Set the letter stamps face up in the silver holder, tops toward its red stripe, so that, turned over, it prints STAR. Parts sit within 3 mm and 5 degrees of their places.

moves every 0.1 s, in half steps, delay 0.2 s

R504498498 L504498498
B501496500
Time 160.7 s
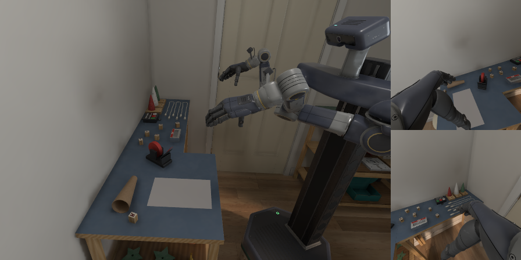C529 R549580550454581465433494574096t515488623i521606624m504606625r487607622l472604602e611615557 L527577408478590537597520509096t515512623i521394624m504394625r487393622l472396602e597577444

B504487500
B509474500
B513462501
B515454501
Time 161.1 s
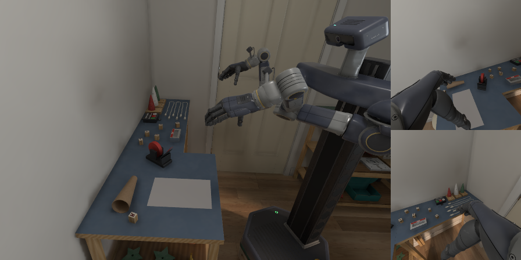C529 R546580555453581465433494574096t515488623i521606624m504606625r487607622l472604602e607615562 L523576413477590537597521509096t515512623i521394624m504394625r487393622l472396602e593577449

R495504506 B517449501
L502500501 B518447500
B517449500
B515455500
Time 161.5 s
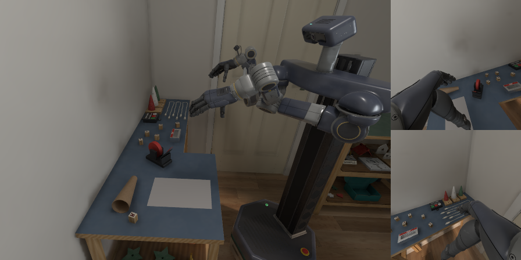C529 R531581573454581464433495574096t515488623i521606624m504606625r487607622l472604602e593615580 L509577431478590537598520509096t515512623i521394624m504394625r487393622l472396602e579577466

B512464501
L508496493 B508475501
R508494493 B504487500
hold
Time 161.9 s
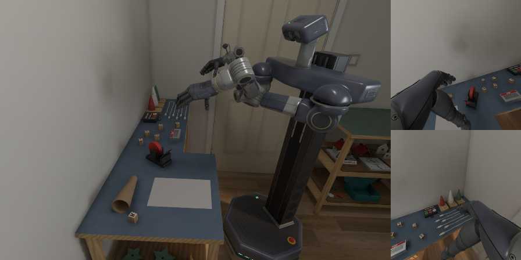C529 R520581587454581464433495574096t515488623i521606624m504606625r487607622l472604602e582615594 L498577445478590537598520509096t515512623i521394624m504394625r487393622l472396602e568577480

hold
hold
hold
hold
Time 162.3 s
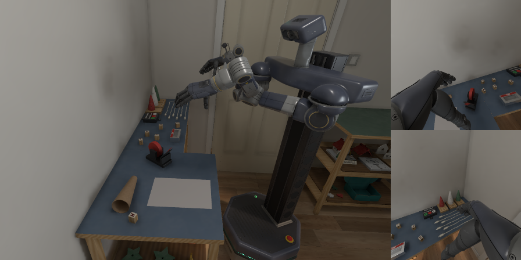C529 R521580586454581465433494574096t515488623i521606624m504606625r487607622l472604602e582615594 L499576444477590537597521509096t515512623i521394624m504394625r487393622l472396602e567577480

hold
hold
hold
hold
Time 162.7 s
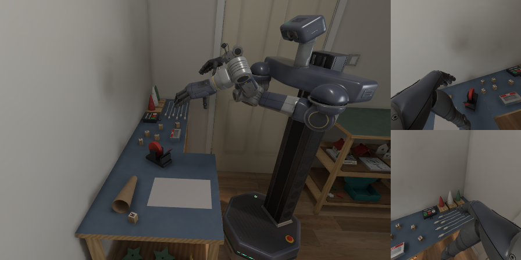C529 R520580587454581464433494574096t515488623i521606624m504606625r487607622l472604602e581615594 L498577445478590537597520509096t515512623i521394624m504394625r487393622l472396602e567577481

Li499500500m500508500r500503501
Li497500500m500530494r500525500l501510505
Li495500500m501553474r501555484l504540505
Li495500500m502552453r502560458l507562484
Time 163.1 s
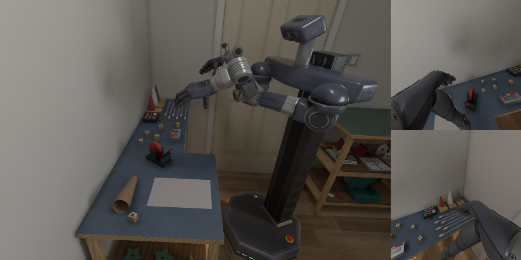C529 R520580587454581465433494574096t515488623i521606624m504606625r487607622l472604602e581615594 L498577445478590537597520509093t515512623i519394624m504413623r487408623l472401605e567577481

Lm502532456r503540446l506553457
Lr501514460l503526455
Lr501502483l500504472
Lr500500495l500500493
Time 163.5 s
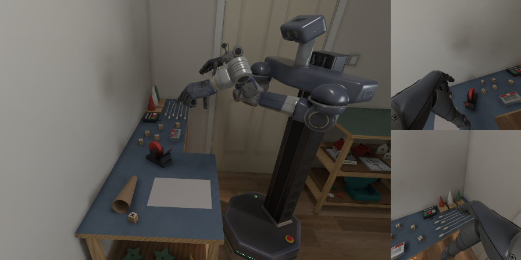C529 R520580587454581464433494574096t515488623i521606624m504606625r487607622l472604602e581615594 L498577445478590537597520509071t515512623i515395624m506456576r490460571l479462570e567577481

Ll501500498
Ll501500498
L499504494500498500500t500493502i500513502
L496512486504492498500t500488502i500517502
L488522473507484498500t500489501i500516501
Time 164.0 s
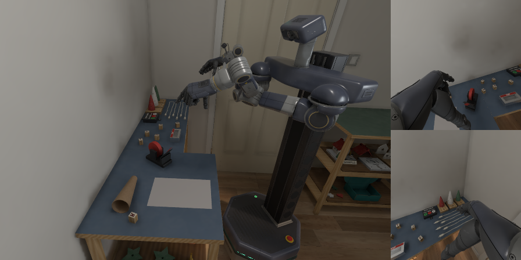C529 R520580587454581464433494574096t515488623i521606624m504606625r487607622l472604602e581615594 L497577444477590537597520511065t515509624i515402625m506457575r490460566l479461561e567577481

L483532461510478497500t500489500i500511500
L477544448512474497500t500491500i500511500
L470554438514472498500t500490500i500512500
L465560431513472500500t500489500i500511500e483522476
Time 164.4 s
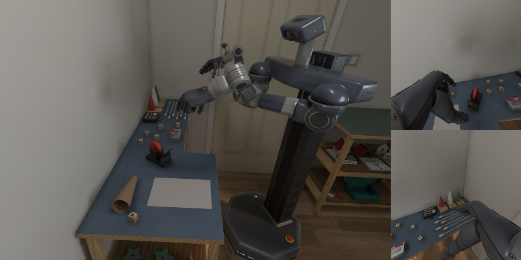C529 R520580587454581464433494574096t515488623i521606624m504606625r487607622l472604602e581615594 L493584437474588540595517526045t515497625i515416626m506457575r490460566l479461560e565581478

L465562429513474500500t500491500i500505500
L465562431513474500500t500491500i500503500
L466562430513472500500t500500499i500504500l500499499
L465560431513472503500t500491498i501514497m500500498r500500498l500499498
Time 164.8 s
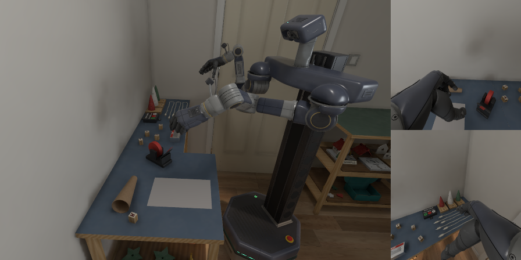C529 R520580587454581464433494574096t515488623i521606624m504606625r487607622l472604602e581615594 L485598422466584543588512546029t515485625i515426626m506457575r490460566l479461560e561586472

L465560431512472504500t500496500i499500500m500499500r500499500l500500499
L466562430512474504500i500497500r500500501e485520468
L466562430512474504500m500500501r500500501l500500501e485516465
L465562431511474506500i500497500e487520464
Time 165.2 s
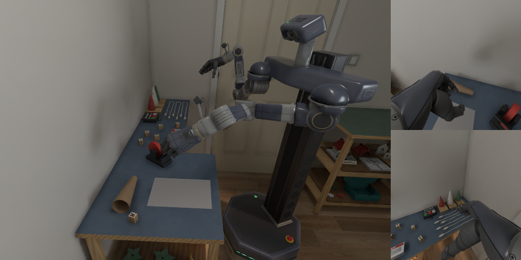C529 R520580587454581465433494574096t515488623i521606624m504606625r487607622l472604602e581615594 L476611406456579543577508564022t515480624i515430625m506456574r490460566l479461559e558591465

L465562431511472506500
L467562433511472506500
L466560434509474507500
L464560433509474507500
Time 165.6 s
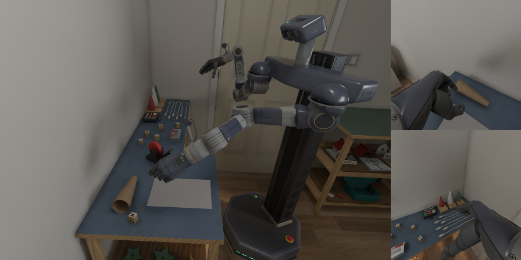C529 R520580587454581464433494574096t515488623i521606624m504606625r487607622l472604602e582615594 L468625391445573539562505578023t515480625i515427625m506457574r490460566l478461560e555595456

L465562431511474509500
L467558435510474510500
L473550448507474511500
L478536460505476509500
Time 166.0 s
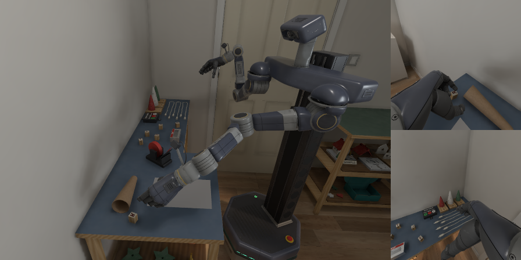C529 R520580587454581464433494574096t515488623i521606624m504606625r487607622l472604602e582615594 L459639376433567533546501589023t515480625i515427625m506457574r490460566l478461560e553600444

L485526470505480507500
L492516481503488505500e497496485
L497506490
hold
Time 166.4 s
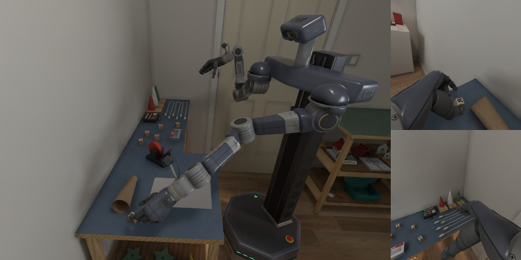C529 R520580587454581464433494574096t515488623i521606624m504606625r487607622l472604602e582615594 L455645369425561526533500595023t515480625i515427625m506457574r490460566l478461560e552601439

L503498500
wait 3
L504498498
hold
hold
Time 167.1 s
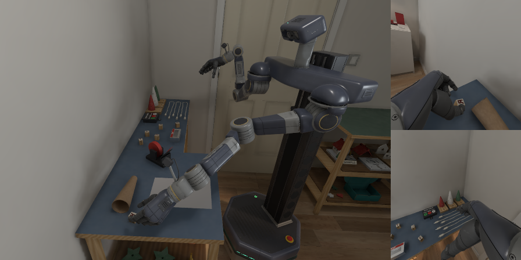C529 R520580587454581464433494574096t515488623i521606624m504606625r487607622l472604602e581615594 L455645369425561526532500595023t515480625i515427625m506457574r490460566l478461560e552601438

hold
L496514505
L488530508
L487536507
L488532506
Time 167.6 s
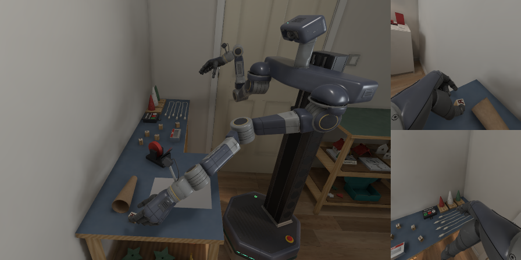C529 R520580587454581464433494574096t515488623i521606624m504606625r487607622l472604602e581615594 L454647370425561526532500595023t515480625i515427625m506457574r490460566l478461560e553603437

L493524505
L499514502
L500506500
hold
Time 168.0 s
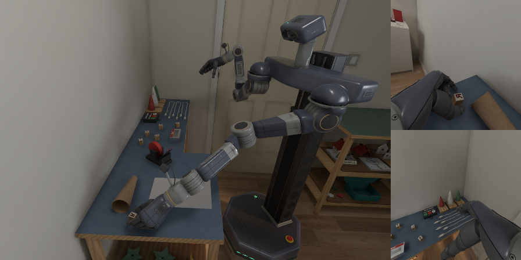C529 R520580587454581465433494574096t515488623i521606624m504606625r487607622l472604602e581615594 L451654371425561526532500595023t515480625i515427625m506457574r490460566l478461560e553605435

L503498500
hold
Lt500494500i500503500
Li500504500
Lt500494500i500504500
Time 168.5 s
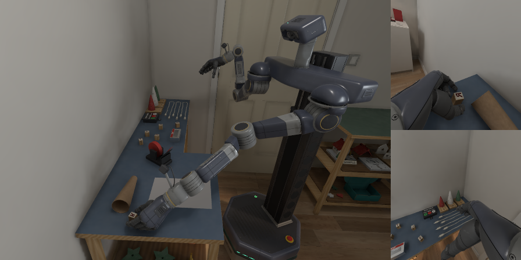C529 R520580587454581464433494574096t515488623i521606624m504606625r487607622l472604602e581615594 L451654371425561526532500595023t515480625i515427625m506457574r490460566l478461560e553605434

Lt500495500i500504500
Lt500495500i500504500
Lt500495500i500504500
Lt500495500i500504500
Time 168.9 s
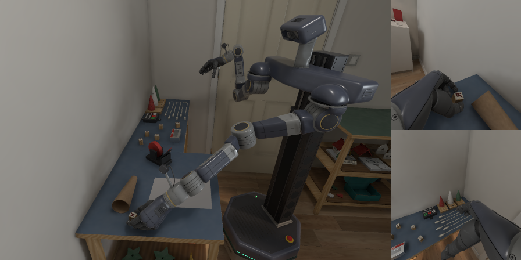C529 R520580587454581464433494574096t515488623i521606624m504606625r487607622l472604602e581615594 L451654371425561526532500595013t515472625i515431625m506457574r490460566l478461560e553605434

Lt500495500i500504500
Lt500495500i500505500
Lt500496499i500504499
Lt500488496i501511497m500500498r500500498l501500498
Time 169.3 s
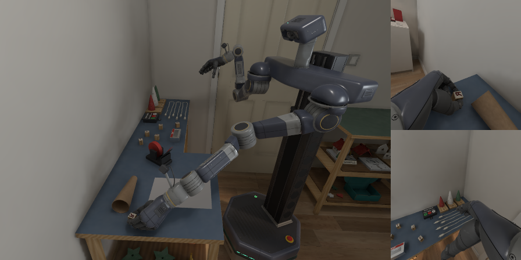C529 R520580587454581464433494574096t515488623i521606624m504606625r487607622l472604602e581615594 L451654371425561526532500595006t516468625i515435626m506457574r490460566l478461560e553605434

Lt501481492i503518493m500500497r500500497
L503498500t502479491i504520492m500500497l501500497
L503490500t502479492i504522492m500500497r500500497
L504478501500502500500m500500497r500500497l501500497
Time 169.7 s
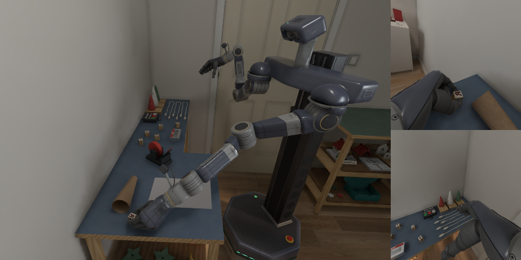C529 R520580587454581465433494574096t515488623i521606624m504606625r487607622l472604602e581615594 L451654371425561526532500595004t515466624i516437625m507457571r490460563l479461557e553605434

L510464510500508500500m500500497
L517456524500514500500m500500497r500500497l500500498
L527462537500522500500m500500497l500500498
L534472547500530500500
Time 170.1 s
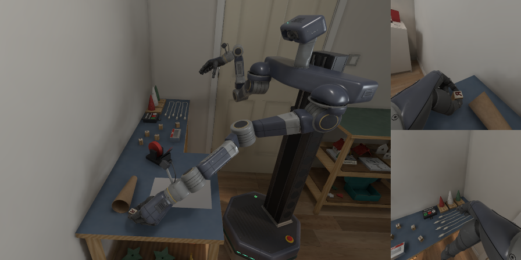C529 R520580587454581465433494574096t515488623i521606624m504606625r487607622l472604602e582615594 L453648374427562530537500593004t515466624i516437625m507456568r490460561l479461555e553603439

L543486562500532500500t503479492m500500497r500499497l500499498e513514538
L548494574499532502500e518516548
L552500582502532501500e521520547
R503500500 L553500581502532501500m500499498r499499499l500499499e522522540
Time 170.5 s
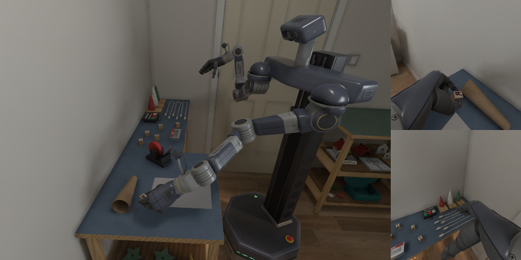C529 R520580587454581465433494574096t515488623i521606624m504606625r487607622l472604602e582615594 L461644388435562545557501582004t515466624i516437625m507456565r490459557l479460553e556606448

L553500581500532500500e523520539
L552500580500532500500
L550502581501534498500r500498499l500499499
L552502582503534500500
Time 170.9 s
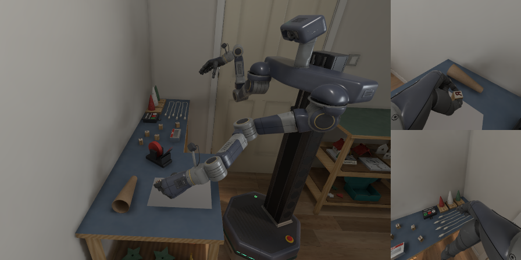C529 R520581587454581465433494574096t515488623i521606624m504606625r487607622l472604602e582615594 L473644407447562559575501566004t515466624i516437625m507455563r490459557l478459552e562611458

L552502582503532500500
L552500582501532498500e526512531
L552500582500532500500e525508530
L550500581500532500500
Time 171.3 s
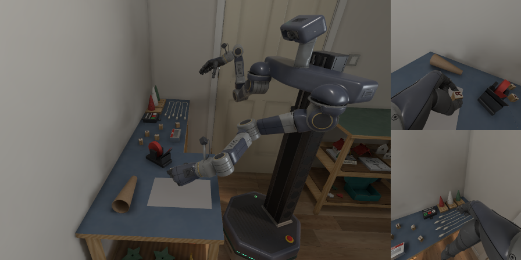C529 R520581587454581464433494574096t515488623i521606624m504606625r487607622l472604602e581615594 L484644426464562570589500546004t515466624i516437625m507455563r490457556l478458551e568615465

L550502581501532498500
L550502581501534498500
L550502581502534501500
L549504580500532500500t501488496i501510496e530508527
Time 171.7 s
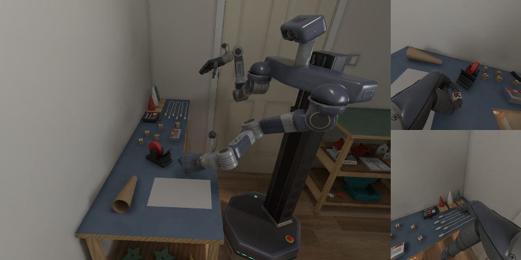C529 R520581587454581464433494574096t515488623i521606624m504606625r487607622l472604602e581615594 L496644444482562577597500523000t516457621i517447622m507455563r490457556l478458551e575618472

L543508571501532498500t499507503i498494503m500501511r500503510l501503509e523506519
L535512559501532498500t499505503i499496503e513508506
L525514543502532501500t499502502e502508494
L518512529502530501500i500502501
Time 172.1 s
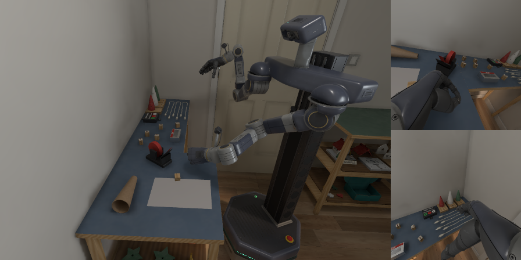C529 R520581587454581464433494574096t515488623i521606624m504606625r487607622l472604602e581615594 L506646460501562579600500499000t515460623i516443625m507457571r490460563l479461557e580620476

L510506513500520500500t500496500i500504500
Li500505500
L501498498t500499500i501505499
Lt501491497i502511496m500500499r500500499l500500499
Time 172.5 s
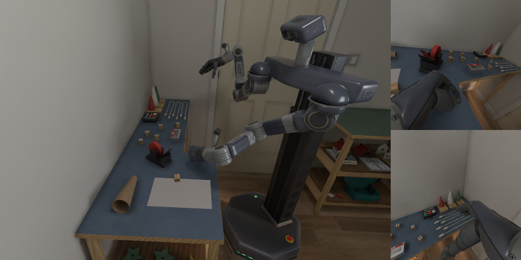C529 R520581587454581465433494574096t515488623i521606624m504606625r487607622l472604602e581615594 L508648464512562578599500484000t515458624i516445626m507456574r490460566l479461560e579621474

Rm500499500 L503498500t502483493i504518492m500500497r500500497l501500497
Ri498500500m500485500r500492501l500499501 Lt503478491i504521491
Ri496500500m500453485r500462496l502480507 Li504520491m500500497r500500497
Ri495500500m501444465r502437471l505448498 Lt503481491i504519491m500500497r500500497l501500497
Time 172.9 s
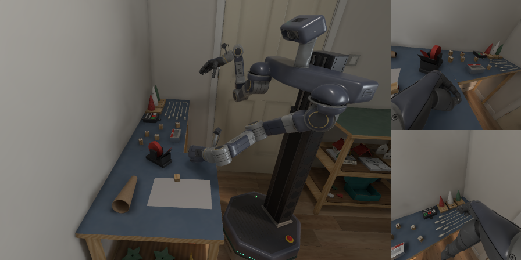C529 R520581587454581464433494574096t515488623i520606624m504598625r487602622l472603603e581615594 L508648464512562578599500484000t515457624i517448625m507456571r490460563l479461557e579621474

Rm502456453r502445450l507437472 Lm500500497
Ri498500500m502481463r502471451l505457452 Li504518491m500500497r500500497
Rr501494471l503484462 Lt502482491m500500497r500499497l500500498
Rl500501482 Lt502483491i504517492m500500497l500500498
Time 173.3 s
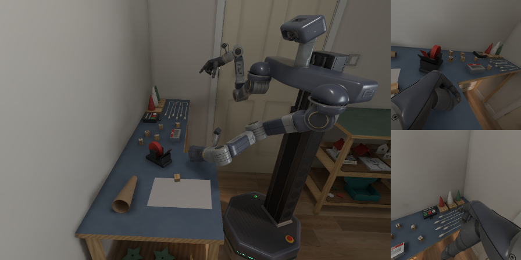C529 R520581587454581464433494574072t515488623i516604624m506545581r489540577l479539580e581615594 L508648464512562578599500485000t515457623i517449625m507456568r490460560l480461555e579621474

Rm500500498r501501497l500501495 Li504516492m500500497r500499498l500499498
R501498493501496498500t500508501i499492501r500501498l500501496 L501494498t503488493i504512494m500500499l500500499
R498498483504490495500t500512501i499489501e501492506 L501484498t501503498i501497499m500500502r500500502l500500502
R495498471508482493500t500513501i500488501e501484508 L506470492500498500500t500521501i499479502m500500505r500501504l500501505
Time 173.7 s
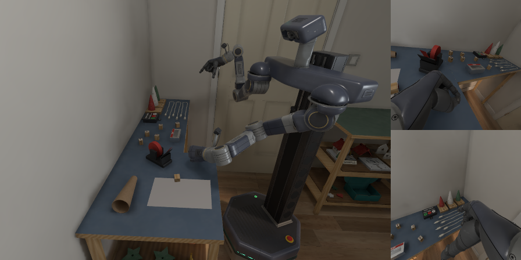C529 R520581587455582464432494573069t515489623i515604624m506544574r490540567l478539561e581615594 L508647464512562578599500485000t514458622i517449624m507456565r490459558l479460553e579621474

R494496459512474492500t500513500i500487500e494478511 L513458480500494500500t499527502i496473503m500500506
R490496446513468490500t500513500i500487500e486472512 L520450465500488500500t499522502i497479502m499500506
R486496435513468490500t500513500i500487500e477470513 L527448453500482500500t500510501m499500505r500500502l500500502
R485496426515468491500t500504500i500497500e470468512 L533448439500478500500t500502500i499499499r500500502
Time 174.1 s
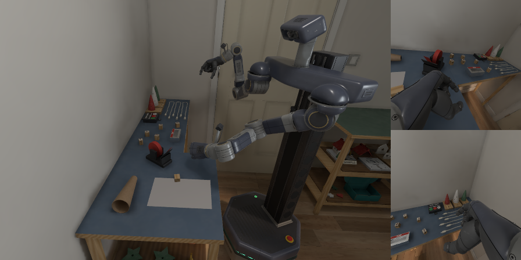C529 R518581576469588464418494557041t515508624i515584625m506544574r490540566l478539559e580610597 L511638459507562578600500491027t514482624i516424627m506457572r490460562l479461557e578619475

R486498425515468491500t500514499i501487499m500500498r500500499l501500499e464468507 L540450424500478500500t500499500i499501499m500500502l500500502
R488496432513470493500t500503500i500496500m500499500r500500501l501500500e469468506 L540454424500480500500i499502499r500500502
R489496443511476496500t500503500r500500501e485468509 L533462437502484501500
R492498453510480497500m500500501r500500501e493470509 L528468443502486501500t501499501r500500502e501554447
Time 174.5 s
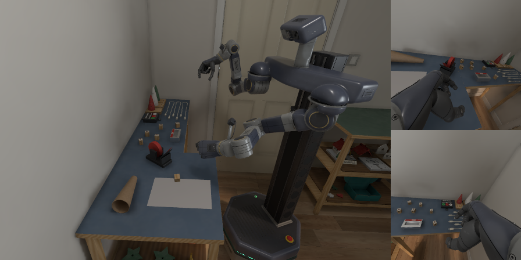C529 R515580561482593468407495536026t515518624i515575625m506543573r490540566l479539559e573602599 L518627444493562578600500508026t514482624i515425626m506457574r490460564l478461559e575617473

R493498454510480497500e487470507 L528466443500486500500i500501500e537616399
R491496441512476497500e484456508 L536460432500484500500t500499500e551624362
R488496429515470497500e477448507 L544454422503480500500t500499500e547594351
R488498429515470497500e476444504 L544456422503480500500t500499500e540560360
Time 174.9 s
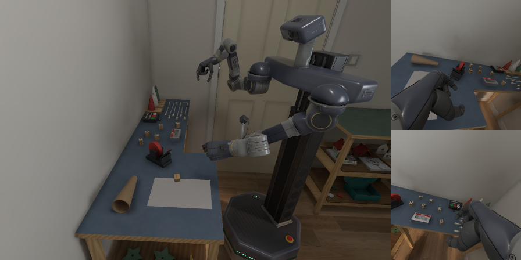C529 R512580550490596475402495519028t515516624i515576625m506544574r490540566l479539559e570594601 L524619430483563576598501520025t515481624i515425626m506457574r490460566l478461559e579634453

R488498432514472498500e470448499 L542458428503480500500e535534377
R488502434513472500500e462458493 L541456430503480500500e531518384
R488508434514472501500e468456492 L540456427502482501500e530506388
R490516433514472501500e468456489 L541462423502480501500e533498398
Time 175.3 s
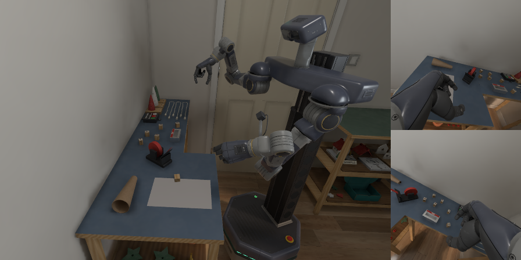C529 R510581537496598483400495499028t515516624i515576625m506544574r490540566l479539559e563583600 L532610416473562574594500534024t515480624i515426626m506457574r490460566l478461559e587643425

R489524427516470502500e454470481 L545470418500478500500e536494411
R489532424517468504500e442482474 L542480421500478500500e539496429
R489540424517468504500e440490470 L536490432502478501500t500499500e541500451
R487544426516468505500e442496467 L528496448502480501500e539504470
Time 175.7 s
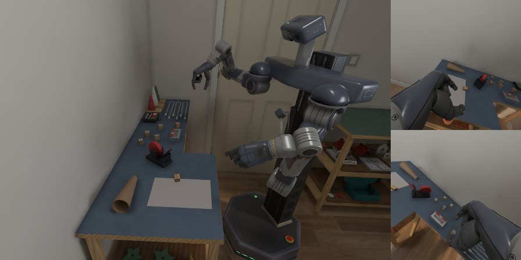C529 R507586522497600495403496475028t515516624i515576625m506544574r490540566l479539559e554575596 L540604399462562569588500548024t515480624i515426626m506457574r490460566l478461559e594643405

R489546427515470507500e442498464 L522500463500484500500e533502481
R489546427515470507500e443498459 L514500476500490500500e522502489
R490546426514468508500e441512453
R489546424514468511500e442518451
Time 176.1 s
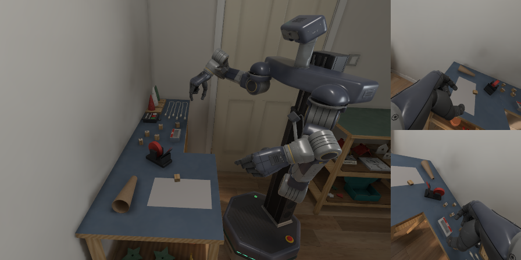C529 R504597506493600507412497453028t515516624i515576625m506544574r490540566l479539559e541574588 L544603390454562564581500558023t515479624i515426626m506457574r490460566l478461559e601643400

R489546427514468511500
R491546428513470510500
R492546427511470512500
R492546427513468513500
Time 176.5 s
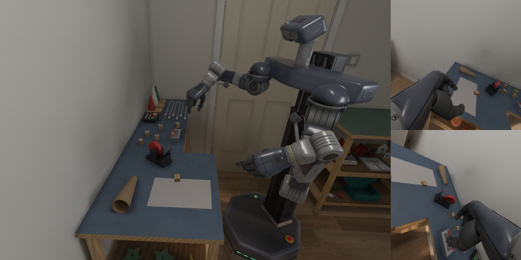C529 R501607490483598515426498433028t515516624i515576625m506544574r490540566l479539559e529577577 L544604389454562564581500558023t515479624i515426626m506457574r490460566l478461559e601643400

R491546428512468514500e464506446
R491546428510468513500e470508448 Le500500500
R491546428509468515500e473514448 Le502500501
R491548428508470516500e475518444
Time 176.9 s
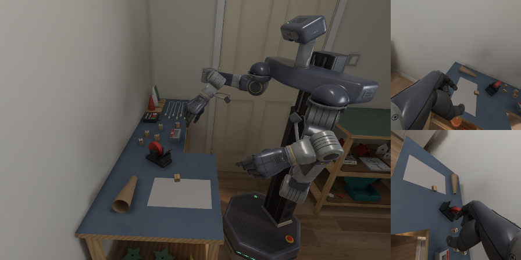C529 R498617474470594518445499417028t515516624i515576625m506544574r490540566l479539559e521579564 L544604389454562564581500558023t515479624i515426626m506457574r490460566l478461559e601643400

R489548430508470516500e479522450
R489546430506468515500e483520448
R491546431505468517500e486522453
R491548431503468518500e489524453
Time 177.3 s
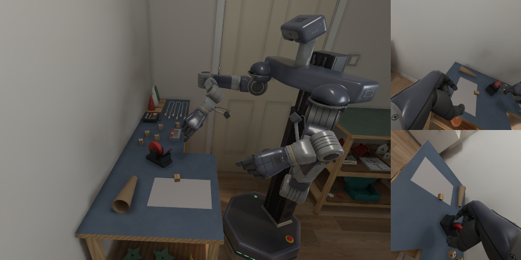C529 R495628457456588515466499406028t515516624i515576625m506544574r490540566l479539559e516582552 L544604389454561564581500558023t515479624i515426626m506457574r490460566l478461559e602643400

R488548432503470518500e491524454
R488546432502470517500e493526454
R488546432502468517500e495524458
R490544438499468517500e497520465
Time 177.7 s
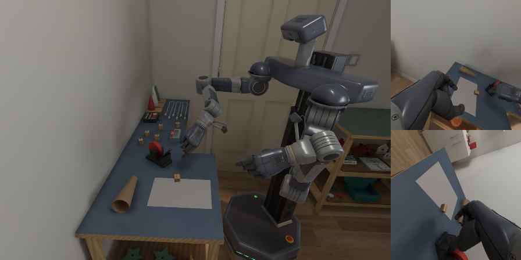C529 R491639441442581506489500401029t515516624i515576625m506544574r490540566l479539559e514587541 L544604389454561564581500558023t515479624i515426626m506457574r490460566l478461559e602643400

R492536450498470519500e500520474
R493528461498474516500 L503498502
R494520472498478512500
R497512485498486506500
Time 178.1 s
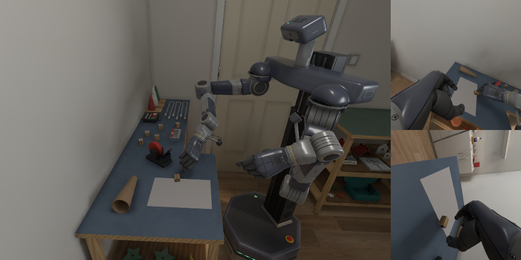C529 R489647428432572491514501401029t515516624i515576625m506544574r490540566l479539559e514591535 L544604389454561564581500558023t515479624i515426626m506457574r490460566l478461559e602643400

R499504494498494503500
hold
hold
hold
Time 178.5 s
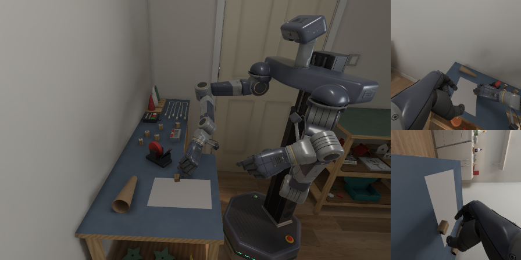C529 R488649426431571487519500402029t515516624i515576625m506544574r490540566l479539559e514592534 L544604389454561564581500558023t515479624i515426626m506457574r490460566l478461559e602643400

hold
R503498502 L500498503
hold
R502498504
L500498503
hold
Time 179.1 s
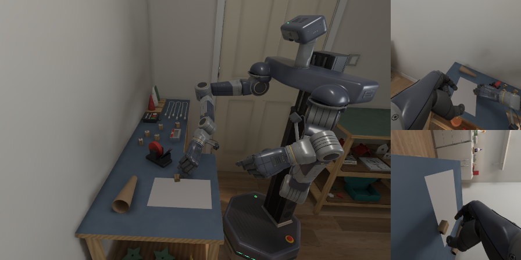C529 R489648426431571487519500402029t515516624i515576625m506544574r490540566l479539559e514592534 L544603389454561564581500558023t515479624i515426626m506457574r490460566l478461559e602643400

R502498501
R498506499500502500500
R494520498500504500500
R488530498500506500500
R488532498
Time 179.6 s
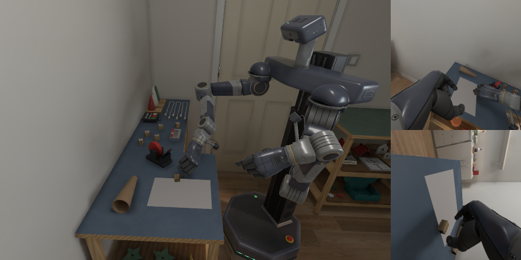C529 R488651426430571488517500401029t515516624i515576625m506544574r490540566l479539559e514594533 L544603389454561564581500558023t515479624i515426626m506457574r490460566l478461559e601643400

R490526500500502500500
R494518501
R497510500
hold
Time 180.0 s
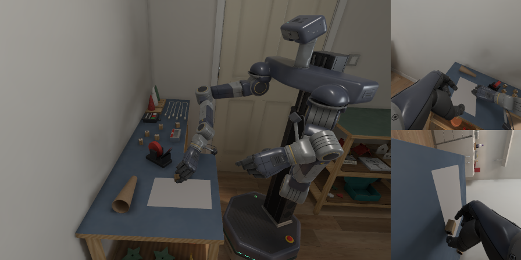C529 R485656426430571490515500401029t515516624i515576625m506544574r490540566l479539559e515599532 L544603389454561564581500558023t515479624i515426626m506457574r490460566l478461559e601643400

hold
hold
R506490502
R509480502
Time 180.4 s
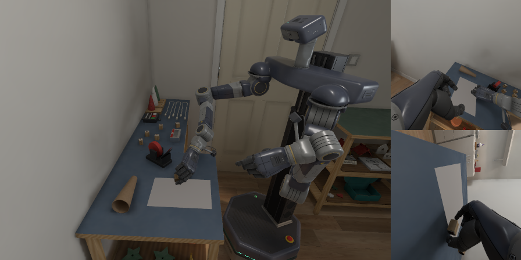C529 R485657426430571489515500401029t515516624i515576625m506544574r490540566l479539559e515599532 L544603389454561564581500558023t515479624i515426626m506457574r490460566l478461559e601643400

R510470503
R515464504
R512466504e495476503
R509474505e496478499
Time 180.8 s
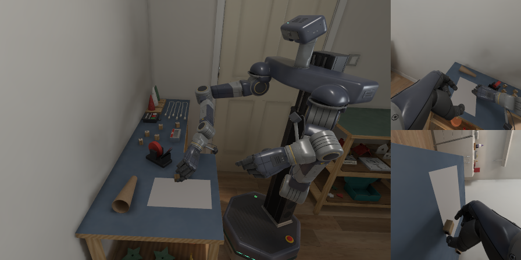C529 R487651426430571489515500401029t515516624i515576625m506544574r490540566l479539559e515596533 L544603389454561564581500558023t515479624i515426626m506457574r490460566l478461559e601643400

hold
R503496502
hold
hold
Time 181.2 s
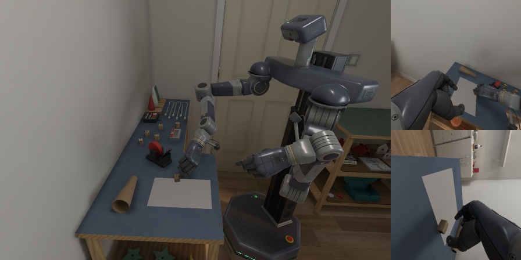C529 R488648426430571489515500401029t515516624i515576625m506544574r490540566l479539559e514593533 L544603389454561564581500558023t515479624i515426626m506457574r490460566l478461559e602643400

R496512499500502500500
R490528500500504500500
R488534498
R490532500499502502500
R493524499
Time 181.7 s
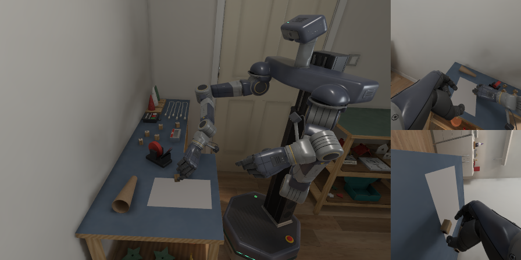C529 R486653426430571491513500401029t515516624i515576625m506544574r490540566l479539559e515597532 L544603389454561564581500558023t515479624i515426626m506457574r490460566l478461559e602643400

R497514500
R499504502
hold
hold
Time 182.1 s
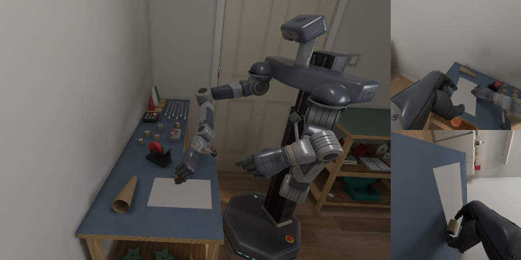C529 R485657426430571491513500401029t515516624i515576625m506544574r490540566l479539559e516600532 L544603389454561564581500558023t515479624i515426626m506457574r490460566l478461559e602643400

hold
R504490501
R509480502
R512470504
R515464504
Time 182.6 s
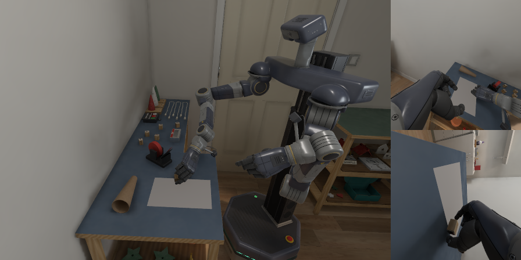C529 R485656426430571491513500401029t515516624i515576625m506544574r490540566l479539559e515599532 L544603389454561564581500558023t515479624i515426626m506457574r490460566l478461559e602643400

R513468503e493474499
R509478502
R506488502
R502494501
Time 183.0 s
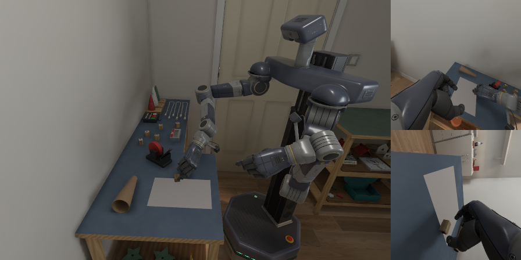C529 R488649426430571491513500401029t515516624i515576625m506544574r490540566l479539559e514594533 L544603389454561564581500558023t515479624i515426626m506457574r490460566l478461559e602643400

hold
hold
R496512502
R492528501
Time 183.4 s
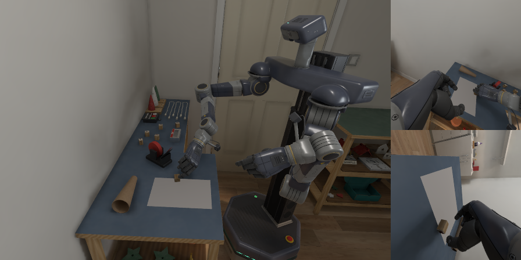C529 R488648426430571491513500401029t515516624i515576625m506544574r490540566l479539559e514594532 L544603389454561564581500558023t515479624i515426626m506457574r490460566l478461559e601643400

R492534501
R492530501
R494522501
R497514500
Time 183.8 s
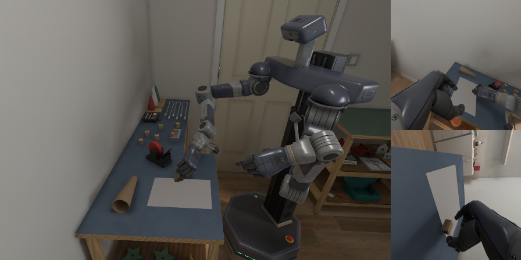C529 R486654426430571491513500401029t515516624i515576625m506544574r490540566l479539559e515598532 L544603389454561564581500558023t515479624i515426626m506457574r490460566l478461559e601643400

R499506502
hold
hold
hold
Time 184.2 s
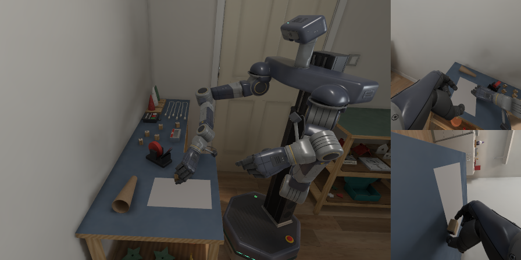C529 R485657426430571491513500401029t515516624i515576625m506544574r490540566l479539559e516600532 L544603389454561564581500558023t515479624i515426626m506457574r490460566l478461559e601643400

R504490501
R509480502
R512470504
R513464503
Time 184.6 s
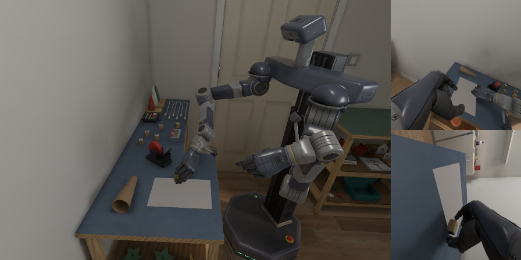C529 R486655426430571491513500401029t515516624i515576625m506544574r490540566l479539559e515599532 L544603389454561564581500558023t515479624i515426626m506457574r490460566l478461559e601643400

R512468502
R509476502
R506488502
hold
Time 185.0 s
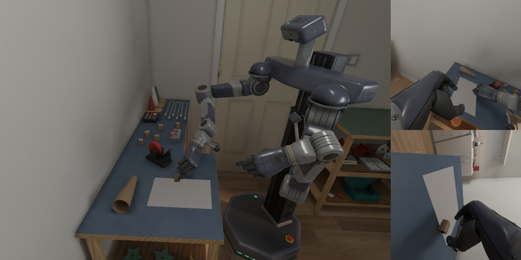C529 R488649426430571491513500401029t515516624i515576625m506544574r490540566l479539559e514595533 L544603389454561564581500558023t515479624i515426626m506457574r490460566l478461559e601643400

R500498503
hold
R500500503
R497512500e499498494
R492526501e501504493
R492532501e504516495
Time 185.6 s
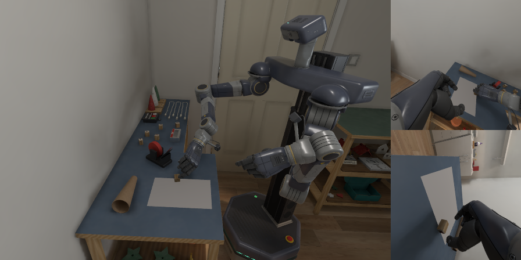C529 R488649426430571491513500401029t515516624i515576625m506544574r490540566l479539559e514595533 L544603389454561564581500558023t515479624i515426626m506457574r490460566l478461559e601643400

R492530501500498500500e505520494
R494522501
R496514502
hold
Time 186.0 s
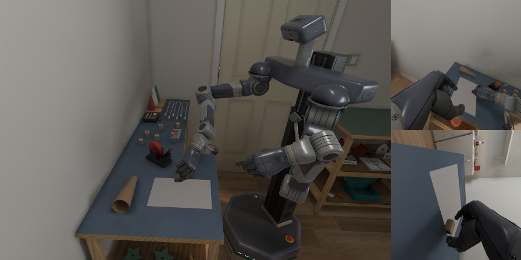C529 R486655426430571491513500401029t515516624i515576625m506544574r490540566l479539559e515598532 L544603389454561564581500558023t515479624i515426626m506457574r490460566l478461559e602643400

R500500500
hold
hold
R505490504
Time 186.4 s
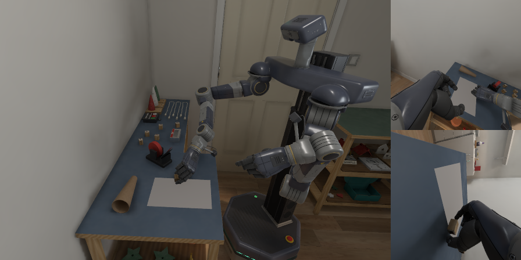C529 R485657426430571491513500401029t515516624i515576625m506544574r490540566l479539559e515599532 L544603389454561564581500558023t515479624i515426626m506457574r490460566l478461559e602643400

R508480503
R513470503
R515466504
R513468503
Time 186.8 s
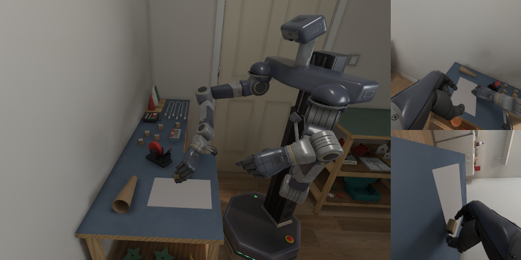C529 R486654426430571490513500401029t515516624i515576625m506544574r490540566l479539559e515597532 L544603389454561564581500558023t515479624i515426626m506457574r490460566l478461559e602643400

R509476502
R506488502
hold
hold
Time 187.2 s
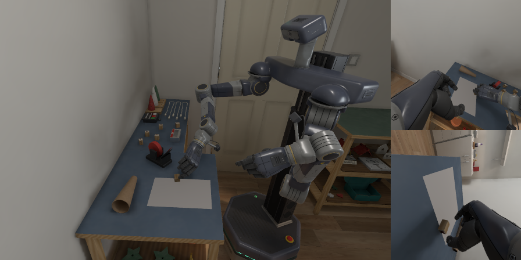C529 R488648426430571490514500401029t515516624i515576625m506544574r490540566l479539559e514594533 L544603389454561564581500558023t515479624i515426626m506457574r490460566l478461559e602643400

R494512501
R490526500
R490532500
R493530499
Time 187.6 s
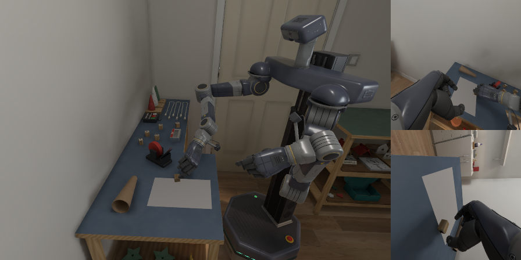C529 R487650426430571491513500401029t515516624i515576625m506544574r490540566l479539559e515596533 L544603389454561564581500558023t515479624i515426626m506457574r490460566l478461559e602643400

R494522501
R497516500
R499506502
hold
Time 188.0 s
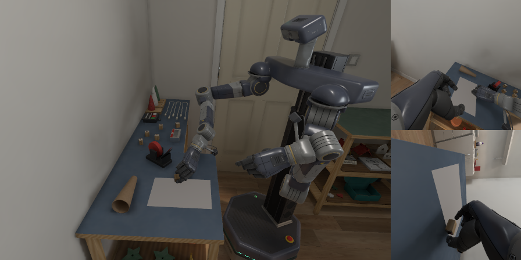C529 R486656426430571491513500401029t515516624i515576625m506544574r490540566l479539559e516600532 L544603389454561564581500558023t515479624i515426626m506457574r490460566l478461559e602643400

hold
R504490501
R509480502
R510470503e493474499
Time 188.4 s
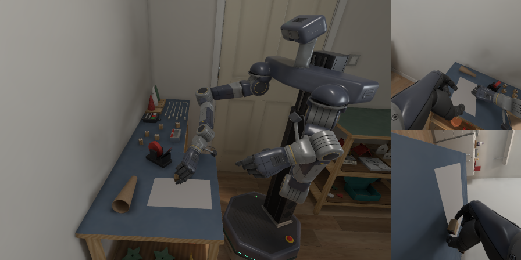C529 R485657426430571491513500401029t515516624i515576625m506544574r490540566l479539559e515599532 L544603389454561564581500558023t515479624i515426626m506457574r490460566l478461559e602643400

R512464504e492468501
R513468503e494476501
R510478503e497486500
R506488502e498492499
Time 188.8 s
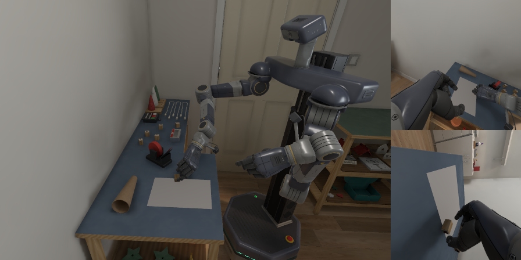C529 R488650426430571490513500401029t515516624i515576625m506544574r490540566l479539559e514594533 L544603389454561564581500558023t515479624i515426626m506457574r490460566l478461559e602643400

Re500500497
hold
hold
R496512502500498500500
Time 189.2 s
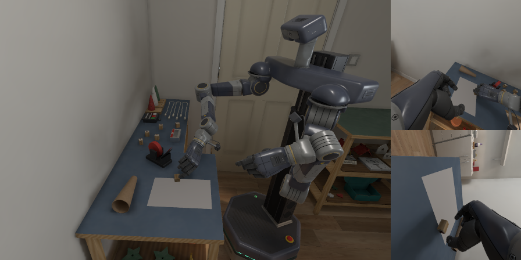C529 R488648426430571491513500401029t515516624i515576625m506544574r490540566l479539559e514594533 L544603389454561564581500558023t515479624i515426626m506457574r490460566l478461559e602643400

R492526501
R489532501
R492530501
R494524501
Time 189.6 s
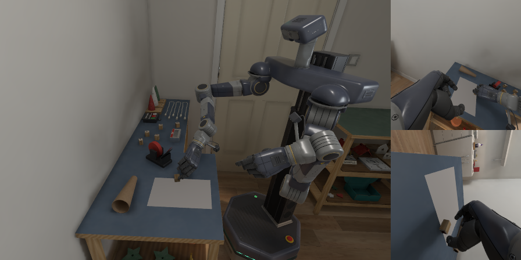C529 R487652426430571490514500401029t515516624i515576625m506544574r490540566l479539559e515596533 L544603389454561564581500558023t515479624i515426626m506457574r490460566l478461559e602643400

R497514500
R499506502
hold
hold
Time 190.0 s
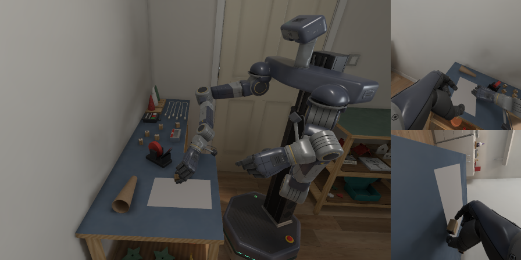C529 R486657426430571490514500401029t515516624i515576625m506544574r490540566l479539559e515599532 L544603389454561564581500558023t515479624i515426626m506457574r490460566l478461559e602643400

R502498501
R502496501
R506490502
R509482502
R512470502
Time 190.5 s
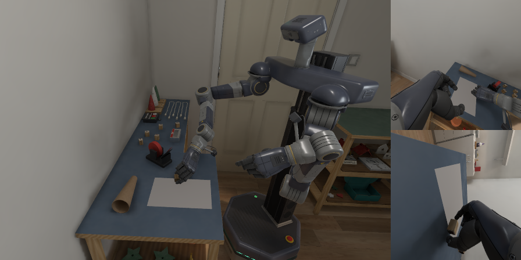C529 R486656426430571490514500401029t515516624i515576625m506544574r490540566l479539559e515598532 L544603389454561564581500558023t515479624i515426626m506457574r490460566l478461559e602643400

R515464504
R512468504
R508476503
R506488502
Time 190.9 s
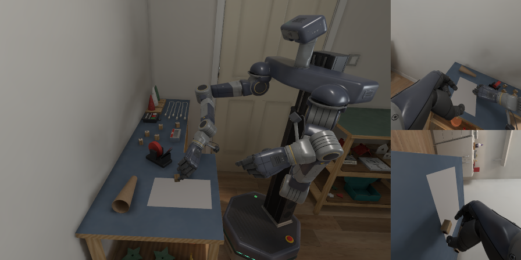C529 R488649427430571490514500401029t515516624i515576625m506544574r490540566l479539559e514595533 L544603389454561564581500558023t515479624i515426626m506457574r490460566l478461559e602643400

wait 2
R502498501
R502500501
R496512499
R490526500
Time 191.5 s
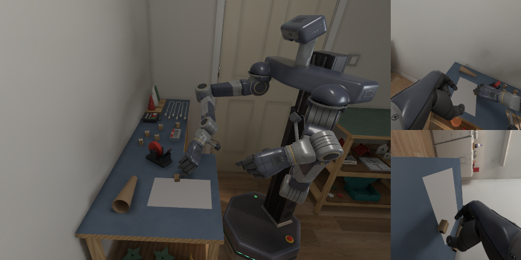C529 R489648427430571490514500401029t515516624i515576625m506544574r490540566l479539559e514594533 L544603389454561564581500558023t515479624i515426626m506457574r490460566l478461559e602643400

R489532501
R490530500e502510494
R493522499e501504493
R496514502e501506496
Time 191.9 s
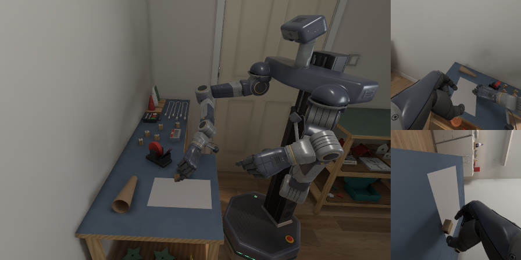C529 R486654426430571490514500401029t515516624i515576625m506544574r490540566l479539559e515597532 L544603389454561564581500558023t515479624i515426626m506457574r490460566l478461559e602643400

Re501504496
R502500501
hold
hold
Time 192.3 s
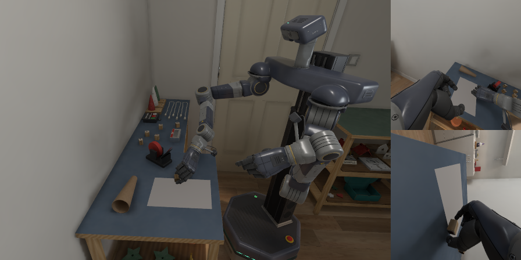C529 R485657426430571490514500401029t515516624i515576625m506544574r490540566l479539559e515598532 L544603389454561564581500558023t515479624i515426626m506457574r490460566l478461559e602643400

R503490502
R508480503
R513470503
R513466503
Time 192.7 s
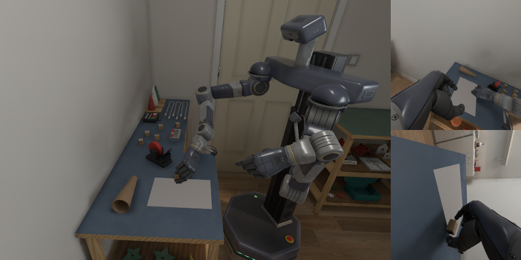C529 R486655426430571490514500401029t515516624i515576625m506544574r490540566l479539559e515597532 L544603389454561564581500558023t515479624i515426626m506457574r490460566l478461559e602643400

R512468504
R510476503
hold
R502496501
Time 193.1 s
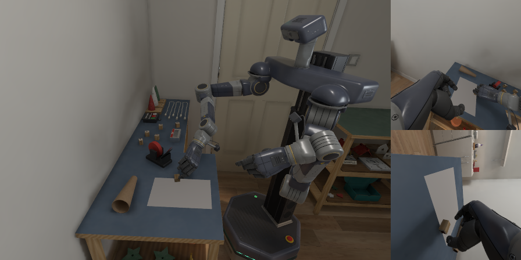C529 R489648427430571490514500401029t515516624i515576625m506544574r490540566l479539559e514594533 L544603389454561564581500558023t515479624i515426626m506457574r490460566l478461559e602643400

hold
hold
R497512500
R492526501500498500500
R489532501
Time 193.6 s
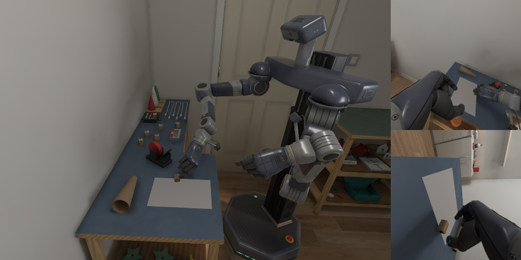C529 R488649426430571490514500401029t515516624i515576625m506544574r490540566l479539559e514594533 L544603389454561564581500558023t515479624i515426626m506457574r490460566l478461559e602643400

R489530501
R493524499
R496514499
hold
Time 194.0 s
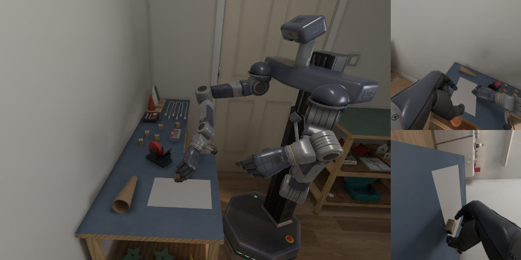C529 R486656426430571490515500401029t515516624i515576625m506544574r490540566l479539559e515598532 L544603389454561564581500558023t515479624i515426626m506457574r490460566l478461559e602643400

hold
hold
R505492504
R508482503
R510470503
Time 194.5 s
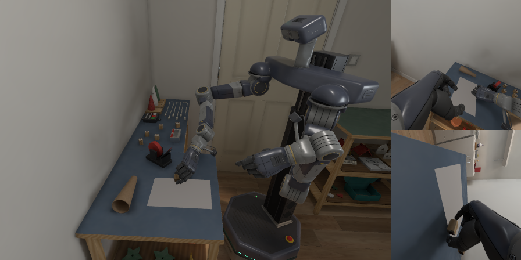C529 R486657426430571489515500401029t515516624i515576625m506544574r490540566l479539559e515598532 L544603389454561564581500558023t515479624i515426626m506457574r490460566l478461559e602643400

R513464503
R513468503
R510476503
R506486502
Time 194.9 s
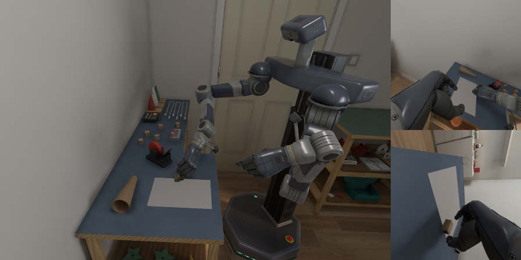C529 R488650426430571489515500401029t515516624i515576625m506544574r490540566l479539559e514595533 L544603389454561564581500558023t515479624i515426626m506457574r490460566l478461559e602643400

hold
hold
R497514500e501504493
R492528501e502512491
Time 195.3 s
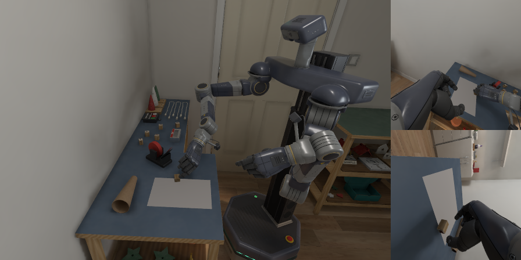C529 R489648427430571490515500401029t515516624i515576625m506544574r490540566l479539559e514594534 L544603389454561564581500558023t515479624i515426626m506457574r490460566l478461559e602643400

R490532500500502500500e505522491
R490530500e505522494
R493524499e504514495
R496514502
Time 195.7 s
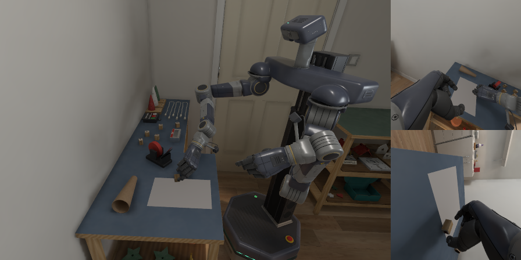C529 R487654426430571490514500401029t515516624i515576625m506544574r490540566l479539559e515597532 L544603389454561564581500558023t515479624i515426626m506457574r490460566l478461559e601643400

R499506502
hold
hold
hold
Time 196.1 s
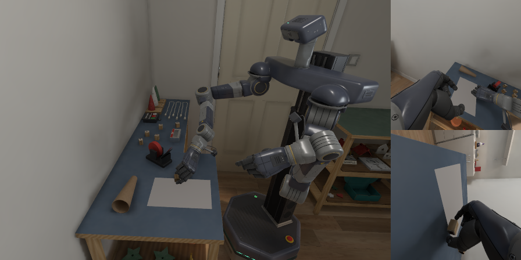C529 R485657426430571490514500401029t515516624i515576625m506544574r490540566l479539559e515599532 L544603389454561564581500558023t515479624i515426626m506457574r490460566l478461559e602643400

R506490502
R509480502
R513470503
R515464504
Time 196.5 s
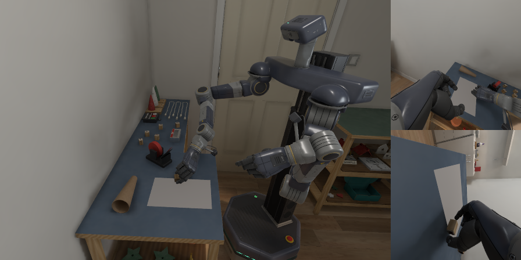C529 R486655426430571490514500401029t515516624i515576625m506544574r490540566l479539559e515598532 L544603389454561564581500558023t515479624i515426626m506457574r490460566l478461559e602643400

R512468504
R508478503
R504488501
R502494501
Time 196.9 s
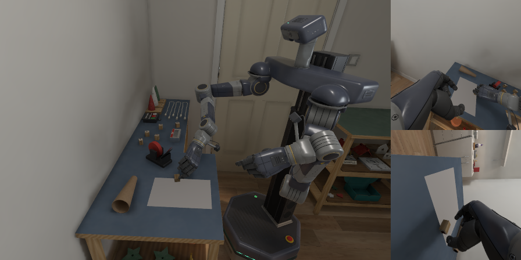C529 R489649427430571490514500401029t515516624i515576625m506544574r490540566l479539559e514594533 L544603389454561564581500558023t515479624i515426626m506457574r490460566l478461559e602643400

hold
hold
R497512500
R492526501499500502500
R490532500
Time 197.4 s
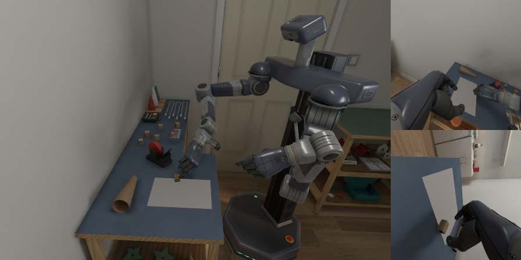C529 R488648426430571490514500401029t515516624i515576625m506544574r490540566l479539559e514594533 L544603389454561564581500558023t515479624i515426626m506457574r490460566l478461559e602643400

R490532500
R492522501
R496514502e499498494
Re498494496
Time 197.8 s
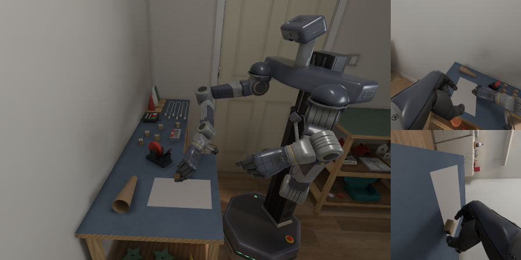C529 R486655426430571490514500401029t515516624i515576625m506544574r490540566l479539559e515599533 L544603389454561564581500558023t515479624i515426626m506457574r490460566l478461559e602643400

R502500501
hold
hold
R506490502
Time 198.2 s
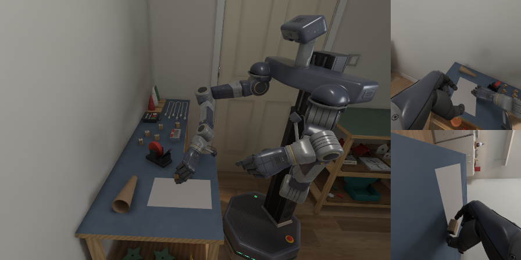C529 R485657426430570490514500401029t515516624i515576625m506544574r490540566l479539559e515599532 L544603389454561564581500558023t515479624i515426626m506457574r490460566l478461559e602643400

R509480502
R512470502
R513466503
R512468504
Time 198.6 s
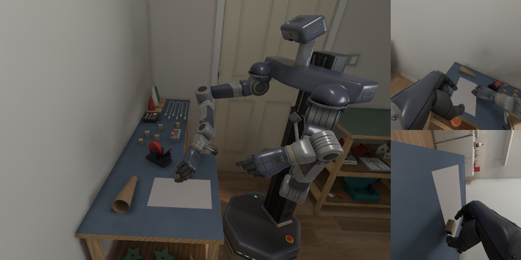C529 R487652426430570490514500401029t515516624i515576625m506544574r490540566l479539559e515597533 L544603389454561564581500558023t515479624i515426626m506457574r490460566l478461559e602643400

R509476505
hold
hold
R502498501
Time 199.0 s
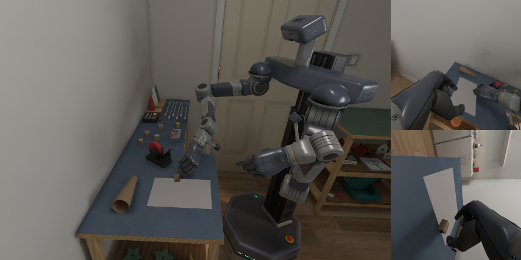C529 R489648427430570490514500401029t515516624i515576625m506544574r490540566l479539559e514594533 L544603389454561564581500558023t515479624i515426626m506457574r490460566l478461559e602643400

hold
R502500501
R497512500
R493526499
R490532500
R490530500
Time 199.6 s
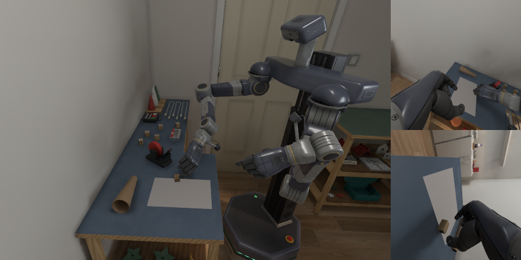C529 R488651426430570490514500401029t515516624i515576625m506544574r490540566l479539559e515596533 L544603389454561564581500558023t515479624i515426626m506457574r490460566l478461559e602643400

R493522499
R497514500
R499506502
hold
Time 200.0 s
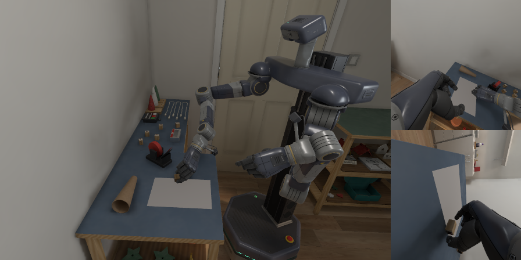C529 R486656426430571490514500401029t515516624i515576625m506544574r490540566l479539559e515599532 L544603389454561564581500558023t515479624i515426626m506457574r490460566l478461559e602643400

hold
Rt500505500i500496500
Ri500495500
Rt500505500
Rt500504500i500495500
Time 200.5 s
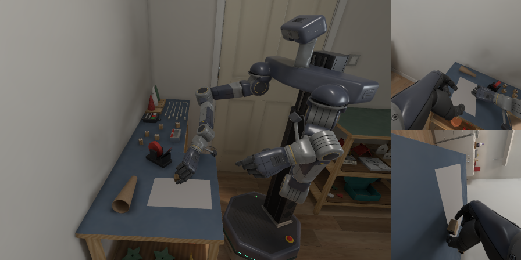C529 R486657426430570490514500401026t515518624i515575625m506544574r490540566l479539559e515599532 L544603389454561564581500558023t515479624i515426626m506457574r490460566l478461559e602643400

Rt500504500i500496500
Rt500504500i500496500
Rt500504500i500495500
Rt499500500i500498500
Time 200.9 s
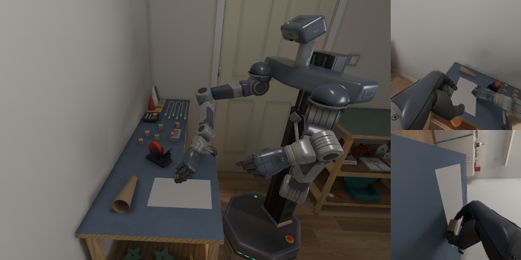C529 R486657426430570490514500401018t515523624i515570625m506544574r490540566l479539559e515599532 L544603389454561564581500558023t515479624i515426626m506457574r490460566l478461559e602643400

Rt500507498i500493498m500500499r500500499l500500499
Rt501515496i502485496m500500497r500500497l500500497
R502498501t502522493i503480493
R502488501t502521494m500500497r500500497
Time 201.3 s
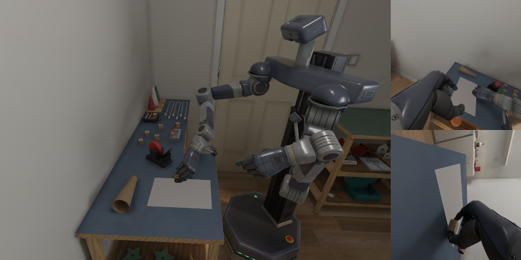C529 R486657426430570490514500401015t515525624i515567625m506544573r490540565l479539559e515599532 L544603389454561564581500558023t515479624i515426626m506457574r490460566l478461559e602643400

R502476501t502521494i503480493m500500497r500500497l501501498
R502464507500506500500m500500497l501501498
R504458511500516500500i502480494m500500497r500500497l501501498e495482496
R505462517500526500500m500500497r500500497l500500498e497490490
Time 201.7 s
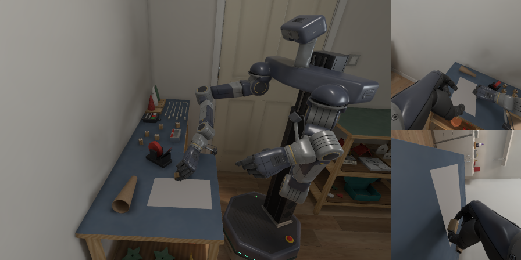C529 R486652426430571491512500401015t515526624i516567625m506544569r490540561l479540555e515597533 L544603389454561564581500558023t515479624i515426626m506457574r490460566l478461559e602643400

R507472521502532501500
R509486527502536501500m500500497r500501497l500500498
R509494533500536500500
R510498536500536500500
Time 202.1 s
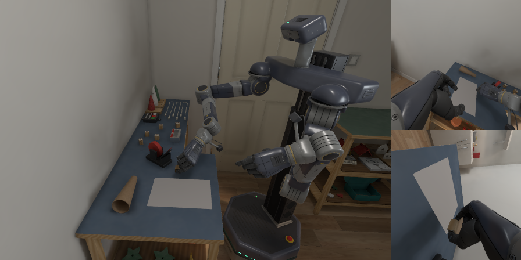C529 R487646431429570508490500401015t515526624i515567625m506544566r490540559l479540553e515597530 L544603389454561564581500558023t515479624i515426626m506457574r490460566l478461559e602643400

R510500536500536500500m500501498r500501499l500501499
R510498536500536500500e502506478
R510498536500536500500
R508500535502536501500r499501499l500501499
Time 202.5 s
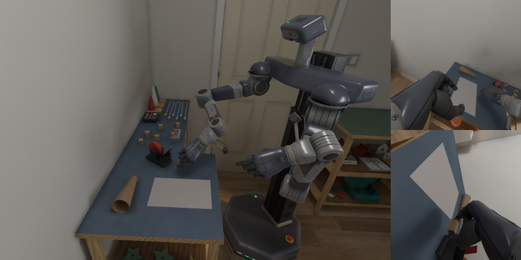C529 R489646440434571526463500407015t515526624i515567625m506545563r490541557l478541552e516600527 L544603389454561564581500558023t515479624i515426626m506457574r490460566l478461559e602643400

R508500535502536501500
R507498536502536501500
R507500536500536500500
R507502536500536500500
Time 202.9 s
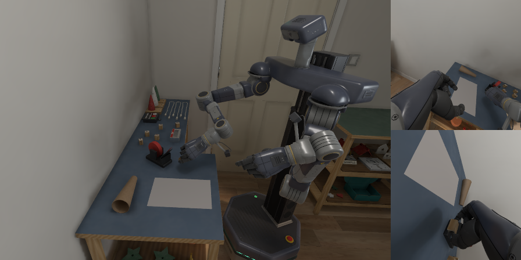C529 R491646448443570543439500420015t515526624i515567625m506545563r490542556l478542551e517603523 L544603389454561564581500558023t515479624i515426626m506457574r490460566l478461559e602643400

R507504536501536498500e506508479
R505508532501536498500e506508477
R506512525502536501500e508512473
R503514518502536501500e509512469
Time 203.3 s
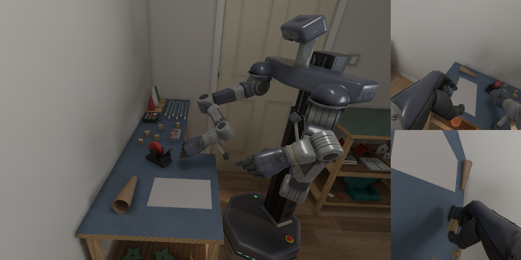C529 R492647456458571557420501440015t515526624i515567625m506545563r490542556l478542551e518605519 L544603389454561564581500558023t515479624i515426626m506457574r490460566l478461559e602643400

R500512513500534500500
R499510507500528500500
R500506503500520500500
R500502503500512500500
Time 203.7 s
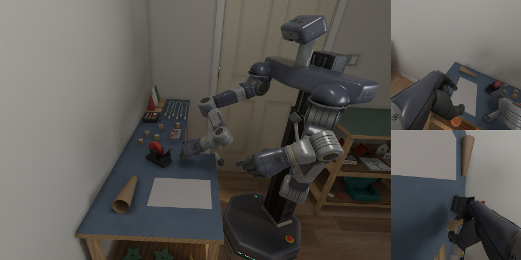C529 R493650459473570566408500462015t515526624i515567625m506545563r490542556l478542551e520608513 L544603389454561564581500558023t515479624i515426626m506457574r490460566l478461559e601643400

hold
hold
R502512501
R500524503497498500500
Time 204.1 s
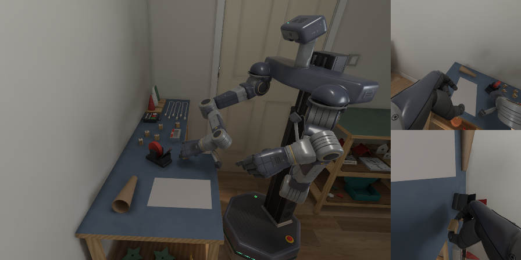C529 R493651459477570567406501467015t515526624i515567625m506545563r490542556l478542551e521608511 L544603389454561564581500558023t515479624i515426626m506457574r490460566l478461559e601643400

R500524503
R500518503
R502514501
R502510501
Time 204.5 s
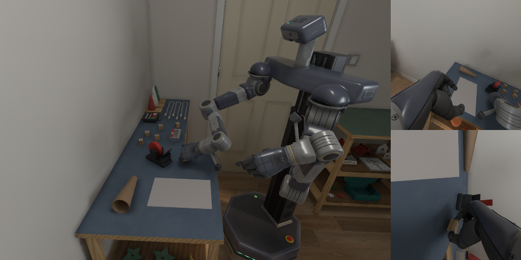C529 R493656459476571566406500466015t515526624i515567625m506545563r490542556l478542551e522611512 L544603389454561564581500558023t515479624i515426626m506457574r490460566l478461559e601643400

hold
hold
hold
Rt501516496i503485496r500501500
Rt500505499i501495499r500501500
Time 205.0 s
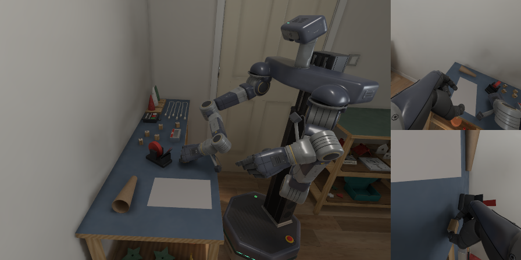C529 R493657459476571566406500466017t515525624i515568625m506545563r490543556l478542551e522611512 L544603389454561564581500558023t515479624i515426626m506457574r490460566l478461559e601643400

Rt500499500i500501500r500499500
Rt500498500i499502500r500499500
Rt500497500i500503500
Rt500496500i500504500
Rt500495500i500505500m500499505r500500503l500498503
Rt500497500i500504500m500498507r500499503l501497505
Rm500498508r500499507l500499503
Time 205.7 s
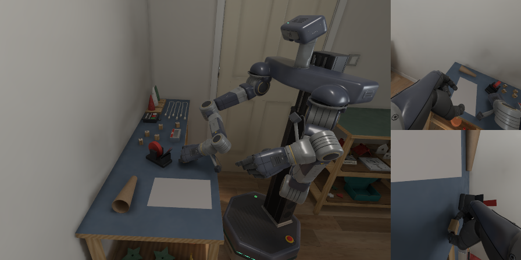C529 R493657459476571566406500466022t515521624i515572625m506545563r490542556l478542551e522612512 L544603389454561564581500558023t515479624i515426626m506457574r490460566l478461559e601643400

Rm500500506l501498503
R502498501m500501504l501498503
R502490501m500501503r500499503l501498503
R502480501r500500502l500500502
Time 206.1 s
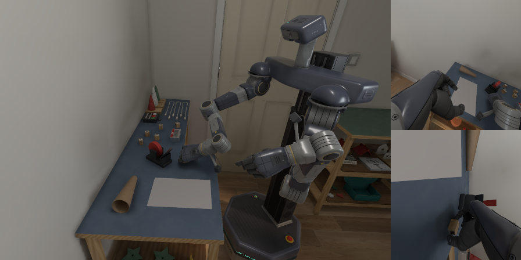C529 R493657459476571566406500466025t514519624i515575625m506543572r490541563l478539556e522612512 L544603389454561564581500558023t515479624i515426626m506457574r490460566l478461559e601643400

R503470502500492500500r500500502
R505462504500484500500l500501501e485478519
R506460505500474500500l500501501
R508460506500466500500
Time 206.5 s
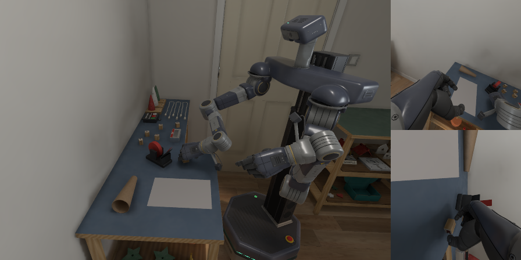C529 R493652459473571565408500462025t514519624i515575625m506543574r490540565l478538558e520609514 L544603389454561564581500558023t515479624i515426626m506457574r490460566l478461559e601643400

R508466506500464500500
R508476506500464500500
R509488507500462500500l501500501
R509496507500462500500e495486555
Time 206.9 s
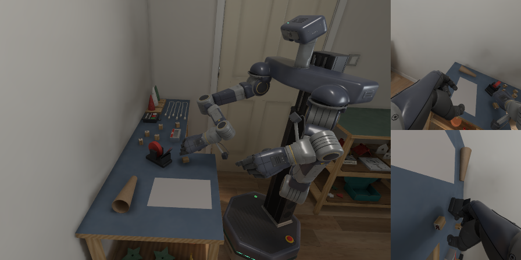C529 R494645460458571557420500440025t514519624i515575625m506543574r490540566l478539559e517605524 L544603389454561564581500558023t515479624i515426626m506457574r490460566l478461559e601643400

R509498507500462500500
R509498507500464500500
R509500507500464500500
R507500508500462500500
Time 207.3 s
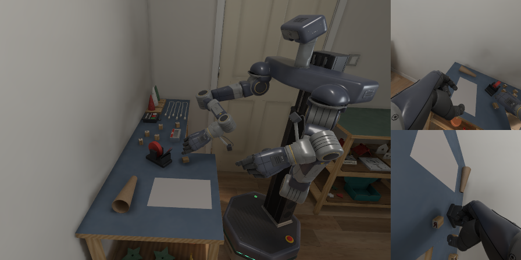C529 R495644460443571542440500420025t514519624i515575625m506543574r490540566l479539560e517602536 L544603389454561564581500558023t515479624i515426626m506457574r490460566l478461559e602643400

R507500508500462500500e506478563
R508498509498464499500e509476563
R508498509498464499500e511474563
R507500508499462502500
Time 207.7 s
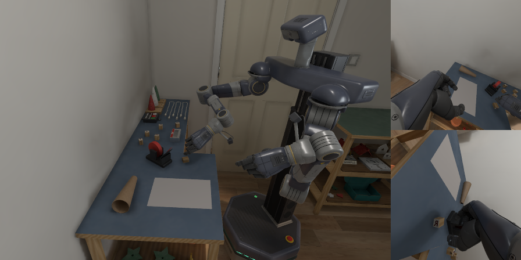C529 R496644461434571525465501406025t514519624i515575625m506543574r490540566l479539560e518598550 L544603389454561564581500558023t515479624i515426626m506457574r490460566l478461559e602643400

R508502506500462500500
R507504508498462499500
R507508508498462499500
R505512507500464500500
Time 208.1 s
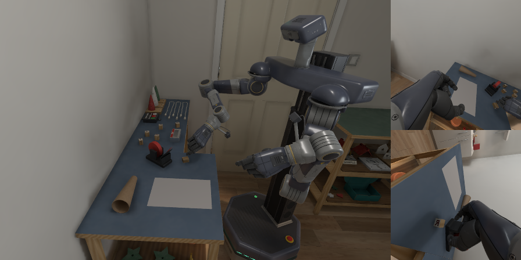C529 R497644462429571505493501400025t514519624i515575625m506543574r490540566l479539560e522592562 L544603390454561564581500558023t515479624i515426626m506457574r490460566l478461559e602643400

R503512505500464500500
R503512505500464500500
R503510505498470499500
R503506505498478499500
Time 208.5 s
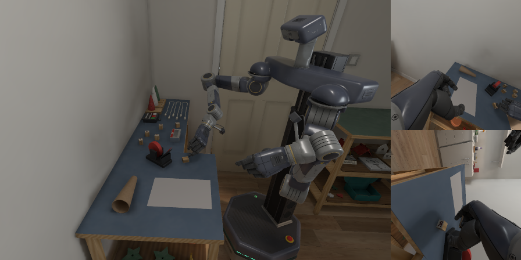C529 R498647462431571485521501402025t514519624i515575625m506543574r490540566l479539560e524583569 L544603390454561564581500558023t515479624i515426626m506457574r490460566l478461559e602643400

R503502502500488500500
hold
hold
hold
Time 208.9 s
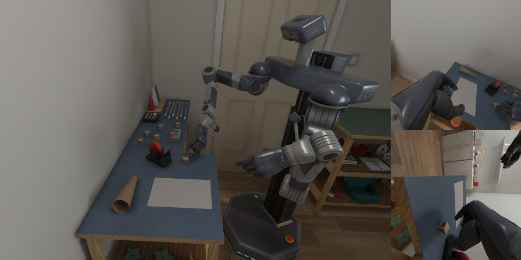C529 R499648463433571476534500406025t514519624i515575625m506543574r490540566l479539560e524578569 L544603390454561564581500558023t515479624i515426626m506457574r490460566l478461559e602643400

hold
hold
R501500498
hold
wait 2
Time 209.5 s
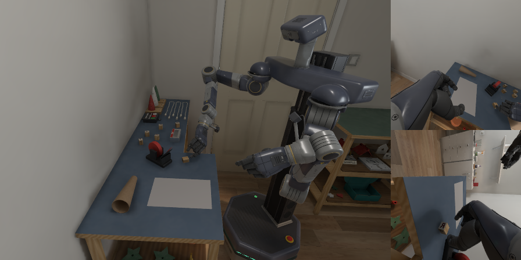C529 R499648462434571476534500406025t514519624i515575625m506543574r490540566l479539560e524578569 L544603390454561564581500558023t515479624i515426626m506457574r490460566l478461559e602643400

R498514499t501502500i501497500
R494528498500498500500t501508499i501492499m500500498r500500499l500500498
R491532498t501503500i501497500m499500500r500499500l500500499
R492530497t501508499i501492499m500500498r500500498l500500498
R494522498t499496501i499503501m500500501r500500501l500500501
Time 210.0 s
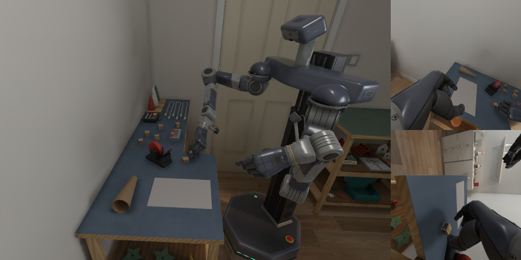C529 R497652462434571476535500406019t515523624i516570625m506543573r490540566l479539559e523582568 L544603390454561564581500558023t515479624i515426626m506457574r490460566l478461559e602643400

R497514500
R500506500t499495501
Rt500498500
hold
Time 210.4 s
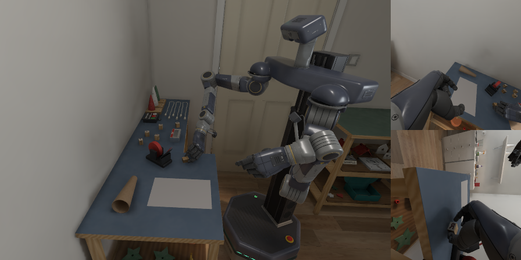C529 R496657461434571475535500406021t515522624i515572626m506543574r490540566l479539559e523586568 L544603390454561564581500558023t515479624i515426626m506457574r490460566l478461559e602643400

hold
Rt500506500i500493500
hold
Ri500493499
Rt500504500i500493499
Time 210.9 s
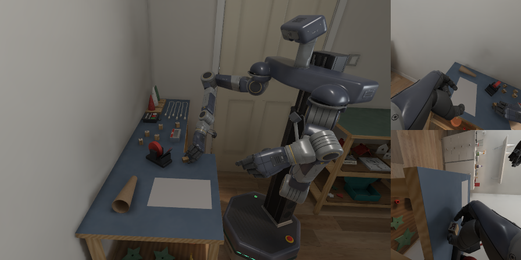C529 R496657461434571475535500406016t515525624i515568626m506543574r490540566l479539560e523586568 L544603390454561564581500558023t515479624i515426626m506457574r490460566l478461559e602643400

Rt500504500i500494500
Rt500504500
Rt501504499i501496499
Rt501512497i502489496m500500498r500500497l500500498
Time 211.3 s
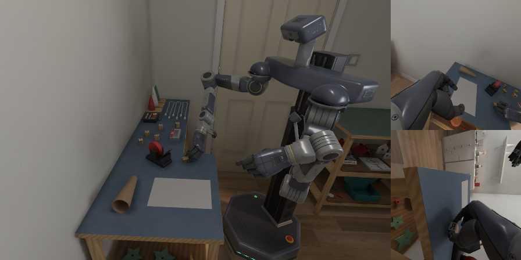C529 R496657461434571475535500406011t515527625i515563626m506543574r490540566l479539560e523586568 L544603390454561564581500558023t515479624i515426626m506457574r490460566l478461559e602643400

Rt502520493i503482492m500500497
Rt502521493i503481492r500500497l501500497
Rt502522493i504480493m500500497r500500497l501501497
Rm500500497r500500497e505514507
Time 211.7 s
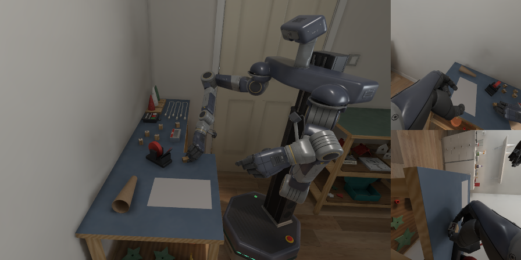C529 R496657461434571475535500406009t515529624i515562625m506544571r490540564l479539558e523586568 L544603390454561564581500558023t515479624i515426626m506457574r490460566l478461559e602643400

Rm500500497r500500497l501500498e512528514
Ri501479492m500500497r500500497l500500498e513532513
Re516538512
Rt504521493m500500497r500501497l500500498e518542512
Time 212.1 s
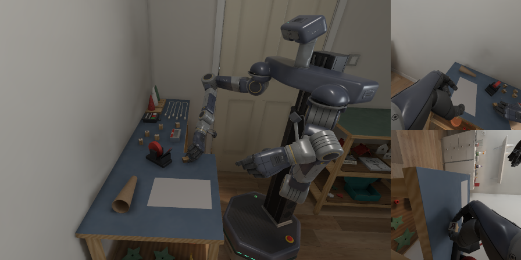C529 R496657461434571475535500406009t514530624i517562626m506544568r490540560l479540555e525591570 L544603390454561564581500558023t515479624i515426626m506457574r490460566l478461559e602643400

Re520544511
Rt503521493m500500497l500501498e522548507
Re528556507
Rm500501498r500501499e532560505
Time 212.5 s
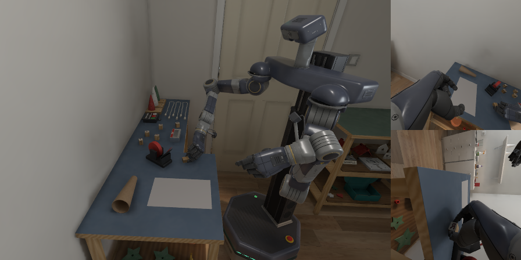C529 R496657461434571475535500406009t515529624i515562625m506544565r490541558l479540552e530601572 L544603390454561564581500558023t515479624i515426626m506457574r490460566l478461559e602643400

Re536564500
Re539568496
R500498500r499501499l500501499e542568490
R502490501e527544491
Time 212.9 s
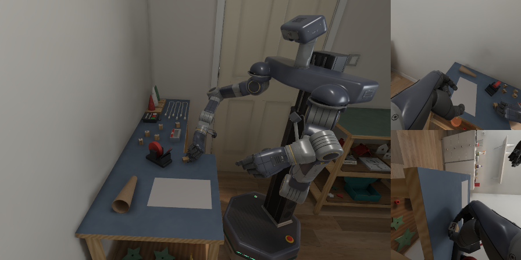C529 R496657461434571475535500406009t515529624i515562625m506545563r490542557l478541552e538615572 L544603390454561564581500558023t515479624i515426626m506457574r490460566l478461559e601643400

R502480501e508512496
R500468503500506497500e495496496
R498458506502512494500e486492492
R497452508506520489500
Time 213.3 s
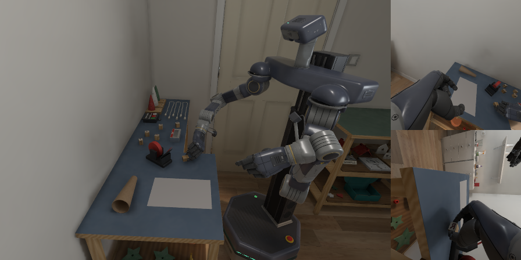C529 R496653461434571476534500406009t515529624i515562625m506545563r490542556l478542551e541620571 L544603390454561564581500558023t515479624i515426626m506457574r490460566l478461559e602643400

R494450511508528483500
R492450517508530481500
R489450520506530479500
R488458521505532481500
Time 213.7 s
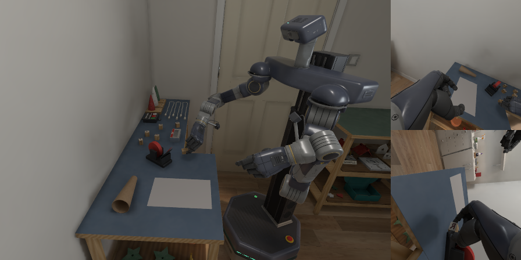C529 R494643465440580492516502401009t515529624i515562625m506545563r490542556l478542551e536617567 L544603389454561564581500558023t515479624i515426626m506457574r490460566l478461559e601643400

R490470523505532481500
R488482524503530480500
R487492523503530480500
R487496523501530480500
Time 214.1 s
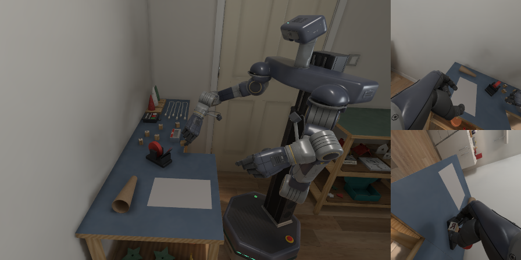C529 R492636470453588508493505400009t515529624i515562625m506545563r490542556l478542551e531613564 L544603390454561564581500558023t515479624i515426626m506457574r490460566l478461559e601643400

R488498524501530480500
R487498526501530480500e491488495
R486498524498530480500e494490501
R487498526498530480500
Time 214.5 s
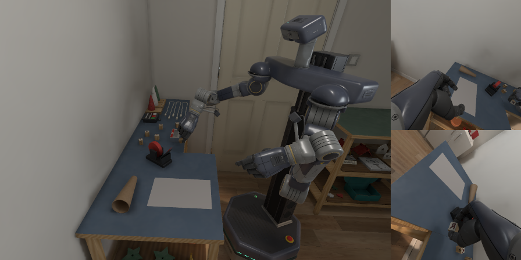C529 R490636476470594517471508405009t515529624i515562625m506545563r490542556l478542551e529611562 L544603390454561564581500558023t515479624i515426626m506457574r490460566l478461559e602643400

R487498526498528480500
R487498526495528481500
R487498526492530481500
R489498527492530481500
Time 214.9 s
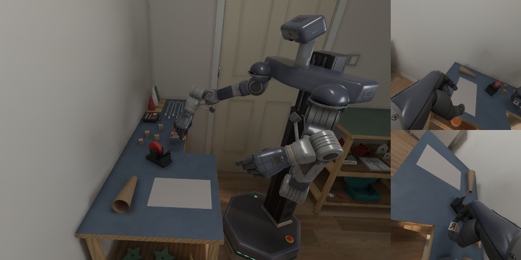C529 R487636481489598519452512413009t515529624i515562625m506545563r490542556l478542551e529611562 L544603390454561564581500558023t515479624i515426626m506457574r490460566l478461559e602643400

R488498528494528482500
R488500528491528483500
R488500528489528481500
R488500528488528483500
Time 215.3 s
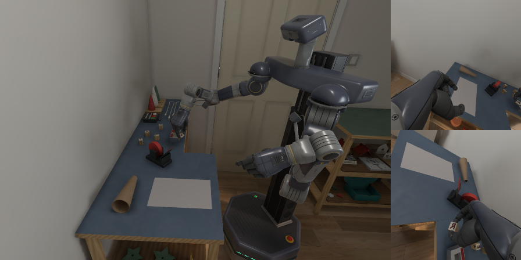C529 R484636487509599512434515426009t515529624i515562625m506545563r490542556l478542551e530612563 L544603390454561564581500558023t515479624i515426626m506457574r490460566l478461559e602643400

R488498528490528484500e508504512
R488498528488528486500e510504513
R488498528486528486500
R489500530486528486500
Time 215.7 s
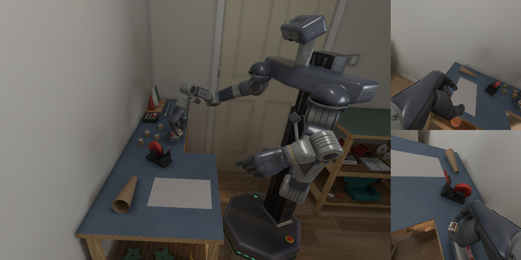C529 R482636492521598501423518439009t515529624i515562625m506545563r490542556l478542551e532614566 L544603390454561564581500558023t515479624i515426626m506457574r490460566l478461559e601643400

R490500528486526486500
R490500528484526488500
R491500531483528489500
R491500531483528489500
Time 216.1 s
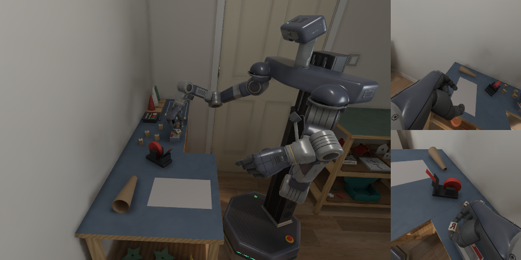C529 R480636498530594485414520454009t515529624i515562625m506545563r490542556l478542551e536617568 L544603390454561564581500558023t515479624i515426626m506457574r490460566l478461559e601643400

R490500528482526491500
R492500529481526492500
R492500529481526492500
R492502529482526493500e529518508
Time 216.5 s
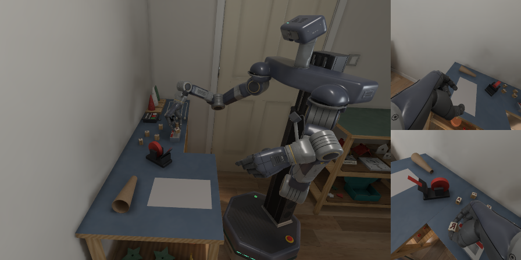C529 R477636504532588465407521469009t515529624i515562625m506545563r490542556l478542551e542622570 L544603390454561564581500558023t515479624i515426626m506457574r490460566l478461559e601643400

R492504529481526495500e532520508
R494506526480526497500
R497508523480526497500
R499510517481526498500
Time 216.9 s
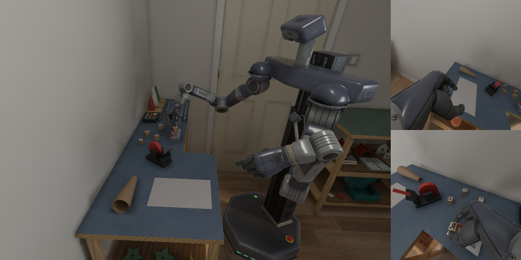C529 R475637509527580447404522485009t515529624i515562625m506545563r490542556l478542551e549628571 L544603390454561564581500558023t515479624i515426626m506457574r490460566l478461559e602643400

R500510513480526499500
R501510508483522502500
R502506504489516501500
R504502501493508499500
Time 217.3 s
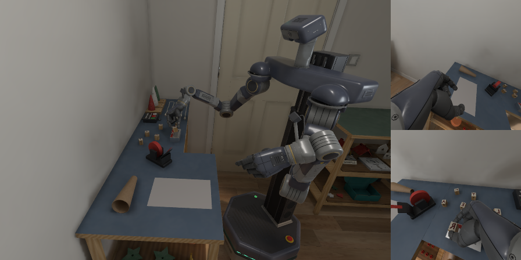C529 R474639512516571432402522500009t515529624i515562625m506545563r490542556l478542551e558635568 L544603390454562564581500558023t515479624i515426626m506457574r490460566l478461559e602643400

R503500500497502500500
hold
hold
R502512497500502500500
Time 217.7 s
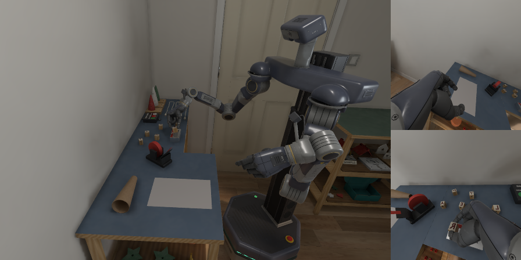C529 R474640512513569429402522503009t515529624i515562625m506545563r490542556l478542551e560637567 L544603390454562564581500558023t515479624i515426626m506457574r490460566l478461559e602643400

R505526494499504502500t501521494r500501500
R504526495
R504520498
R502516501
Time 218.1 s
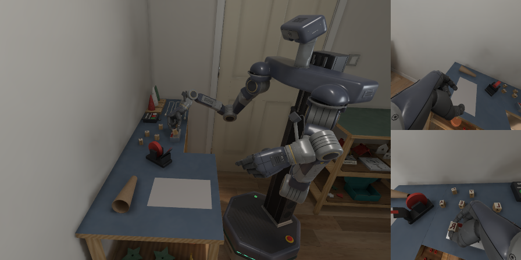C529 R474644511511569428402521505009t515529624i515562625m506545563r490543556l478542551e562639565 L544603390454561564581500558023t515479624i515426626m506457574r490460566l478461559e602643400

R499510502
R497504500500500503500
R498504499501500508500
R503504500502500517500e525514492
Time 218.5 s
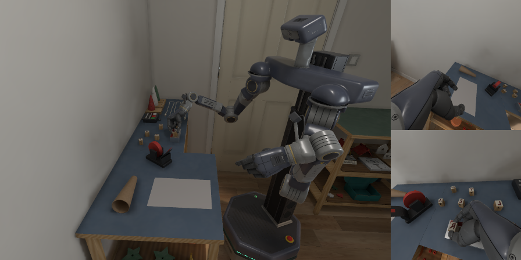C529 R474646511510569428402520505009t516529625i515562625m506545563r490543556l478542551e563640564 L544603390454561564581500558023t515479624i515426626m506457574r490460566l478461559e602643400

R508504499501500524500
R512508497500500526500
R512512494503500522500
R508514493503498512500
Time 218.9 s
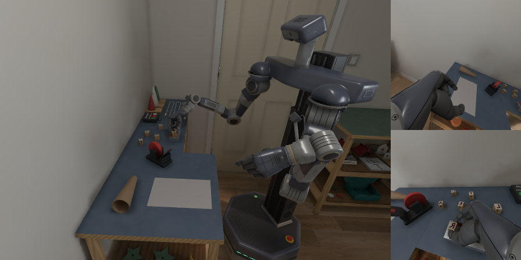C529 R474646511498569428400503505009t518530625i515563625m506545563r490543556l478542551e570644560 L544603390454561564581500558023t515479624i515426626m506457574r490460566l478461559e602643400

R506518492t497519493 L502500501
R506520492500498500500
R509520492t495517494i504476491
Rt494514495
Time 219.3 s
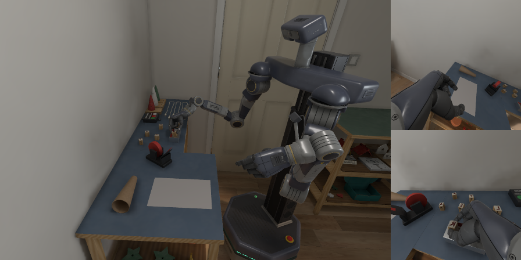C529 R474647511495570428400498505007t520533623i515566626m506545563r490543556l478542551e573646557 L544603390454561564581500558023t515479624i515426626m506457574r490460566l478461559e602643400

R506514492
Rt492512496
hold
R505510494
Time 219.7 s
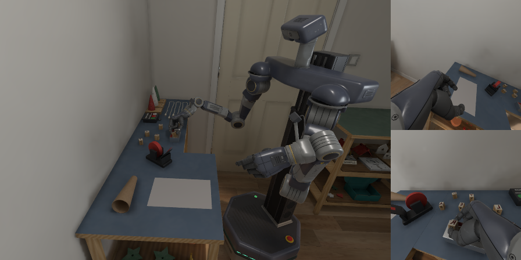C529 R475648511495569428400498505007t520534623i515567626m506545563r490543556l478542551e574646557 L544603390454561564581500558023t515479624i515426626m506457574r490460566l478461559e602643400

R505502494
R507490495t491513496i505473490
R507482495
R505478497t496517494i505474490
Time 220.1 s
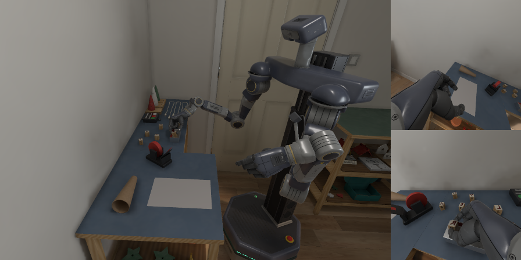C529 R475646510496570428400499505009t514530624i516563625m506545563r490543556l478542551e573646557 L544604390454561564581500558023t515479624i515426626m506457574r490460566l478461559e602643400

R503480500t502521493i503479491
R502484501t508523493i500482493
Rt512522493i497484493
Rt513521494
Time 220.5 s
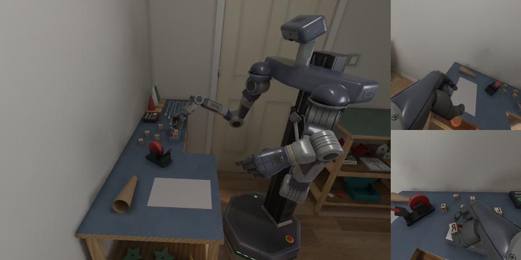C529 R475643510496570429400499505008t505529623i519559624m506545563r490543556l478542551e572645559 L544603390454561564581500558023t515479624i515426626m506457574r490460566l478461559e602643400

hold
hold
R503500500499504504500
R504500501495508509500
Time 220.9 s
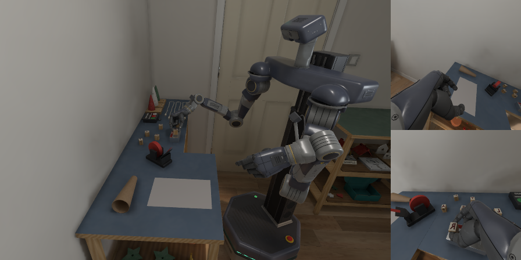C529 R475643510496570429400499504010t514527625i516561625m506545563r490543556l478542551e572645559 L544603390454561564581500558023t515479624i515426626m506457574r490460566l478461559e602643400

R505500504494510513500
R505500504493514518500
R505500504492516519500
R506500502491516518500
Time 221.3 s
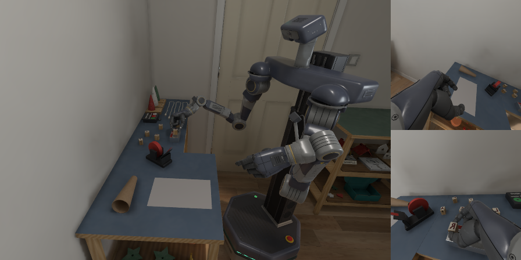C529 R475643510481565426402488514010t515527625i516561625m506545563r490543556l478542551e579649551 L544603390454562564581500558023t515479624i515426626m506457574r490460566l478461559e602643400

R504502501492514514500
R503502502495510509500
R502508501498506506500
R503516500
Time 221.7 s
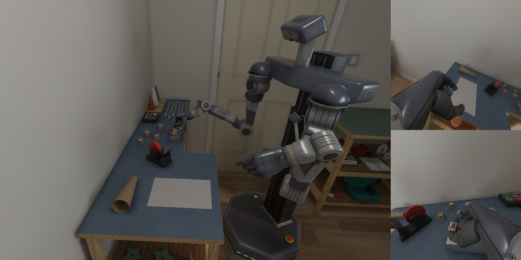C529 R475643510470559426405480523010t515527625i516561625m506545563r490543556l478542551e586652540 L544603390454561564581500558023t515479624i515426626m506457574r490460566l478461559e602643400

R503516500
R504510501
R504506501499498494500
R506504499500498490500t504524493
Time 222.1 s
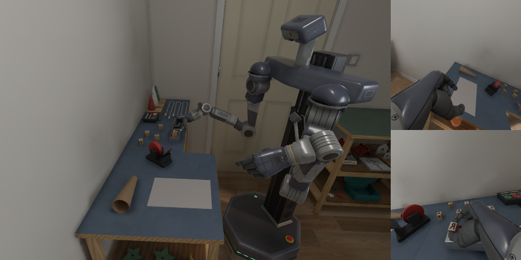C529 R475646510468559426405479525010t515528625i516561625m506545563r490543556l478542551e588653536 L544603390454561564581500558023t515479624i515426626m506457574r490460566l478461559e602643400

R501504498500500484500
R497504498499500476500e471490556
R494506498498500473500t503521493i503479492
R493508499499500476500
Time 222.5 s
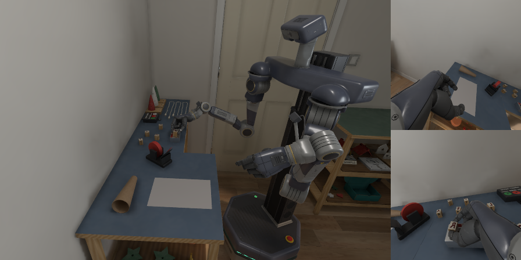C529 R476646510475562425403491524009t515529625i516562625m506545563r490543556l478542551e585652543 L544603390454561564581500558023t515479624i515426626m506457574r490460566l478461559e602643400

R495512496
R497514495499500494500
R497514495
R498514496i503482493
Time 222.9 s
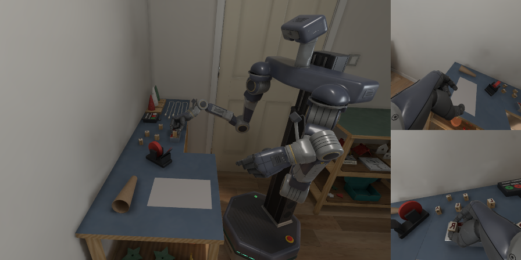C529 R475647510482563424403501524010t516528625i516560625m506545563r490543556l478542551e580650549 L544603390454561564581500558023t515479624i515426626m506457574r490460566l478461559e602643400

R498514496
hold
hold
R501502496503500500500
R501492496504498501500
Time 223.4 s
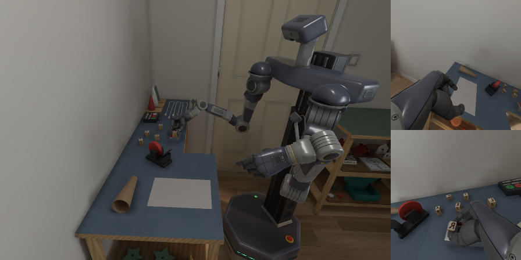C529 R475648510482563424403501524010t517527625i516560624m506545563r490543556l478542551e580650549 L544603390454561564581500558023t515479624i515426626m506457574r490460566l478461559e602643400

R501486498508494509500
R503484502510492516500
R505488507512490520500
R507492508513488523500t501523492
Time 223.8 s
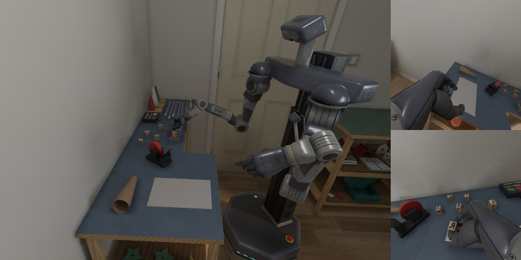C529 R474646510481566427402494520010t516528625i516561625m506545563r490543556l478542551e580650550 L544604390454562564581500558023t515479624i515426626m506457574r490460566l478461559e602643400

R505496507508488522500
R503500505505490519500
R503500502503496512500
hold
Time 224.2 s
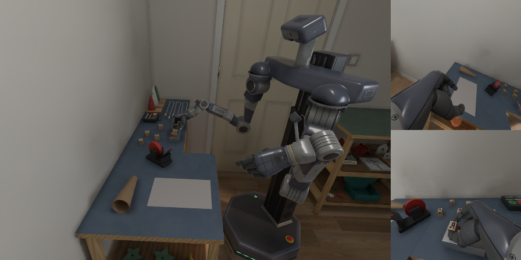C529 R475645511477568430403479512010t516529624i515562625m506545563r490543556l478542551e583651547 L544603390454561564581500558023t515479624i515426626m506457574r490460566l478461559e602643400

R503498500502500501500
hold
R502500501
R501506498
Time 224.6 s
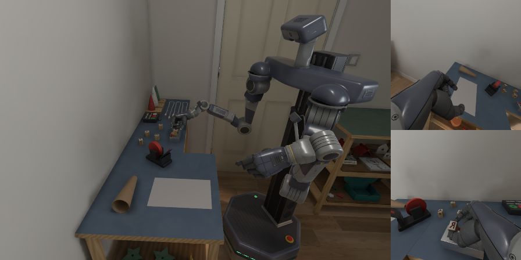C529 R475645511475568431404475510009t516529624i515562625m506545563r490543556l478542551e584651546 L544603390454561564581500558023t515479624i515426626m506457574r490460566l478461559e602643400

R502512497500500497500
R504512495
R504508498
R506506499500500497500
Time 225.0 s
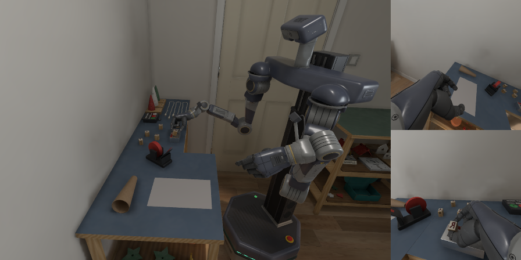C529 R475647511476568431403476510009t516529624i515562625m506545563r490543556l478542551e584651545 L544603390454561564581500558023t515479624i515426626m506457574r490460566l478461559e602643400

R506502499499500492500
R502502501498500483500
R497504500499500479500
R497502500500500484500
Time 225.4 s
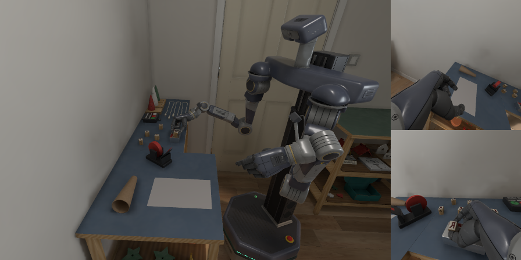C529 R476648510480569430402483511009t516529624i515562625m506545563r490543556l478542551e583651547 L544603390454561564581500558023t515479624i515426626m506457574r490460566l478461559e602643400

hold
hold
hold
R498500499499500492500
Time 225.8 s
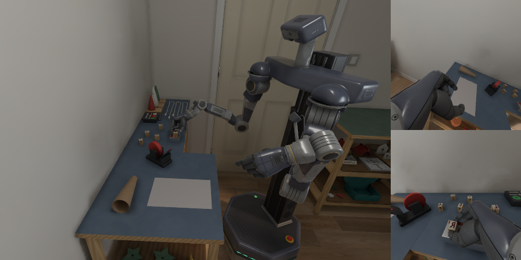C529 R476648510485570430401490511009t516529624i515562625m506545563r490543556l478542551e580649551 L544603390454561564581500558023t515479624i515426626m506457574r490460566l478461559e602643400

R497504498498500483500
R498506496e480490525
R499504494498500496500e493496512
R501502496t500521493i503479492
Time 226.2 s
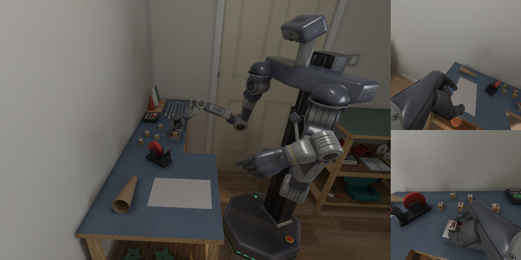C529 R475649510490570430401497511009t516529624i515562625m506545563r490543556l478542551e576648554 L544603390454561564581500558023t515479624i515426626m506457574r490460566l478461559e602643400

R501504496
hold
hold
Rt500511497i502489497
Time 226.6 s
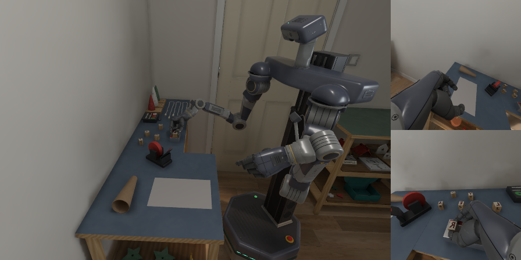C529 R475649509491570429401498511009t516529624i515562625m506545563r490543556l478542551e576648555 L544603390454561564581500558023t515479624i515426626m506457574r490460566l478461559e602643400

Rt499500500i500499500
Rt500498500i500501500
Rt500497500i500502500
Rt500496500i500504500
Rt499493500i500509500m500500502r500499502l500499501
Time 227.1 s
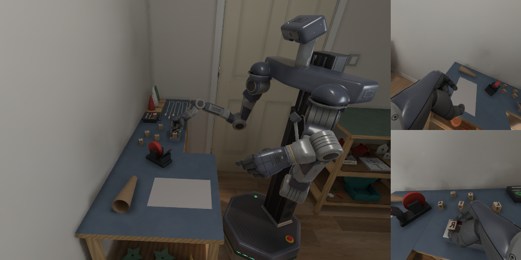C529 R475649509491570429401498511012t517527624i515564625m506545563r490543556l478542551e576648555 L544603390454561564581500558023t515479624i515426626m506457574r490460566l478461559e602643400

Rt498492500i500510500m500497504r500500504l501497503
Rt497492500i499511500m500498508r500499504l500499504
Ri499508500m500499507r500498506l500499503
Rt499500500m500501506r500498505l501499506
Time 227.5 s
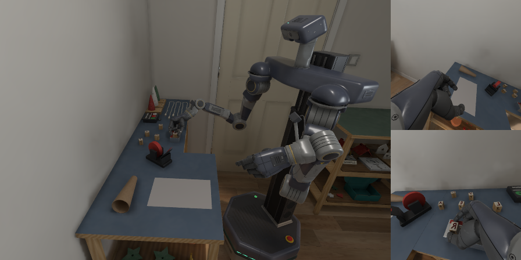C529 R475650509491570429401498511021t517521624i516571625m506543566r490542559l478540553e576648555 L544603390454561564581500558023t515479624i515426626m506457574r490460566l478461559e602643400

R502494501t500502500i500500501m500501504r500499504
R502484501t500503500i500497500
R495472496502496501500i500496500r500500502
R484462488503492500500
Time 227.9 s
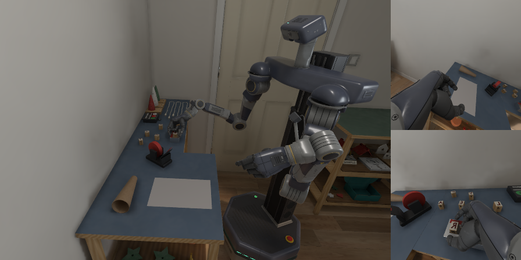C529 R475649509491570429401498511026t515519624i515577626m506543573r490540564l479539559e576648555 L544603390454561564581500558023t515479624i515426626m506457574r490460566l478461559e602643400

R468462479503486500500
R452468470504480498500
R438482459504476498500
R427496450504476501500
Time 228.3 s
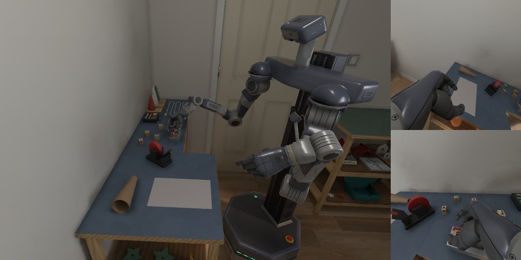C529 R470642506497572430400498502023t515521624i515574625m506543574r490540566l479539559e562640563 L544603390454561564581500558023t515479624i515426626m506457574r490460566l478461559e602643400

R426508449504478501500e409444492
R434516455506478499500
R449516464504480501500
R464512474502484501500
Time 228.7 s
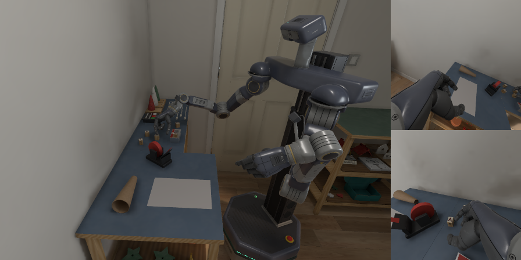C529 R453643494513574434402500482023t515521624i515574625m506543574r490540566l479539559e542628562 L544603390454562564581500558023t515479624i515426626m506457574r490460566l478461559e602643400

R478508485502490501500
hold
hold
hold
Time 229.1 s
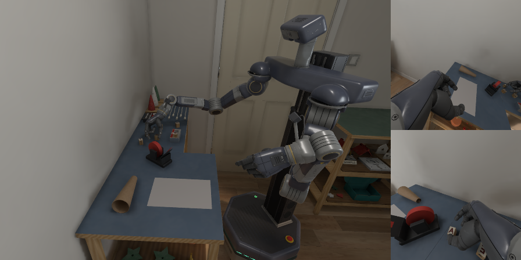C529 R448645490518575437404500473023t515521624i515574625m506543574r490540566l479539559e535624558 L544603390454561564581500558023t515479624i515426626m506457574r490460566l478461559e602643400

hold
R504514495
R505528491500502500500
R505534491
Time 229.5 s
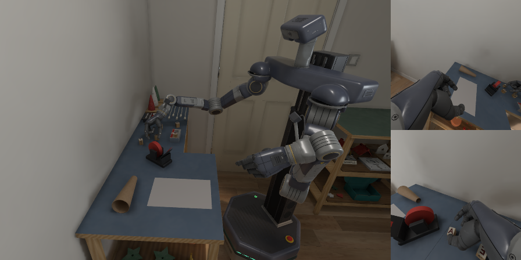C529 R448645490517575437404500474023t515521624i515574625m506543574r490540566l479539559e536624557 L544603390454561564581500558023t515479624i515426626m506457574r490460566l478461559e602643400

R505530491
R505522494
R504516495
hold
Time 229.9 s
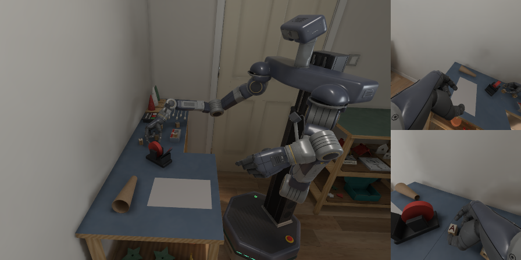C529 R448652488517575437403500474023t515521624i515574625m506543574r490540566l479539559e537627555 L544603390454562564581500558023t515479624i515426626m506457574r490460566l478461559e602643400

hold
hold
hold
hold
hold
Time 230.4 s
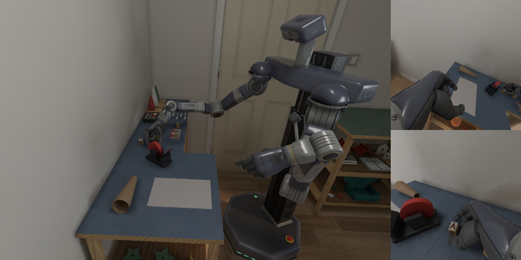C529 R448653487517575437403500474023t515521624i515574625m506543574r490540566l479539559e537627555 L544603390454561564581500558023t515479624i515426626m506457574r490460566l478461559e602643400

hold
Rt500504500i500495500
hold
Ri500495500
Rt500503500i500495500
Rt500503500i500495500
Rt500503500i500495500
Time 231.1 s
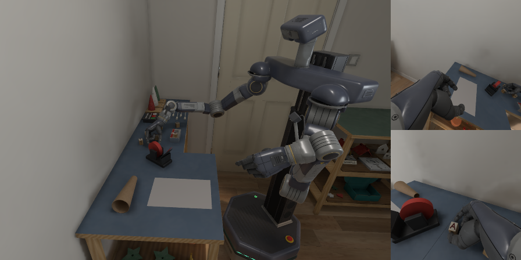C529 R448653487517575437403500474017t515524624i515569625m507543574r490540566l479539559e537627555 L544603390454561564581500558023t515479624i515426626m506457574r490460566l478461559e602643400

Rt500504500i501495500
Rt500504500i501495500
Rt499500500i500499500
Rt500507498i501492497m500500499r500500499l500500499
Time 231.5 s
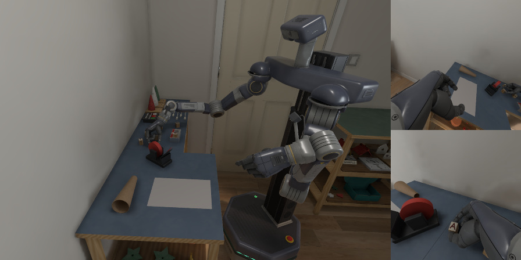C529 R448653487517575437403500474011t515527624i515564626m507543574r490540566l479539559e537627555 L544603390454561564581500558023t515479624i515426626m506457574r490460566l478461559e602643400

Rt501515495i502484494m500500497r500500497l500500498
Rt502521493i503480492l501500497
R502492501i503481493m500500497r500500497
R502480501t502520494m500500497r500500497l501501497
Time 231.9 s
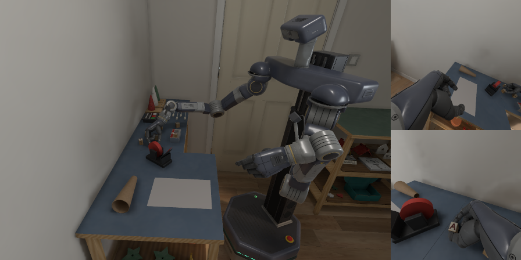C529 R448653487517575437403500474009t515528624i515562625m507543572r490540564l479539558e537627555 L544603390454561564581500558023t515479624i515426626m506457574r490460566l478461559e602643400

R506466505500502503500m500500497
R517456514500504503500m500500497r500500497l500500498e510498523
R528450525499508504500m500500497r500501497l500500498e522504533
R538446536498512509500
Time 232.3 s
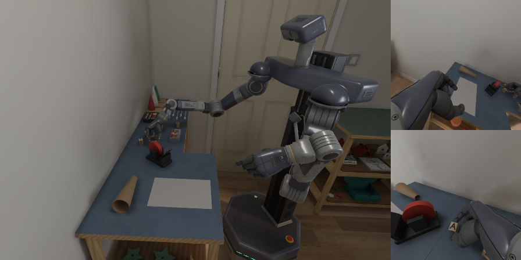C529 R450647489515576436403499476009t515529624i515562625m507544568r490540561l479540555e538627558 L544604390454561564581500558023t515479624i515426626m506457574r490460566l478461559e602643400

R549452547498512509500m500500497r500501497l500501498
R560464556498512509500
R567480561498512509500
R567494564500512510500m500501498r500501499l500501499e586544507
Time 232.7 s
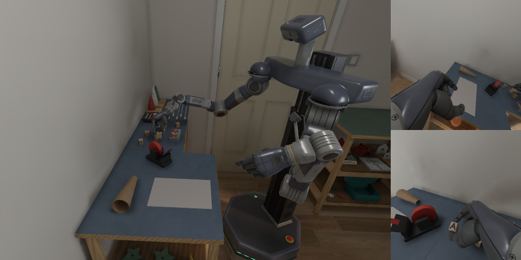C529 R458638497505576435402493484009t515529624i515562625m507544565r490541558l479540553e550632565 L544603390454561564581500558023t515479624i515426626m506457574r490460566l478461559e602643400

R562504560500514510500e586542495
R554510551498514509500e579540481
R544512538498512509500
R534512527501512508500
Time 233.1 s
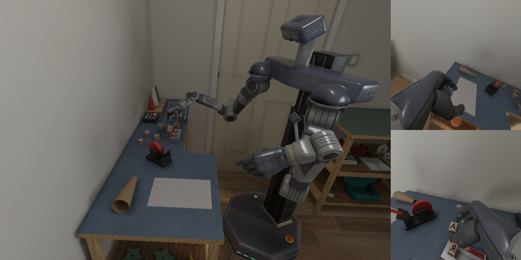C529 R471637510492575434401485495010t515529624i515562625m507545563r490542557l478541551e569642563 L544603390454562564581500558023t515479624i515426626m506457574r490460566l478461559e602643400

R522510517501510508500
R509506507499508507500
R503504502
hold
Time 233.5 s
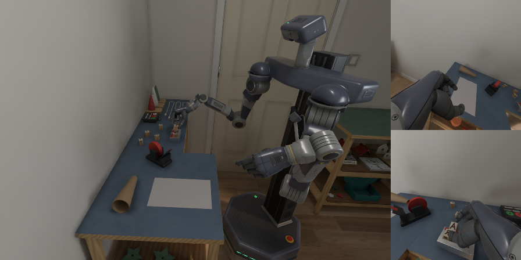C529 R476639516481574435402479504010t515529624i515562625m507545563r490542557l478541551e579648556 L544603390454561564581500558023t515479624i515426626m506457574r490460566l478461559e602643400

hold
hold
R503498500500502500500
hold
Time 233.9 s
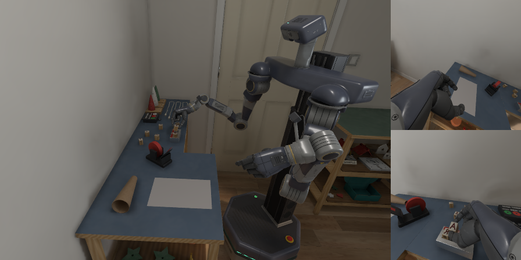C529 R476640516480573435403478505010t515529624i515562625m507545563r490542557l478541551e579648555 L544603390454561564581500558023t515479624i515426626m506457574r490460566l478461559e602643400

R501506498
R501518498499498502500
R502524497498498503500t503520493r499501499l500501500
R502522497
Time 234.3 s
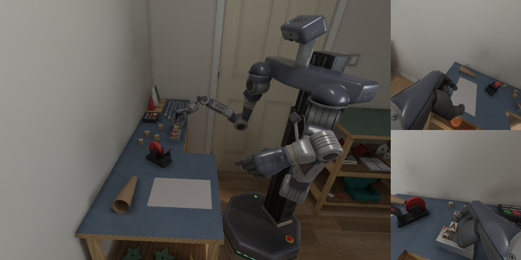C529 R476641515480573435403477505010t515529624i515562625m507545563r490542557l478541551e580649554 L544603390454561564581500558023t515479624i515426626m506457574r490460566l478461559e602643400

R501518498
R503514500
R504508501500500497500
R504502501499500494500
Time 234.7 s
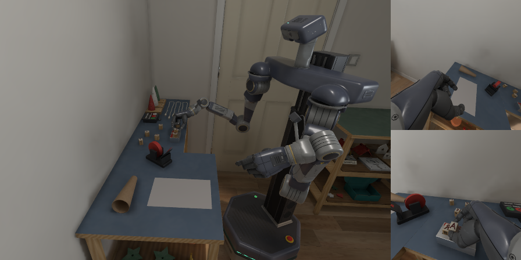C529 R476646515479572434403477505009t516529624i515562625m507545563r489543556l478542551e582650550 L544603390454561564581500558023t515479624i515426626m506457574r490460566l478461559e602643400

R503500500500500487500
R499502502499498479500
R494502501499500476500
R493504499499500476500
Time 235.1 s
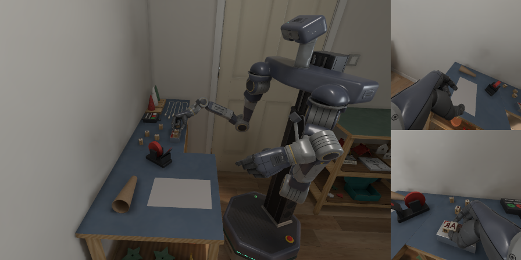C529 R477647515487574434401486505009t516529624i515562625m507545563r489543556l478542551e579648554 L544603390454561564581500558023t515479624i515426626m506457574r490460566l478461559e602643400

R495504496499500482500
R497506495
R499508494
R500508497
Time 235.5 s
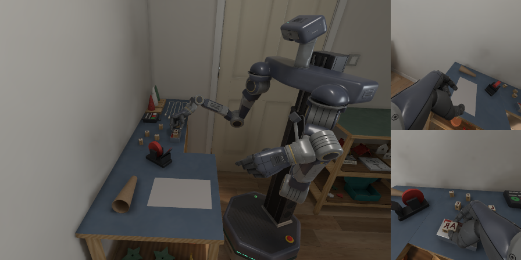C529 R476648514496575434400499505009t516529624i515562625m507545563r489543556l478542551e573645559 L544603390454561564581500558023t515479624i515426626m506457574r490460566l478461559e602643400

R501506498
hold
hold
Rt501515496i503485495
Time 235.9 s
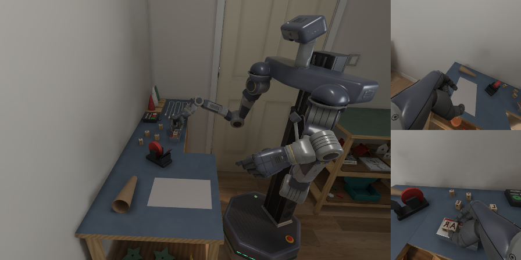C529 R475649514496575434400499505009t516529624i515562625m507545563r489543556l478542551e574646559 L544603390454561564581500558023t515479624i515426626m506457574r490460566l478461559e602643400

Rt500505499i501495499
Rt500499500i500501500
Rt500498500i499502500
Rt500497500i499503500
Rt500496500i500504500
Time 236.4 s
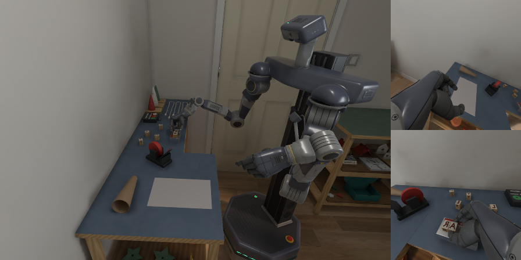C529 R475649514496575434400499505012t516527624i516564625m507545563r489543556l478542551e574646559 L544603390454561564581500558023t515479624i515426626m506457574r490460566l478461559e602643400

Rt500493500i500509500m500501503r500498504l501498503
Rt499494500i500510500m500499506r500499503l500499503
Ri500506500m499500507r500498507l500499504
Rt499499500m499500506r500500504l500499502
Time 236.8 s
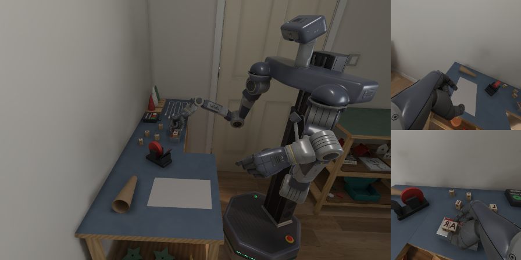C529 R475649514496575434400499505022t516521624i515572625m507545566r490541559l478541553e574646559 L544603390454561564581500558023t515479624i515426626m506457574r490460566l478461559e602643400

R500496500i500499500m500500505r500500504l501498504
R500490500m500499504r500500502e494492513
R500480500m500500502r500500502l501499503
R496468499500508500500m500500501r500500502
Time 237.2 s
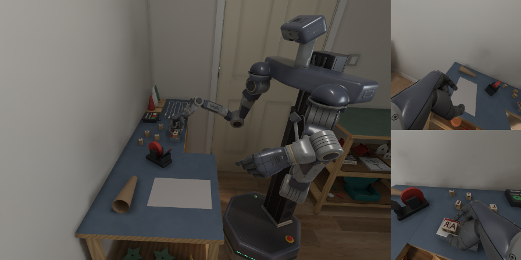C529 R475649513496575434400499505024t515520624i515574625m506544573r490541564l478539557e573645560 L544603390454561564581500558023t515479624i515426626m506457574r490460566l478461559e602643400

R488462493500516500500m500500501r500500502l500500502
R477466490500526500500
R470476486500532500500r500499501
R460486483500536500500
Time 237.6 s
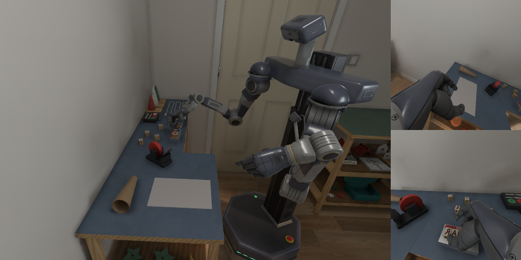C529 R472642512489575435401499517023t515520624i515573625m506544574r490541566l478539560e569644561 L544603390454561564581500558023t515479624i515426626m506457574r490460566l478461559e602643400

R452494480500536500500
R448498479500536500500
R446500478500538500500
R447498476500538500500e444482481
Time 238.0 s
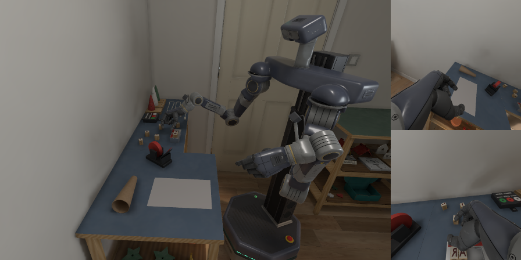C529 R461640508472575440409500542023t515520624i515573625m506544574r490540566l478539560e561642557 L544603390454562564581500558023t515479624i515426626m506457574r490460566l478461559e602643400

R449498477500536500500
R448502479500536500500
R448506479500538500500
R449508477500538500500
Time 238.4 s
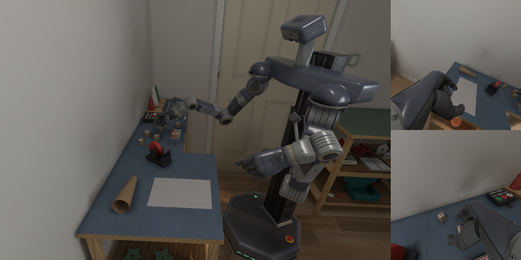C529 R448640504457575450424500565023t515520624i515573625m506544574r490540566l478539560e549638552 L544603390454562564581500558023t515479624i515426626m506457574r490460566l478461559e602643400

R449510477500536500500
R455512479500536500500
R462512483502536501500e452464454
R474508487502530501500
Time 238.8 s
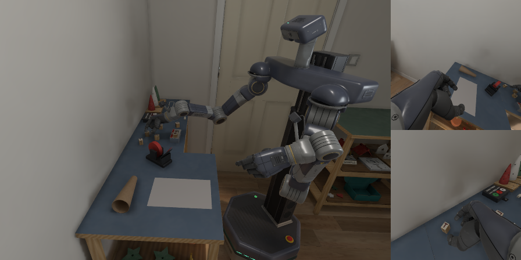C529 R436643499445576464445500584023t515520624i515573625m506544574r490540566l478539560e537632541 L544603390454562564581500558023t515479624i515426626m506457574r490460566l478461559e602643400

R483504492500520500500
R492502497498510499500
hold
hold
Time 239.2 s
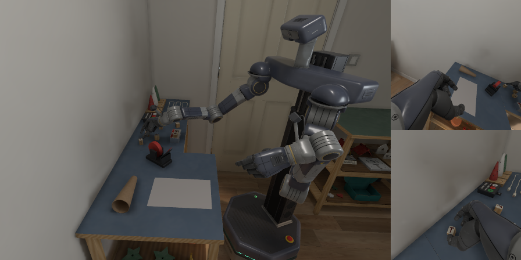C529 R432645497440576474459500591023t515520624i515573625m506544574r490540566l478539560e531627535 L544604390454561564581500558023t515479624i515426626m506457574r490460566l478461559e602643400

hold
R498514499
R494526498
R492532497
R494530498
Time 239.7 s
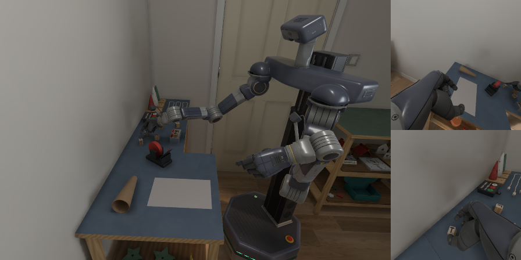C529 R431647497440576473460500591023t515520624i515573625m506544574r490540566l478539560e531627534 L544603390454561564581500558023t515479624i515426626m506457574r490460566l478461559e602643400

R496522499
R497514500
hold
R500500500
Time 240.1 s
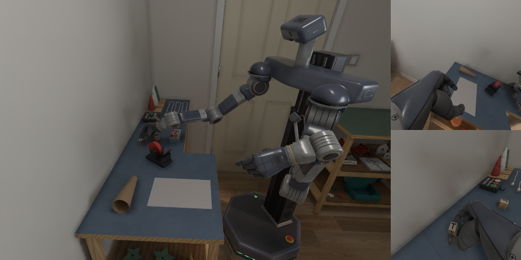C529 R429653496440576473459500591023t515520624i515573625m506544574r490540566l478539560e532628533 L544603390454561564581500558023t515479624i515426626m506457574r490460566l478461559e602643400

hold
hold
Rt500503500i500497500
Rt500504500i500496500
Ri500496500
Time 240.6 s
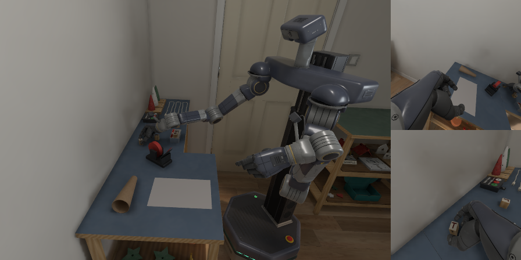C529 R429653496440576473459500591022t515521624i515572625m506544574r490540566l478539560e531628533 L544603390454561564581500558023t515479624i515426626m506457574r490460566l478461559e602643400

Rt500503500i500496500
Rt500503500i500496500
Ri500496500
Rt500503500i500496500
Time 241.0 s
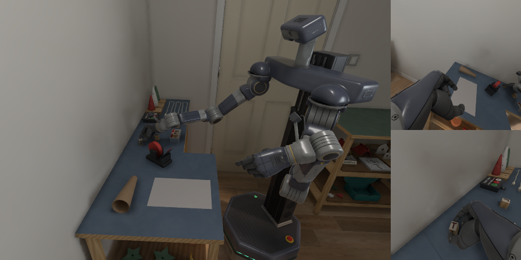C529 R429653496440576473459500591015t515525624i515568625m506544574r490540566l478539560e531628533 L544603390454561564581500558023t515479624i515426626m506457574r490460566l478461559e602643400

Ri500496500
Rt500503500i500496500
Rt500503500i500495500
Rt500502500i500497499
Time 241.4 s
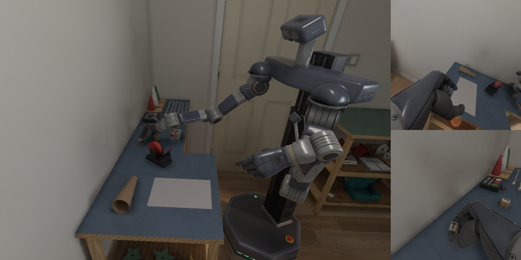C529 R429653496440576473459500591012t515527624i515564626m506544574r490540566l478539560e531628533 L544603390454561564581500558023t515479624i515426626m506457574r490460566l478461559e602643400

Rt500510497i501489496m500500498r500500498l501501498
Rt501518494i503482493m500500497r500500497
Rt502521493i503481493l501501497
Ri503481493m500500497r500500497l501500497
R502488501m500500497r500500497l501500498
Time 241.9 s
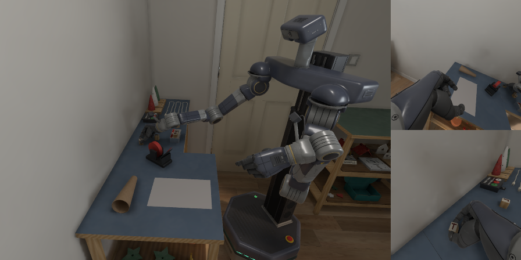C529 R429653496440576473459500591009t515528624i515562625m506544572r490540564l479540558e531628533 L544603390454561564581500558023t515479624i515426626m506457574r490460566l478461559e602643400

R504476501m500500497r500500497l501500498
R512460507499494502500m500500497r500500497l500500498
R522450515497484500500
R533448523495474496500m500500497r500501497l500500498e518512548
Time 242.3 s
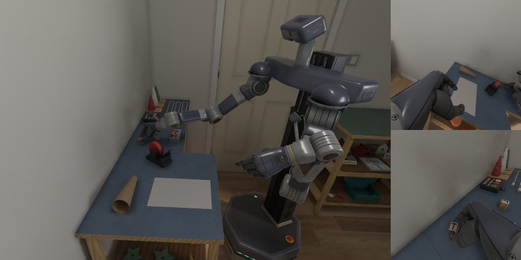C529 R429650496441576473459500591009t515529624i515562625m506544569r490540561l479540555e532628534 L544604390454561564581500558023t515479624i515426626m506457574r490460566l478461559e602643400

R543450529494468495500e526516557
R555458534494466495500m500500497r500501498l500501498e539524557
R565470537494464495500e550528553
R568484539494462495500m500501497r500501498e557530548
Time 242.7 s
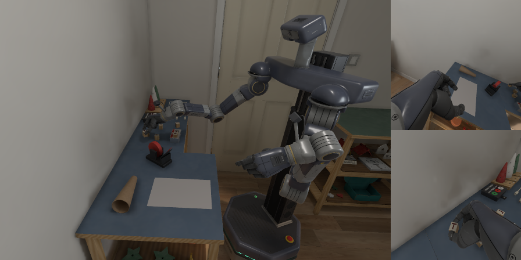C529 R439638502451576457439505579009t515529624i515562625m507544565r490541558l479540553e538632546 L544603390454561564581500558023t515479624i515426626m506457574r490460566l478461559e602643400

R568494539497464495500e560528540
R568500539497464495500r500501499l500501499e558524533
R570500538495464493500e556520529
R568502536495464493500r499502499
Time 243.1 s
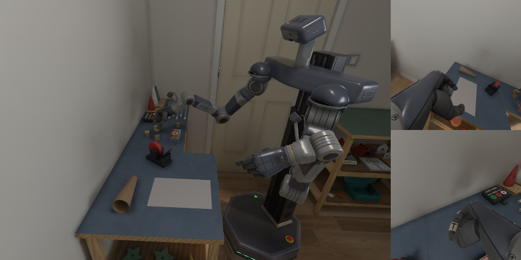C529 R453636509465576445422510562010t515529624i515562625m507545563r490542556l478541552e551638555 L544603390454561564581500558023t515479624i515426626m506457574r490460566l478461559e602643400

R565504537496462492500
R558506533498462493500
R547508527498464493500
R533510519498464493500
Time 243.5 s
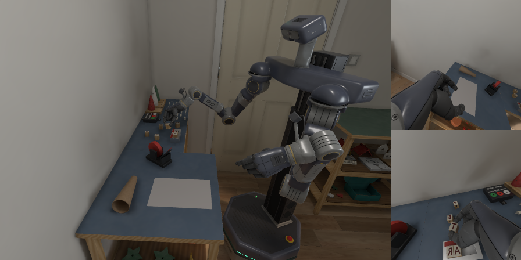C529 R468637517486575435409516538010t515529624i515562625m507545563r490543556l478542551e561641559 L544603390454561564581500558023t515479624i515426626m506457574r490460566l478461559e602643400

R523508513498464493500
R511506509498470493500
R503504502499480494500
R500502500500490497500
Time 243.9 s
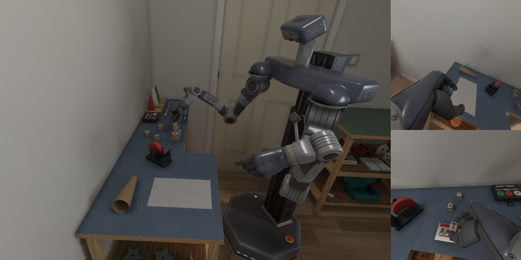C529 R475639520507574433403521512010t515529624i515562625m507545563r489543556l478542551e561640563 L544603390454561564581500558023t515479624i515426626m506457574r490460566l478461559e602643400

hold
hold
hold
R501510496503502500500
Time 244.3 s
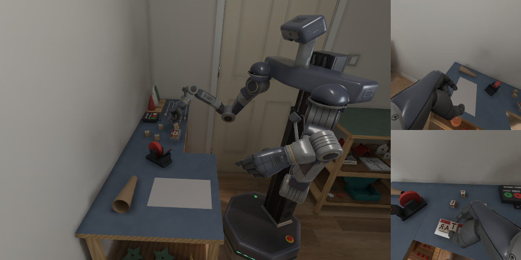C529 R475639521513573433403523506010t515529624i515562625m507545563r489543556l478542551e560639564 L544603390454561564581500558023t515479624i515426626m506457574r490460566l478461559e602643400

R499522494503504500500e508506496
R499524494500504500500e511506496
R501522498
R502516501
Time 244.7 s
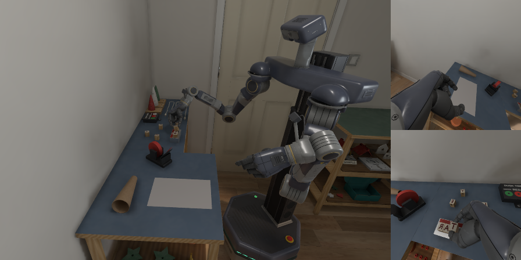C529 R475643520512574434403523508010t515529624i515562625m507545563r489543556l478542551e561640563 L544603390454562564581500558023t515479624i515426626m506457574r490460566l478461559e602643400

R499510502
R497504500500500503500
R500502500501500508500
R506500499502500517500
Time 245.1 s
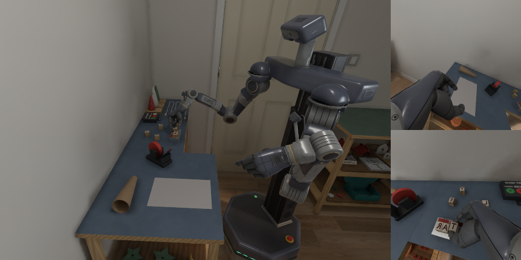C529 R474646520511574434403522508010t515529624i515562625m507545563r489543556l478542551e562640562 L544603390454562564581500558023t515479624i515426626m506457574r490460566l478461559e602643400

R508500499501500524500
R510502497502500527500
R511504496503500522500
R507508495502500514500
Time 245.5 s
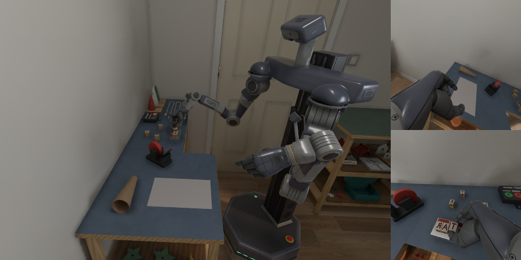C529 R475646519499576435401506508010t515529624i515562625m507545563r489543556l478542551e570645557 L544603390454561564581500558023t515479624i515426626m506457574r490460566l478461559e602643400

R505508494499500504500
R504508495
R504508498
hold
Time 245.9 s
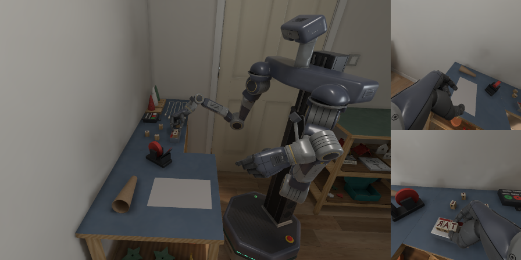C529 R476648518495576435400500508010t515529624i515562625m507545563r489543556l478542551e573647554 L544603390454562564581500558023t515479624i515426626m506457574r490460566l478461559e602643400

hold
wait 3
Rt501510497i502490497
Rt499500500i500499500
Rt500499500i500502500
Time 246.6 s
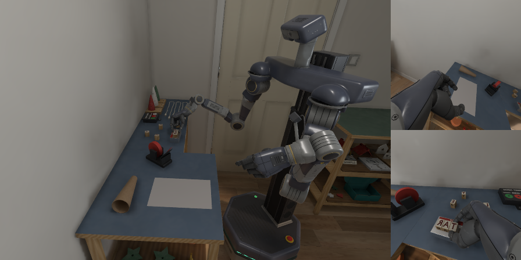C529 R476649518495576435400501508011t515528624i515563625m507545563r489543556l478542551e574648553 L544603390454561564581500558023t515479624i515426626m506457574r490460566l478461559e602643400

Rt500498500i500503500
Rt500497500i500504500
Rt500493500i500508500m500499503r500499502l500499501
Rt500494500m500498507r501496504l500500503
Rm500499508r500499505l500499503
Rm500499507r500499503l501498506
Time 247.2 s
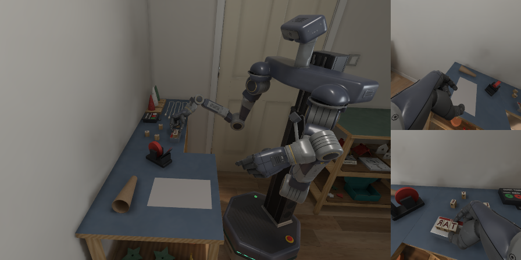C529 R476649518495576435400501508019t515523624i515569625m507544564r490543557l478541551e574648553 L544603390454561564581500558023t515479624i515426626m506457574r490460566l478461559e602643400

Rm500500505r500501505
R502494501l501500503
R502486501l501500502
R501476506500496500500m500501501r500500502
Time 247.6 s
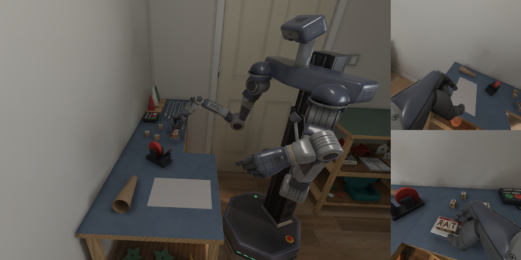C529 R476649518495576435400501508022t515520624i515572625m507543573r490541562l478539557e574647554 L544603390454561564581500558023t515479624i515426626m506457574r490460566l478461559e602643400

R499468517497492500500
R497468533494484501500l500500501
R497476549493476499500r500499501
R496484563492474501500
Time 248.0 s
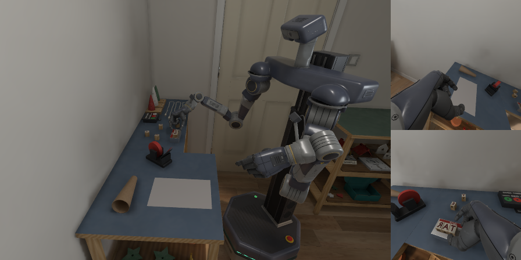C529 R476644521498575434400501504023t515520624i515573625m507544574r490541565l479539559e570645559 L544603390454561564581500558023t515479624i515426626m506457574r490460566l478461559e602643400

R494492575490474500500e473464550
R494500582490472500500
R494506585491472498500
R496512576491472498500
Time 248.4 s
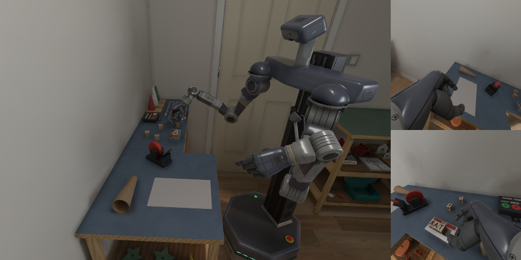C529 R475641535512570430401501484023t515520624i515573625m507544574r490540566l479539559e563637569 L544603390454561564581500558023t515479624i515426626m506457574r490460566l478461559e602643400

R494518565491472498500
R496518550493476499500
R498512537496482499500
R500508523498488499500
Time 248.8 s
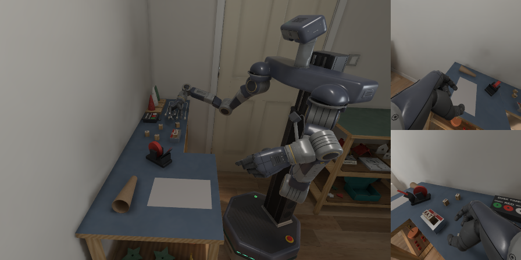C529 R473644551528565429407500463023t515520624i515573625m507544574r490540566l479539559e553627575 L544603390454562564581500558023t515479624i515426626m506457574r490460566l478461559e602643400

hold
hold
hold
R503500500
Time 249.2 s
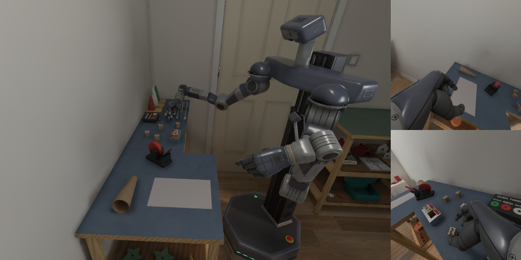C529 R473645555533564430410500457023t515520624i515573625m507544574r490540566l479539559e550623576 L544603390454562564581500558023t515479624i515426626m506457574r490460566l478461559e602643400

hold
R503500500
R504500498
hold
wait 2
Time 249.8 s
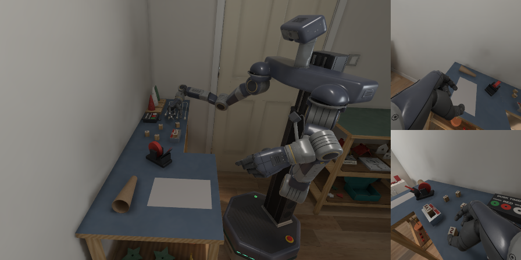C529 R473646555533564430410500457023t515520624i515573625m507544574r490540566l479539559e550623576 L544603390454562564581500558023t515479624i515426626m506457574r490460566l478461559e602643400

R504512495
R506524489
R507530485498500499500
R507526488
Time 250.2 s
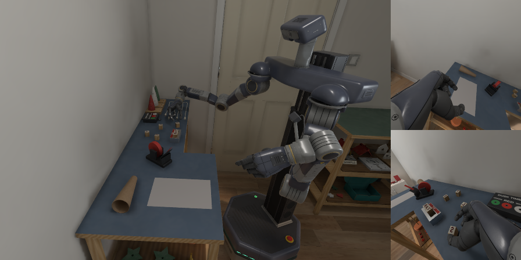C529 R474649554533564430410500457023t515520624i515573625m507544574r490540566l479539559e551625575 L544603390454562564581500558023t515479624i515426626m506457574r490460566l478461559e602643400

R506520492
R504512495
R502506497
hold
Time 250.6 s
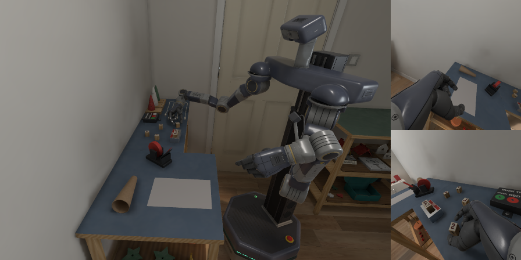C529 R475653552533563430410500457023t515520624i515573625m507544574r490540566l479539559e552627574 L544603390454562564581500558023t515479624i515426626m506457574r490460566l478461559e602643400

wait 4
R503496500
hold
hold
hold
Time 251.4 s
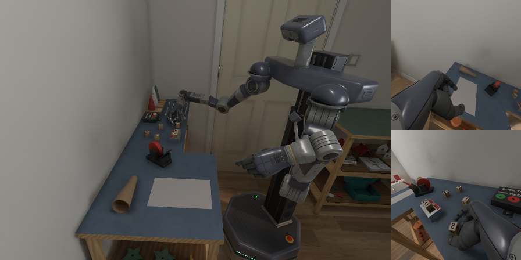C529 R475653552534563430410500457023t515520624i515573625m507544574r490540566l479539559e552627573 L544603390454562564581500558023t515479624i515426626m506457574r490460566l478461559e602643400

Rt500504500i500496500
hold
Rt500504501
Rt500503501i500496500
Ri500496500
Rt500504500
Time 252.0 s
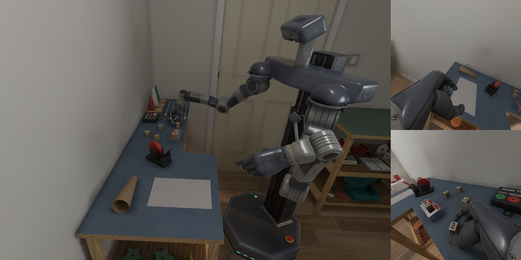C529 R475653552534563430410500457017t515524624i515569625m507544574r490540566l479539559e552627573 L544603390454562564581500558023t515479624i515426626m506457574r490460566l478461559e602643400

Rt500505500i500496500
Rt500505500i500496500
Rt500505500i500496500
Rt500507498i500494498
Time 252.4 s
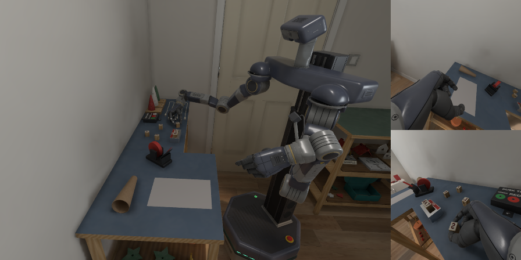C529 R475653552534563430410500457012t515528625i515565625m507544574r490540566l479539559e552627573 L544603390454562564581500558023t515479624i515426626m506457574r490460566l478461559e602643400

Rt501515495i502486495m500500497r500500497l500500497
Rt502521492i504480492l501500497
R501492498m500500497r500500497
R501482498t502521493i503480493m500500497r500500497l501501498
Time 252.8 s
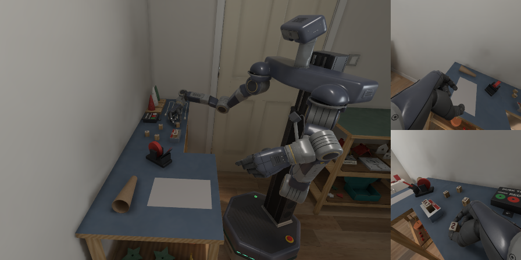C529 R475653552534563430410500457009t515530624i516563625m507544572r490540564l479539557e552627573 L544603390454562564581500558023t515479624i515426626m506457574r490460566l478461559e602643400

R503468492500504503500m500500497l501500498e511502506
R505454484499510504500m500500497r500500497l500500498e523514503
R509448469498516506500m500500497r500500497l500500498e533528493
R509446456497522510500
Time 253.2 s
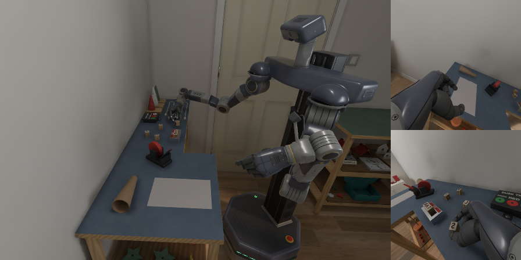C529 R475647550530564429408499460008t515530624i516563625m507544568r490540561l479540555e554628574 L544603390454562564581500558023t515479624i515426626m506457574r490460566l478461559e602643400

R511454442497526510500m500500497r500501497l500501498
R513464429497526510500
R513478426497526513500m500500497l500501498
R511494435497526513500
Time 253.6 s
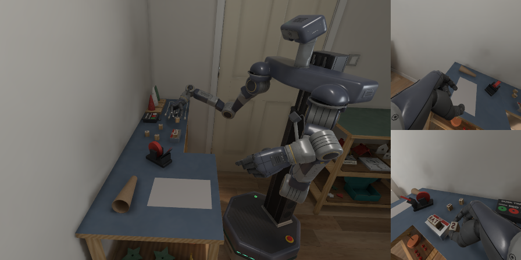C529 R476638538512564424403491477009t515530624i516563625m507544565r490541558l479541553e564638568 L544603390454562564581500558023t515479624i515426626m506457574r490460566l478461559e602643400

R513504449497526513500m500501498r499501499l500501499
R512510463497526513500
R509512476497524510500
R506510489499518507500r500502499
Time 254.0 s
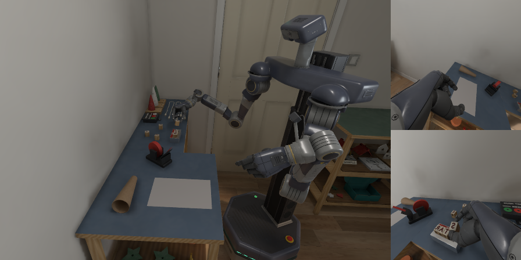C529 R477638526488562423402480500009t515530624i516563625m507545563r490542556l478542551e575648553 L544603390454562564581500558023t515479624i515426626m506457574r490460566l478461559e602643400

R504506498501512506500
R502502501
R502500501500500500500
hold
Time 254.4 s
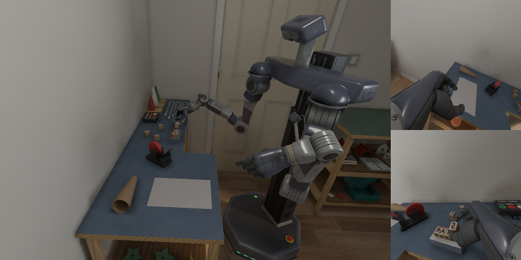C529 R478639525480562424403477508009t515530624i516563625m507545563r490543556l478542551e580651547 L544603390454561564581500558023t515479624i515426626m506457574r490460566l478461559e602643400

hold
R502510497499502502500
R503522492
R502522491500502500500
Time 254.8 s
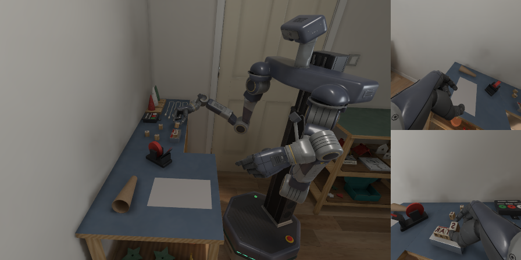C529 R478641524479561424403477508009t515530624i516563625m507545563r490543556l478542551e581651546 L544603390454561564581500558023t515479624i515426626m506457574r490460566l478461559e602643400

R501514493
R502510497
R503510500
R503508500
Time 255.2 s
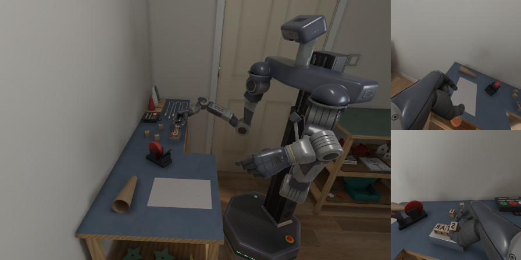C529 R478644523479561424403477508009t515530624i516563625m507545563r490543556l478542551e582652543 L544603390454561564581500558023t515479624i515426626m506457574r490460566l478461559e602643400

R504506501
R504504501500500497500
R504502501499500492500
R500500500498500483500
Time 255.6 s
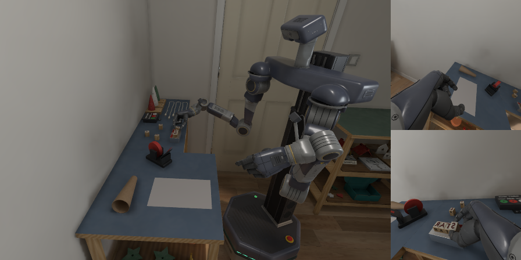C529 R478646523479561424403478509009t515530624i516563625m507545563r490543556l478542551e583652542 L544603390454561564581500558023t515479624i515426626m506457574r490460566l478461559e602643400

R496502502499500476500e479490539
R493504502499500476500
R495504503497500478500
R497506500498500486500
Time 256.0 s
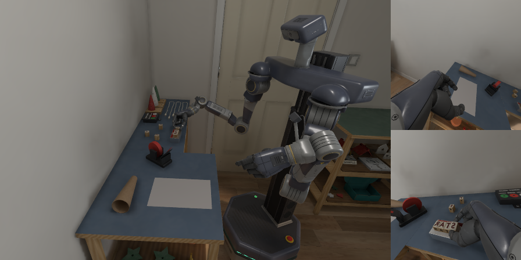C529 R477647523489563423401493509009t515530624i516564625m507545563r490543556l478542551e579650549 L544603390454561564581500558023t515479624i515426626m506457574r490460566l478461559e602643400

R499506502
R500508500
R500506500
R500504500
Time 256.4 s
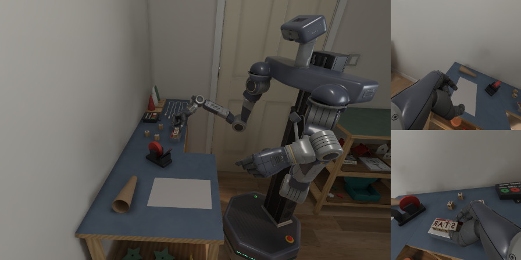C529 R477649524493563423400500509009t515530624i516563625m507545563r490543556l478542551e577649551 L544603390454561564581500558023t515479624i515426626m506457574r490460566l478461559e602643400

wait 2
Rt502515495i502485495
Rt501505499i501495499
Rt500499500i500501500
Rt500498500i500502500
Rt500497500i500504500
Rt500497500i500504500
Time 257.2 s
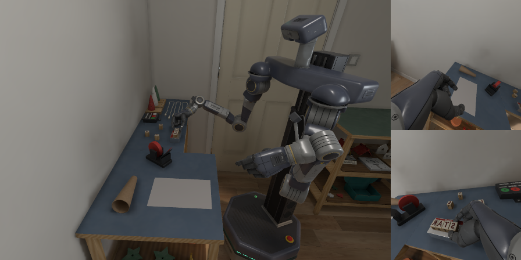C529 R477649524493563423400500509012t516528624i516564625m507545563r490543556l478542551e577649550 L544603390454561564581500558023t515479624i515426626m506457574r490460566l478461559e602643400

Rt500493500i500507500m500499505r500498504l501498502
Rm500498507l501497503
Rt499496500m499499508r500498507l500498505
Rm499500506r500500504l500499504
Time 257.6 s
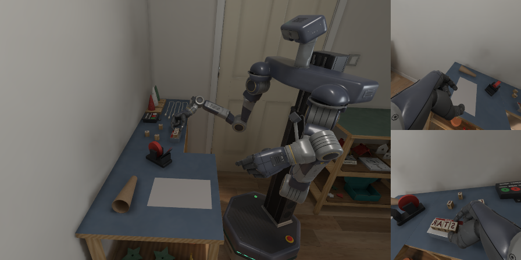C529 R477649523493563423400500509019t516523624i516570625m507544565r490542558l479541552e577649550 L544603390454561564581500558023t515479624i515426626m506457574r490460566l478461559e602643400

R502496501m500500505r500500503
R502486501m500500502r500500502l501500502
R504474501m500500502r500500502
R511462506r500500502l500500502
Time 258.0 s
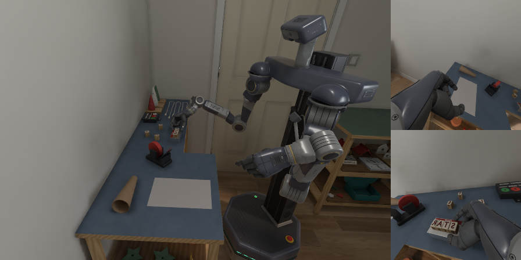C529 R477649524493563423400500509022t515521624i516573625m506543573r490541563l478539557e577649551 L544603390454561564581500558023t515479624i515426626m506457574r490460566l478461559e602643400

R520452513r500500502l500500502
R531446522
R542448528r500499501
R551458536
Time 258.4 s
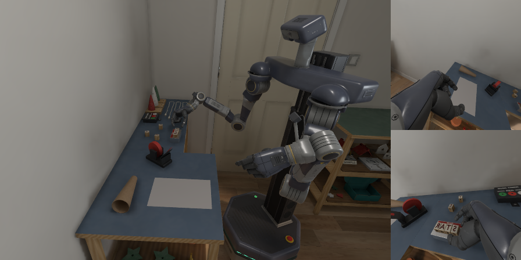C529 R479640525493563423400500509022t515521624i516573625m506543574r490541565l478539559e576648553 L544603390454561564581500558023t515479624i515426626m506457574r490460566l478461559e602643400

R557468541
R554482538e522502502
R546494532
R534500525
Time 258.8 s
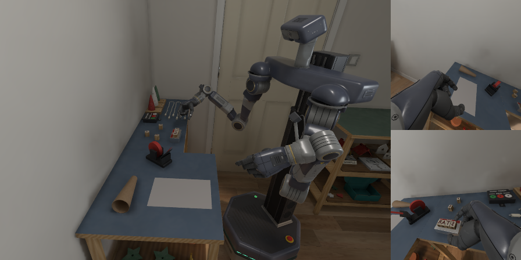C529 R490632534492563423400499510022t515521624i516573625m506543574r490540566l479539560e580649553 L544603390454561564581500558023t515479624i515426626m506457574r490460566l478461559e602643400

R523500516
R512500507
hold
hold
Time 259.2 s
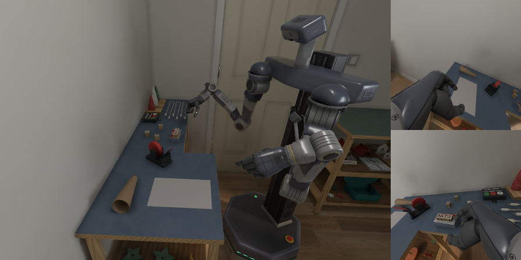C529 R497632538493563423400500509022t515521624i516573625m506543574r490540566l479539560e582649552 L544603390454561564581500558023t515479624i515426626m506457574r490460566l478461559e602643400

hold
hold
hold
hold
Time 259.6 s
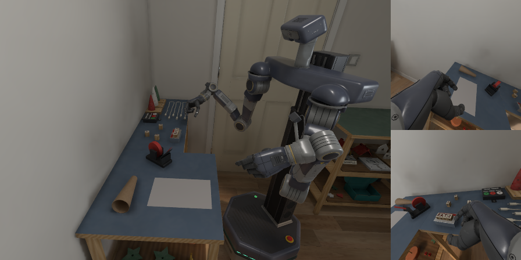C529 R497632538493563423400500509022t515521624i516573625m506543574r490540566l479539560e582649552 L544603390454561564581500558023t515479624i515426626m506457574r490460566l478461559e602643400

hold
hold
hold
hold
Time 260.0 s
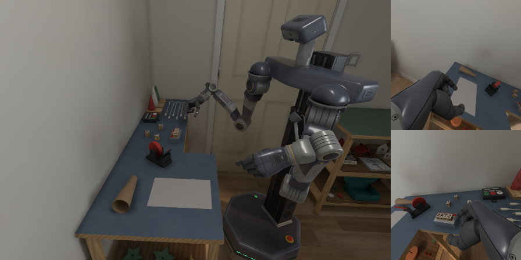C529 R497632538493563423400500509022t515521624i516573625m506543574r490540566l479539560e582649552 L544603390454561564581500558023t515479624i515426626m506457574r490460566l478461559e602643400

done
